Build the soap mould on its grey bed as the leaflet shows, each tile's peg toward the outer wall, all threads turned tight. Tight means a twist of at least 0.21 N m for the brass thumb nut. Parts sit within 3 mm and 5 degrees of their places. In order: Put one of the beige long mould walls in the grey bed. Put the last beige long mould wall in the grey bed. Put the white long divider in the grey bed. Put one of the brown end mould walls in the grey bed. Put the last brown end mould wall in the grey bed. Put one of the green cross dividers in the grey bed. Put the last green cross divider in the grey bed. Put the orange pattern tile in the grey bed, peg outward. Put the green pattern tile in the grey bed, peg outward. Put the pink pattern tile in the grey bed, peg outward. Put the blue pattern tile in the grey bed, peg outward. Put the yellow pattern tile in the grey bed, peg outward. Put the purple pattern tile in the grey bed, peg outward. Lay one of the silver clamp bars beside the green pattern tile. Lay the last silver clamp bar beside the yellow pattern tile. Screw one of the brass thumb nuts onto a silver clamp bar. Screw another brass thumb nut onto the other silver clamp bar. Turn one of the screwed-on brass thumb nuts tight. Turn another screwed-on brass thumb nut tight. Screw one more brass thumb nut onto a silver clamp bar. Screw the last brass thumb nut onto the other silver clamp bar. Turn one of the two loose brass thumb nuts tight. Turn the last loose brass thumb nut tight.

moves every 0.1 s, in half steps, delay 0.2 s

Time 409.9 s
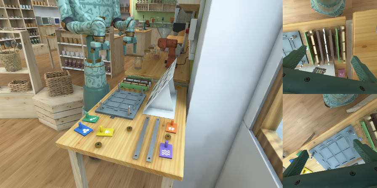C527 R438573496500600500559500581110e378520537 L480571562500600500558500581110e448519626

hold
B500498500
B501493502
B502486503
B503478505
B504471506
B505465508
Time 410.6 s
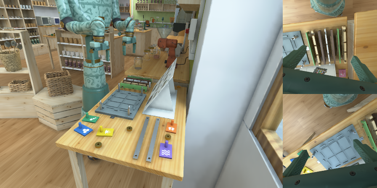C527 R436573493500600500559501581110e377520534 L479571559500600500558500582110e447519624

B506460509
B506455510
B506451511
R498500499 B507448511
B508446511
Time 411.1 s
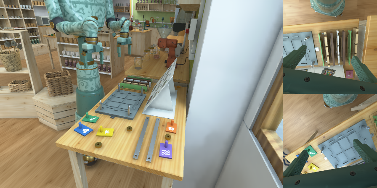C527 R430573476500600500556500583110e370520517 L470571544500600500555500583110e437519608

B508445512
B508445512
B507447512
B507449511
B507453510
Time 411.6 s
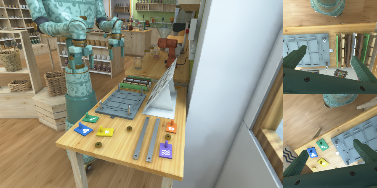C527 R422573452500600500552500585110e360520490 L459571521500600500552500586110e423519585

B506457509
B505462508
B504468507
B503475506
B502482504
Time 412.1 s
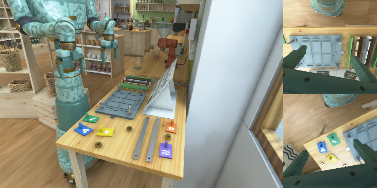C527 R416573432500600500549500587110e352520468 L451571503500600501549499587110e412519564

B502489502
hold
hold
hold
hold
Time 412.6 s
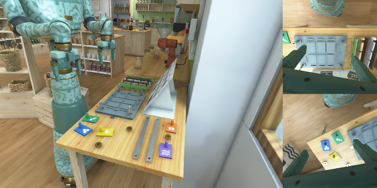C527 R414573427500600500549500587110e350520460 L448571497500600501548499588110e409519557

hold
hold
hold
hold
hold
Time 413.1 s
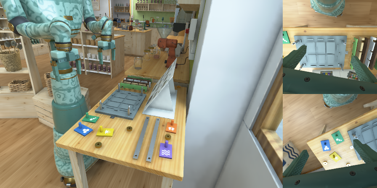C527 R414573427500600500549500587110e350520460 L448571497500600501548500588110e409519557

hold
hold
R501500498
R505500497497498497500
R512498492494496495500
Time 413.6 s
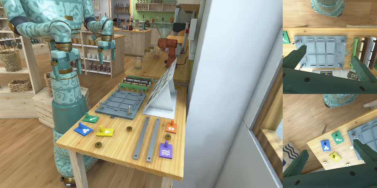C527 R414573427500600500549500587110e350520460 L448571498500600500548500588110e409519557

R519498487491492492500
R527498481488490490500e499500489
R535496478483486486500e498500487
R545492473479482482500e496500480
R550490469474476481500e494498474
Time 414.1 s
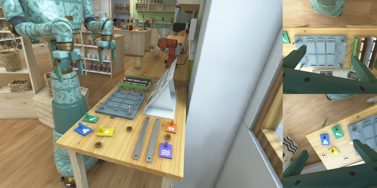C527 R419573424506600493543504590110e350519458 L448571498500600500548500588110e409519557

R557486467471472478500e492498472
R564480465466466476500e491498468
R570474465460462473500e489496464
R574468472457456471500e487494463
R578462480454448471500e486494459
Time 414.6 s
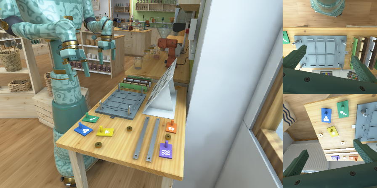C527 R434569415529592472522522595110e349519451 L448571498500600500548500588110e409519557

R579456491448442471500e485492456
R577452506444436470500e485490456
R574448521440428472500e485488453
R567446539432422475500e488486450
R560446557422414477500e492482445
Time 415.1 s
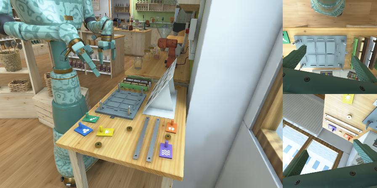C527 R454559413566564461487562578110e346517440 L448571498500600500548500588110e409519557

R547454575408404481500e497476439
R531470587395396484500
R507496590386394489500
R483522581383396492500
R461548564383398495500
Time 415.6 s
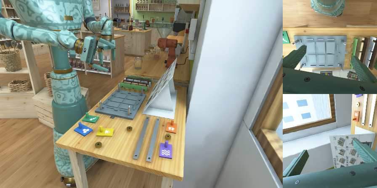C527 R466548430595530495469594487110e345512426 L448571498500600500548500588110e409519557

R439572540387400500500
R421590512393404505500e513458448
R406598480399406510500e509458453
R391602451406410517500e507458456
R384596424415416522500e507458458
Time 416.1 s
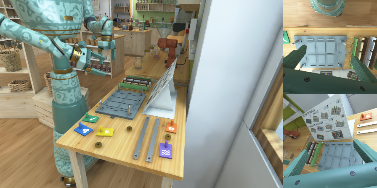C527 R453565441578549539525532409110e348502412 L448571498500600500548500588110e409519557

R381586403422422526500e506460463
R382572388431428528500e503462466
R386556381439436532500e504466471
R395538380447444531500e500468476
R405522387455452530500e500472479
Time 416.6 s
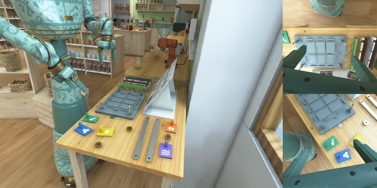C527 R423587418536588531581487443110e349492402 L449571498500600501548500588110e409519557

R416512396462460528500e499476483
R431504412468468525500e500480487
R447500430475476520500e501484490
R461498450484484515500e501490493
R476498469489490509500
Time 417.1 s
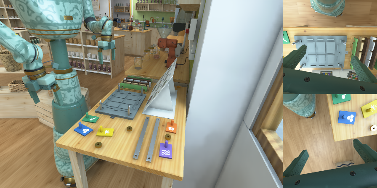C527 R401591392506600506598495481110e348485397 L448571498500600500548500588110e409519557

hold
hold
R502498501
hold
hold
hold
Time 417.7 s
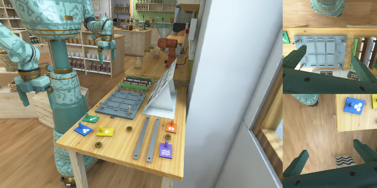C527 R397591387500600500599500487110e348484396 L448571498500600500548500588110e409519557

hold
L504502501500500497500
L513504500501500493500
L526506501500502487500
L538508499499502483500e516498506
L551512499498504477500e518498507
L562512498499506470500e522498511
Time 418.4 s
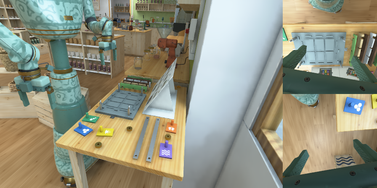C527 R397591387500600500599500487110e348484396 L452572498506600501548496587110e410519558

L576510497499510462500e529496515
L589506498498514456500e534494519
L600500497499522452500e537490521
L609490493499530446500e539488523
L613480489500538442500e542488525
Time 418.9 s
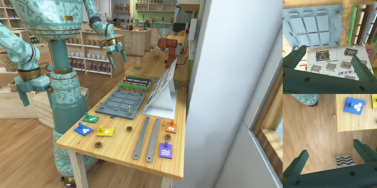C527 R397591387500600500599500487110e348484395 L471575497536593498552481583110e417518561

L609472483504546437500e545486528
L603466478508554436500e546482529
L590464475512564437500e546480532
L572466472517572441500e545476534
L549474474524578444500e547474535
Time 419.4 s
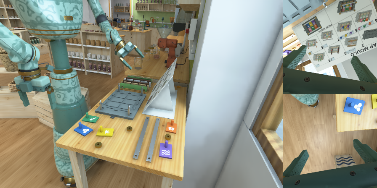C527 R397591387500600500599500487110e348484396 L499569492574564478562447558110e428514566

L528490479533584449500e547472535
L508512494542588454500e544470535
L494532513548588462500e541468535
L483554538555586470500e539466534
L477570567561582478500
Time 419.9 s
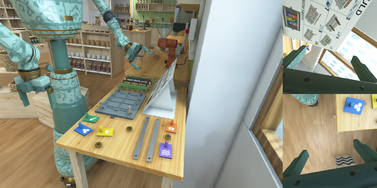C527 R397591387500600500599500487110e348484396 L508567487566543439549413493110e440507574

L478580600566578485500
L483582628567570492500e528468532
L484578650568562498500e521472531
L490566665568554503500e521470528
L496550676567546508500e522470524
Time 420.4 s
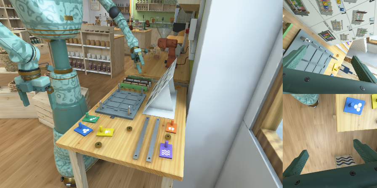C527 R397591387500600500599500487110e348484396 L503586510529572437508433427110e449498582

L500534674562536511500e519472521
L502520666556528511500e516474519
L501508649549522511500e513478516
L501500630542516510500e510482513
L502494605535512509500e508486509
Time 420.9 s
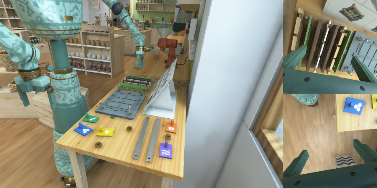C527 R397591387500600500599500487110e348484396 L503595553507597477481479404110e454491589

L501494575526508507500
L501494548517504504500
L500496524
hold
hold
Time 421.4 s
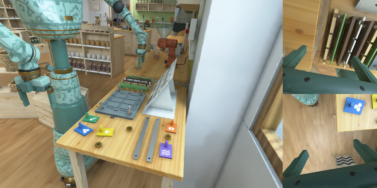C527 R397591387500600500599500487110e348484396 L503594574500600500473500404110e456488592

hold
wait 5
Re495502496 Le501502511
L500498500
Re492504493 L500498500e504502517
R500496500e491504492 Le504502517
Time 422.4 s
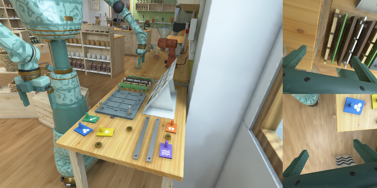C527 R397591387500600500599500487110e348484395 L503594574500600500473500404110e456488592

Re489508491 Le503504518
Re492506491 Le503504518
Re492508491 Le503506518
Re491508489 Le501506520
Re489510491 Le501506520
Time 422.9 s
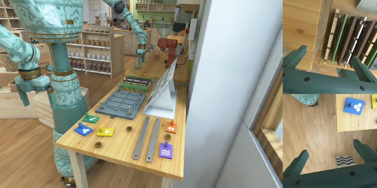C527 R397591387500600500599500487110e345485393 L503594574500600501473501404110e457489596

Re489512491 Le503508521
Re488512490 Le503508521
Re488512490 L499498502e502510523
Re488514490 Le500512521
Re488516490 Le501512520
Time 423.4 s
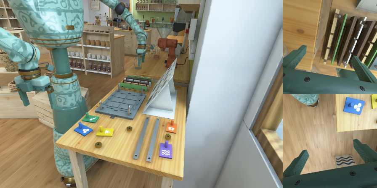C527 R397590387500600500599500487110e343488391 L503594574500600500473501404110e457491602

R498498499e487516491 Le501514520
Re487518491 Le499516520
Re487518491 Le500516518
R499500502e487520491 Le500516518
Re487520491 Le500518518
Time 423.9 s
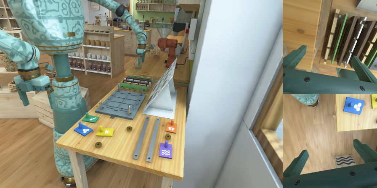C527 R397590387500600500599500487110e339492388 L503594574500600501473501404110e457494607

Re487522491 Le497520519
Re488522492 Le497520519
Re487522494 Le498520517
Re487524494 Le497522516
Re487524494 Le497522516
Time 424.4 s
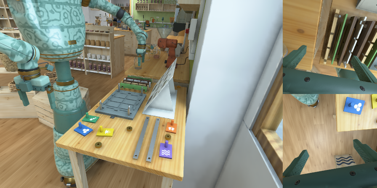C527 R397590387500600500599500487110e336497386 L503594574501600501473501404110e457499612

Re488526495 Le495524515
Re488524495 Le495522515
Re490526497 Le497524513
Re490526497 Le497524513
Re490528497 Le495526512
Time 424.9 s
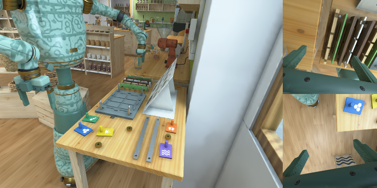C527 R397590387500600500599500487110e332504384 L503594574501600500473501404110e456505616

Re490526497 Le495526512
Re490528497 Le495526512
Re490530497 L499500502e495528512
Re491532498 Le495530512
Re491532498 Le495530509
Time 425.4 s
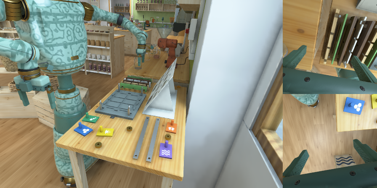C527 R397590387500600500599500487110e329511383 L503594574501600500473501404110e455511620

R497500500e493528499 Le496528507
Re494524498 Le496524507
Re494528498 Le498528506
Re494532498 Le496530507
Re497532497 Le496532507
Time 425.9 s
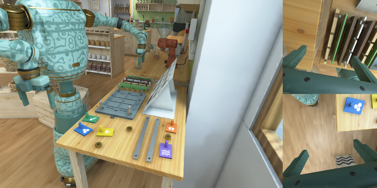C527 R397590387500600500599500486110e327518383 L503594574501600500473501404110e454518622

R500500500e497534497 Le498534506
Re497536497 Le498534506
Re497536497 Le499534504
Re500534497 Le499534504
Re500530497 Le499530504
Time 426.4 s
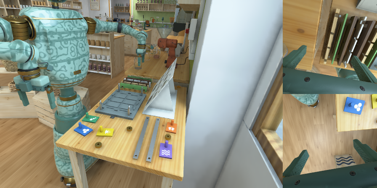C527 R397590387500600500599500487110e325527382 L503594574501600500473501404110e453527624

Re501528498 Le500528503
Re501524498 Le499526502
Re501524498 L499502502e500524500
Re501522498 Le500522500
Re501522498 Le502522501
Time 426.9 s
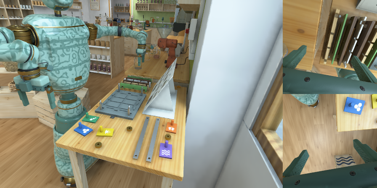C527 R397590387500600500599500486110e325534382 L503594574501600500473501404110e452535625

R500502500e501520498 Le502520501
Re501518498 Le503518500
Re501514498 Le503514500
Re501512498 Le501514498
hold
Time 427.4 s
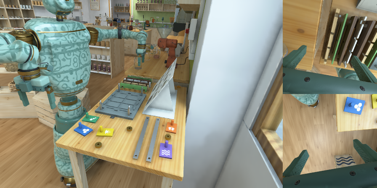C527 R397591387500600500599500486110e325540381 L503594574500600501473501404110e452540625

Re501510498 L500502500e501510498
Le500508500
hold
hold
hold
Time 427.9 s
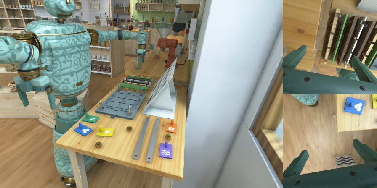C527 R397591387500600500599500486110e325542381 L503594574501600501473501404110e453543625

hold
L499516502500500500460
L499536502500500500460
L499562502500500500460
L500580500500500500460
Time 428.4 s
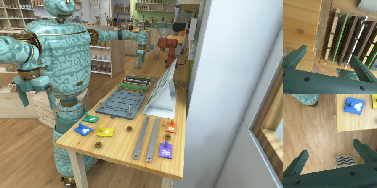C527 R397591387500600500599500486110e325542381 L503596574500600501473501404095e453543625

L497574500499502502460
L499552502500500500484
L499524502498500499500
R497500500 L500508500
hold
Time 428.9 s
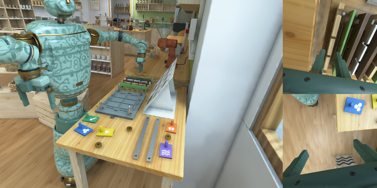C527 R397591387500600500599500486110e325542381 L503612574500600501473501404025e453545625

L500500500
R500500500
L499508502
L498520499
L498538499
L500552497503500500500
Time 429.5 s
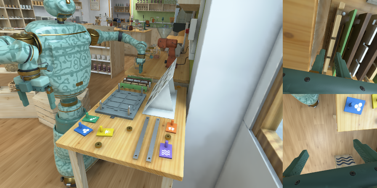C527 R397591387500600500599500486110e325542381 L503614575500600500473500404025e453545625

L498554499
L498548499
L498532499
L498516499498500499475
hold
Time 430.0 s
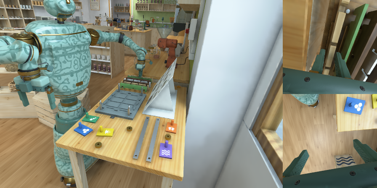C527 R397591387500600500599500486110e325542381 L503626574500600501473501404025e455549623

hold
hold
L500498500
L500486500
L500470500
L499444502
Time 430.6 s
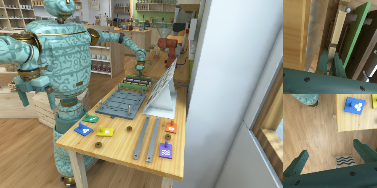C527 R397591387500600500599500486110e325542381 L503627574500600501473501404011e456549622

L498424499
L498416499
L498424493502502501500
L498446472502512501500
L497468445502524501500
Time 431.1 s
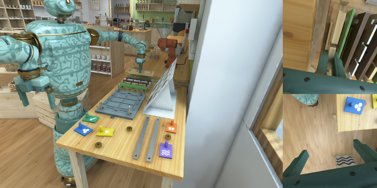C527 R397591387500600500599500486110e325542381 L503611574501600501473501404011e453545625

L495488411500538500500e551516457
L493496386500548500500
L492498374500554500500
L489500372499554502500
L490500370499556502500
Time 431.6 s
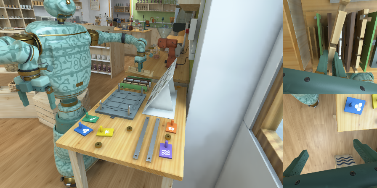C527 R397591387500600500599500486110e325543381 L502605553500600501445501416011e463548616

L490498370498556499500
L492498372498556499500
L492498372498554499500
L491500373500554500500
L489500372500556500500
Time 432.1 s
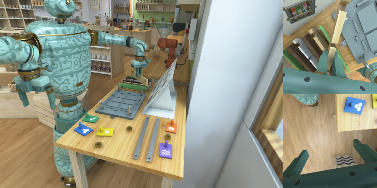C527 R397591387500600500599500486110e325543381 L500605520500600501411500454011e479552591

L492498372498556499500
L492498372497554500500
L492500374497552500500
L491500384498550499500
L495510411498540499500
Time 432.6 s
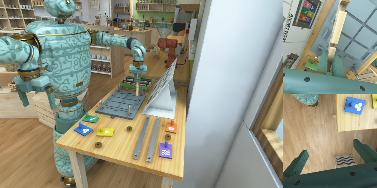C527 R397591387500600500599500486110e325543381 L497606486499600501400499502011e484550559

L497522439498526499500
L499546473497512500500
L501562493
L502560501
L500546503
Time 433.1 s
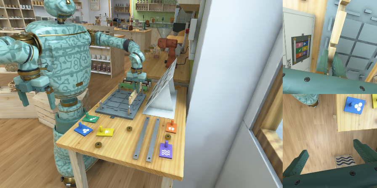C527 R397591386500600500599500486110e325543381 L496612469500600501404499528011e481551538

L500524503
L500508503
hold
hold
L500504500
L503510500
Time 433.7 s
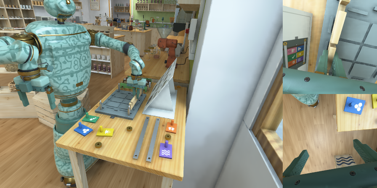C527 R397591387500600500599500486110e325543381 L496621469500600501404500527011e480557538

L503514500
L502514501
L499516502
L499516502
L500512500
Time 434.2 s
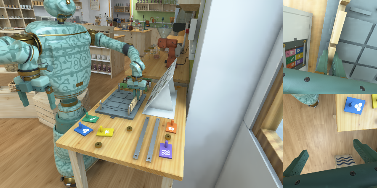C527 R397591386500600500599500486110e325543381 L497623469500600501404500527011e479558538

L500506500
hold
hold
L500506503500500500514
hold
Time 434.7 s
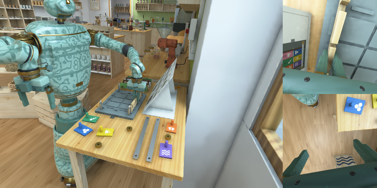C527 R397591387500600500599500486110e325543381 L497626469500600500404500527011e479559537

hold
hold
L498496499
L500486500
L499472502
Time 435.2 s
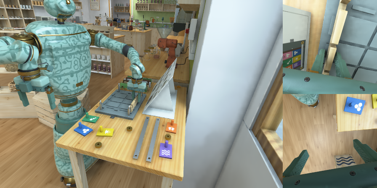C527 R397591387500600500599500486110e325543381 L497627469500600500404500527025e479560538

L499454504500498500500e506480508
L498444511500492500500e508478515
L496454536500474500500
L494474566500454500500
L492490596500434500500
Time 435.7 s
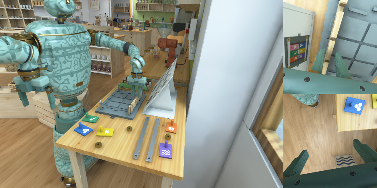C527 R397591386500600500599500486110e325543381 L497617470500600500403500523025e480556539

L490494618502418501500
L488496630500410503500
L487496631500408503500
L487496631502408501500
L488496630502410501500
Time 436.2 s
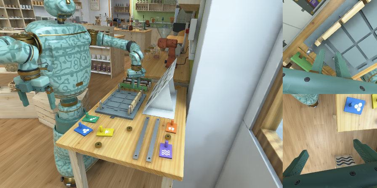C527 R397591387500600500599500486110e325543381 L494614498500600499409500458025e483557565

L488498624502414501500
L489498614502422501500
L491498584502442501500
L494498553502464501500
L496500523502484501500
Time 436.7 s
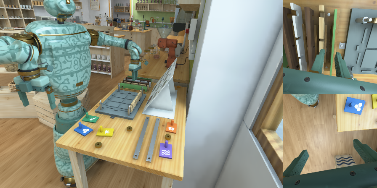C527 R397591387500600500599500486110e325543381 L492613529501600500462500408025e475558596

L499500507
hold
hold
L500508500
L500520500500498500500
L500538500
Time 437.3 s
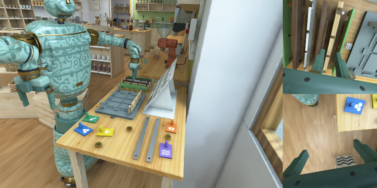C527 R397591387500600500599500486110e325543381 L491613533500600501472501404025e472558602

L500552500
L500556500
L500550500
L499534502
L499518502500500500475
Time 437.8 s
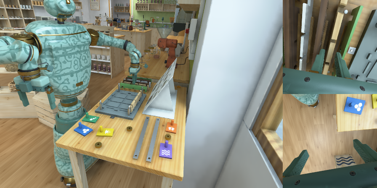C527 R397591387500600500599500486110e325543381 L491623533500600501473501404025e471562601

hold
hold
hold
hold
hold
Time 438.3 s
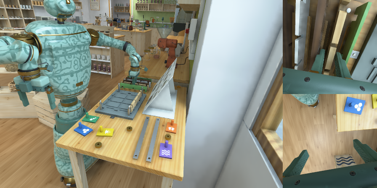C527 R397591387500600500599500486110e325543381 L491628533500600501473501404025e471564601

L500498500
L500486500
L500470500
L499444502
L497424500
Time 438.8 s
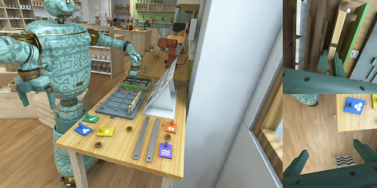C527 R397591387500600500599500486110e325543381 L492626533500600501473501404011e471564601

L495416493500504500500
L487422484500514500500
L473446464502532501500
L459470443502548501500
L449488427500562500500
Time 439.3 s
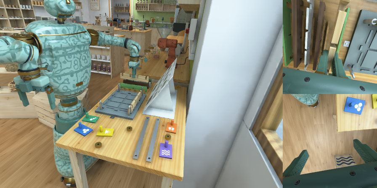C527 R397591387500600500599500486110e325543381 L490608531500600500466500406011e473557601

L442496421499568502500
L439500418499570502500
L439500418499572502500
L439500418500572500500
L439500418500570500500e516504405
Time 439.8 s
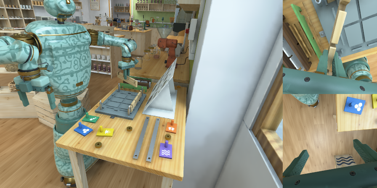C527 R397591387500600500599500486110e325543381 L476606511500600501420500440011e480556585

L440500417499570502500
L441500418499570502500
L445504423497566500500
L448514432497560500500
L464534453499542502500
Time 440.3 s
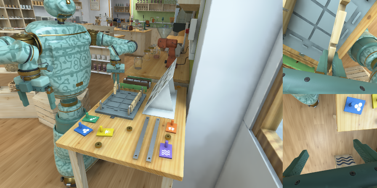C527 R397591387500600500599500486110e325543381 L460606490500600501400500500011e484555560

L478554473500524500500
L492562491500510500500
L498554499
L500534500
L500516500
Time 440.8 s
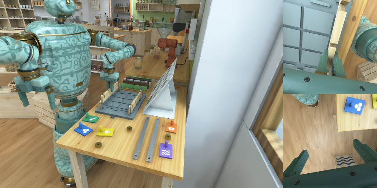C527 R397591387500600500599500486110e325543381 L454618481500600501404499528011e481559546

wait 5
L499498502
hold
hold
hold
L502502501497500500500
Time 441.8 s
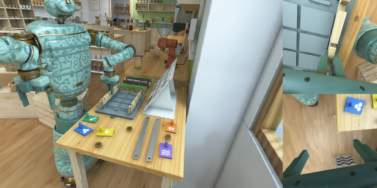C527 R397591387500600500599500486110e325543381 L453621481500600501404499527011e481562547

L502508501
L502512501
L502514501
L500514500
L499514502
L499508502
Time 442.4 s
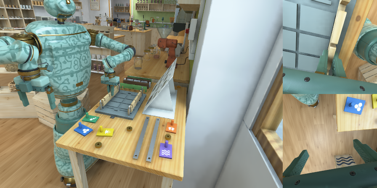C527 R397591387500600500599500486110e325543381 L454623481500600500404500527011e481563548

hold
L500500500
hold
hold
L500502500500500500514
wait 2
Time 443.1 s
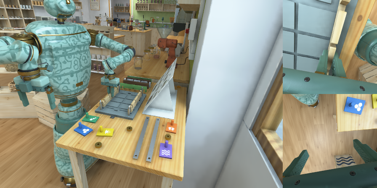C527 R397591387500600500599500486110e325543381 L454625481500600500404500527011e480565548

hold
L499492502
L499480502
L500462503500498500500
L502446504500496500500e507478504
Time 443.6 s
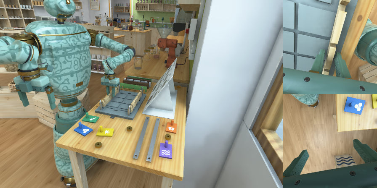C527 R397591387500600500599500486110e325543381 L454625481500600500404500527025e480564548

L510448519500488500500
L524466542500472500500
L542484571500454500497
L557494594502440501500
L565496606502432501500
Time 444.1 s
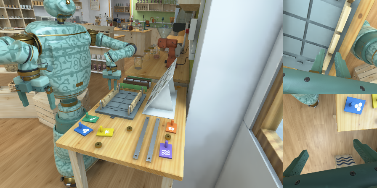C527 R397591386500600500599500486110e325543381 L458614487500600499401500513025e482560552

L566496610500428500500
L565498611500428500500
L567498613502428501500
L568498611503428500500
L568498611503426500500
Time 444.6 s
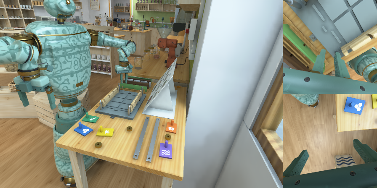C527 R397591387500600500599500486110e325543381 L474613514500600499412499453022e480559583

L566496610503428500500
L566496607500430500500
L555498592500442500500
L538498567501458498500
L523498538501476498500
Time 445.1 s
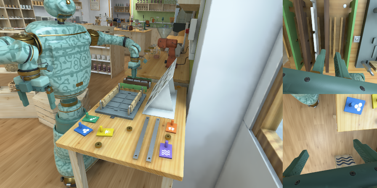C527 R397591387500600500599500486110e325543381 L492613543499600500458499409022e468555609

L510498513501490498500
L503500503
L500500500
hold
L499504502
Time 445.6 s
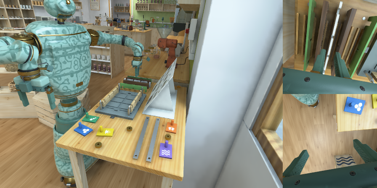C527 R397591387500600500599500486110e325543381 L496612550500600500472500404022e464553614

L500512500
L500528500
L500546500
L500556500500498500500
L498554499
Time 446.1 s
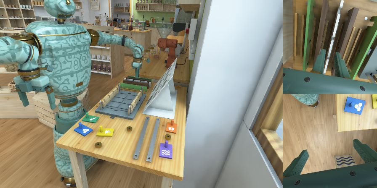C527 R397591387500600500599500486110e325543381 L496617550500600500472500404022e464554614

L500542500
L500526500501500498500
L500512500501500498478
L500502500500500500500
hold
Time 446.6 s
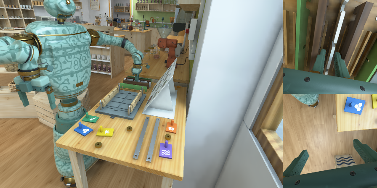C527 R397591387500600500599500486110e325543381 L496628550500600501473501404022e464558612

hold
L500492500
L500480500
L500458500
L497432500
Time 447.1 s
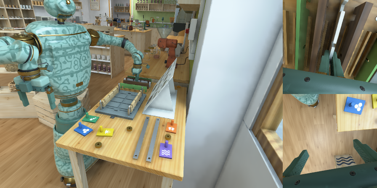C527 R397591387500600500599500486110e325543381 L496627550500600501473501404005e465558612

L498414499500502500500
L498408496500504500500
L492420475502514501500
L485438447502530501500
L477470419502548501500
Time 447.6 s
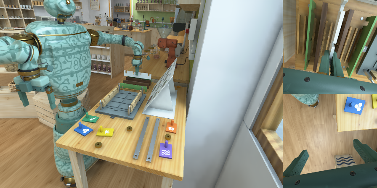C527 R397591387500600500599500486110e325543381 L496608549501600500471501404005e464553614

L472500397500562500500
L467524385499570502500
L466532381499572502500
L466534381499572502500
L466536383498572499500
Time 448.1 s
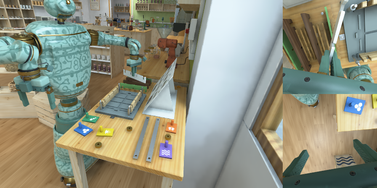C527 R397591387500600500599500486110e325543381 L489605525500600501428501430005e475554597

L464536382497572500500
L466534381497570500500
L467534382497570500500
L468534388497568500500
L472530404497558500500
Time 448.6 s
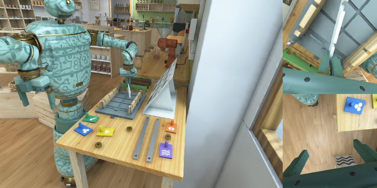C527 R397591387500600500599500486110e325543381 L480615494499600501401500487005e483559568

L479522429498542499500
L488512458497526500500
hold
hold
hold
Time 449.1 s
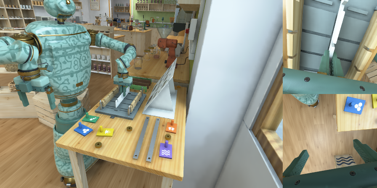C527 R397591386500600500599500486110e325543381 L475621475499600501404499527005e481560546

hold
L500504500
L503510500
L503514500498500499500
L500514500
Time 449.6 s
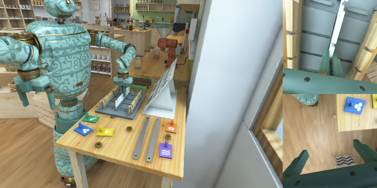C527 R397591386500600500599500486110e325543381 L475621475499600500404499527005e481560546

L499514502
L499514502
L500510500
L500506500
L500502500
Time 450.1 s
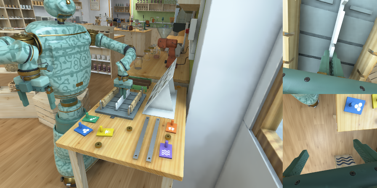C527 R397591387500600500599500486110e325543381 L475625475500600500404500527005e481562546

hold
hold
L500502500500500500517
hold
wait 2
L499492502
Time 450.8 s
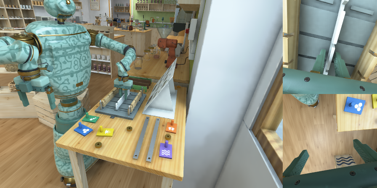C527 R397591387500600500599500486110e325543381 L475626475500600500404500527022e481563546

L499480502
L500462503500498500500
L499446504
L503448521500486500500
L509466550500468500500
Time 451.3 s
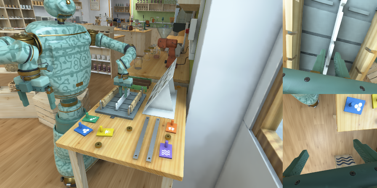C527 R397591387500600500599500486110e325543381 L475621475500600500404500526022e481561547

L516484582502446501503e506508579
L521490608502430501500e502516605
L523494623502420501500
L524496629502416501500
L525494627502416501500
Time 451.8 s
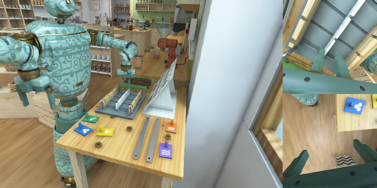C527 R397591387500600500599500486110e325543381 L479614493500600499401500484025e483559562

L524494629500416500500
L522494627502416501500
L524496626502416501500
L523496612503426500500
L516496588503442500500
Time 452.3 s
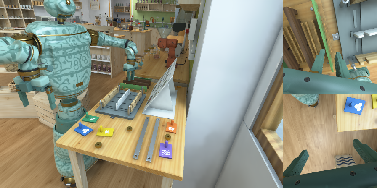C527 R397591387500600500599500486110e325543381 L485612526500600499439499421025e476559595

L510498556502464501500
L505500525500484500500
L503500508
hold
L500498500502500501500
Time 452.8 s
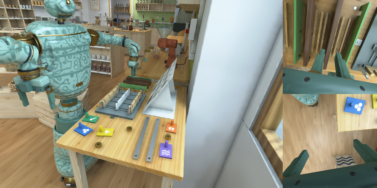C527 R397591387500600500599500486110e325543381 L489612543500600500472500404025e466555611

hold
hold
hold
L499508502
L499520502
L500538500
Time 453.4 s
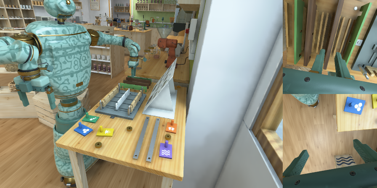C527 R397591387500600500599500486110e325543381 L489611543500600501472500404025e466555611

L500552500500498497500
L500558500
L498554499
L498540499
L499522502
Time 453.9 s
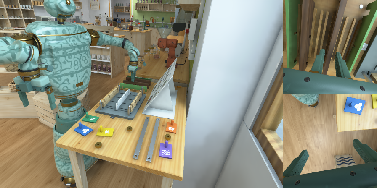C527 R397591387500600500599500486110e325543381 L489622543501600501473501404025e466559610

L500508503
hold
L500500500
L500498500500500500475
hold
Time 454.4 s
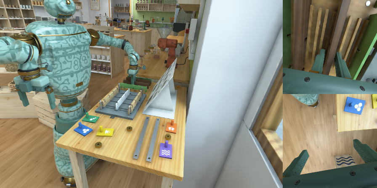C527 R397591387500600500599500486110e325543381 L489628543501600501473501404025e466561610

hold
hold
hold
L498486499
L498470499
L500444500
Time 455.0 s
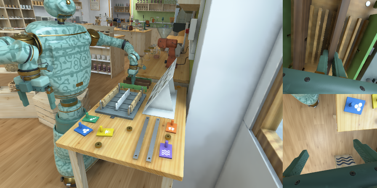C527 R397591387500600500599500486110e325543381 L489628543501600501473501404011e466561610

L498424496
L493416478
L487424454
L480448425
L473472403
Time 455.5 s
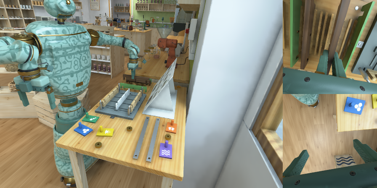C527 R397591387500600500599500486110e325543381 L488613541501600500473500404011e467557610

L468490393
L469498392
L469502392
L469502392
L468502393
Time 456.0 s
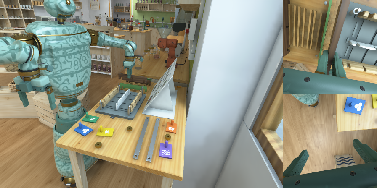C527 R397591387500600500599500486110e325543381 L482606517500600501473501404011e478560588

L468502393
L469502392e503494392
L469502392e496490394
L469502392497500500500e491482397
L469502392
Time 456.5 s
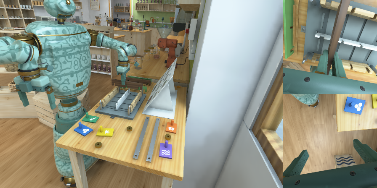C527 R397591387500600500599500486110e325543381 L474607489500600501473501404011e482562559

L471504393
L471510399
L477518419
L485522444
L492516472e488500477
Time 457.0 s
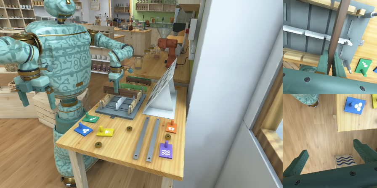C527 R397591386500600500599500486110e325543381 L466608461499600501473501404011e477559531

L498506490e498492493
Le503494503
hold
L502500501
hold
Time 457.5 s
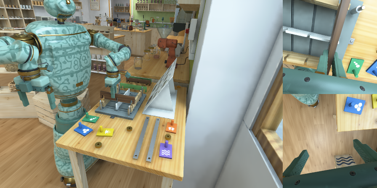C527 R397591387500600500599500486110e325543381 L464612453500600500473500404011e473559524

hold
L499508502
L500520500
L500530500
L500534500499500502500
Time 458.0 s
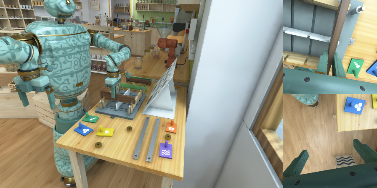C527 R397591387500600500599500486110e325543381 L464612453500600500473500404011e473559524

L499536502
L499534502
L499528502
L500522500
L500518500
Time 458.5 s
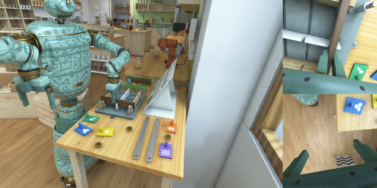C527 R397591387500600500599500486110e325543381 L464621453499600500473499404011e472564525

L500514500
hold
L499502502
hold
hold
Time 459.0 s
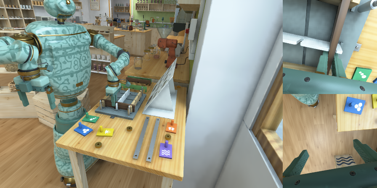C527 R397591387500600500599500486110e325543381 L464626453500600499473499404011e471567525

L500502500502500501514
hold
hold
L499498502
L499490502
L499478502
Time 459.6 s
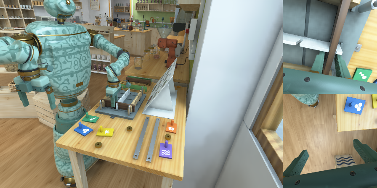C527 R397591386500600500599500486110e325543381 L464626453499600500473500404025e471567524

L499464502
L500448503
L504450520
L510466543
L519484569
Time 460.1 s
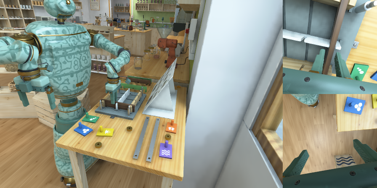C527 R397591386500600500599500486110e325543381 L464619453499600500473500404025e473563525

L527492592
L528496606
L528498611
L528498611e517502609
L529496610e508500610
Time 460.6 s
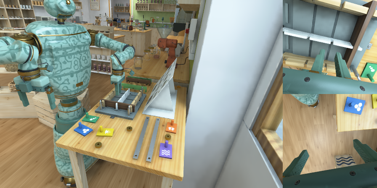C527 R397591387500600500599500486110e325543381 L469614472500600499473499404025e481560543

L529496610
L531498611
L531498611
L529498610
L529496610
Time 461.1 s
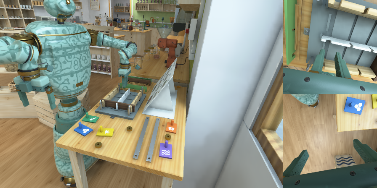C527 R397591387500600500599500486110e325543381 L477613500500600499473499404025e482559572

L529496610
L531498611
L529498610
L529496610
L531496608
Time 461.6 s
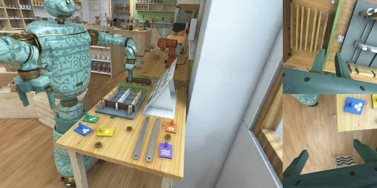C527 R397591387500600500599500486110e325543381 L485612528500600500473499404025e474554600

L527498600501502498500
L523498586
L516496561
L509498532
L502500513
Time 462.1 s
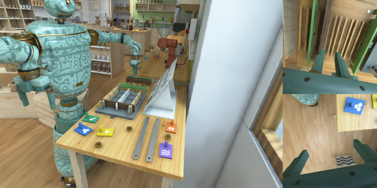C527 R397591387500600500599500486110e325543381 L492612555500600500472500404025e460548619

L500500503
hold
hold
hold
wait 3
L500508497
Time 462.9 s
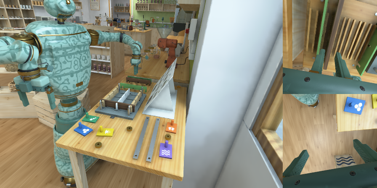C527 R397591387500600500599500486110e325543381 L493611559500600500472500404025e458547621

L500520497500498500500
L500538500
L502552501
L500558500
L500554500
L500538500
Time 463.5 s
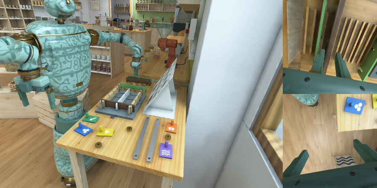C527 R397591387500600500599500486110e325543381 L493619559500600500473500404025e459549620

L500522500
hold
hold
hold
L500500500500498500475
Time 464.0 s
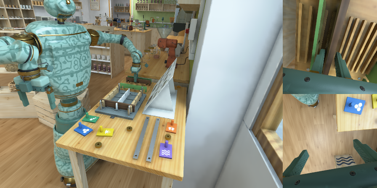C527 R397591387500600500599500486110e325543381 L493628559500600500473500404025e460552618

hold
hold
hold
L499492502
L499480502
L497460495
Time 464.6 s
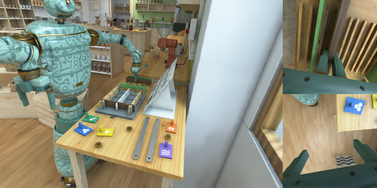C527 R397591387500600500599500486110e325543381 L494628559500600500474500403011e460552618

L494442482
L490440460
L479452432
L472466410e549508447
L471474399500502500500
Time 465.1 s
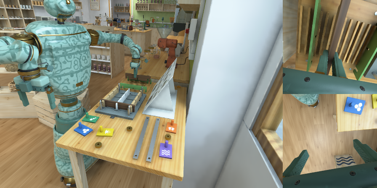C527 R397591387500600500599500486110e325543381 L492616553500600500474500403011e461550618

L469476394
L469478394
L469478394
L471476393
L469478394
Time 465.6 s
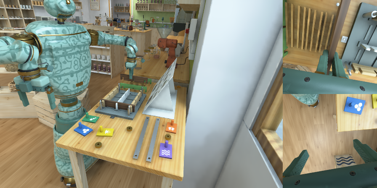C527 R397591387500600500599500486110e325543381 L484610526500600501473501404011e474553600

L470484400
L475500418
L483520443
L491530471
L495524490
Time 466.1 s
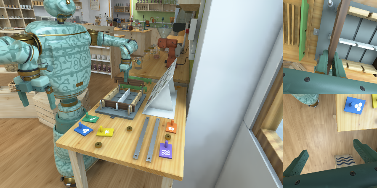C527 R397591386500600500599500486110e325543381 L477607502500600501473501404011e483555574

L498512499
L500504500
hold
hold
hold
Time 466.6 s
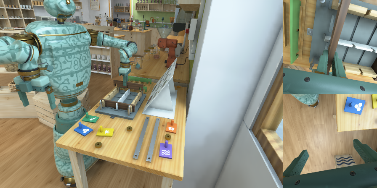C527 R397591387500600500599500486110e325543381 L477612499500600500473500404011e483558570

hold
L499508502
L502520501
L502530501
L500534500
L499534502
L499534502
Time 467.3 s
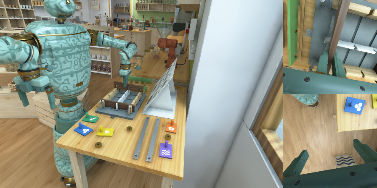C527 R397591387500600500599500486110e325543381 L477615499500600500473500404011e482560571

L500530500
L500524500
L500518500
L499514502
hold
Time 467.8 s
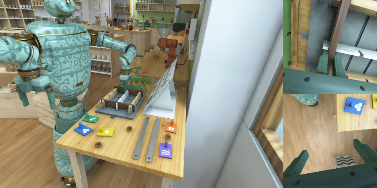C527 R397591387500600500599500486110e325543381 L477624499500600500473500404011e481565571

L499502502
hold
hold
L500504500499500502514
hold
L500500500
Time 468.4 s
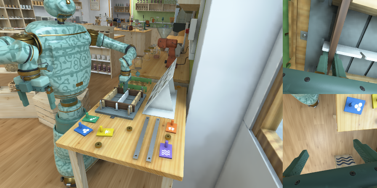C527 R397591387500600500599500486110e325543381 L477625499500600500473500404012e481566571

hold
L499490502
L499480502
L499464502
L500448503
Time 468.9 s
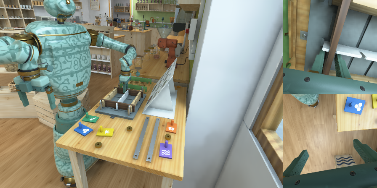C527 R397591387500600500599500486110e325543381 L477625499499600500473499404025e481566571

L506448518
L512462542
L519478569501502498497
L525486593
L527488597
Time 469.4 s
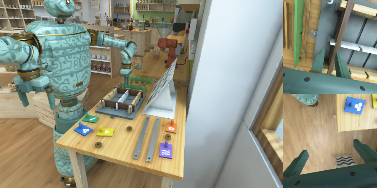C527 R397591386500600500599500486110e325543381 L478614505500600499473499404025e482560575

L525490590
L518492568
L511496539
L504498514
hold
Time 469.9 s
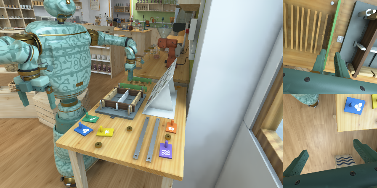C527 R397591387500600500599500486110e325543381 L484612526500600500472500404022e476555597

L499498502
hold
hold
L500510500
L500520497
L498538499
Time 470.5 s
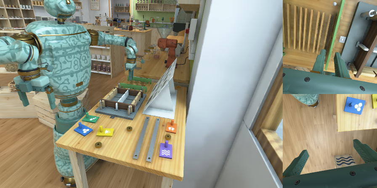C527 R397591387500600500599500486110e325543381 L485611527500600500472500404022e475554598

L498552499
L498558499500498500500
L498552496
L500536497
L498520499500500500500
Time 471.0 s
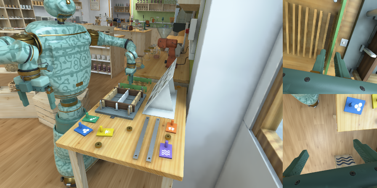C527 R397591387500600500599500486110e325543381 L485622527500600501473500404022e474559597

L499508502
hold
L500500500
L500500500500500500478
hold
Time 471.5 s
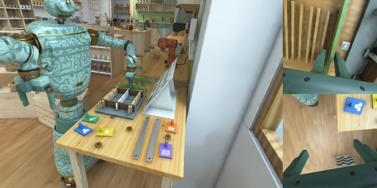C527 R397591387500600500599500486110e325543381 L485627526500600501473500404022e474561596

hold
hold
L499496502
L500486500
L500470500
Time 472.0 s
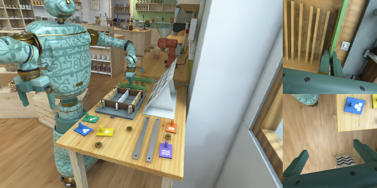C527 R397591387500600500599500486110e325543381 L485628526499600501473500404005e474561596

L500444500
L498424496
L493418478
L484426454
L477448425
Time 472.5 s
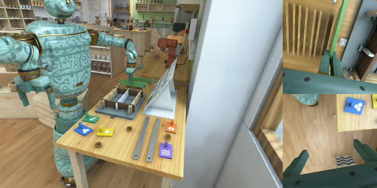C527 R397591387500600500599500486110e325543381 L485617526500600500473500404005e475557597

L473474403
L469492394
L468500393
L468504393
L468506393
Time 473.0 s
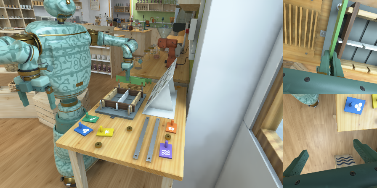C527 R397591386500600500599500486110e325543381 L479606506499600501473501404005e482555577

L468506393
L469508394
L474518411
L479526432
L489522461
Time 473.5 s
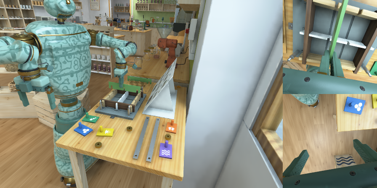C527 R397591386500600500599500486110e325543381 L471608478499600501473501404005e482557549

L496510483
hold
L500500500498502499500
hold
hold
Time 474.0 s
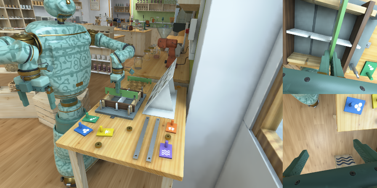C527 R397591387500600500599500486110e325543381 L468612468499600501473500404005e480559539

hold
hold
L499498502
L500498503
L500498503
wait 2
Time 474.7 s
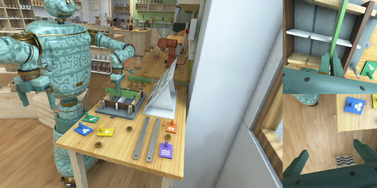C527 R397591386500600500599500486110e325543381 L468612469500600500472500404005e480559539

L499510502500498500500
L497522500
L498530499499498502500
L500534500
L502536501
L499534502
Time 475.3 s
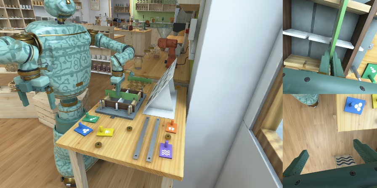C527 R397591386500600500599500486110e325543381 L468617469499600500474500404005e479562540

L499528502
L499524502
L499518502500500500500
L497512500
hold
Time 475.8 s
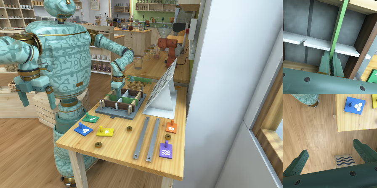C527 R397591386500600500599500486110e325543381 L468625469499600500474500404005e478566540

hold
hold
L499504502500500500517
hold
hold
hold
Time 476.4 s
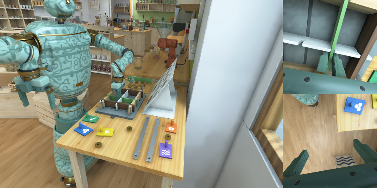C527 R397591387500600500599500486110e325543381 L468626469499600500474500404022e478567540

L500492500
L500480500
L499462502
L499446504
L504448520
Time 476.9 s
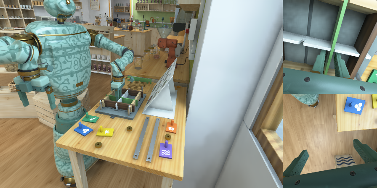C527 R397591387500600500599500486110e325543381 L468623469499600500474500404022e478566540

L512466542
L519484569
L527492592
L529496604e509500603
L528496609
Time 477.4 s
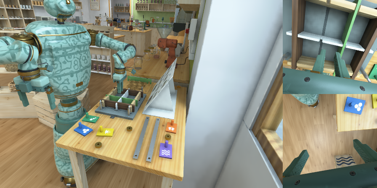C527 R397591386500600500599500486110e325543381 L471614479499600499474499404022e482561548

L529498610
L529498610
L529496610
L529496610503502500500
L531498608
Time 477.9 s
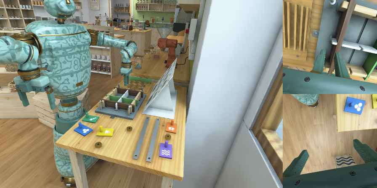C527 R397591387500600500599500486110e325543381 L479613507499600499474499404022e482559577

L529498610
L529496610
L529496610
L531496608
L531496608
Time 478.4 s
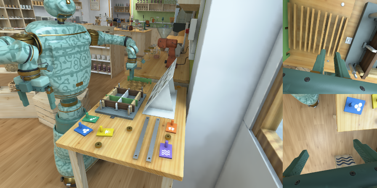C527 R397591387500600500599500486110e325543381 L486612536500600500472500404022e472553603

L531498606
L527498600
L521496579
L512498550
L506498524
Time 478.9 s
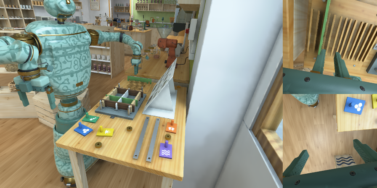C527 R397591387500600500599500486110e325543381 L494612563500600500473500404022e457547621

hold
hold
L500500500
hold
hold
hold
L498500499
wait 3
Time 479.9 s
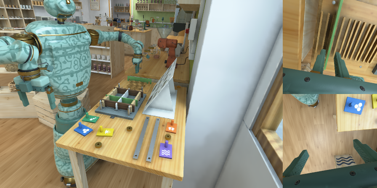C527 R397591387500600500599500486110e325543381 L495612567500600501473501404022e454545624

L500508500
L500520500
L500538500
L499552502498500499500
L499558502
L499554502
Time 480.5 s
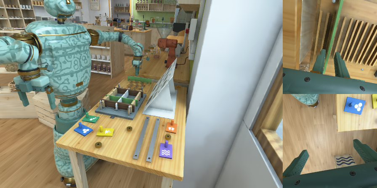C527 R397591387500600500599500486110e325543381 L495617567500600501472501404022e454546624

L500538500
L500520500
L500508500
hold
hold
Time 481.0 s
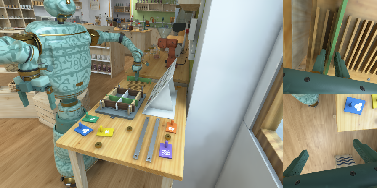C527 R397591387500600500599500486110e325543381 L495628567500600500472500404022e456549622

L500498500500500500478
hold
hold
hold
L499496502
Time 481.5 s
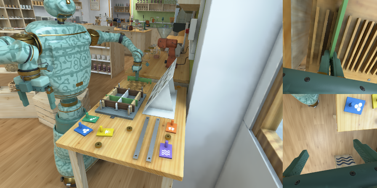C527 R397591387500600500599500486110e325543381 L496628567500600500472500404005e456549622

L499486502
L498470499
L495446485
L491430468
L484434439
L477450414
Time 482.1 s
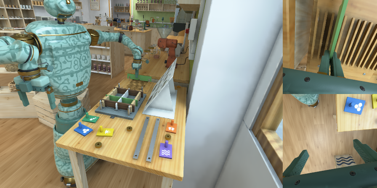C527 R397591387500600500599500486110e325543381 L495620565500600500473500404005e455548623

L471470399e557514443
L469482392
L468486390
L468488393
L469488394
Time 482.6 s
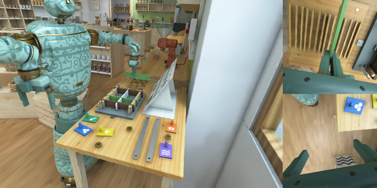C527 R397591387500600500599500486110e325543381 L488610541500600500473500404005e466550612

L469488392
L469488392
L466488392
L468488393
L469490394
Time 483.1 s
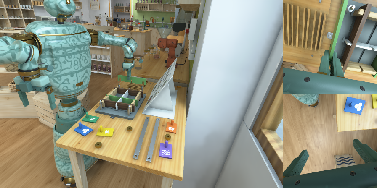C527 R397591387500600500599500486110e325543381 L480607513500600500473500404005e479555588

L471496399
L473504406
L479522432
L488534458
L496528483
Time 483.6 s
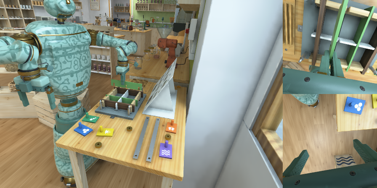C527 R397591386500600500599500486110e325543381 L473607487500600500473500404005e484556560

L498514496
hold
hold
hold
hold
hold
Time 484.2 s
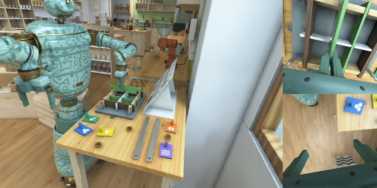C527 R397591387500600500599500486110e325543381 L472612483500600500473500404005e483560555

hold
L502498501
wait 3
L499510502500498500500
L499522502
L499530502
L499534502
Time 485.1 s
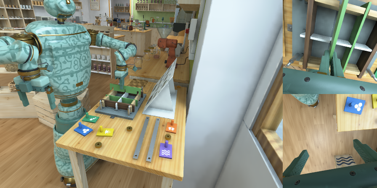C527 R397591387500600500599500486110e325543381 L472612484500600500473500404005e483560555

L500536500
L500534500
L499528502
L499522502
L500518500
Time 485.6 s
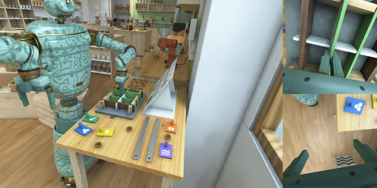C527 R397591387500600500599500486110e325543381 L472621484500600500474500404005e481565555

L500512500
L500506500
hold
hold
L499500502502500501517
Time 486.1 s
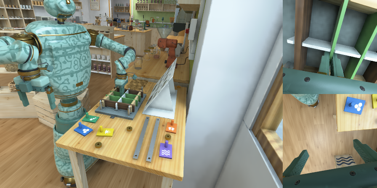C527 R397591387500600500599500486110e325543381 L472626484500600500473500404005e481567555

hold
L500500500500500500500
hold
L499492502
L499480502
L499462502
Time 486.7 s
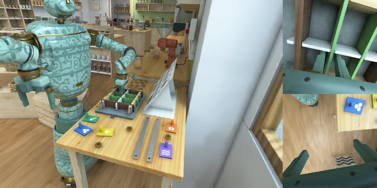C527 R397591387500600500599500486110e325543381 L472626484500600500473500404022e481567555

L500446503
L503444518
L510454540
L519464567
L524468589
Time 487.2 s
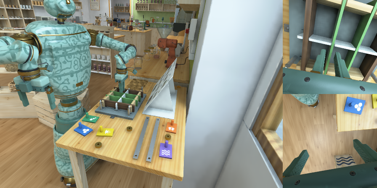C527 R397591386500600500599500486110e325543381 L472616485500600500474500404022e482562556

L526466602
L526466604
L526466604
L526466604
L528466606
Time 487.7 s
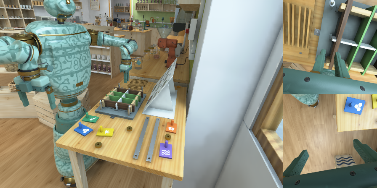C527 R397591387500600500599500486110e325543381 L478607507500600499473500404022e482555579

L528466606
L528466606
L526466604
L528468603
L527468597
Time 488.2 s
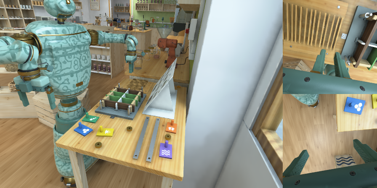C527 R397591387500600500599500486110e325543381 L485598534500600500473500404022e472547605

L520474581
L512482553
L508492528
hold
L500500503500500500500
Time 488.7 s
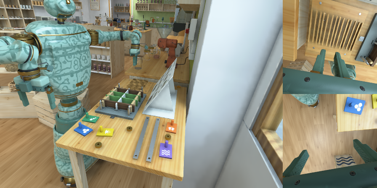C527 R397591387500600500599500486110e325543381 L491591556500600500473500404022e459543620

hold
hold
B501500502
B504500508
B509501516
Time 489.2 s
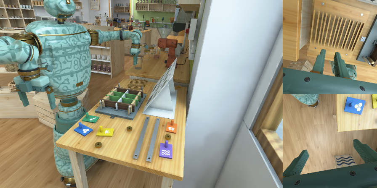C527 R397591387500600500599500486110e325543381 L491591557500600500473500404022e458543621

B514501525
L503500500 B519501534
B523502541
B526502546
B528502551
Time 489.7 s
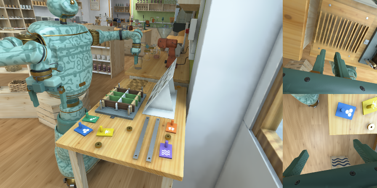C527 R411591387500600500600500493110e340543376 L493591564500600500480500402022e456543625

B529503554
B530503555
B530503554
B529503552
B527502548
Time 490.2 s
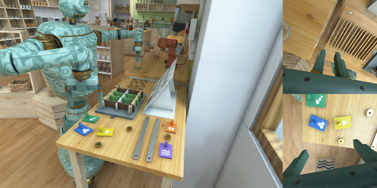C527 R448591393500600500599500512110e380543369 L496591581500600500498500400022e448543635

B524502543
B520502536
B516501529
B511500521
B506500511
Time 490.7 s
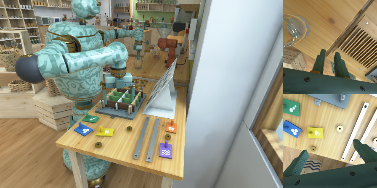C527 R480591403500600500596500528110e416543369 L496591598500600500515500401022e440543642

hold
hold
hold
hold
R507502501500512500460
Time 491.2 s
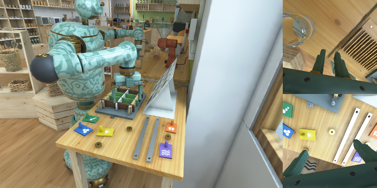C527 R486591407500600500595500532110e425543370 L495591601500600500519500402022e437543643

R516506503501528498460
R529512506503552500460
R539518507504572501460
R546522508504584501460
R550522509504588501500
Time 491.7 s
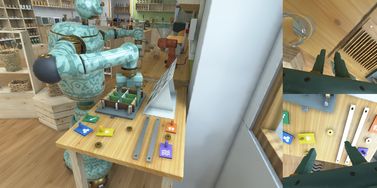C527 R490592407500600501599500512070e427544370 L495591601500600500519500402022e437543643

R549522511504590501500
R550522509506592500500
R550524509504592501500
R550522509506590502500
R549522511506590502500
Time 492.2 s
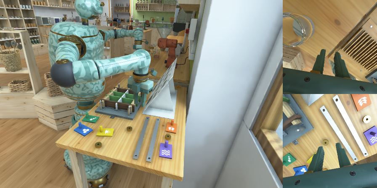C527 R502598409501600505578502438030e438548374 L495591601500600500519500402022e437543643

R550522509505590504500
R550522509505590504500
R550522509506592505500
R549522511506592505500
R549524511505590507500
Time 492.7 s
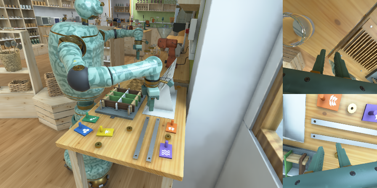C527 R516604412502600508508508401030e448554379 L495591601500600500519500402022e437543643

R550522509506590508500
R550522509508590507500
R550522509506590508500
R550522509506590508500
R550522509508590509500
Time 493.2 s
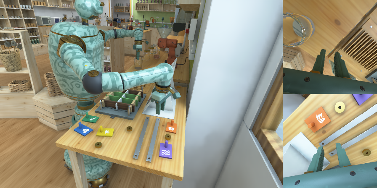C527 R529611414503599512432511427030e458561387 L495591601500600500519500402022e437543643

R550522509508590509500
R547520509506586511500
R543518508505578510500
R532512506505556507500
R519506503503534503500e515494516
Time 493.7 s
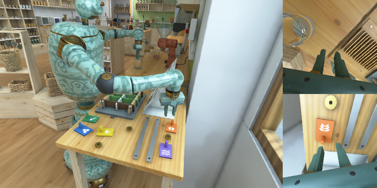C527 R542617417504599515400504499030e468566398 L495591601500600500519500402022e437543643

R508502499500516500500e507490504
hold
R500500500500500500500
R500498500
hold
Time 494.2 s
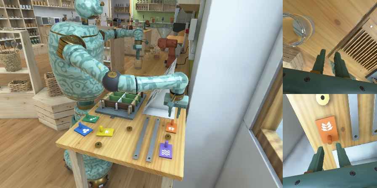C527 R547619417505599516404500529030e472565403 L495591601500600500519500402022e437543643

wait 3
R500498500
hold
R499498502
hold
hold
R498508499
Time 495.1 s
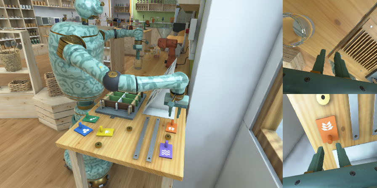C527 R547619417505599516404500529030e472565403 L495591601500600500519500402022e437543643

R497518500
R499534502
R497544503
R497540503
R499526502
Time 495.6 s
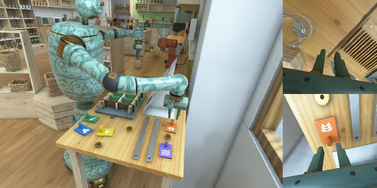C527 R547622418505599516404500529030e472567404 L495591601500600500519500402022e437543643

R500514500
R500504500500500500470
hold
hold
hold
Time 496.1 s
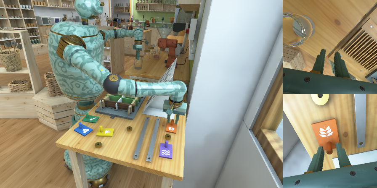C527 R547629418505599516404500529021e472570405 L495591601500600500519500402022e437543643

R497496500
R497486500
R494472500500496500500
R484462500498482496500
R469458497498466493500
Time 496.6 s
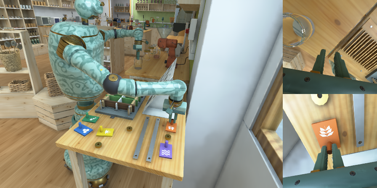C527 R546627418505599516404500528012e472570405 L495591601500600500519500402022e437543643

R449466498495446490500
R433478498492428488500
R425486499492416488500
R420486497492412488500
R420486497490410487500
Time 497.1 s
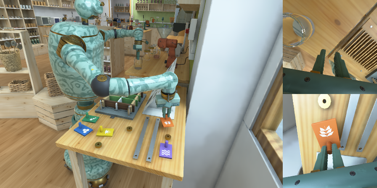C527 R535619418507599514402509484012e463567393 L495591601500600500519500402022e437543643

R418486498489410488500
R418486498489410491500
R419486499489410491500
R420484497488408490500
R422484502488408490500
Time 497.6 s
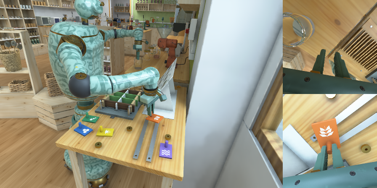C527 R514615417508599510445513418012e447561380 L495591601500600500519500402022e437543643

R433484514489410491500
R448486527488410492500
R466486545488410492500
R481486562487410494500
R490484573485410493500
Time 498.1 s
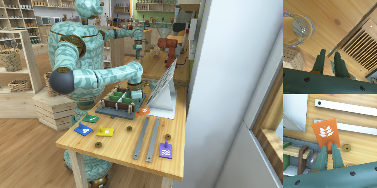C527 R498612421510599507523504403012e435554373 L495591601500600500519500402022e437543643

R494484577485410493500
R496484578487410494500
R496484578485410495500
R496484578485412495500
R496484578485412495500
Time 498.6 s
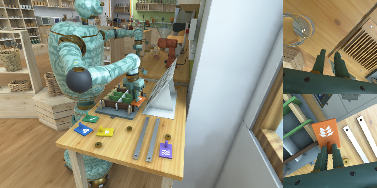C527 R496608440512599503587491451012e446555378 L495591601500600500519500402022e437543643

R496484578484412497500
R496484578484410497500
R496484578484410500500
R496484578484412500500
R496484578484412500500
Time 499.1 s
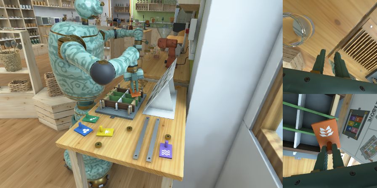C527 R495604460514599499594487531012e464552390 L495591601500600500519500402022e437543643

R496484578484412500500
R495488570484420500500
R497496558487432500500
R498518543492452501500
R496540526494470500500
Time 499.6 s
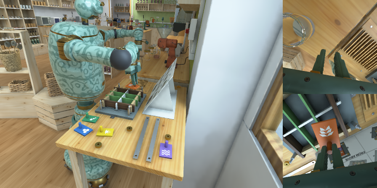C527 R494601480516599496546496589012e480543409 L495591601500600500519500402022e437543643

R498546511497486500500e507530514
R500540503
R500524500
hold
R498500499
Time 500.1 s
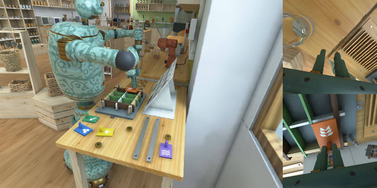C527 R494610485516599495528500596012e483546416 L495591601500600500519500402022e437543643

hold
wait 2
R501506498
R504514495
R504524495
R503530497
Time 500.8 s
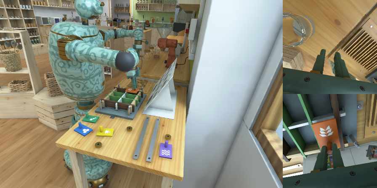C527 R494611485516599495528500596012e483547416 L495591601500600500519500402022e437543643

R501534498
R500534500
R498530499
R498524499
R500518500
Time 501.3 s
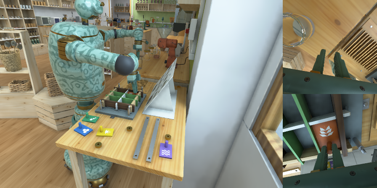C527 R495619484516599495528500596012e483551416 L495591601500600500519500402022e437543643

R499514502
R500508500
R498504499
hold
hold
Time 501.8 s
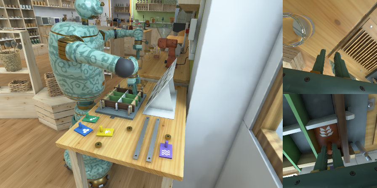C527 R495624484516599495528500596012e483554416 L495591601500600500519500402022e437543643

R498504499500500500512
hold
hold
hold
R499492502
R500480500
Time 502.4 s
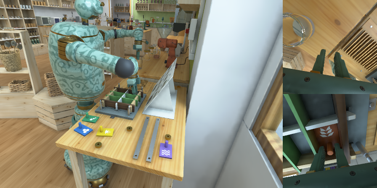C527 R495624484516599495528500596024e482554416 L495591601500600500519500402022e437543643

R500462500
R498446499
R498450499
R500468500e500488497
R500486500
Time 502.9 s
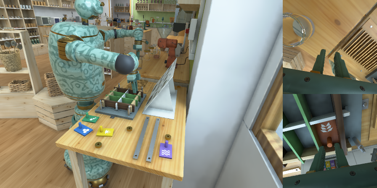C527 R495616484516599495528500596024e483550416 L495591601500600500519500402022e437543643

hold
hold
hold
B499501497
B496503486
B491506471
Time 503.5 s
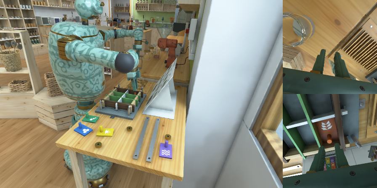C527 R495613484516599495528500596024e483548415 L495591601500600500519500402022e437543643

R497498500 B485509456
B481512443
B479515434
B477516428
B476517425
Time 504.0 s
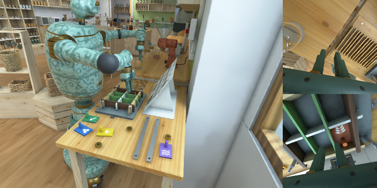C527 R484613475515599493542500591024e466548410 L501590591500600500504500400022e448543642

B477516427
B479515433
B482512443
B485510454
B489507469
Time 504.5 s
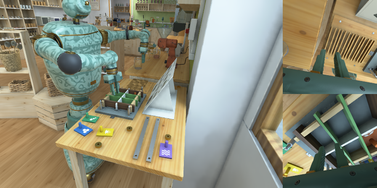C527 R462613464513599489563500577024e428548405 L508590572500600500479500402022e470543634

B495503484
hold
hold
hold
hold
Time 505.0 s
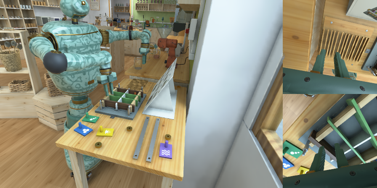C527 R455613462512599488569500572024e413548406 L510591566500600500472500404022e478543630

hold
hold
R492490488502494501500
R480482475502488504500
R464488453502480507500
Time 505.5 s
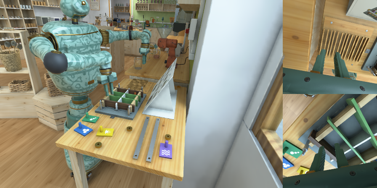C527 R455613462512599488569500573024e413548406 L510591566500600500472500404022e477543630

R450500436502470510506
R440508422504464511500
R439512418505464512500
R439514418506464511500
R440516422505464510500
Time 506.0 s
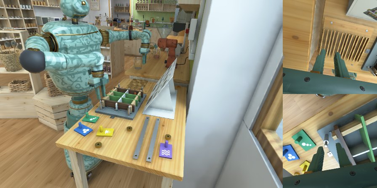C527 R444612446507600493549502587030e398544396 L510591566500600500472500404022e477543630

R447524430503468508500
R459532443503474508500
R475524465503484505500
R489512485
R495502496500498500500
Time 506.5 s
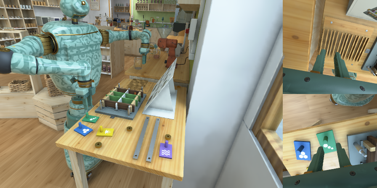C527 R431618429500600500523500597030e374544390 L509591566500600500472500404022e477543630

hold
hold
hold
R500508500
R500520500
R498536499
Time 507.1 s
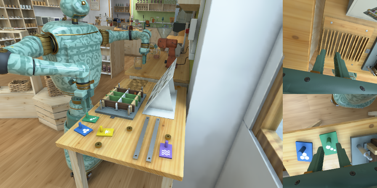C527 R430619428500600500521500598030e372544389 L510591566500600500472500404022e477543630

R498544499
R498538499
R498526499
R498512499498500499500
R498504499498500499470
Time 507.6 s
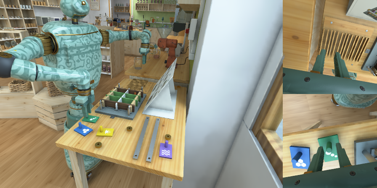C527 R430628428500600500521500598030e374548390 L510591566500600500472500404022e477543630

hold
hold
R500498500
R500496500
R500486500
R499470502
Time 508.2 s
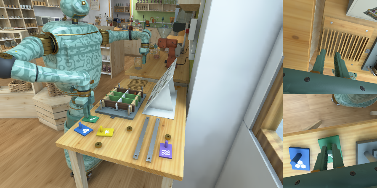C527 R430629427501600500521500598012e374549390 L510591566500600500472500404022e477543630

R499444502
R502424501500502500500
R506414505500510500500
R512414510500522503500
R528434519500544503500
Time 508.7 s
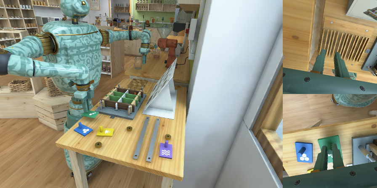C527 R430619427501600499522500598012e372544389 L510591566500600500472500404022e477543630

R545456531500566500500
R555482540501582498500
R558500542501588498500
R558508542501590498500
R560508541501592498500
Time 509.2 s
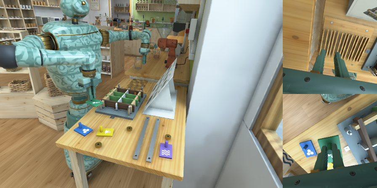C527 R439604433500600499563501578012e381539391 L510591566500600500472500404022e477543630

R561508542501592498500
R560508544501590498500
R558508542500590497500
R558508542500592497500
R560508541500592497500e557536541
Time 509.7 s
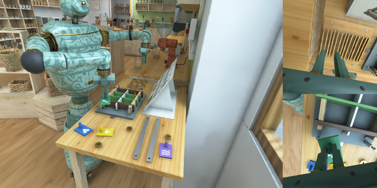C527 R454606444499600500600501507012e400546397 L510591566500600500472500404022e477543630

R560508541501590498500
R558508542501590498500
R560508544498590499500
R561508542498592499500
R560508541500592497500
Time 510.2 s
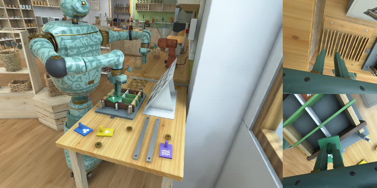C527 R470609455499600501573501432012e415554408 L510591566500600500472500404022e477543630

R558508540500590497500
R558506540500588497500
R548506533500574497500
R536504526498556499500e524500539
R521502513500532500500e516488522
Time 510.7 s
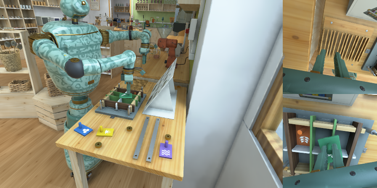C527 R485611466499600500500500400012e427559424 L510591566500600500472500404022e477543630

R509500505501514498500e508486507
hold
hold
hold
hold
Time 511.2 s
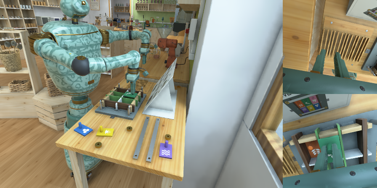C527 R491612470500600500472500404012e431558429 L510591566500600500472500404022e477543630

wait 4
R493504499499500502500
R489512498
R490522499
R494530500
R497534500
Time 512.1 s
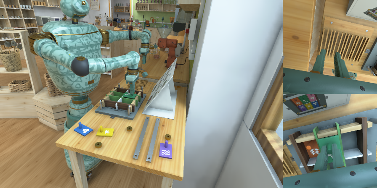C527 R489613469499600500472500404012e430559428 L510591566500600500472500404022e477543630

R497536500500498500500
R498530499
R500524500
R500518500
R500514500500500500500
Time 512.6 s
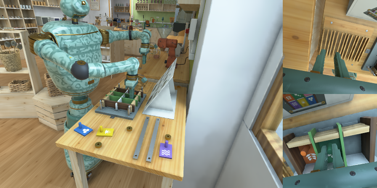C527 R489622469499600500473500404012e429564429 L510591566500600500472500404022e477543630

R497510500
hold
hold
hold
R500504500500500500512 L511504496497488500508
L526512494496472502500
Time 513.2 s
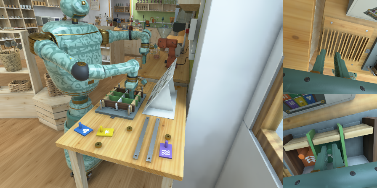C527 R489624469499600500473500404012e429565430 L510591566500600500472500404022e477543630

L551522486492450506500
L572530483488430508500
L584536480487418510500
R497496500 L589538479488412511500
R497486500 L591540478488410514500
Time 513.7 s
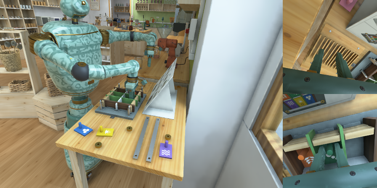C527 R489625469499600500473500404024e429565430 L522596563496600492512493401030e481545626

R498472499 L591540478488410516500
R498454499 L591538478489412519500
R494444495 L588538478490416521500
R477452478 L574546482493428518500
R460464460 L557552486495444515500
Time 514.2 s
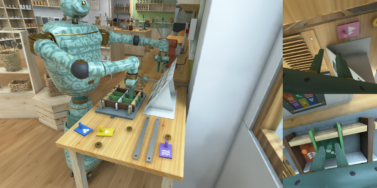C527 R489618469499600500473500404024e429562429 L545607557492597478580493441030e490551614

R439472442e451494431 L533548492496468507500
R425474430 L514536496499486502500
R418476424 L503520500
R418476424
R418476424
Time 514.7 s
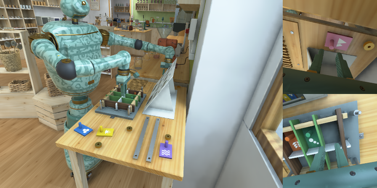C527 R475609456500600500473500404024e420558414 L555618555491596472596501472030e496558601

R418476424
R419476422
R419476422500500500500
R419476422
R418476424
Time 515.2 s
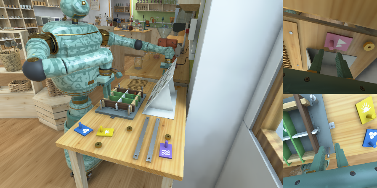C527 R454603436500600500473500404024e397554397 L556618555491596472596500471030e496559601

R419476425
R418476424
R419476422
R419476422
R418476424
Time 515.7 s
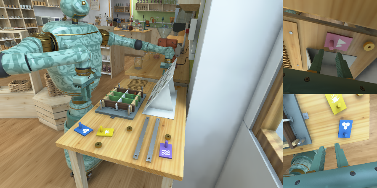C527 R434597417500600500473500404024e370548389 L556618555491596472596500471030e496559601

R422476425
R434480438
R451486453
R471492472
hold
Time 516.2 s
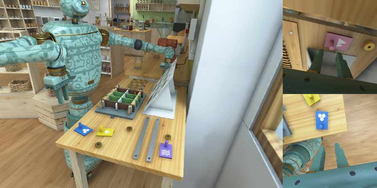C527 R415591399500600501473501404024e344543391 L555618555491596472596500471030e496559601

R497498497
hold
hold
hold
L500516497
L501534493
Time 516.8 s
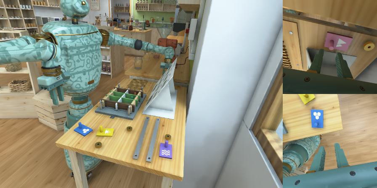C527 R412591397500600500473500404024e340543393 L555618555491596472596500471030e496559601

L501546493
L501544498
L499530502
L499514502498500499470
L500504500
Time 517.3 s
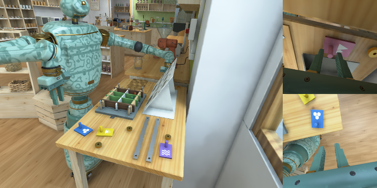C527 R412591397500600500473500404024e340543393 L556628554491596472596501471030e496562598

L500502500
hold
L500498500
L499488502
L499472502
L499444502
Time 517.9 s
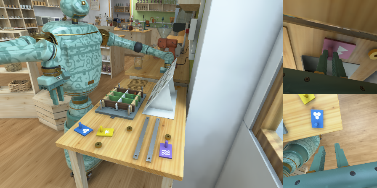C527 R412591397500600500473500404024e340543393 L556629554492596472596500471012e496563598

L500422500
L500408500
L500404500
L498404499
L497404500
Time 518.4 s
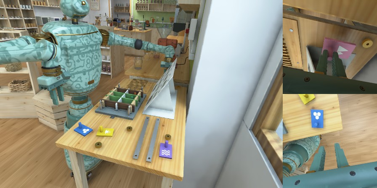C527 R412591397500600500473500404024e340543393 L556614554492596472596499472012e496557601

L499402502
L500402500
L500404500
L498404499
L498404499
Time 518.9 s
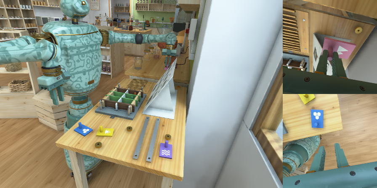C527 R412591397500600500473500404024e341543393 L556588554492595471596500472012e497546602

L498404499
L494414495501506498500
L486432483502516494500
L471470460505536488500
L454506437507556482500
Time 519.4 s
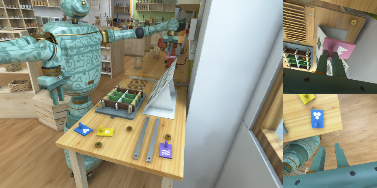C527 R412591397500600500473500404024e341543393 L555564553492595471595500470012e498533598

L443534419509572481500
L435546410510580479500
L432552407511584481500
L432552407512584484500
L432552407512584486500
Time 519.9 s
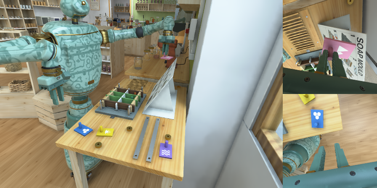C527 R412591397500600500473500404024e341543393 L544566536494598482567491426012e499533595

L432550407510584488500
L432550407511584491500
L432552407514586493500
L434550409515584495500
L434550409515584497500
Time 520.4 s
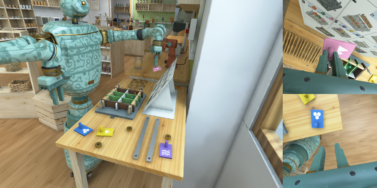C527 R412591397500600500473500404024e341543393 L526580512498600496496496400012e502536581

L434550409516584500500
L434550409514584502500
L432548407516584503500
L432548407518584507500
L433548406518584510500
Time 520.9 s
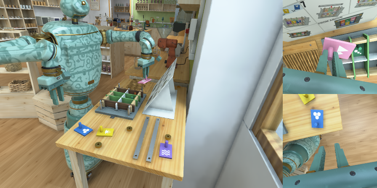C527 R412591397500600500473500404024e341543393 L509594488502599511427509432012e501536554

L435548407518582510500
L438546415516578512500
L445542423515570513500
L460528445512548510500
L476514466506528505500
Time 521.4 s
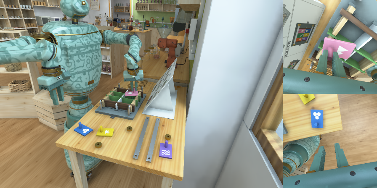C527 R412591396500600500473500404024e341543393 L492607464506597525400506502012e485539521

L490504487502512501500
hold
L502500501
hold
hold
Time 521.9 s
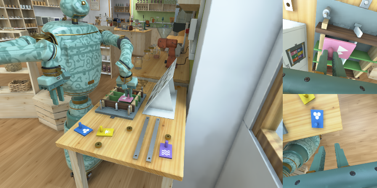C527 R412591397500600500473500404024e341543393 L486611456508595529404500527012e473543510

L499508502500500503500
L500518500500502503500
L500530500
L500534500
L500534500
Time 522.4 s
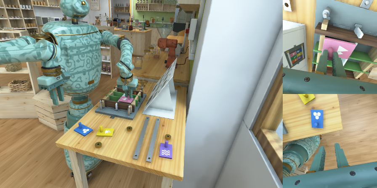C527 R412591397500600500473500404024e340543393 L486613456507596529404499527012e473545510

L500532500
L499526502
L499522502
L500514500
L500510500
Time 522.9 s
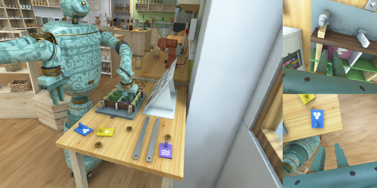C527 R412591397500600500473500404024e340543393 L486622456507596529404499527012e471550509

hold
hold
hold
R508514507500504500506 L499502502500500500510
R518534510500510500500 L499502502500500500507
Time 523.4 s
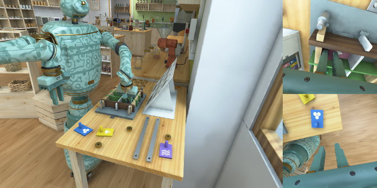C527 R412591397500600500473500404024e340543393 L486624456507595529404499527012e470552508

R534562519500518500500 L500502500
R546584526498524499500
R552598532498526499500
R550596530501526498500 L500496500
R540572524501520498500 L500486500
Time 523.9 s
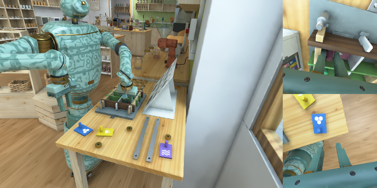C527 R419603400500600500462500407030e347546391 L486624456507595529404499527019e469552508

R525546517500514497500 L499472502
R511520509 L499454504
L501444511
R500500500 L508450531497500500500
L511466554496500502500
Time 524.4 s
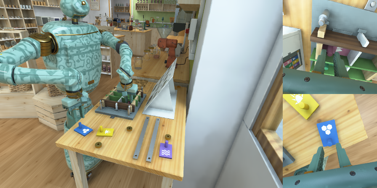C527 R427619405500600500448500415030e357554390 L486619456507596529404499528019e471549509

L517476581495500503500e585476592
L520478599495498503500
L521480608493498502500
R499498502 L522480609492500503500
L522478609493500505500
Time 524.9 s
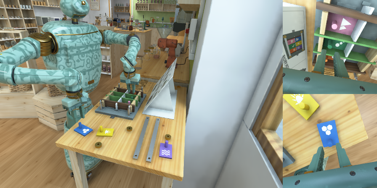C527 R428619405501600500448501414030e357554390 L490610471507597524404500528019e489540528

L522478609495500503500
L522478609495500503500
L521480608495500503500
L522480609493498505500
L522480609493498505500
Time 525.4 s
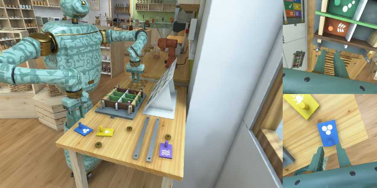C527 R427619405501600500448501414030e357554390 L495604499505598517404500528019e502535559

L522478609495500503500
L522478609495500503500
L522478606493500502500
L522480609493500502500
L522478609495500503500
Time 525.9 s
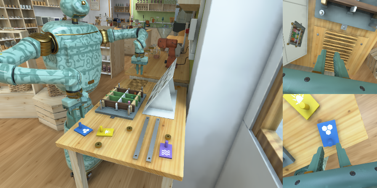C527 R427619405501600500448501414030e357554390 L501598526503599510404500527019e500532592

L522478609495500503500
L522478603493500502500
L520482599495500503500
L516486577496500502500
L511492552499500502500
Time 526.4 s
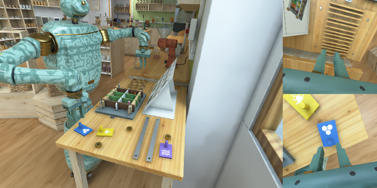C527 R427619405501600500448501414030e357554390 L507592554501600502404501528019e485535621

L506496526
hold
hold
hold
R499508502
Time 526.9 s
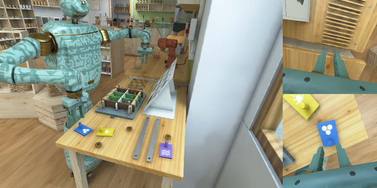C527 R427619405501600500448500414030e357554390 L509590566500600500404500528019e477538630

R499520502499500502500 L500498500
R497536500
R497544500500500503500
R496538502
R499526502
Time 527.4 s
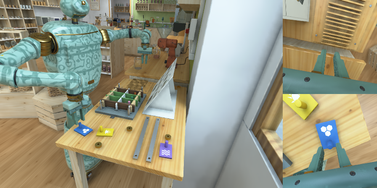C527 R427625405500600500448500414030e358555390 L510590566500600500404500528019e477538630

R497512500
hold
hold
R500500500
R500500500500500500470
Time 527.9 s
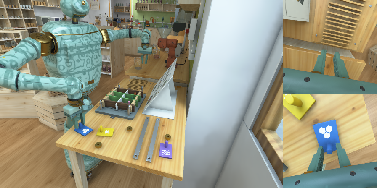C527 R427629405499600500448499414030e358558391 L510590565500600500404500528019e477538630

hold
hold
hold
R502492501
R502478501
R508464509
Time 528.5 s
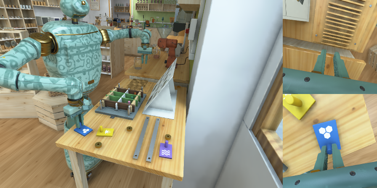C527 R427629405499600500448499414012e359558391 L510590565500600500404500528019e477538630

R519456524500496500500
R537458543500494500500
R554466560500490500500
R562474575500488500500
R567478582500488500500
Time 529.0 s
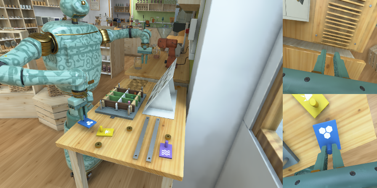C527 R432620411499600500451499413012e363556390 L509590566500600500404500528019e477538630

R565478587500488500500
R555476592501488498500
R543476598501488498500
R530476603501488498500
R525478603500488500500
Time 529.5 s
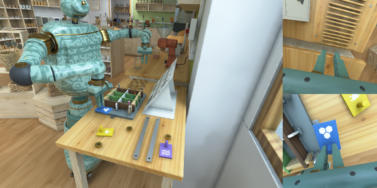C527 R448614434499600500461499408012e386558394 L510590565500600500404500528019e477538630

R520478602500488500500
R516488588501490498500
R512502569501492498500
R506512545503494500500
R502510523
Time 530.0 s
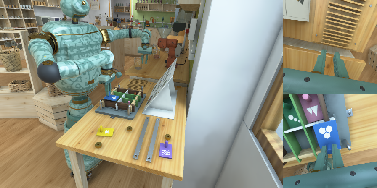C527 R455610459500600500470500405012e406558403 L510590566500600500404500528019e477538630

R499506507
hold
hold
hold
R497508500
R496518502
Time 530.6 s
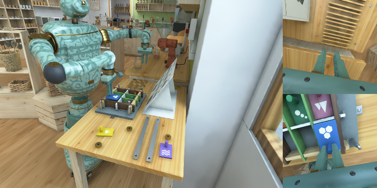C527 R455612463500600501472501404012e410560406 L510590566500600500404500528019e477538630

R497528500
R499532502
R500534500
R499534502
R498528499
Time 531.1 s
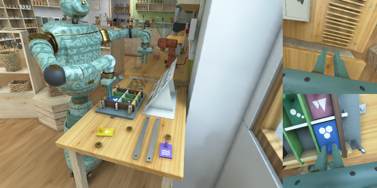C527 R455618463500600501472500404012e410563407 L510590566500600500404500528019e477538630

R498520499
R499516502
R499512502
hold
R497506500
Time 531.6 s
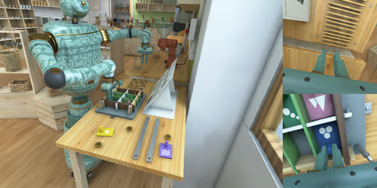C527 R455624463500600500472500404012e409567407 L510590565500600500404500528019e477538630

L500500500
hold
R497506500500500500512
hold
R500504500
hold
R500496500
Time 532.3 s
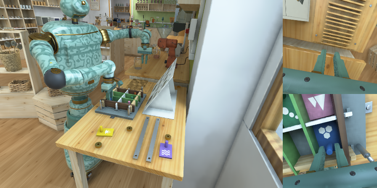C527 R455625463500600500472500404024e409567408 L510591566500600500404500528019e477538630

R500486500
R500472500
R498454499
R498446493
R499460467500496500500
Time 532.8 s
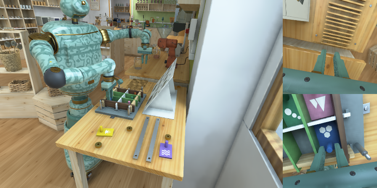C527 R455621463500600500472500404024e409566407 L510590566500600500404500528019e477538630

R499482443500494500506
R499498415500490500500
R498506398500488500500
R499508388500486500500
R499508388500486500500
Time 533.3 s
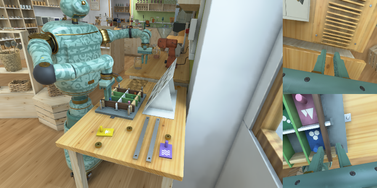C527 R455615449500600500477500403030e403559401 L510590566500600500404500528019e477538630

R500510389499488502500
R499510388497488500500
R499508388498486499500
R499508391498486499500
R500506402500488500500
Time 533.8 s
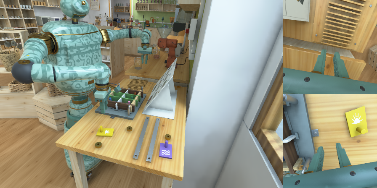C527 R454618420499600500489500401030e389555394 L510590566500600500404500528019e477538630

R500506421498490499500
R499504449
R498502477
R500500494
hold
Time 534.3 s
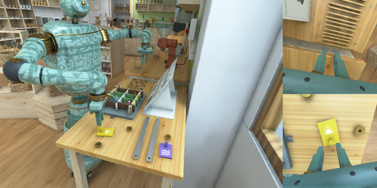C527 R454619400500600500498500400030e383553392 L510590566500600500404500528019e477538630

hold
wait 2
R500508500
R500518500502498501500
R499534502
R499544502499498502500
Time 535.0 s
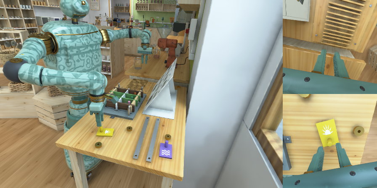C527 R454621400500600500498500400030e383554392 L510590566500600500404500528019e477538630

R497538500499498502500
R498524499
R500512500
R500504500
hold
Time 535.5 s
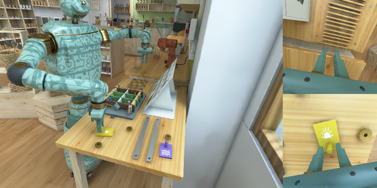C527 R454629400499600500499500400030e385558393 L510590566500600500404500528019e477538630

R500498500500500500470
hold
hold
hold
R499496502
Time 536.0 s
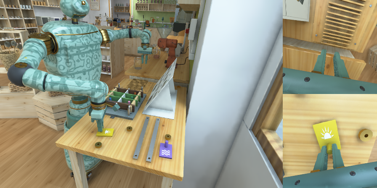C527 R454630400499600500499500400012e385558393 L510590566500600500404500528019e477538630

R499486502
R499470502
R501446514500502500500
R501430533500504500500
R503436564500506500500
R504452590500508500500
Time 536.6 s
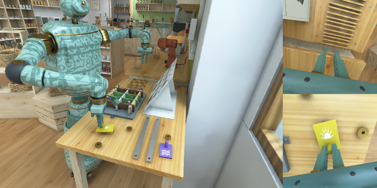C527 R455622402499600500498500400012e384555393 L510590565500600500404500528019e477538630

R504472606502510501500
R504484612502512501500
R506490613502512501500
R506492613500512500500
R506492613501512498500
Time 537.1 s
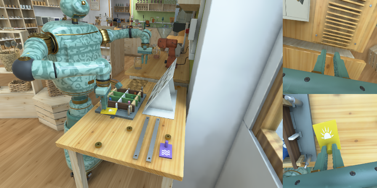C527 R456612426499600500490500401012e390552394 L510590566500600500404500528019e477538630

R506492613501510498500
R506490613503510500500
R506490613502512501500
R505494610500512500500e569518554
R505500605501510498500e564524560
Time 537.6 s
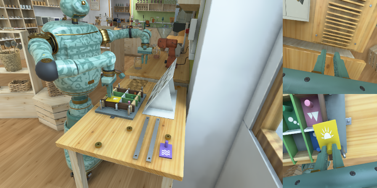C527 R458610455499600500480500402012e406555402 L510590566500600500404500528019e477538630

R503508585501508498500
R503514561501506498500
R501514533
hold
R500500500500500500500
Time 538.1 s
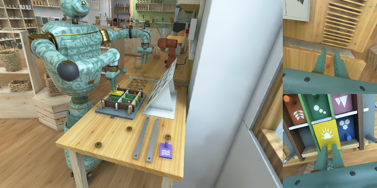C527 R459612477500600500472500404012e420560415 L510590566500600500404500528019e477538630

hold
hold
R499508502
R499518502500502500500
R500528500
R500534500
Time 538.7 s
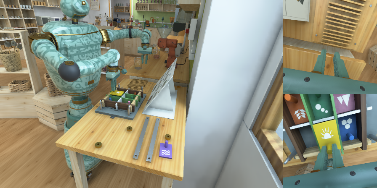C527 R459613478500600500472500404012e421561417 L510590566500600500404500528019e477538630

R498534499
R500530500
R497526500
R497520500
R500512500
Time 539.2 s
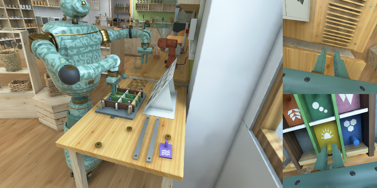C527 R459621478500600500471500404012e420566417 L510590566500600500404500528019e477538630

R500508500
hold
hold
R498502499503500500512
hold
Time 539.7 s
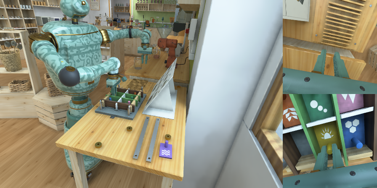C527 R459624478500600500471500404012e420568418 L510590566500600500404500528019e477538630

R500502500500500500500
hold
R499492502
R499478502
R500462500
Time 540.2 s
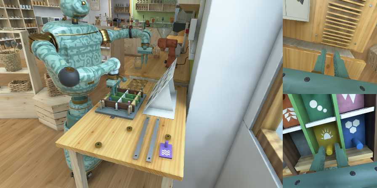C527 R459625478499600501471500404024e419568418 L510590566500600500404500528019e477538630

R498448499
R498450499
R499468502
R499486502
R500494500
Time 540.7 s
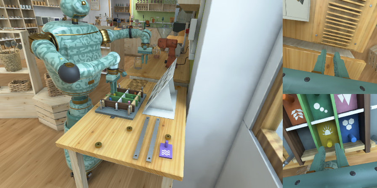C527 R459615478500600501471501404024e421563417 L510590566500600500404500528019e477538630

hold
hold
hold
B500498502
B500494511
B500487523
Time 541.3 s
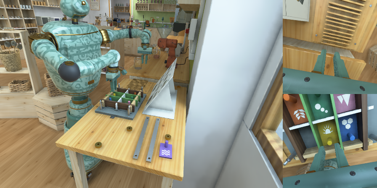C527 R459613478499600501471501404024e421561417 L510590566500600500404500528019e477538630

B500479535
B500472546
B501465556
B502460565
B502456572
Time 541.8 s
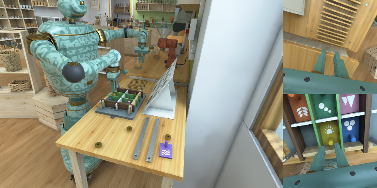C527 R460613479499600501480500402024e427561414 L501590571500600500402500518019e463538631

B502454577
B503452580
B503451581
B502451580
B502453576
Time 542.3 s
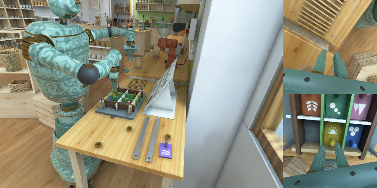C527 R461613480499600500506500400024e446561409 L477590579500600500400500492019e425538628

B502456572
R500500500 B502461565
B501466556
B501472546
B500479535
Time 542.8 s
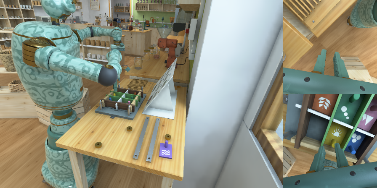C527 R461613481499600500533501406024e466561409 L451590581500600500406500466019e387538615

B500486523
B500494510
hold
hold
R506488490500506500500
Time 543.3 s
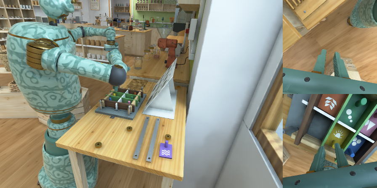C527 R461613481499600500543501410024e474561411 L440590580500600500410500456019e372538606

R516476472500516500500
R537470445500532500500
R554474422500548500500
R565488403500560500500
R569504396500562500506
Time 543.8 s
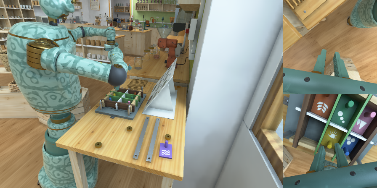C527 R465610476499600500532501405024e475559404 L440590580500600500410500456019e373538606

R571512393499564502500
R573512394497564500500
R573514394498564499500
R573514394498564499500
R571514393498564499500
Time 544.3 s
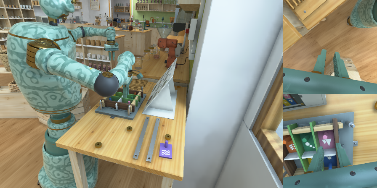C527 R483610449499600501477500403030e468560379 L440590580500600500410500456019e373538606

R573512394498564499500
R573512394500564500500
R572512395500564500500
R573512394498564499500
R573512394498564499500
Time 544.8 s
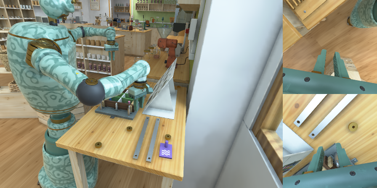C527 R502614422499600501427500432030e459560364 L440590580500600500410500456019e373538606

R573512394498564499500
R572512395498564499500
R571512400498562499500
R566512409498558499500
R550508430498544499500
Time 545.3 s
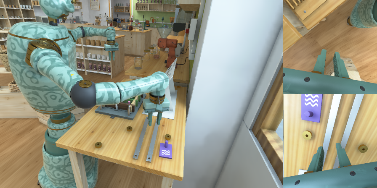C527 R521617393499600501401499484030e457560361 L440590580500600500410500456019e373538606

R532504456498528499500
R517502480
hold
R502498501500500497500
hold
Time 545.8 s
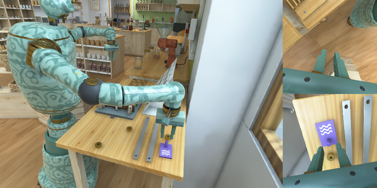C527 R532619377499600501402499518030e461560366 L440590580500600500410500456019e373538606

hold
hold
hold
R500500503
R502498504
hold
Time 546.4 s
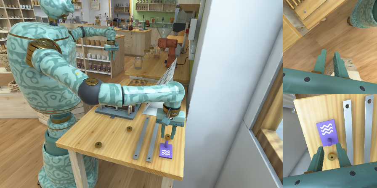C527 R532619377500600501402500518030e461560366 L440590580500600500410500456019e373538606

hold
hold
R500508500
R500520500
R500536500
R498546499499500502500
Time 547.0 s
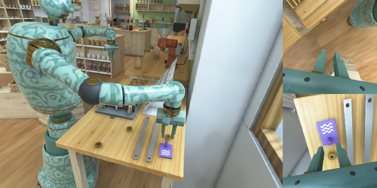C527 R533619378500600501402500518030e461560367 L440590580500600500410500456019e373538606

R498542499
R500528500
R500514500
hold
hold
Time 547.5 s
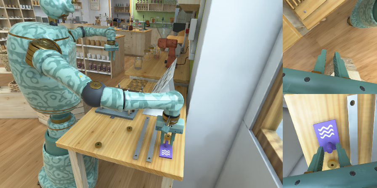C527 R533629378499600500402499518030e462564370 L440590580500600500410500456019e373538606

hold
R498498499500500500470
hold
hold
hold
R500492500
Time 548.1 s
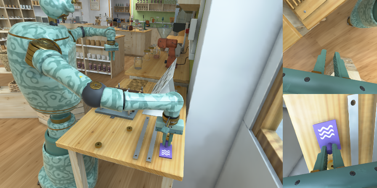C527 R533630378499600500402499518012e462565370 L440590580500600500410500456019e373538606

R500480500
R496458507500496500500
R487436518500492500500
R473432540500486500500
R458444564500476500500
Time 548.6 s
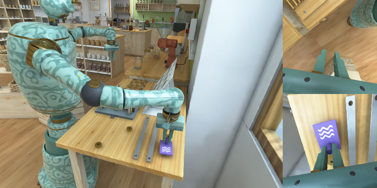C527 R532624379500600500401500516012e462563368 L440590580500600500410500456019e373538606

R447464586500468500500e487500481
R442482595502466501500
R441492597502466501500
R439494598502464501500
R441494599500464503500
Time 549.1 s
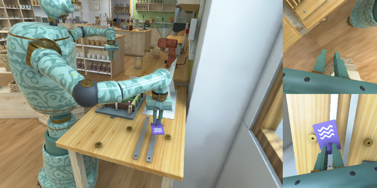C527 R521613398501600499400501492012e458560362 L440590580500600500410500456019e373538606

R441494599500464503500
R441494599502464501500
R439494598502464501500
R439494598502464501500
R441494597502464501500
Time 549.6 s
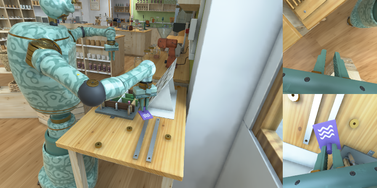C527 R506612423500600500408500461012e460562366 L440590580500600500410500456019e373538606

R442494598502464501500
R442492598500464500500
R441492597500464500500
R442494595500466500500
R442494595502466501500
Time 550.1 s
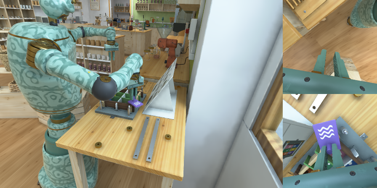C527 R491610449500600500425500434012e467563379 L440590580500600500410500456019e373538606

R442494595502464501500
R441492597502464501500
R441492597500466500500e514484591
R443496594501466498500e508486589
R447504589501468498500
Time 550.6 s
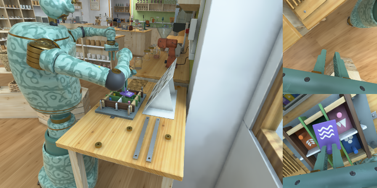C527 R476609474499600500450499413012e473563400 L440590580500600500410500456019e373538606

R456512573503474500500
R471514549502482501500
R485512524502490501500
R493504508
hold
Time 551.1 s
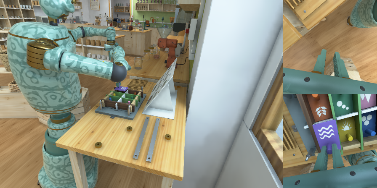C527 R465611492499600500471500404012e474561420 L440590580500600500410500456019e373538606

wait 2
R500500500
hold
R498508499
R496518499498500499500
R497530497
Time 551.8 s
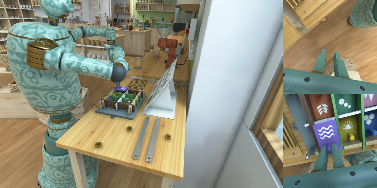C527 R464612493499600500472500404012e473562421 L440590580500600500410500456019e373538606

R498534499
R498534499e497514497
R500532500e498504499
R500528500e498504499
R498520499
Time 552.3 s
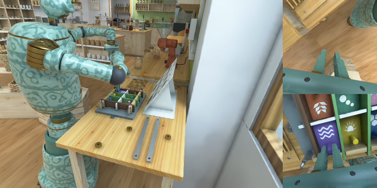C527 R464620493500600500472500404012e472565421 L440590580500600500410500456019e373538606

R498516499
R500510500
hold
hold
R500502500500500500512
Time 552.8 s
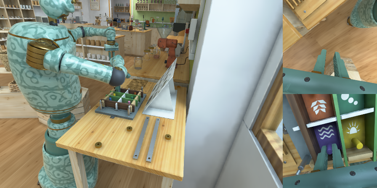C527 R464624493500600500472500404012e472567421 L440590580500600500410500456019e373538606

hold
hold
hold
R498492499
R498478499
R500462497
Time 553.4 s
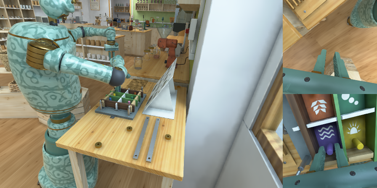C527 R464625493500600500472500404024e472567421 L440590580500600500410500456019e373538606

R503448497500502500500
R507448485500508500500
R519464466500516500500
R534480442500524500512
R544488424500534500500
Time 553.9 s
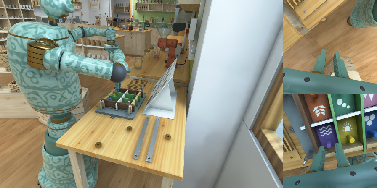C527 R465614491500600500468500405024e474561420 L440590580500600500410500456019e373538606

R549490413500538500500
R550492408500540500500
R551492410499540502500
R552490412499540502500
R552490412500540500500
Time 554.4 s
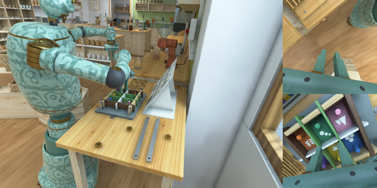C527 R477611470500600501440500420036e474560400 L440590580500600500410500456019e373538606

R551492410500540500500
R551492410500538500500
R551492410498538499500
R550490411498540499500
R551490410499540502500
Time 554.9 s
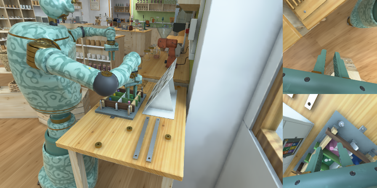C527 R491609447500600501416500446036e469559380 L440590580500600500410500456019e373538606

R550490411500540500500
R550490411500540500500
R553490411498540499500
R553490411498540499500
R552492412498540499500
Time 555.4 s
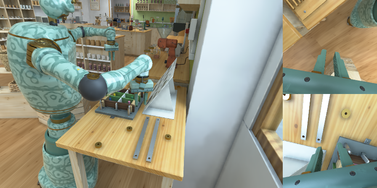C527 R504607423499600501402500480036e462556366 L440590580500600500410500456019e373538606

R550490411500540500500
R548490414500536500500
R543492426500532500500
R530494447498524499500
R518496470498514499500
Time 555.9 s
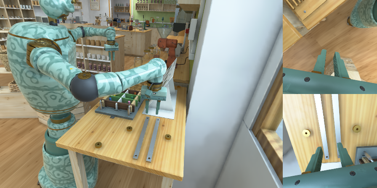C527 R517605401499600501401499514036e458554360 L440590580500600500410500456019e373538606

R508498488
hold
hold
hold
hold
hold
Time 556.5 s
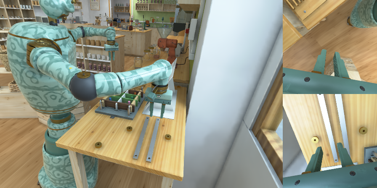C527 R521604395500600500403500523036e458553360 L440590580500600500410500456019e373538606

R497500500
hold
R498498499
R498498499
hold
R498502499
R500508500
R500518500
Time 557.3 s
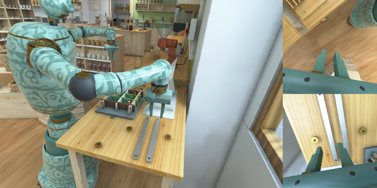C527 R520604395500600500403500523036e457553359 L440590580500600500410500456019e373538606

R500536500
R500552500
R498562499500502500500
R498566499
R500566500
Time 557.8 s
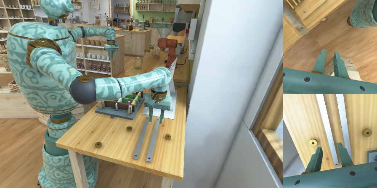C527 R521613395500600500403500523036e457556360 L440590580500600500410500456019e373538606

R500564500
R498562499
R498556499
R500542500
R500526500500500500500
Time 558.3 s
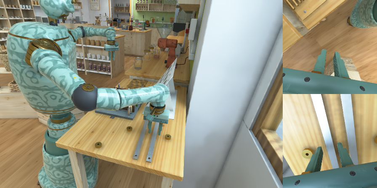C527 R520630394499600500403499524036e457564362 L440590580500600500410500456019e373538606

hold
hold
R500500500500500500464
hold
hold
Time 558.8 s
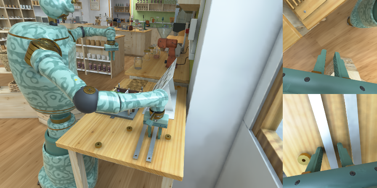C527 R521635394500600500403499524030e457567364 L440590580500600500410500456019e373538606

hold
R497498500
R497488500
R498472499
R496444502
R487422502
R469420508
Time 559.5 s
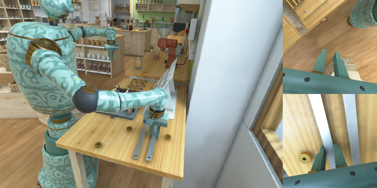C527 R520632394499600500403499524019e457566363 L440590580500600500410500456019e373538606

R449432514
R428454525
R419472536502502501500
R430486553
R449488572
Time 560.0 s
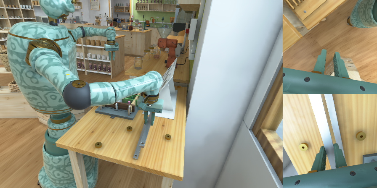C527 R511616398500600500403500524019e452558355 L440590580500600500410500456019e373538606

R469488592
R484488605500502500500
R491488611500502500500
R491488611
R491488611
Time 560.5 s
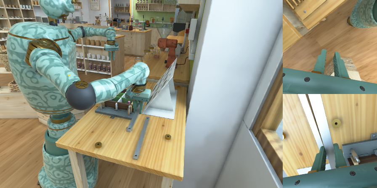C527 R499613417500600500403500526019e456560360 L440590580500600500410500456019e373538606

R491488611500502500500
R491488611
R491488611
R492492601501500498500
R492500588
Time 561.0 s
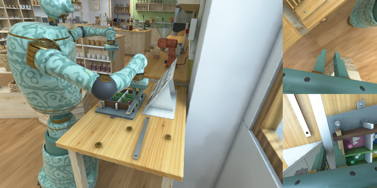C527 R497610446499600499404499527019e468563381 L440590580500600500410500456019e373538606

R495508564
R496514541
R498510517
R499504504
hold
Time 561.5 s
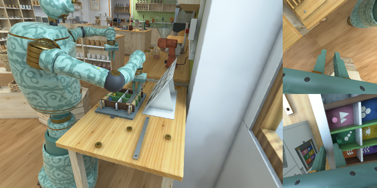C527 R496611467500600500404500528019e473564399 L440590580500600500410500456019e373538606

R498498499500502500500
hold
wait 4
R500498497
hold
hold
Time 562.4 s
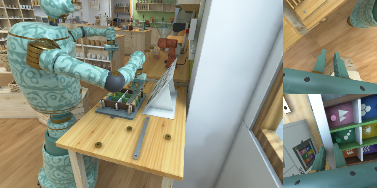C527 R496612468500600500404500528019e473565400 L440590580500600500410500456019e373538606

hold
R500502503
R500508503
R502510501e501498498
R500510500e501494496
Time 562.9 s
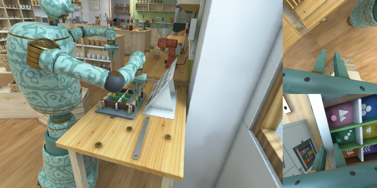C527 R496612468500600500404500528019e473565400 L440590580500600500410500456019e373538606

R500510500
R498512499
R498514499
R500516497
R500514497
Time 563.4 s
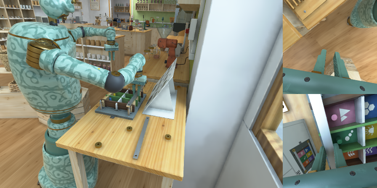C527 R496616468500600500404500528019e473565400 L440590580500600500410500456019e373538606

R498512499500500500500
R498512499
hold
hold
R498508499
R497502497
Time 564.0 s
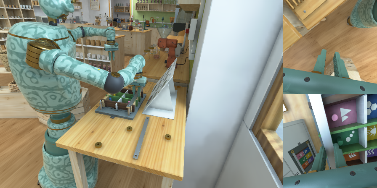C527 R497617468500600500404500528019e472566400 L440590580500600500410500456019e373538606

R498502496
R497502495
R497502497
R496502499
R497502500
R499502502
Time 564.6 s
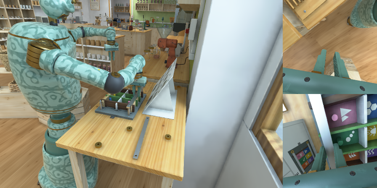C527 R497617468500600500404500528019e472566400 L440590581500600500410500456019e373538606

R500502500
R500502497
R500504497
R500506497
R500510497
R498512499
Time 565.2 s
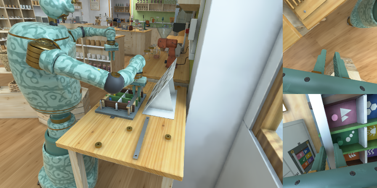C527 R497617468500600500404500528019e472566400 L440590580500600500410500456019e373538606

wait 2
R498506499
R498496499
R498480499
R498466499
R497468497
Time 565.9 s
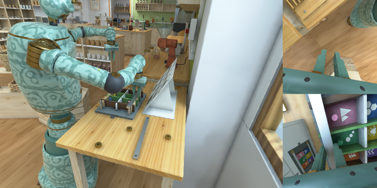C527 R496617468500600500404500528019e472566400 L440591580500600500410500456019e373538606

R498482499
R500492500
hold
hold
hold
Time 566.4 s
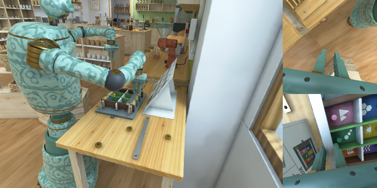C527 R497612468500600500404500528019e473563399 L440590580500600500410500456019e373538606

R499500502
R497502503
R497504503499500502500
R497508500
R498512499
R500514497
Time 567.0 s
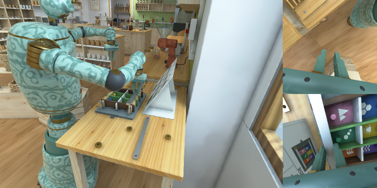C527 R496613468499600500404499528019e473563400 L440590580500600500410500456019e373538606

R501514498
R500516500
R498518499
R498514499497500500500
R498516499
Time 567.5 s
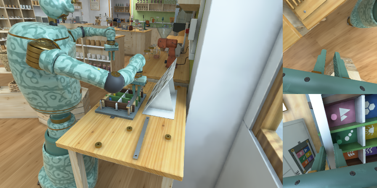C527 R496616468500600501404499528019e473565400 L440590580500600500410500456019e373538606

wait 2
R498508499
R498504499
R498502496
hold
R497502497
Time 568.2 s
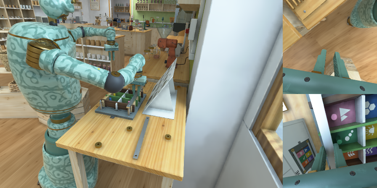C527 R496616468500600501404500528019e473565400 L440591580500600500410500456019e373538606

R496500502
R497498503
R499498504
R500498503
R500498500
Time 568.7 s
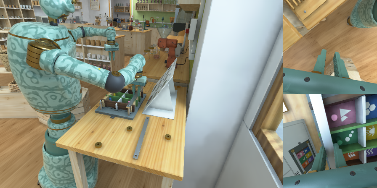C527 R496616468500600499404500528019e473565400 L440590580500600500410500456019e373538606

R500500497
R500502497
R500506500
R499508502
R499508502
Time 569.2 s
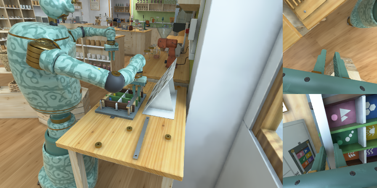C527 R496616468499600499404499528019e473565400 L440590580500600500410500456019e373538606

hold
hold
hold
R499500502503500500517
hold
hold
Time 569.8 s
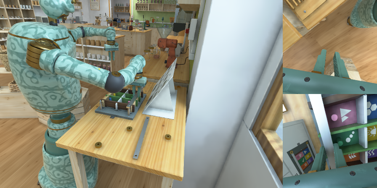C527 R496618468499600498404500528019e473566401 L440590580500600500410500456019e373538606

R498500499
R498492499
R500480500
R501468493
R502462483
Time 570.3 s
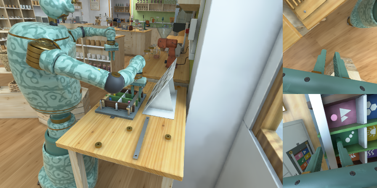C527 R496618468499600499404499528036e472566400 L440590580500600500410500456019e373538606

R505464457
R509476428500498500500
R513488405
R515490394500496500500
R515490391
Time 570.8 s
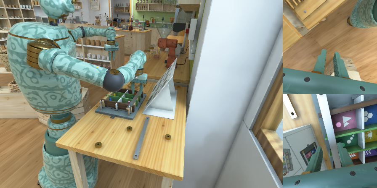C527 R497610460500600500404500527036e472561392 L440590581500600500410500456019e373538606

R516490390500498500500
R516490390500498500500
R514490388
R514490388499496502500
R516490390
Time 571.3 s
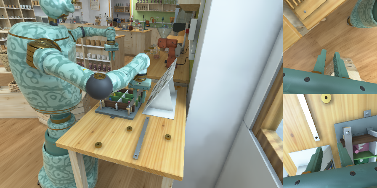C527 R501607432500600501403500525036e464557370 L440590580500600500410500456019e373538606

R516490395500498500500
R513490403500498500500
R510492424
R506496453
R503498479
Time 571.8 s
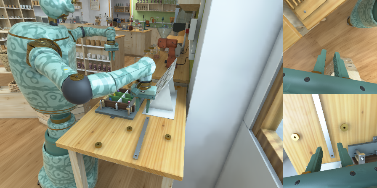C527 R505605404500600501403499522036e453553354 L440590580500600500410500456019e373538606

hold
hold
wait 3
R502500501
hold
hold
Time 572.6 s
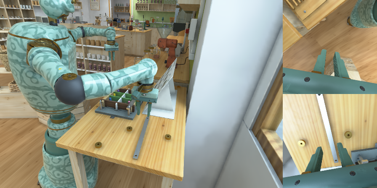C527 R506604397499600500403499522036e450552352 L440590580500600500410500456019e373538606

hold
R497508500
R499520502
R500538500
R500552500
R498562499
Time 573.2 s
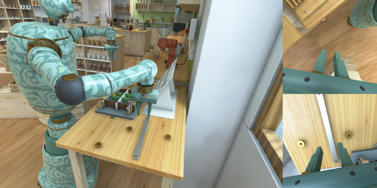C527 R506606398499600500403499522036e450553352 L440590580500600500410500456019e373538606

R498564499
R500566500
R500564500
R499562502
R500556500
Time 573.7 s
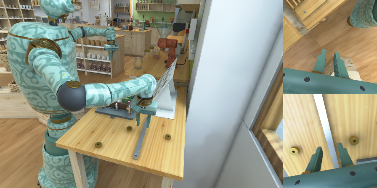C527 R506622398499600500403499522036e450559353 L440590580500600500410500456019e373538606

R500540500500498497500
R500524500
hold
R498502499500500500464
hold
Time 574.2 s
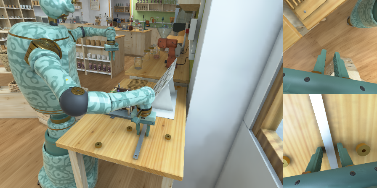C527 R506635398500600500402500521036e450564355 L440590580500600500410500456019e373538606

R500502500
hold
R500500500
R500490500
R500472500
R500444500
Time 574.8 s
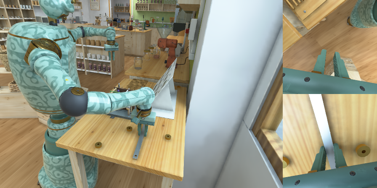C527 R506635398500600500402500521019e450564355 L440590580500600500410500456019e373538606

R497422503500498500500
R490412515500484500500
R481418528500470500500
R471440546500452500500
R462462560499438502500
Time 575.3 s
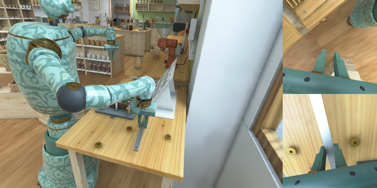C527 R506620399500600500402500517019e450559353 L440590580500600500410500456019e373538606

R457480566499430502500
R455488567502428501500
R455492567502428501500
R455492567500430500500
R457490566500430500500
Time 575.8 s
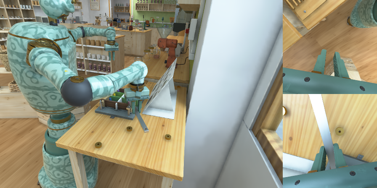C527 R496611414500600500407500463019e453555355 L440590580500600500410500456019e373538606

R457492566500428500500
R457492566500428500500
R455492567500430500500
R455490567502430501500
R455492567502430501500e532486546
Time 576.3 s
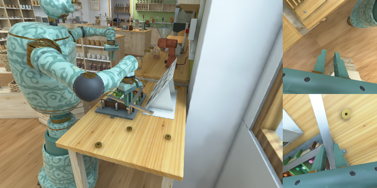C527 R485609431500600500449500414019e460554363 L440590580500600500410500456019e373538606

R457492566500430500500
R457492566500430500500
R455490564500430500500
R455490564500428500500
R457492566500430500500
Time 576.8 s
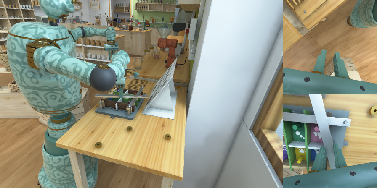C527 R474608448500600500510500401019e469551377 L440590580500600500410500456019e373538606

R455492567502430501500
R455492567503430500500
R455492564502430501500
R458496564500430500500
R461502561500436500500
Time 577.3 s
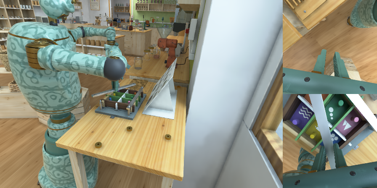C527 R463606466500600500568500427019e475548395 L440590580500600500410500456019e373538606

R468520546503450500500
R478534531503466500500
R490530515502484501500
R496516505500496500500
hold
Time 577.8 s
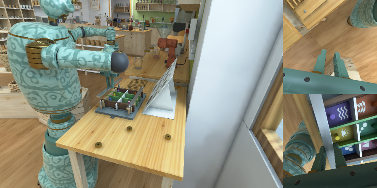C527 R454609479500600500595500470019e477547411 L440590580500600500410500456019e373538606

R498500499
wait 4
R498498499
hold
hold
hold
R500502494500498500500
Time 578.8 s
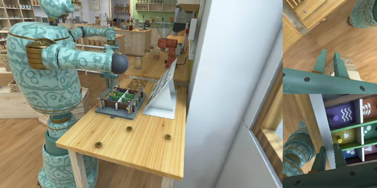C527 R453612480500600500596500472019e476548412 L440590580500600500410500456019e373538606

R501506493
R500508494
R498508499
R498510499
R500514500
R500514500
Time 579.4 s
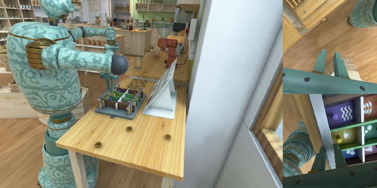C527 R453614479500600500596500473019e476549411 L440590580500600500410500456019e373538606

R498514499
R498514499
R498512499
R500506500
hold
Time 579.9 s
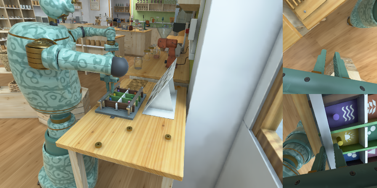C527 R453618479500600500596500473019e476552411 L440590580500600500410500456019e373538606

hold
hold
R497500500500500500517
hold
hold
hold
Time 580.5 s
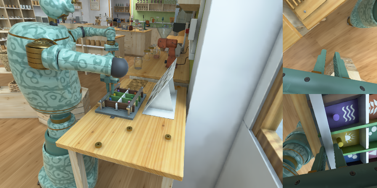C527 R453619479500600500596500473021e476552411 L440590580500600500410500456019e373538606

R500492500
R500480500
R505464494500498500500
R513448485
R529452469500496500500
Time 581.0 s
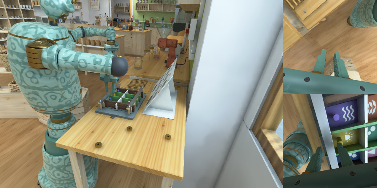C527 R453616479500600500596500473036e476551411 L440590580500600500410500456019e373538606

R550472448500494500500
R567492431500492500508
R575502422500490500500
R578504419500490500500
R578506419500490500500
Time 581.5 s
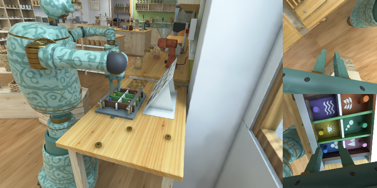C527 R465609467500600500598500478044e476544398 L440590580500600500410500456019e373538606

R579506420498490499500
R579506420498490499500
R579506420498490499500
R578506419500490500500
R578506419500490500500
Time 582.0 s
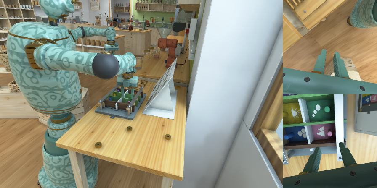C527 R486610446499600500599501487044e470541378 L440590580500600500410500456019e373538606

R578506422498490499500
R579506420498490499500
R579506420500490497500
R579506420500490497500
R576506421498490499500
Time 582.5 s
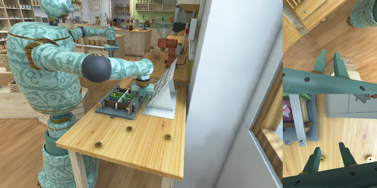C527 R506612425499600500600501496044e465541369 L440590580500600500410500456019e373538606

R578506422498490499500
R578506422498490499500
R577510423498490499500
R571514429500492497500
R555524445500494497500
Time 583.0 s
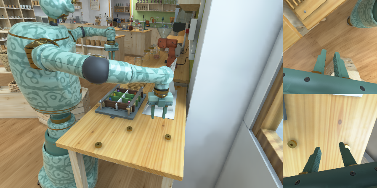C527 R527614404499600500600501505044e465542369 L440590580500600500410500456019e373538606

R537538466498496499500
R519540484
R505526497498498499500
hold
R499502502
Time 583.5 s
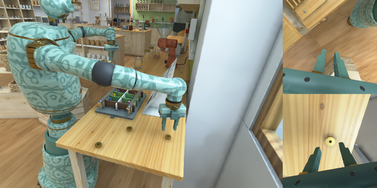C527 R537622393499600500600501509044e469548377 L440590580500600500410500456019e373538606

hold
hold
hold
hold
R498508499
R498520499
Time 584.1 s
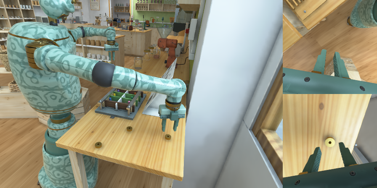C527 R537623394500600500599500510044e469548377 L440590580500600500410500456019e373538606

R500536497
R501548496
R500546497
R500534497
R500518500
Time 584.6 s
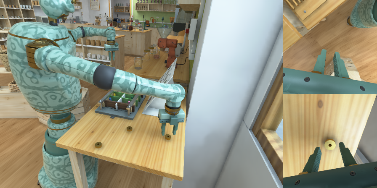C527 R537630393500600500599500510044e470552379 L440590580500600500410500456019e373538606

hold
hold
R498498499502500501460
R498498499502500501460
R500500500500500500465
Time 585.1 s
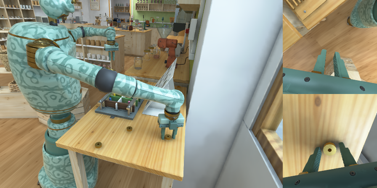C527 R537634393500600500599500510044e470555381 L440590580500600500410500456019e373538606

hold
R500496500
R497486500
R491468498
R473446498
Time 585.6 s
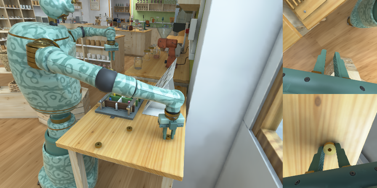C527 R537634393499600500599501510027e470555381 L440590580500600500410500456019e373538606

R452432498
R429430497
R413434494
R405438494
R402438495
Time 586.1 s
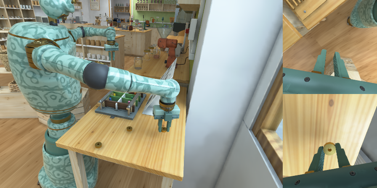C527 R529621392501600500599499510027e464546367 L440590580500600500410500456019e373538606

R402438495
R402438495
R403438496
R406438496
R409442495
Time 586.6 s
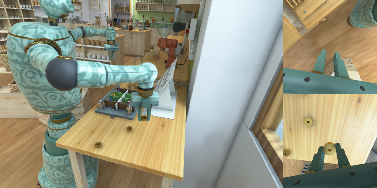C527 R504605391501600500599499510027e446538348 L440590580500600500410500456019e373538606

R417448495
R440462496499500502500
R466478497
R484490500
hold
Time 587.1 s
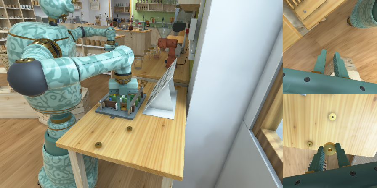C527 R483591390501600500599499510027e431538339 L440590580500600500410500456019e373538606

hold
hold
B500500498
B500501490
B501502478
B501504465
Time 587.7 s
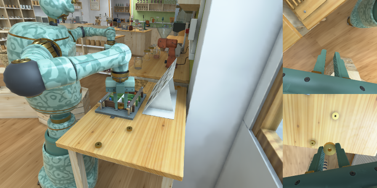C527 R481590390500600500600500510027e430539338 L440590580500600500410500456019e373538606

B501505454
B502506444
B502507435
B502508428
B502508423
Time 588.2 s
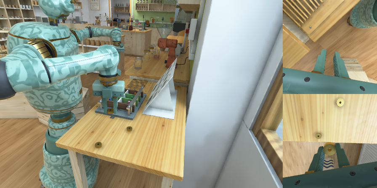C527 R470590378500600500600500496027e413539334 L455590572500600500405500468019e392538607

B503509420
B503509418
B503509419
B502508423
B502508427
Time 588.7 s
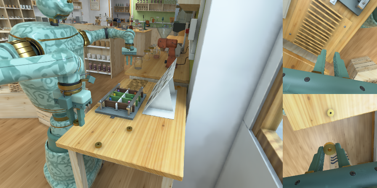C527 R442590358500600500595500469027e375539332 L482590549500600500400500496019e431538600

B502507434
B502506442
B501505452
B501504463
B501503475
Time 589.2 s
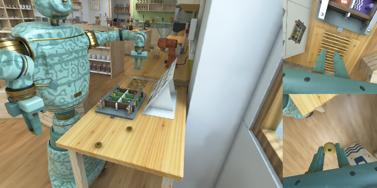C527 R414590347500600500584500446027e342539338 L499590522500600500402500521019e463538584

B500502487
hold
hold
hold
hold
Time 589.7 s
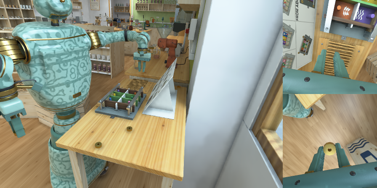C527 R404590346500600500580500439027e332539343 L504590513500600500404500529019e472538578

L497494485500488500500
L494490464500474500500
L490500428500452500500
L487516402500432500525
L486530385500420500500
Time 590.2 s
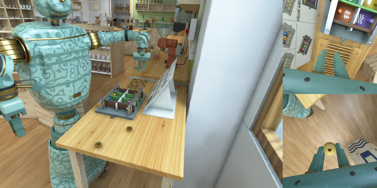C527 R404590346500600500580500440027e332539343 L503589510500600500402500520019e474537576

L485534379498416499500
L482536377498416499500
L482536377498414499500
L484538375498414499500e540524384
L482538377497414497500
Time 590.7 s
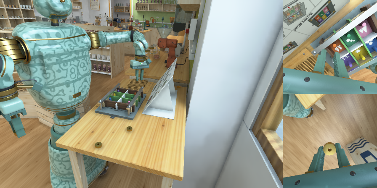C527 R404590346500600500580500440027e332539343 L500596481500600501412500453019e490536552

L482536377497414497500
L482536377498414499500
L485536376498414499500
L485536376497416497500
L484538375497414497500
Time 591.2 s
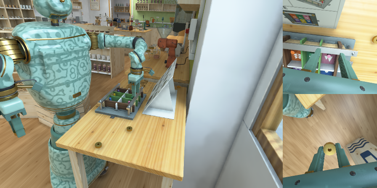C527 R404590346500600500580500440027e332538343 L495606449499600501470501405044e497544520

L484538378497416497500
L486544385498420499500
L487546399498430499500
L492538430497450497500
L497524461497472497500
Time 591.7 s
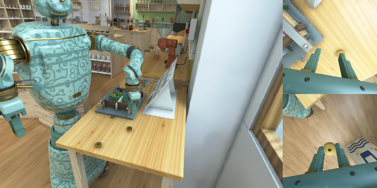C527 R404590346500600500580500440027e332538343 L491617418499600501543502410044e489555489

L499512486497488497500
hold
hold
hold
L500508500
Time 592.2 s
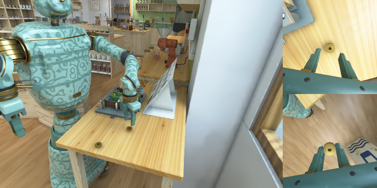C527 R404590346500600500580500440027e332538343 L490623408500600500565500424044e482560479

L500518500
L498536499
L498548499
L498546499
L500532500
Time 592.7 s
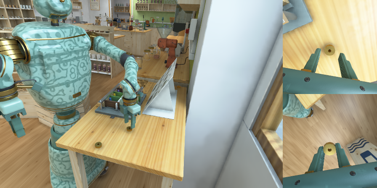C527 R404590346500600500580500440027e332538343 L490628407500600500564500423044e482562478

L500516500
hold
hold
L499498502500500500460
L499498502500500500460
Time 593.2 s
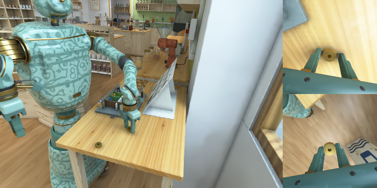C527 R404590346500600500580500440027e332538343 L490634407500600500564500423044e479566477

L500498500500500500465
L500500500
L500498500
L499486502
L499470502
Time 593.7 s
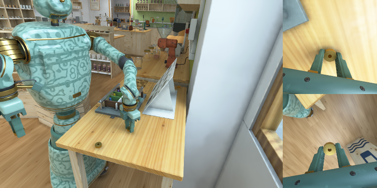C527 R404590346500600500580500440027e332538343 L490634407500600500564500423028e479566477

L499444502
L499422502
L500410500
L499412502
L500430503
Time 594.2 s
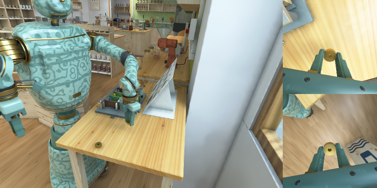C527 R404590346500600500580500440027e332538343 L490622407500600500564500423028e482560478

L499450502
L500474500
hold
hold
hold
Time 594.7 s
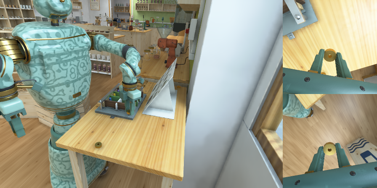C527 R404590346500600500580500440027e332538343 L490608407500600500564500423028e484551479

hold
B498503504
B492510516
L499498504 B483519532
B475528547
B471533556
B469534558
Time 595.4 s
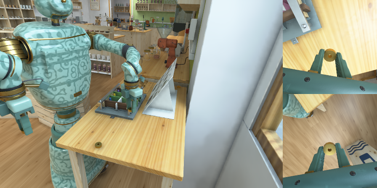C527 R409591351500600500582500443027e337539346 L492609417500600501568501426028e483551489

B471532554
B477526544
B485517529
hold
hold
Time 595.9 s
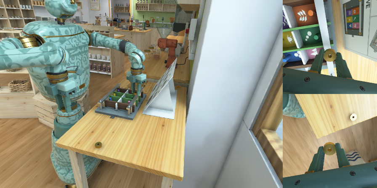C527 R427590383500600499592500460027e358538362 L496608462500600499580500441028e474551531

hold
hold
hold
hold
hold
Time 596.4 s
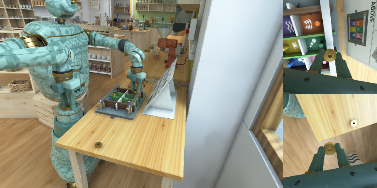C527 R428590386500600500592500462027e360539364 L496608467500600500582500442028e472551535

hold
hold
R512502513500488500500 L490500515500496500500
R527510526500474500500 L480502530500492500500
R555520547500452500500 L464504554500486500500
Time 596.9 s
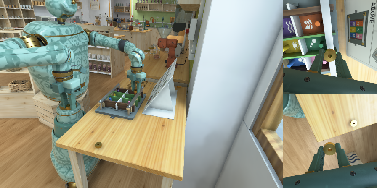C527 R428590386500600500592500462027e360538364 L496608467500600500582500442028e472551535

R576526565500434500500 L452504575500482500500
R588530579500422500500 L440506588500478503500
R591532581501418498500 L435508594500476503500
R594534581501416498500 L435508594502474501500
R594532581500416497500 L435506594502474501500
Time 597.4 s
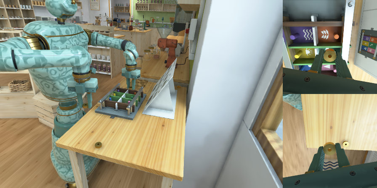C527 R444596398499600499600501507027e380535366 L486609481501600499589499454028e475554553

R595532582500416497500 L435506594502476504500
R595534582501416498500 L436508593502476504500
R594534581501416498500 L444508581502478501500
R592532577500418497500 L456504563502484501500
R579528568500430497500 L473502537502490501500
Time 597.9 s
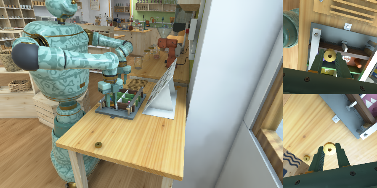C527 R468605419499600500568501574027e411536379 L469611505500600500597500474028e472559577

R562520554501444498500 L487500518
R536512529501466498500
R515502510500486497500
hold
R500498500
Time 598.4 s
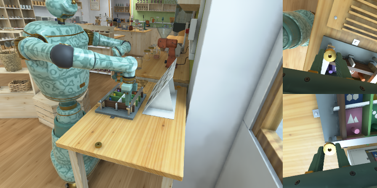C527 R486612435499600500519500598027e428539396 L463612514500600500598500482028e469560586

hold
hold
R501502498 L500504497
R503508497502500501500 L501508496
R503512497 L501512496
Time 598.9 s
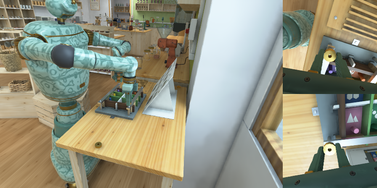C527 R487612435500600500517500598027e428539396 L463612514500600500598500482028e469560586

R503512497 L500512497
R501512498 L497512500
R500512500 L499510502
R501510498 L500508500
R501510498500508500500 L500508500499506502500
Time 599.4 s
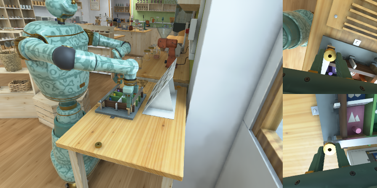C527 R487615434499600501517500598027e429541397 L463615514500600500598500482027e469562585

R501510498500546500500 L500508500499546502500
R501510498500588500500 L500508500502590501500
R501510498500610500500 L500508500502616501500
R501510498500616500500 L500508500500620500500
R502510501500618500500 L500508500500620500500
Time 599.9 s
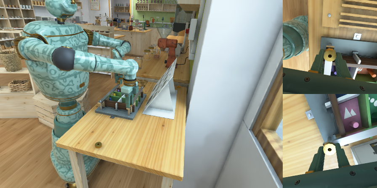C527 R487615434499600501547500588027e429542397 L463615514500600500588500452027e470559585

R502510501499616502500 L501508498500620500500
R502510501499616502500 L501508498500622500500
R503510503500616500500 L501508498500622500500
R503510503500616500500 L501508498500622500500
R504510501500616500500 L501508498500620500500
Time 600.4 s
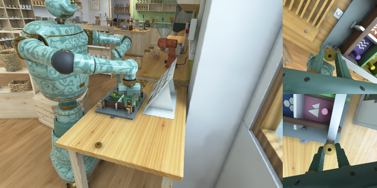C527 R487615434499600500600501505027e428545396 L463615514500600500500500400027e472551584

R506510502500618500500 L501508498499620502500
R506510502500618500500 L501508498499622502500
R506510502500616500500 L501508498500622500500
R507510501500616500500 L500508497500622500500
R507510501500616500500 L500508497502620501500
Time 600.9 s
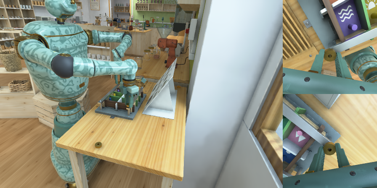C527 R486615434499600500554501416027e427549396 L463615514500600500412500452027e472543583

R508510499501616498500 L500508497502620501500
R508510499501616498500e497532503 L498508499500620503500
R508510499498616499500e496534505 L498508499500622503500
R508508499498618499500 L498506499502622501500
R510508498500618500500 L498506499502622501500
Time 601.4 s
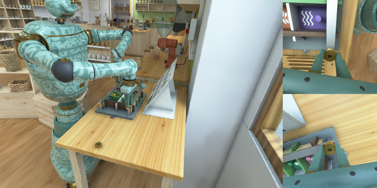C527 R486615435499600501455500411027e427554396 L463615514500600500416500555027e473535581

R508508497500616500500 L499506502502620501500
R508508497498616499500 L499506502502620501500e499470483
R507508495498618499500 L499506502502620501500
R507508495500618500500 L499506502502614501500
R505508497499618502500e499512504 L499506502502574501500
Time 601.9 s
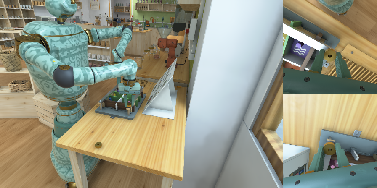C527 R487615435499600501400499493027e426560397 L463615513500600499508500600027e473528577

R504508495499610502500e502500501
R504508495499570502500e500498500
R503508497499528502500
hold
R503508497
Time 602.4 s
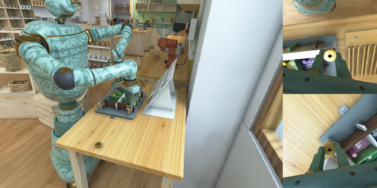C527 R487615435500600501434499575027e426562397 L463615513500600499558501581027e472524576

hold
R503504497
R503500497
R503494497
R503490497
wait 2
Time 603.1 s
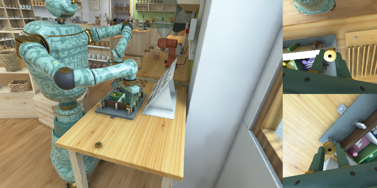C527 R487615435499600501436499577027e426562397 L463615513500600499558501581027e472524576

R503494497
R503500497
R503504497
R503508497
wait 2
R503508497500500500517 L500506503502500501517
hold
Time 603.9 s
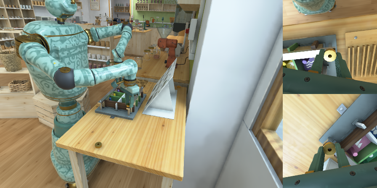C527 R487615435499600501436499577027e426562397 L463615513500600499558501581027e472524576

hold
hold
R497496500500476500500 L497496500501476498500
R499492502501430498500 L497494500501432498500
R500492500500396497500 L498494499500396500500
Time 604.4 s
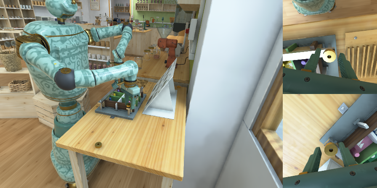C527 R488617434499600501435499576044e426563397 L463616514499600500557500582044e472525576

R500496500500384497500 L500496500500384500500
R498498499500384500500 L499498502500384500500
R498498499500384500500 L499498502498384499500
R500498500500384500500 L497500500498382499500
R499498502500382500500 L500500500500382500500
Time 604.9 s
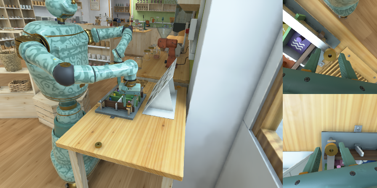C527 R488615434499600501400499492044e426557396 L463615514499600501468499595044e473529578

R499498502501382498500 L500500500500384500500
R500498500501384498500 L498500499500384500500
R498500499501384498500 L497500500500384500500
R498500499500384500500 L498500499500384500500e499522507
R500498500498382499500 L500500500500382497500
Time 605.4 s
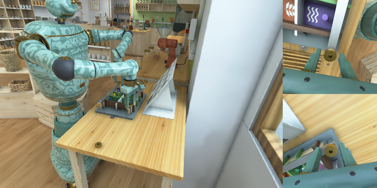C527 R488615434499600501458500409044e427551396 L463615514499600500402499519044e473537581

R499498502501382498500 L500498500501382498500
R499498502501384498500 L497498500500384500500
R498500499500384500500 L497500500500384500500
R500498500500382500500 L497500500500384500500
R499498502500384500500 L500500500500384500500
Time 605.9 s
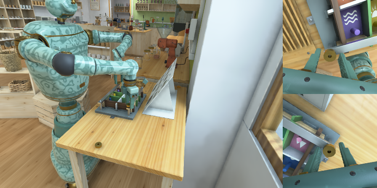C527 R488615434499600501558501419044e428546396 L463615514499600500436499423044e472544583

R499498502501384498500 L500500500501382498500
R498500499501384498500 L498500499501382498500
R498500499500382500500 L498500499500384500500
R500498500500382500500 L499500502500384500500
R499498502500384500500 L499500502500384500500
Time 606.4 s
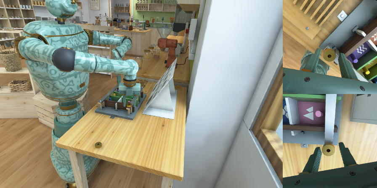C527 R488615434500600501599500511044e429542397 L463615513499600500535500406044e471552585

R500502500500384500500 L497502500500384500500e494528500
R500504500501382498500 L498504499500384500500
R498504499500384500500 L498504499500384500500
R499502502500408500460 L500502500500408500460
R499500502500454500460 L499502502500454500460
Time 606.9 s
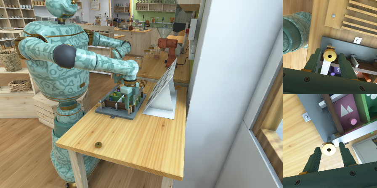C527 R488616434500600501539499592044e429539398 L463615514500600500599500485044e469561585

R500498500500488500460 L499500502500488500468
R500498500500500500490
R500498500500526500490 L497500500500526500500
R500498500500570500490 L499500502500570500500
R500498500500604500500 L500500500500604500500
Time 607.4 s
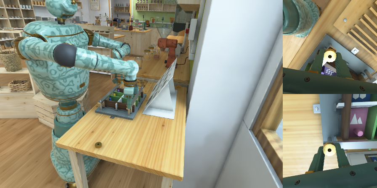C527 R488616434499600501510499599027e430538398 L463616514500600500599500514027e468564585

R500498500500616500500e497516495 L500500500500616500500
R500498503500618500500 L500500500500618500500
R500498503500618500500 L500500500500616500500
R502498504500618500500 L500500500500616500500
R502498504502618501500 L500500500500618500500
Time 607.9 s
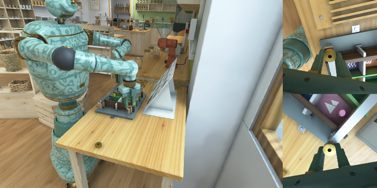C527 R487616434500600500586500551027e429541397 L463616514499600500570501428027e470557585

R503498505502618501500 L500500500500618500500
R506498505502618501500 L500500500500616500500
R506498505500618500500 L501500498500616500500
R509498505500618500500 L501500498500618500500
R509498505501618498500 L501500498500618500500
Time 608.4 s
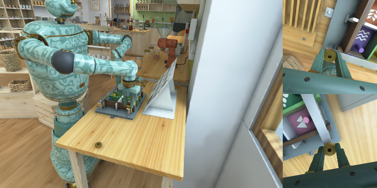C527 R486616434499600500586501450027e428544396 L463616514499600500472500404027e472549584

R510496503500620497500 L501500498500618500500
R511496502500618497500 L501500498500616500500e503464490
R511496502500618497500e499524502 L501500498499618502500
R513496500498618499500 L501500498499618502500
R511496499498620499500 L500500500500618500500
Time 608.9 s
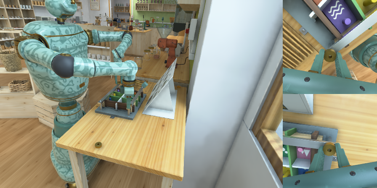C527 R486617434498600501499501400027e428548396 L463616514500600500403500477027e473541582

R513496498498618499500 L500500500500616500500
R511496496497618497500 L500500500502616501500
R511496496497618497500 L500500500502616501500
R510496495498620499500 L500500500502616501500
R508496494497620500500 L500498500502618501500
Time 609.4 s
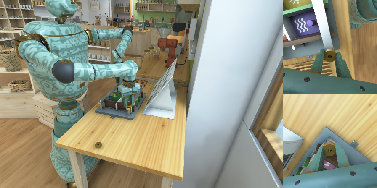C527 R486617435498600501412499452027e427554396 L463616514500600500432500574027e473533580

R508496494497618500500 L499498502502618501500
R505496494497618500500 L499498502502616501500
R505496494497620500500 L500498503502616501500
R504496495499594502500 L500498503502592501500
R502496494499550502500 L500498503501548498500
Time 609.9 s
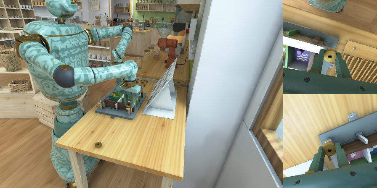C527 R487617435500600501415499552027e426559396 L463616513500600500531501595027e473527577

hold
hold
R501496496500502500517 L500498503503498500517
hold
R501496496 L500498500500500500500
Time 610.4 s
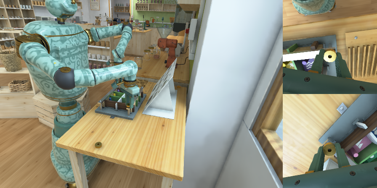C527 R487617435499600501436499577027e426562397 L463616513500600500559501581030e472524575

hold
R499498502500492500500 L500498500500492500500
R499494502498452499500 L500496500500452500500
R500492500498410499500 L498492499500410500500
R500494500500388500500 L497494500500388500500
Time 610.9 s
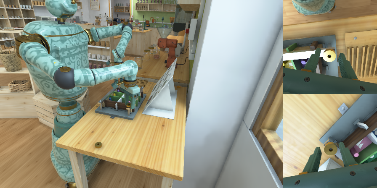C527 R488616434499600501432499573044e426561397 L463615514499600500554500584044e472524575

R498496499500384500500 L499498502501384498500
R497498500500382500500 L499500502501382498500e502518507
R499498502500382500500 L498500499498382499500
R500498500501384498500 L498498499498382499500
R500498500501384498500 L500498500500384500500
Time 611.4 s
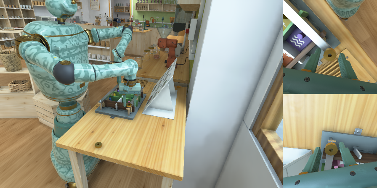C527 R488615434499600500402499481044e427555396 L463615514499600501458499591044e473529578

R498500499500382500500 L500500500500384500500
R500498500500384500500 L498500499500384500500
R500498500501384498500 L497500500500384500500
R499498502501384498500 L499500502500382497500
R497500500501384498500 L499500502500384497500
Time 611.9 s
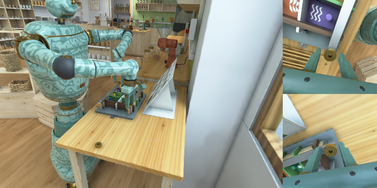C527 R488615434499600500468500405044e428550396 L463615513499600500400499508044e473536581

R499498502500382500500 L498498499500384500500
R500498500500382500500 L498498499500384500500
R500498500501384498500 L500500500500384500500
R498500499501384498500 L499500502500384500500e496524507
R498498499501382498500e500492500 L497500500500382500500
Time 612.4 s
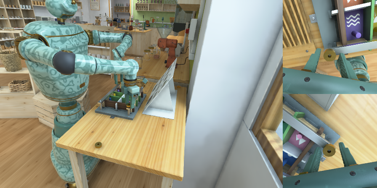C527 R488615434499600500567501426044e428545396 L463615514499600500444500417044e472544583

R499498502500384500500 L497500500500384500500
R499500502500384500500 L498500499500384500500
R500498500498384499500 L500500500500384500500
R498498499501384498500 L500500500500382500500
R498502499501384498500 L497500500500384500500
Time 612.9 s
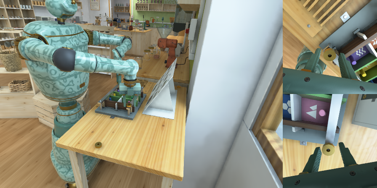C527 R488615434499600500598501521044e429542397 L463615514499600500545500411044e471552585

R500504500500382500500 L498502499501384498500
R500502500500382500500 L500504500502384501500
R499502502500392500460 L500504500500390500460
R499502502500430500460 L499504502500430500460
R499500502500472500462 L498502499500474500471
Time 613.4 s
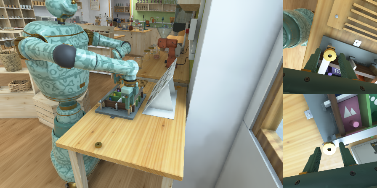C527 R488616434499600501530499595044e429539398 L463615514499600500600501495041e469561585

L498502499500496500500
R498500499500508500500 L498502499500508500500
R500500500500548500500 L498502499500548500500
R500500500500590500500 L498502499500592500500
R500500500500612500500 L500502500500616500500
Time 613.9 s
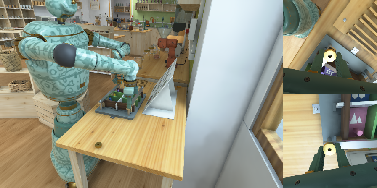C527 R488616434499600501514499599027e429538398 L463615514499600500599501512028e468564585

R499500502499618502500 L500502500500620500500
R500500503499618502500 L500502500500620500500e510460498
R502500504500618500500 L500502500500620500500
R502500504500618500500 L500500500500618500500
R503500505502618501500 L500500500500618500500
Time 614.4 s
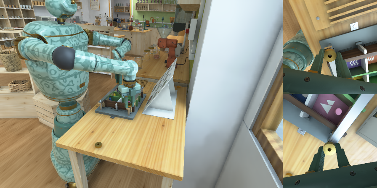C527 R487616434500600500591500541027e429541397 L463615514499600500562500422028e471556585

R505498504502618501500e498522499 L500500500500618500500
R506498505500618500500 L501500498500620500500
R507498504500618500500 L501500498500620500500
R509498505501618498500 L501500498500618500500
R510498503501620498500 L501500498500618500500
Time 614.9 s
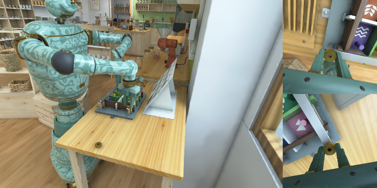C527 R486616434499600500581501441027e428545396 L463616514499600500463500407028e472547584

R510498503500618497500 L501500498500620500500
R511498502500618497500 L500500500499620502500
R513498500500618497500 L500500500499618502500
R513498500498618499500 L500500500502618501500
R513498498498618499500 L500500500502618501500
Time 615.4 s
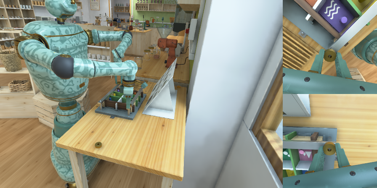C527 R486616435498600501488501401027e427549396 L463616514500600500401500488027e473540582

R513498498498618499500 L500500500502618501500e500466487
R511498496497620497500 L500500500502616501500
R510498495497620497500 L502500501502616501500
R510498495497618500500e499524502 L502500501502616501500
R508498494497618500500e499526504 L502500501502616501500
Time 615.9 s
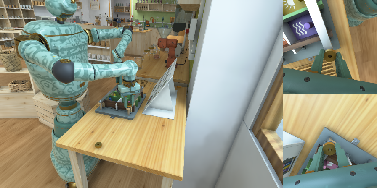C527 R486616435499600501408499462027e427554396 L463616514500600500440500580027e473532579

R508498494497618500500e499524504 L500500503502618501500
R505498494497620500500e498522506 L502500501503618500500
R505498494499612502500 L502500501501608498500
R502498494499572502500 L502498501501570498500
R502498494499528502500 L502498501501528498500
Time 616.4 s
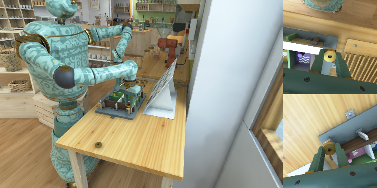C527 R487616435500600501421499561027e426560397 L463616513499600499540501591027e473526576

hold
hold
R501498496500502500517 L502498501501498498517
hold
hold
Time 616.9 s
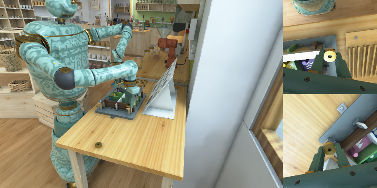C527 R487616435500600501436499576027e426562397 L463616513499600499559501581027e472524575

hold
R499498502500492500500 L499498502500492500500
R500494500500452500500 L499496502500454500500
R500492500498410499500 L499494502500410500500
R500492500498388499500 L498494499500388500500
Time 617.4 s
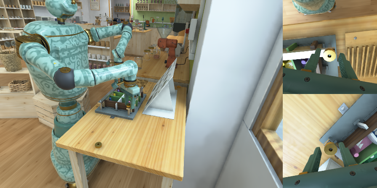C527 R488616434500600501432499573044e426562397 L463615514500600500554500584044e472524575

R497496500500384500500 L498496499500384500500
R498498499500384500500 L498500499500382500500e502520510
R498500499500384500500 L500500500500382500500
R500498500501384498500 L500500500500384500500
R499498502501384498500 L499498502498384499500
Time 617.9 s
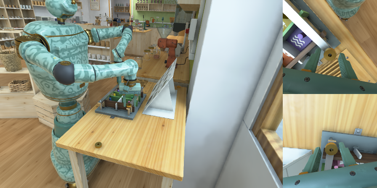C527 R488615434499600500402499482044e427556396 L463615513499600500458499591044e473529578

R499498502500382500500 L499500502500384497500
R498500499500382500500 L497500500500384500500
R498500499501384498500 L498500499500382500500
R500498500501384498500 L500500500500382500500
R499498502500382500500 L498500499500384500500
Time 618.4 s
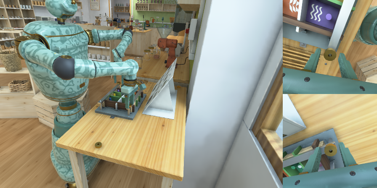C527 R488615434499600501468500405044e428550396 L463615514499600500400499508044e473536581

R499498502500382500500 L497498500500384500500
R499498502501384498500 L499498502501384498500e499520504
R500498500501384498500 L500500500501384498500
R498500499500384500500 L498500499500384500500
R500498500500382500500 L497500500500382500500
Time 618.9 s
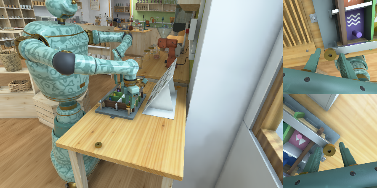C527 R488615434499600501567501425044e428545396 L463615514499600500444500417044e472543583

R499498502501382498500 L497500500500382500500
R500498500501384498500 L498500499500384500500
R498498499500384500500 L500500500500384500500
R500500500500382500500 L500500500501384498500
R499502502500384500500 L499502502501384498500
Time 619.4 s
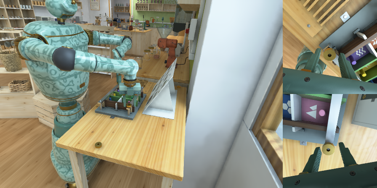C527 R488615434499600501598500521044e429541397 L463615513499600500545500411044e471551585

R498502499501384498500 L497502500500382500500
R498504499500384500500 L498504499500384500500
R500502500500390500460 L498504499500392500460
R499502502500430500460 L499504502500430500460
R499500502500472500471 L499500502500472500468
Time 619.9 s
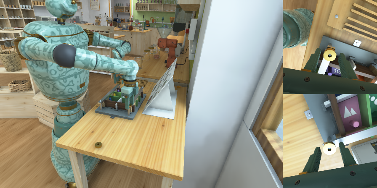C527 R488616434499600501530500595038e429539398 L463615514500600500600500494044e470560585

hold
R498500499500508500500 L498500499500510500500e503490500
R498500499500548500500 L498500499500548500500
R498500499500590500500 L498500499500590500500
R499500502500614500500 L500500500500614500500
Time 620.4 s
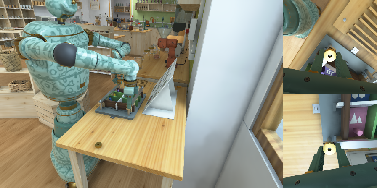C527 R488616434499600500514500599028e430538398 L463616514500600500599500511027e469563585

R499500502500618500500e498518496 L500500500500618500500
R500500503500616500500 L500500500500618500500
R500500503500616500500 L500500500500618500500
R502500504500616500500 L500500500500616500500
R503500505500618500500 L500500500500616500500
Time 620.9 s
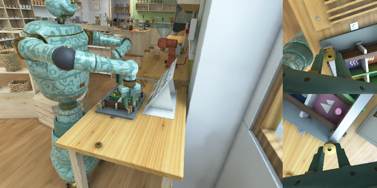C527 R487616434499600500591501541028e429541397 L463616514499600500562500421027e471555585

R505500504501618498500 L500500500500618500500
R506498502500618497500 L500500500500618500500
R506498502500618497500 L500500500500618500500
R509498502500618497500 L500500500500618500500
R509498502500616497500 L500500500500616500500e503464490
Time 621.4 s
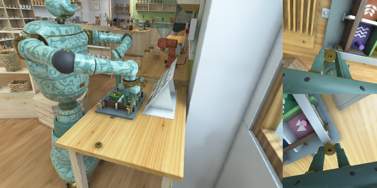C527 R486616434498600500580502440027e428544396 L463616514499600500462500407027e472547584

R509498502500616497500 L500500500500616500500
R510498501498618499500 L500500500500618500500
R510498501498618499500 L500500500500618500500
R511498499498618499500e497524500 L500500500500618500500
R510498498497616497500 L500500500500616500500
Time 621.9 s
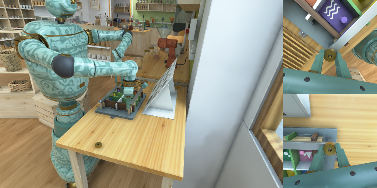C527 R486616434498600501487501401027e428548396 L463616514500600500401500488027e473538582

R510498498497616497500 L500500500500616500500
R510498498498618499500 L500500500500616500500
R508498497498618499500 L500500500500618500500
R508498497497618500500 L500500500502618501500
R507498495497618500500 L500500500502618501500
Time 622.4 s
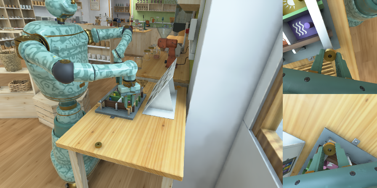C527 R487616435499600501408500462027e427554396 L463616514500600500440500580027e473531579

R507498495497618500500 L502498501500616500500
R505498497500618500500 L500498503500616500500
R505498497500610500500 L500498503500610500500
R504498495500570500500 L500498503500570500500
R504498495500528500500
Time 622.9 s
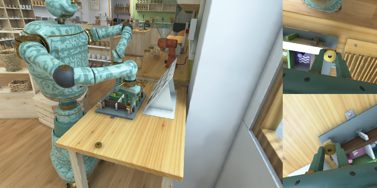C527 R487616435499600501421499562027e426560396 L463616513500600500540501591027e472525576

L500498503501504498500
hold
hold
R503498497500500500517 L500498503500498500517
hold
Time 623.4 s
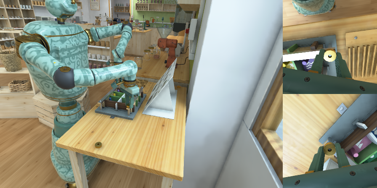C527 R487616435500600501436499577027e426561397 L463616513500600500559501580027e472523575

hold
R500498500
R500498500500492500500 L498498499501492498500
R499494502500452500500 L500496500501452498500e500498497
R499492502500410500500 L500494500500410500500
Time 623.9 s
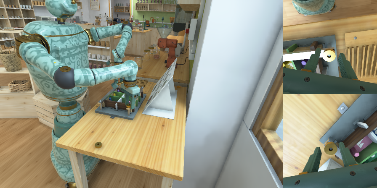C527 R488616434500600501436499577044e426561397 L463616514499600500558501581044e472523575

R498494499498388499500 L500494500500388500500
R498496499498384499500 L497496500500384500500
R500498500501382498500 L497498500500384500500
R500498500501382498500 L500500500500382500500
R498498499500384500500 L500500500500382500500
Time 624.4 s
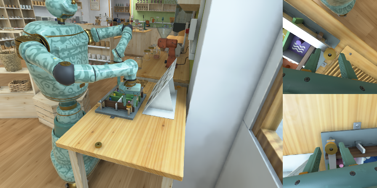C527 R488615434500600500400500503044e427556396 L463615514500600500478500598044e473526577

R498498499500384500500 L499500502500384500500
R499500502500382500500 L497500500498384499500
R499498502501382498500 L498500499498382499500
R499498502501384498500 L498500499500382500500
R498498499500384500500 L500500500500382500500
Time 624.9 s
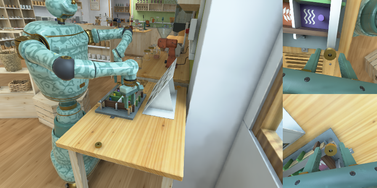C527 R488615434499600501449500414044e427550396 L463615514499600500404499529044e473533580

R500500500500382500500 L500500500501384498500
R500498500501382498500 L499498502501384498500
R500498500501382498500 L497498500500384500500e498522506
R500498500501384498500e500492500 L498500499500382500500
R499500502500384500500 L498500499500384500500
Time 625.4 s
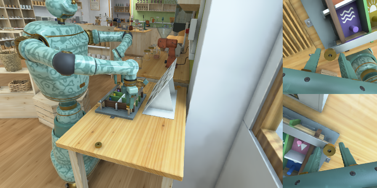C527 R488615434499600501550501413044e428546396 L463615514499600500428500431044e473541582

R497500500500384500500 L498500499500384500500
R500498500500382497500 L500498500501384498500
R497498500501382498500 L499500502501382498500
R498498499500382500500 L497500500500382500500
R500500500500384500500 L498500499500384500500
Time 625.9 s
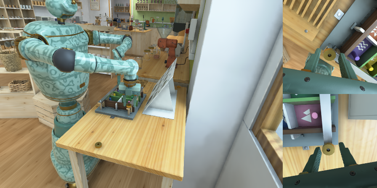C527 R488615434500600500600500501044e429542397 L463615514499600500525500403044e472548584

R502502501500384500500 L500502500500384500500
R500502500500384500500 L500504500500384500500
R497502500500384500500 L499504502500384500500e493530502
R497504500500390500481 L497504500500390500481
R500502500500430500500 L498502499500430500500
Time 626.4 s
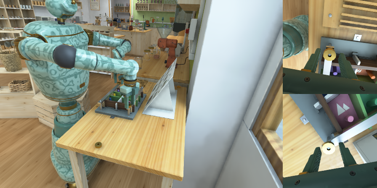C527 R488616434499600500549500587044e429539398 L463615514499600500597501474044e470558585

R500500500500474500500 L498500499500474500500
hold
R500500500500508500495 L500500500500508500495
R500500500500546500500 L499500502500550500500
R500500500500588500500 L499500502500594500500
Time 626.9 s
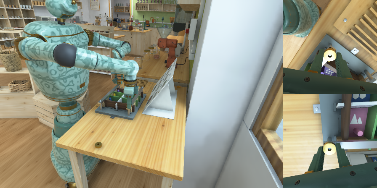C527 R488616434499600500510500600028e430538398 L463616514500600500599500516028e469562585

R500500500500610500500 L500500500500616500500
R500500500500614500500 L500500500500620500500
R500500503500616500500 L500500500501620498500
R500500503500616500500 L500500500501620498500
R502500504500614500500 L500500500500620500500
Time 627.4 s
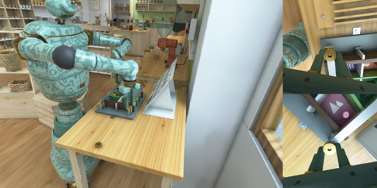C527 R487616434499600500580500560028e429540397 L463616514499600500575501434028e471556585

R503498503500614500500 L500500500499622502500e505462494
R506498502501616498500 L500500500500622500500
R506498502500616497500 L500500500500622500500
R506498502498616499500e497522497 L501500498500622500500
R507498501498614499500 L501500498500620500500
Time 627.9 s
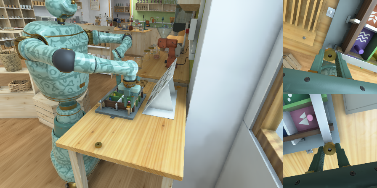C527 R487616434498600501592502461027e429543397 L463616514499600500476500403028e472546584

R507498501500614497500 L501498498499620502500
R509498502500614497500 L500498500499620502500
R510498501500616497500 L500498500500620500500
R508498499500616497500 L500498500500620500500
R508498499500616497500 L500498500500622500500
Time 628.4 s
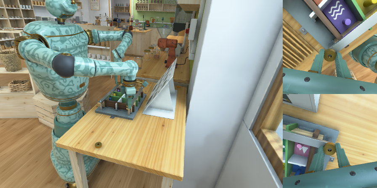C527 R486616434498600500514501401027e428548396 L463616514499600500403499476027e473539581

R508498499498616499500 L500498500500622500500
R508498499498616499500 L502498501500622500500
R506498500498616499500 L502498501500620500500e498464487
R502498504500616497500 L502498501500622500500
R503498505500616497500 L502498501500622500500
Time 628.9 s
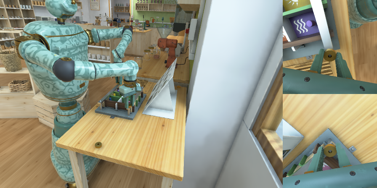C527 R487616434498600500422499438029e427552396 L463616514500600500434500575029e473532579

R503498505501616498500 L502498501502622501500
R505498504500608500500 L502498501502614501500
R506498502500570500500 L502500501500574500500
R507500501501528498500 L502500501500530500493
R507500501501506498494 L500500503500506500504
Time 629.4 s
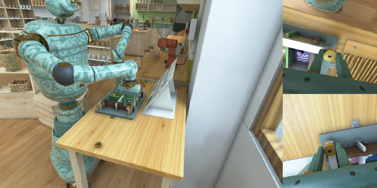C527 R487616434499600500405499530029e426557396 L463616513500600500531500595030e472524575

hold
hold
hold
hold
R506500500498500499512 L500500503502500501511
hold
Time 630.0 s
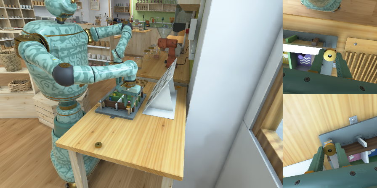C527 R487616434499600501407498536028e426558396 L463616513500600500537500593029e472523575

hold
hold
R499490502 L498490499
R499478502 L498480499
R500468500 L500470500
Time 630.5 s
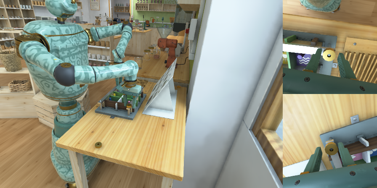C527 R488616434499600501407499536040e427557397 L463616514499600500537500593040e472523575

R498462499 L499462502
R497468500 L497468500
L497484500
R500496500
hold
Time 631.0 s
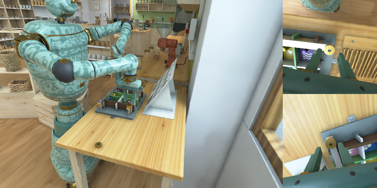C527 R487609434499600501407499536040e427553396 L463608514499600500537500593040e471519576

hold
B501502497
B502508486
B505517471
B509526456
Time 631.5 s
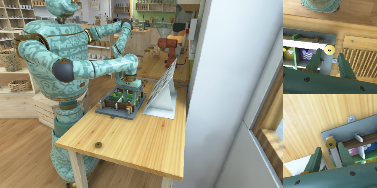C527 R487609434499600501407499537040e427553396 L463608513499600500537500593040e471519576

B512533444
B514539434
B516542428
B516544425
B516543426
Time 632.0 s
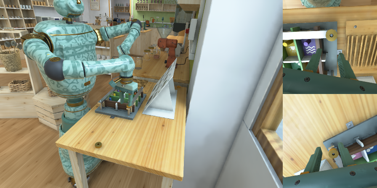C527 R482609426499600501416499554040e417553399 L474608508500600501554500584040e490519570

B515540430
B513536439
L498498499 B510530450
B508522463
B504512479
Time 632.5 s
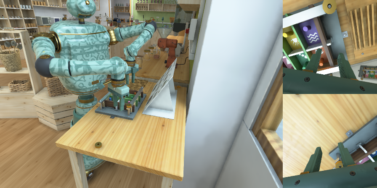C527 R474609417499600501431499573040e403553407 L485608499500600501573500568040e517519554

hold
hold
hold
hold
hold
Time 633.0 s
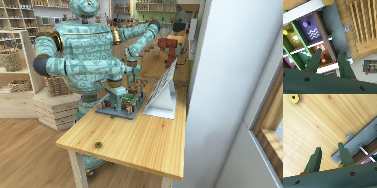C527 R471609415500600501435499576040e400553410 L487608497500600501576500564040e524519548

hold
hold
R497500495500488500504 L503500505500488500504
R495504488500472500500 L510500513500472500500
R490508478500448500500 L519500524500448500500
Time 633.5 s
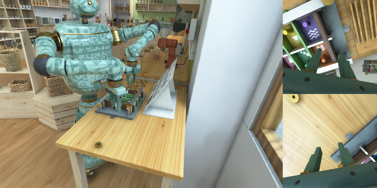C527 R471609415499600501435499576040e400553410 L487608497500600501576500565040e524519548

R486510470500428500500 L527500533500428500500
R483512464498416499500 L530502539500416500500
R483512462500412497500 L530502542500410500500
R483512462501410498500 L532500543501410498500
R483512462500408500500 L533500542501410498500
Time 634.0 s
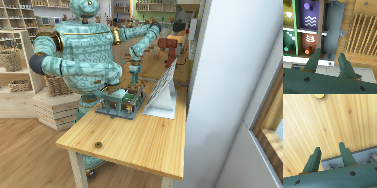C527 R468611408499600501404499528044e397551409 L493609504499600500528500596044e526521558

R483514462498408499500 L533502542500410497500
R484514460498408499500 L531502540498408499500
R483514459500410500500 L530500542500408500500
R481512460500410500500 L532500543500410500500e492514559
R483512462498408499500 L533502542501410498500
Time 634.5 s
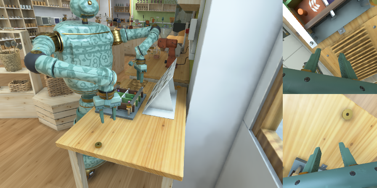C527 R464615397500600501414500448044e394549407 L502609515499600500448500586044e528527575

R483514462498408499500e494496498 L531502540501410498500e490526557
R483514462500410500500e496500499 L531502540500410500500e487536560
R484512460500410500500 L533502542500410500500
R483514462498408499500 L533502542501410498500
R483512462498410499500 L531500540501410498500
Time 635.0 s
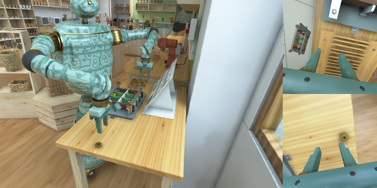C527 R460619387499600501479501402044e392548407 L511610526499600500402499520044e525533592

R483512464500418500500 L531500540501410498500
R488508471500432500500 L531500540500410500500
R492506482500454500500 L533502542500410500500
R495502490500476500500 L531502540501410498500
R498500496 L530502542501408498500
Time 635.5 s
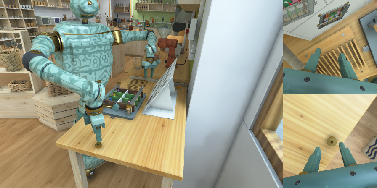C527 R456622378500600501548501412044e392548407 L519610536499600500418499442044e520539605

L531502540501408498500
L533502542500410500500
L531500540500410500500
L531500540500410500500
L531502540501410498500
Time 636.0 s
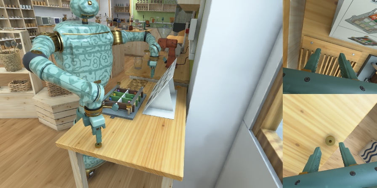C527 R456623377500600501554501416044e393549407 L528611547499600500488500401044e513542615

L533502542501410498500
L533502542500410500500
L531500540500410500500
Re499500502 L531500540501410498500e483512517
L535502538501410498500
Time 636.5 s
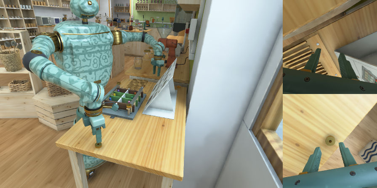C527 R456623377500600501554501416044e393549407 L536611557499600500565500424044e508544622

L542504534500414500500
L553510524500428500500
L564512508500444500500
L573516489501468498500
L580520474501488498500
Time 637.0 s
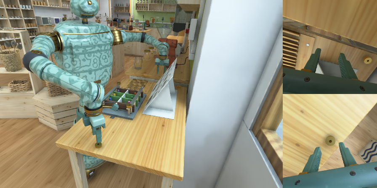C527 R456622377500600501554501416044e393549407 L548613565500600500599500487044e506545623

L586522468
L585522465
L585522465
L581520464
L569518469
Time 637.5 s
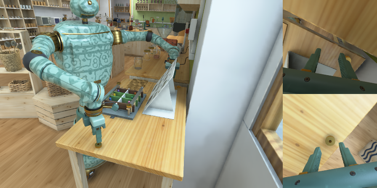C527 R456622377500600501554501416044e393549407 L569618559499600501600501497044e518541607

L555514476
L534508485
L518504492
hold
hold
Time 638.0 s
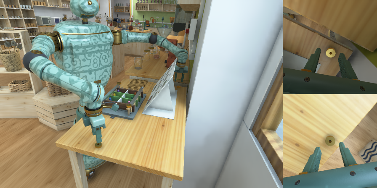C527 R456623377500600501554501416044e393549407 L583622553499600500600501497044e526542589

L500498500498500499500
hold
R499500502 L498500499
R500508500 L498506499
R500520500 L500516494
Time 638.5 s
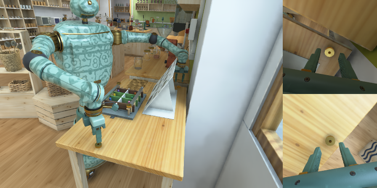C527 R456623377500600501554501416044e393549407 L584623553500600500600500497044e527543589

R500536500497498500500 L501530490
R500548500 L502542486
R501546498 L502544486
R501534498 L500538487
R498518499 L499524492
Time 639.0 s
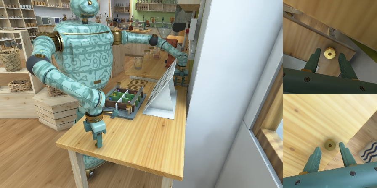C527 R456631377499600500554500416044e394553408 L584630550500600500600500497044e527546585

R499506502 L500510497
L498502499
R499500502500500500460 L500500500498500499460
R500500500500500500460 L500500500500500500460
R500498500500500500460 L500500500500500500472
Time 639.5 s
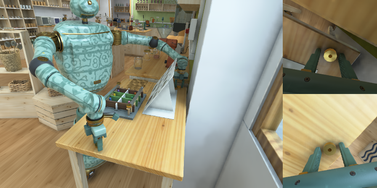C527 R456634377499600500554500416044e396556409 L584634549500600500600500497041e528549582

R500498500500500500490
R499496502500500500490 L499498502
R497486503500498500490 L499490504
R498472506500492500500 L499480507
R495456525500476500500 L500462513
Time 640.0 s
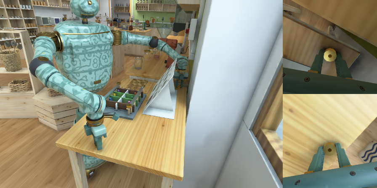C527 R456634377499600500554500416029e396556409 L585634549500600500600500497028e528549582

R491450545500456500500 L497450519
R487456568500434500500 L486446522
R482468582502418501500 L471454525
R481474589502410501500 L445464530
R481474592503408503500 L425470535
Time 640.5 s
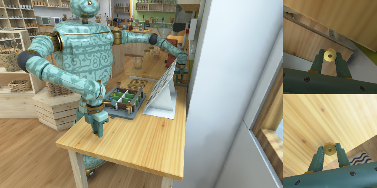C527 R454624388500600499581499442029e388548405 L583624553500600499600500497028e527544588

R483474593503408503500 L411472536
R481474592502408501500 L404474538
R483476591502408501500 L404474538
R483476591502408501500 L405474537
R484476592502408501500 L416472528
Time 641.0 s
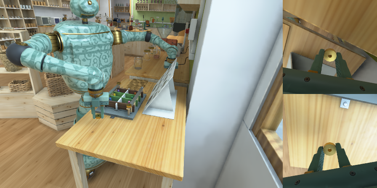C527 R450618411500600499598500520029e382541404 L562616561501600499600499497028e516542611

R483474593502408501500 L426468513502502501500
R483476591502408501500 L438462481502506501500
R484478589502410501500 L445462447500510503500
R485488579502418501500 L444478420500512503500
R487498568502432501500 L444496409502514501500
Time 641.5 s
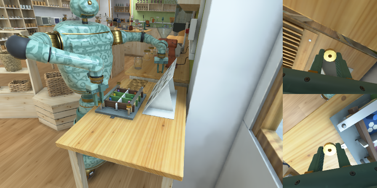C527 R446611434500600499552500586029e383534404 L543608563501600500600499494028e505545625

R491506545502456501500 L440506404502514501500
R496508523500478500500 L439510402499516502500e556476429
R498506509500492500500 L439510402499516502500e554472419
L440510404499514502500e551474407
L440512404499514502500
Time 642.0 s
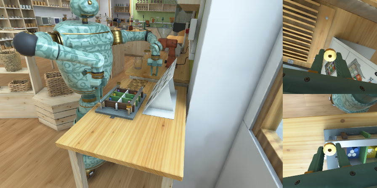C527 R443612447500600500511500599029e389531406 L528608539501600501598499481028e516541611

L442510402499514502500
L439510402499516502500
L440510404499516502500
L447510415497514500500e515498400
L457508431499510502500
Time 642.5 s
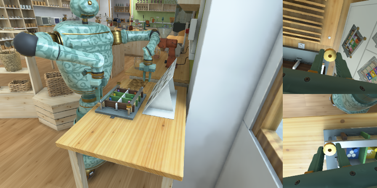C527 R443612447500600500510500599029e390531406 L513610515500600501595500469028e527536585

L473504455499506502500
L487502478
hold
hold
hold
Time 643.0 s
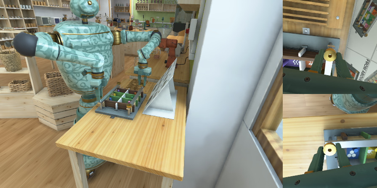C527 R443612447500600500510500599029e390531406 L505612502500600500593500463028e529536567

R503502500502500501500 L500504497
R506506500 L501508496
R506510500 L501510496
R503512500 L501512498
R502512501 L500512500498500499500
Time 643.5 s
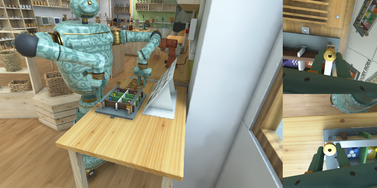C527 R444613447499600500510500599029e390532406 L505613501499600500593501463028e530537566

R500512500 L500510500
R500510500 L499506502
R500506500500508500500 L499506502500508500500
R500506500500546500500 L499506502500546500500
R500506500500588500500 L499506502501590498500
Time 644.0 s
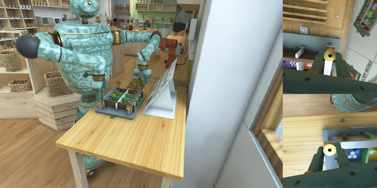C527 R444615447499600500511500599029e391533406 L506615501500600500593500462027e530538565

R500506500500610500500 L499506502501612498500e498478487
R500506500500614500500 L500506500501616498500
R502506501499616502500 L500506500501618498500
R502506501499616502500 L500506500500618500500
R502506501500616500500 L501506498502618501500e498480490
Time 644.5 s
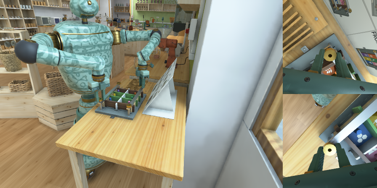C527 R444615447499600501580500560029e389538405 L505615501500600500535500406027e529534564

R503506503500616500500 L501506498501618498500
R503506503500616500500 L501506498501618498500
R503506503500616500500 L501506498500618500500e495480485
R503506503500616500500 L503504497500618500500
R505506504500614500500 L501504496500618500500e496490489
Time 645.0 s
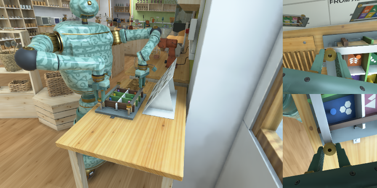C527 R444615446499600500592501462029e387545405 L505615502500600500436500423027e529529563

R506506502500614500500e495542503 L501504496503618500500e500502494
R506506502500616500500 L501504496501618498500
R506504502500616497500 L498504496500618500500e500506494
R507504501500616497500 L498504496500618500500
R507504501498616499500 L498504496500618500500e500502497
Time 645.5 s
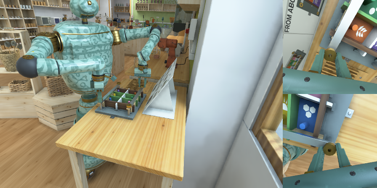C527 R444615447498600500514501401029e386554405 L506615502500600500401500517027e528526561

R506504500498616499500 L497504495502618501500e501506496
R507504498498616499500 L495504496502620501500
R507504498498616499500 L495504496502620501500e500502494
R507504498498616499500 L495504496502618501500
R505504497498616499500e499522507 L494504498502618501500e500502494
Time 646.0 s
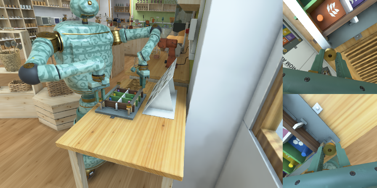C527 R444615447498600501422499437029e384563407 L506615502501600500466500594027e528526561

R505504497498616499500e503508503 L496504499502618501500e501508498
R505504497497616500500e503500500 L496504499503616500500
R504504498497616500500e503500503 L496504499503618500500
R503504497499608502500e503502503 L496504499503610500500
R503504497500570500500 L497504500503572500500
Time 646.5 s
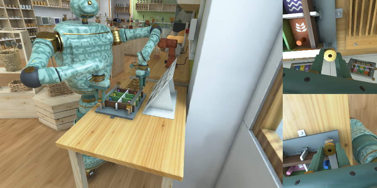C527 R444616447499600501406499535029e384567408 L506615501500600499564501577027e528526561

R503504497500528500500
hold
hold
R503504497500500500515 L499504502503502500517
hold
hold
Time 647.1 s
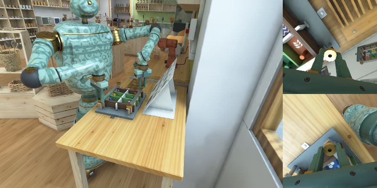C527 R444616447499600501428499569029e384567408 L506615501500600499590501544027e527524560

hold
R497496503500476500500 L499496502500474500500
R499492502500430500500 L499492502500428500500
R500492500500396500500 L499492502500396500500
R500496500501386498500 L497496500498386499500
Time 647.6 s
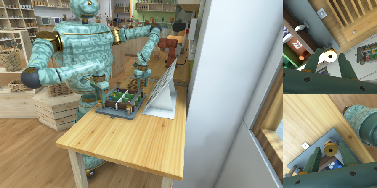C527 R444616447499600501424499565044e384567408 L506616501500600500587500549044e527524559

R499498502501384498500 L498498499498384499500
R499498502501382498500 L500500500500382500500
R500498500500384500500 L500500500500382500500
R500498500500384500500 L499500502498382499500
R500498500501384498500 L499500502497384500500
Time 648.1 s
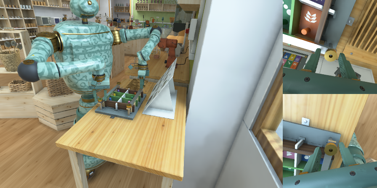C527 R445615447499600501404500471044e385558406 L506615501500600501506499600044e528528562

R497498500501382498500 L499500502497384500500
R497498500501382498500 L500500500500382500500
R500498500500384500500 L500498500500382500500
R500498500500384500500 L500500500498384499500
R500498500501382498500 L499500502498384499500
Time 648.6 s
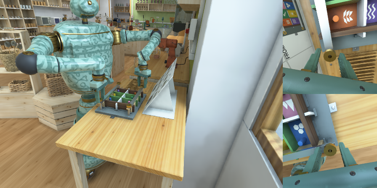C527 R444615447499600501479500402044e387549405 L506615501500600500416500554044e529534564

R499500502503384500500 L497500500500384500500e502518507
R499500502502384501500 L497498500500382500500
R500498500500384500500 L500498500498384499500
R500498500501384498500 L499500502498384499500
R499498502501382498500 L497500500498384499500
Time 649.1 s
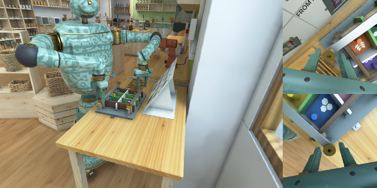C527 R444615447499600501574502433044e389541405 L506615501500600501412500453044e530540566

R499498502501382498500 L498500499500382500500e500518503
R500498500500384500500 L500500500499382502500
R500498500500384500500 L500500500499384502500
R500500500502384501500 L499500502500384500500
R497502500502382501500 L499502502500382500500
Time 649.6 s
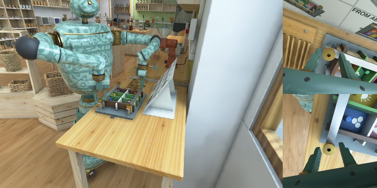C527 R445615447499600500595500532044e391534406 L506615501500600500498500400044e530545567

R498504499501382498500 L500504500500382500500
R500502500501384498500 L500504500500384500500e497520503
R499502502500408500460 L497502500500410500460
R499500502500454500460 L497500500500454500460
R499500502500486500460 L499500502500486500472
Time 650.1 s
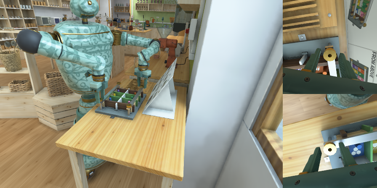C527 R445615447499600501519499598044e393528408 L506615501500600500586500449044e529552569

R500500500500500500490
R500500500500526500490 L499500502500526500500
R500500500500572500490 L499500502500572500500
R500500500500604500500 L499500502500606500500
R500500500499616502500 L499500502500616500500
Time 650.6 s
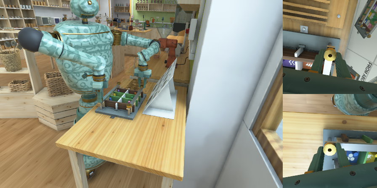C527 R445615447499600501504499600029e393527408 L506615501500600500593500462027e529553569

R500500500499616502500 L500500500501616498500
R502500501499616502500 L501500498500616500500
R502500501499616502500 L501500498500618500500e502472491
R502498501499618502500 L503500497500618500500
R503498503499618502500 L503500497500618500500
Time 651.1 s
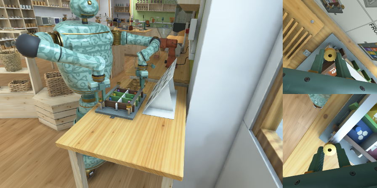C527 R444615446499600501586500551029e391533406 L505615501500600500518500402027e529548568

R503498503499618502500 L503500497500618500500
R505498504500616500500 L502500494498618499500
R505498504500616500500 L502500494498618499500
R506498502500618500500 L501500493500618500500e499472486
R506498502500618500500 L501500493500618500500
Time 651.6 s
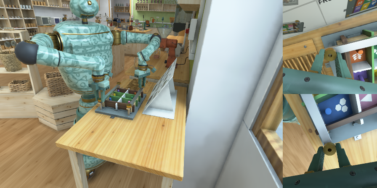C527 R444616446499600500586501450029e389540405 L505615502500600501423500436027e530541567

R506498502500616497500 L499500492498618499500
R507498501500616497500 L499500492498618499500
R507498501498616499500 L497500492500618500500
R507498501498616499500 L497500492500618500500
R508498499498618499500 L495498493499618502500
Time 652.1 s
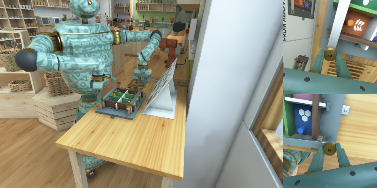C527 R444616447498600501498501400029e387547405 L506616502500600501406500535027e529535565

R507498498497618497500 L495498493499618502500
R507498498497616497500 L494498495500618503500e496476489
R505498497497616500500 L494498495502618501500e494474482
R505498497497618500500 L493498496502618501500
R505498497497618500500 L494498498502618501500
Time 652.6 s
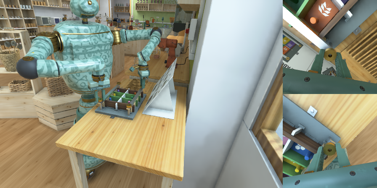C527 R444616447499600501412499452029e385556406 L506616502501600500485500599027e529530563

R505498497497616500500 L493498499502618501500e498490496
R504498495497616500500 L494498500503618500500e500498497
R503498497497592500500 L494498500503592500500
R503498497498548499500 L496498502503546500500
L496498502503512500500
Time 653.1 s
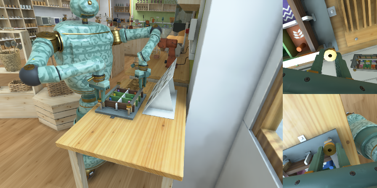C527 R444616447499600501415499553029e384565408 L506616501500600499579500561027e528527561

hold
hold
R503498497500500500515 L497498503503500500517
hold
R500498500
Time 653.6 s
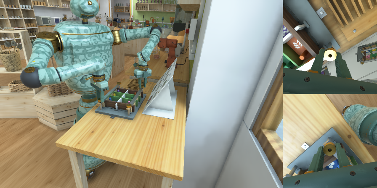C527 R444616447499600501428499570029e384567408 L506616501500600499590500543027e528526561

hold
R499496502498474499500 L500496500500474500500
R500494500500428500500 L498494499500428500500
R500492500500394500500 L497494500500396500500
R499494502501384498500 L499496502498384499500
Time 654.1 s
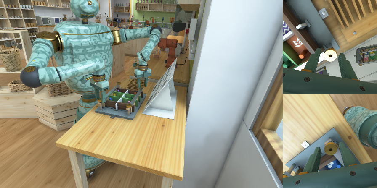C527 R445615447499600501420499560044e384566408 L506615501500600500584500555044e528526561

R499498502501384498500 L499498502498382499500
R499500502501384498500 L500498500500382500500
R500498500501384498500 L500500500499384502500
R500498500500384500500 L500500500497384500500
R500498500500382500500 L499500502498384499500
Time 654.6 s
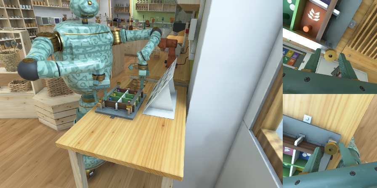C527 R445615447499600501408500461044e385557406 L506614501500600501495499600044e529531563

R499500502501382498500 L499498502500384500500
R497500500501384498500 L498498499500384500500
R498498499501384498500 L498500499498384499500e502516507
R500498500501384498500 L499500502498382499500
R502498501500384500500 L499500502498382499500
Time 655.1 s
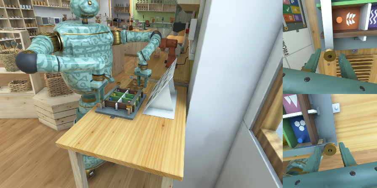C527 R444615447499600501489501401044e387548405 L506614501500600501411500545044e530537565

R499498502500382500500 L499500502500382500500
R500498500500382500500 L500500500499384502500
R499500502503384500500 L500500500498384499500
R499500502503384500500 L497500500500384500500e500516506
R498498499501382498500 L497498500500382500500
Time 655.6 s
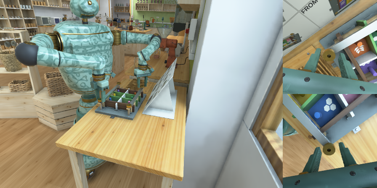C527 R445615447499600500581501442044e389540405 L506615501500600500417500444044e530542567

R500498500500384500500 L500498500500384500500
R499498502500384500500 L500500500498384499500
R500498500501384498500 L499500502498384499500
R500500500501384498500 L499500502500382500500
R499502502500384500500 L498502499500382500500
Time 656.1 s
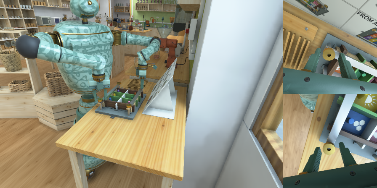C527 R445614447499600500591501542044e391533406 L506615501500600500508500400044e529548568

R499504502500382500500 L500504500500382500500
R500504500500382500500 L499504502499384502500e496522505
R500502500500408500460 L499504502500410500460
R500500500500454500460 L498502499500454500460
R498500499500488500465 L497500500500488500473
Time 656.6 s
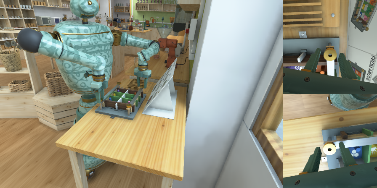C527 R445615447499600500510500600044e393528408 L506615501500600500590500457041e528555569

R498500499
R498500499500526500500 L497500500500526500500
R498500499500570500500 L497500500500570500500
R498500499500604500500 L497500500500604500500
R499500502500616500500 L500500500500616500500
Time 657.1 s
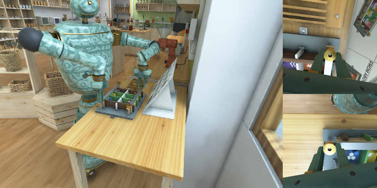C527 R445615447499600500511500599028e394527408 L506615501500600500590500456027e528556569

R499500502499618502500 L500500500500618500500
R500500503499618502500 L500500500500618500500
R500500503499618502500 L501500498500618500500
R500500503500616500500 L500500497500618500500
R502500504500616500500 L501500496501618498500e503468490
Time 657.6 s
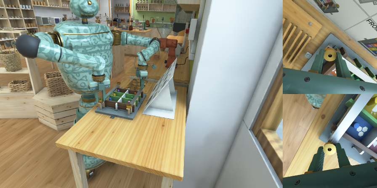C527 R444615446499600500591501541028e391533407 L505616502500600500507500400027e529550569

R502500504500616500500 L501498496501618498500
R505500504500616500500 L501498496500618500500
R505500504500616500500 L500498494500618500500
R505500504501616498500 L501498493498618499500
R507500504501616498500 L500498494499616502500
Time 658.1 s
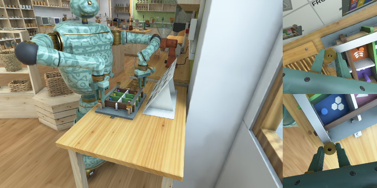C527 R444615446498600500580501441028e389540405 L506616502500600501417500445027e530543567

R507498504501618498500 L498498493499618502500
R509498502500618497500 L498498493499618502500
R507498501500616497500 L498498493499618502500
R508498499500616497500 L495498493500618500500e497472485
R508498499498618499500 L495498493500618500500
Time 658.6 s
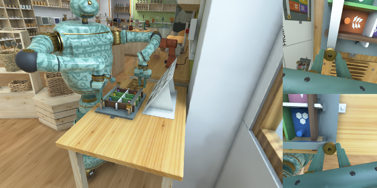C527 R443616447498600501488500401028e387547405 L506616502501600501411500545027e530538566

R507498498498618499500 L495498493502618501500
R507498498497616497500 L495498496502618501500
R507498498497616497500 L495498496502618501500
R505498497497618500500 L494498498502618501500
R505498497497618500500 L494498498502618501500
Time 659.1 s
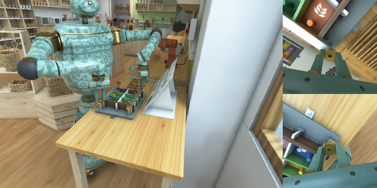C527 R444616447498600501408499462028e385556406 L506616501501600500496500600027e529532563

R504498495497618500500 L496498499503618500500
R504498495497616500500 L496498499503618500500
R503498497497590500500 L497498500503592500500
R503498497500546500500 L496496502503546500500
R503498497500514500500
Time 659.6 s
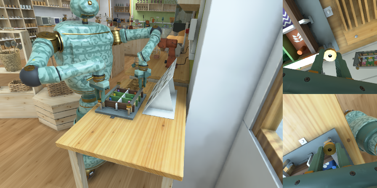C527 R444616447499600501420499561028e384565408 L506616501500600499584501554027e528528562

hold
hold
R503498497498498499515 L497496500503500500517
hold
hold
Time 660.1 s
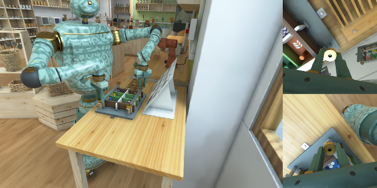C527 R444616447499600501429498570028e384567408 L506616501500600499590501544027e528527561

R499498502
R499496502500474500500 L500498503500474500500
R499494502500430500500 L499494502498430499500
R499492502500396500500 L499494502498396499500
R500494500500384500500 L500496500500384500500e502510504
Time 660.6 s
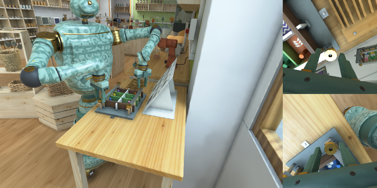C527 R445615447499600501420499560043e384566408 L506615501500600500584500555044e528526561

R500498500501384498500e502470494 L500498500500382500500
R500500500501384498500 L498498499500382500500
R497500500500382500500 L499500502499382502500
R500496500500382500500 L500500500497384500500
R499498502501384498500 L499500502498384499500
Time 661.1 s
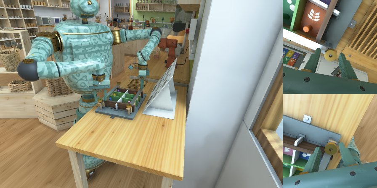C527 R445615447499600501408500461043e385558406 L506615501500600501495499600044e529530562

R499498502501384498500 L499498502500384500500
R498500499500384500500 L499498502500382500500
R500498500500382500500 L500500500498382499500
R499498502503384500500 L500500500498384499500e502516507
R499498502503382500500 L497500500498384499500
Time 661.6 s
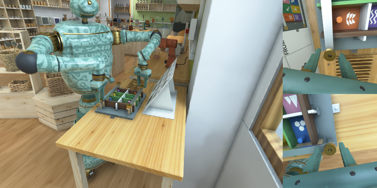C527 R445615447499600500488500401043e387549405 L506614501500600501411500545044e529536565

R500500500501384498500 L497500500500384500500
R500500500501384498500 L500498500500382500500
R499498502500384500500 L500500500500382500500
R500498500500382500500 L497500500498384499500
R500498500501382498500 L497500500498384499500
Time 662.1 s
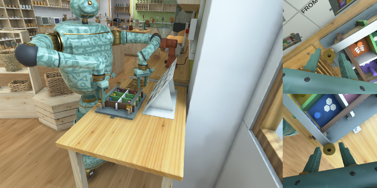C527 R445615447499600501581501441043e389541405 L506614501500600501417500444044e530542566

R500498500501384498500 L500498500498384499500e499518507
R499498502500384500500 L500498500500384500500
R497500500500384500500 L500500500499384502500
R497502500502384501500 L499502502499382502500
R500502500503382500500 L499502502500382500500
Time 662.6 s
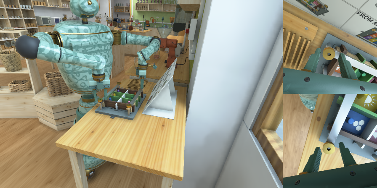C527 R445614447499600500591501542043e391534406 L506614501500600500508500400044e529547568

R500502500501382498500 L497504500500384500500
R500504500501384498500 L498504499500384500500e497522500
R500502500500410500460 L500504500500408500460
R500500500500454500460 L499502502500454500460
R500498500498486499471 L499500502500488500472
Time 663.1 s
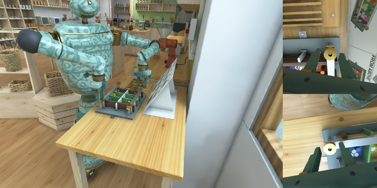C527 R445615447499600501510499600038e393528408 L506615501500600500590500457038e529554569

hold
R500498500500526500500 L499500502500526500500
R500498500499572502500 L499500502500572500500
R500498500499606502500 L499500502500604500500
R500498500499616502500 L499500502501616498500
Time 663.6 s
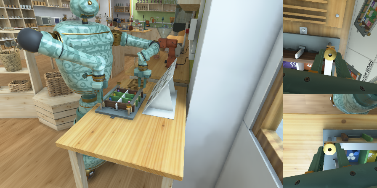C527 R444616447499600501511499599028e393527408 L506615501500600500590500456027e528555569

R500498500498616499500 L500500500501616498500
R502498501498618499500 L501500498501618498500
R500498503500616500500 L501500498501618498500e504470493
R502498504500616500500 L503500497500618500500
R502498504500616500500 L503500497500616500500
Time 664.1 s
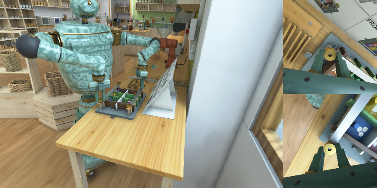C527 R444615446499600500591501541027e391533406 L505616502500600500507500400027e529550568

R503498503500618500500 L504500495500618500500
R505498504500618500500 L502500494498618499500
R505498504500616500500 L502500494498618499500
R505498504500616500500 L501498493498618499500
R506498502500616500500 L499498492498618499500e499472486
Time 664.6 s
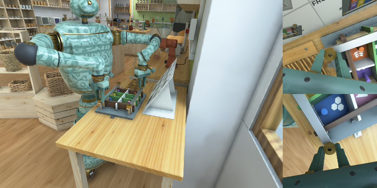C527 R444616446499600500580501440027e389540405 L506616502500600501417500445027e530543567

R506498502500616500500 L499498492500618500500
R507498501501616498500 L499498492500618500500
R507498501500616497500 L497498492500618500500
R508498499498618499500 L497498492499618502500
R508498499498618499500 L495498493499618502500
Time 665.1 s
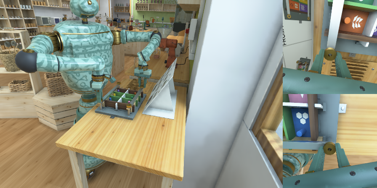C527 R444616447498600501488501401027e387548405 L506616502500600501411500545027e529537565

R507498498498618499500 L495498493499618502500
R507498498497616497500 L494498495500618503500
R505498497496616499500 L494498495502618501500e496472486
R505498497497616500500 L493498496502618501500
R505498497497618500500 L494498498502618501500
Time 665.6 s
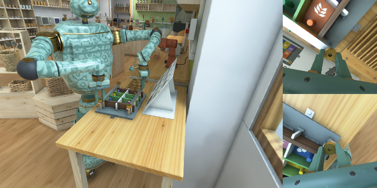C527 R444616447499600502408499462027e385557406 L507616502501600500496500600027e529532563

R504498495497618500500 L493498499503618500500
R504498495497618500500 L494498500503618500500
R503498497499592502500 L494498500503592500500
R503498497499546502500 L496498502503546500500
hold
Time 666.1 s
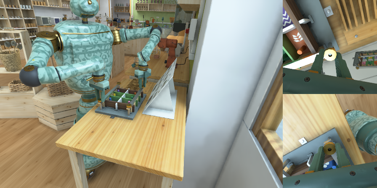C527 R444616447500600501421499561027e383565408 L506616501500600499584501554027e528527561

L497498503503502500500
hold
hold
R501498496499500502517 L497498503503498500517
hold
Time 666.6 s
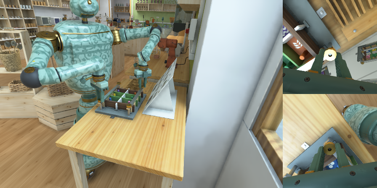C527 R444616447499600501428499569027e383567409 L506616501500600499590501543027e528526561

R500498500
hold
R499496502500474500500 L500496500501474498500
R499494502501430498500 L498492499500430500500
R499492502501396498500 L497492500500396500500
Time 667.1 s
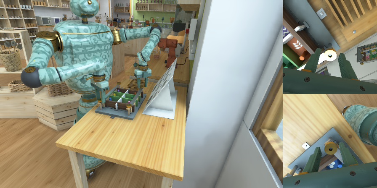C527 R445615447499600501427499568044e384567409 L506616501500600500589500545044e528526561

R499494502500384500500 L499496502500384500500
R500498500500382500500 L499500502498384499500
R500500500501382498500 L500500500498384499500
R498498499501384498500 L499498502497384500500
R497498500501384498500 L500498500497382500500e502512507
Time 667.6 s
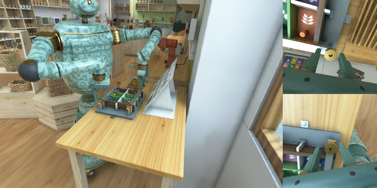C527 R445615447499600500402499481044e385559406 L506615501501600501516499599044e528529562

R499498502501384498500 L499500502500382500500
R500500500501384498500 L500500500500382500500
R500498500501384498500 L500498500498384499500
R499498502500382500500 L499500502498384499500
R499498502500382500500 L497500500497384500500
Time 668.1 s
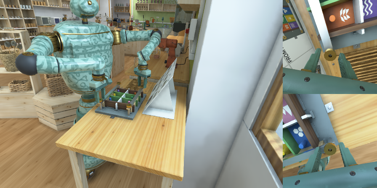C527 R445615447499600501468501405044e386550405 L506615501500600501422500562044e529534564

R500500500501382498500 L498500499497382500500
R500500500501384498500 L500500500500384500500
R500498500500384500500 L499498502500384500500
R499498502500384500500 L497498500500384500500
R499498502503384500500 L499500502498382499500
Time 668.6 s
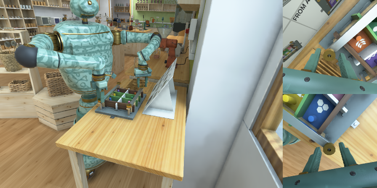C527 R444615447499600501567501426044e388542405 L506615501500600500407500463044e530540566

R500498500503384500500 L500500500498384499500e499518502
R500498500501384498500 L498500499500384500500
R500500500500382500500 L498500499499382502500
R499500502500382500500 L499500502499382502500
R499500502500384500500 L500500503500384500500
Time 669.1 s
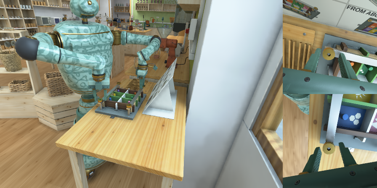C527 R445614447499600501598501521044e390535406 L506615501500600500487500401044e530546567

R499502502501384498500 L499502502500384500500
R498502499501382498500 L498504499500382500500e497522500
R498504499500382500500 L498504499500382500500
R500502500500408500481 L500502500500408500481
R500500500500454500500 L499502502500454500500
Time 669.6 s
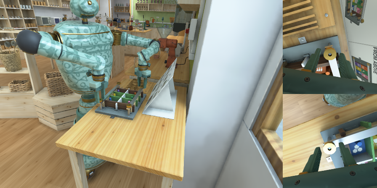C527 R444615447499600501529500596044e392529407 L506615501500600500580500440044e529552569

hold
hold
R498500499500526500500 L497500500500526500496
R498500499499570502496 L499500502500570500500
R498500499499604502500 L499500502500604500500
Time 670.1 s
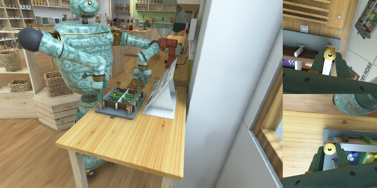C527 R445615447499600501499499600027e393527408 L506615501500600500594500467027e529555569

R500498500499616502500 L499500502500614500500
R499498502499616502500 L500500500501614498500
R500498503500616500500 L500500500501614498500e504470493
R500498503500616500500 L501500498500614500500
R500498503500616500500 L501500498500616500500
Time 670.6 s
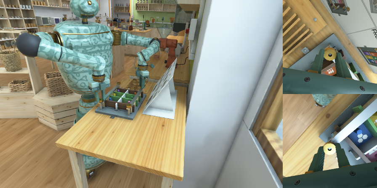C527 R444616446499600500580501560027e392532407 L505615501500600501530501405027e529550568

R502498504500616500500 L503500497498616499500
R502498504500616500500 L501500496498614499500
R505498504500616500500 L502500494500614500500
R505498504500616500500 L502498494500616500500
R505498504501616498500 L501498493497616500500
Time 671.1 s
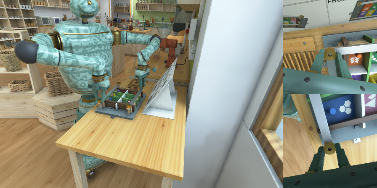C527 R444616446499600500592501460027e389538405 L505616502500600501434501425027e530544567

R506498502501616498500 L501498493497616500500e499474492
R506498502500616497500 L499498492497616500500
R507498501498616499500 L498498493499616502500
R507498501498616499500 L498498493499614502500
R508498499498614499500 L497498492499614502500
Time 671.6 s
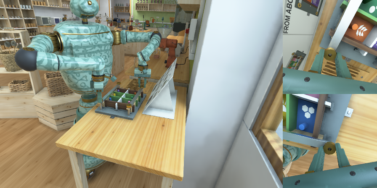C527 R444616447498600501511501401027e387546405 L506616502501600501402500519027e530538565

R508498499497616497500 L495498493499616502500
R507498498497616497500 L497498495499616502500
R507498498497616497500 L500498497500616500500e496472489
R505498497498618499500 L501498498500618500500
R503498500498618499500 L501498498500616500500
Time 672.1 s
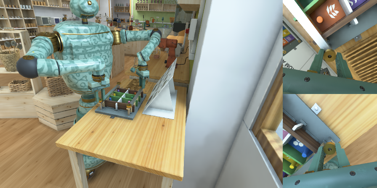C527 R444616447498600501420499440028e386554405 L506616501500600500465500594030e529533564

R503498503498618499500 L501498498500614500500
R503500503500592500500 L503498497501590498500
R505500504500546500500 L501498496501548498500
R504500501 L500498497500516500493
hold
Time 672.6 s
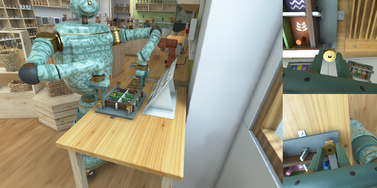C527 R444615447499600501404498527029e384562407 L506616502500600500553500585029e528528562

R504500501501502498494
hold
hold
R504500501498500499511 L500498497498498499512
hold
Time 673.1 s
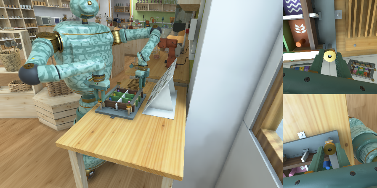C527 R444615447498600501405498530029e384563407 L506616502500600501555499583028e528527561

hold
hold
R499496502 L500496500
R500486500 L500486500
R498472499 L502474501
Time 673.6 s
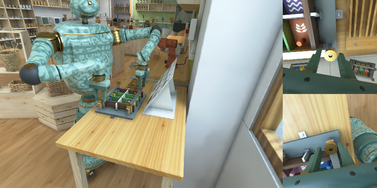C527 R445615447499600500405499530040e385563407 L506615501501600500555500584040e528527561

R491452492 L505462510500498500500
R479440482 L512454523502496501500
R457446461 L527456545500492500500
R438460444 L542460565500486500500e496504594
R427470432e394478488 L553462580500482500500e487516613
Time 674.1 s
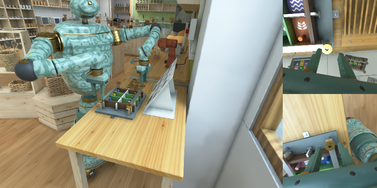C527 R442605444499600500404499530040e383557405 L508607504500600500553500585040e528524566

R422474428500500500500 L557460586502482501500e482524616
R419478425 L558462589502482501500e473528614
R419476422 L557460586501482498500e468532602
R419476422 L556462585501482498500e465534586
R419476422 L551464578503484500500e467532572
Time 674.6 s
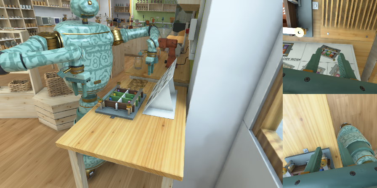C527 R423598426500600501405500530040e357551403 L522597525500600499540501592040e524528594

R421476424 L538474557503488500500
R422478425498500499500 L524486534503492500500
R431482433 L511494515
R445486447
R466490468
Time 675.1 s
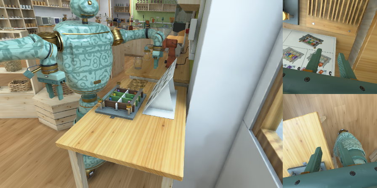C527 R402592406501600500405501530040e332544411 L532590540500600499530501596040e516535610

R485494487
R497498497
hold
L499498502
hold
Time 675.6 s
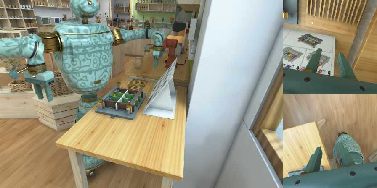C527 R396590401501600500405501530040e325542414 L532590540500600500529500596040e516535610

hold
hold
hold
hold
hold
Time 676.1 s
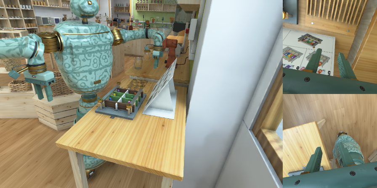C527 R396590401500600500405500530040e325542414 L532590540500600500529500596040e516535610

done
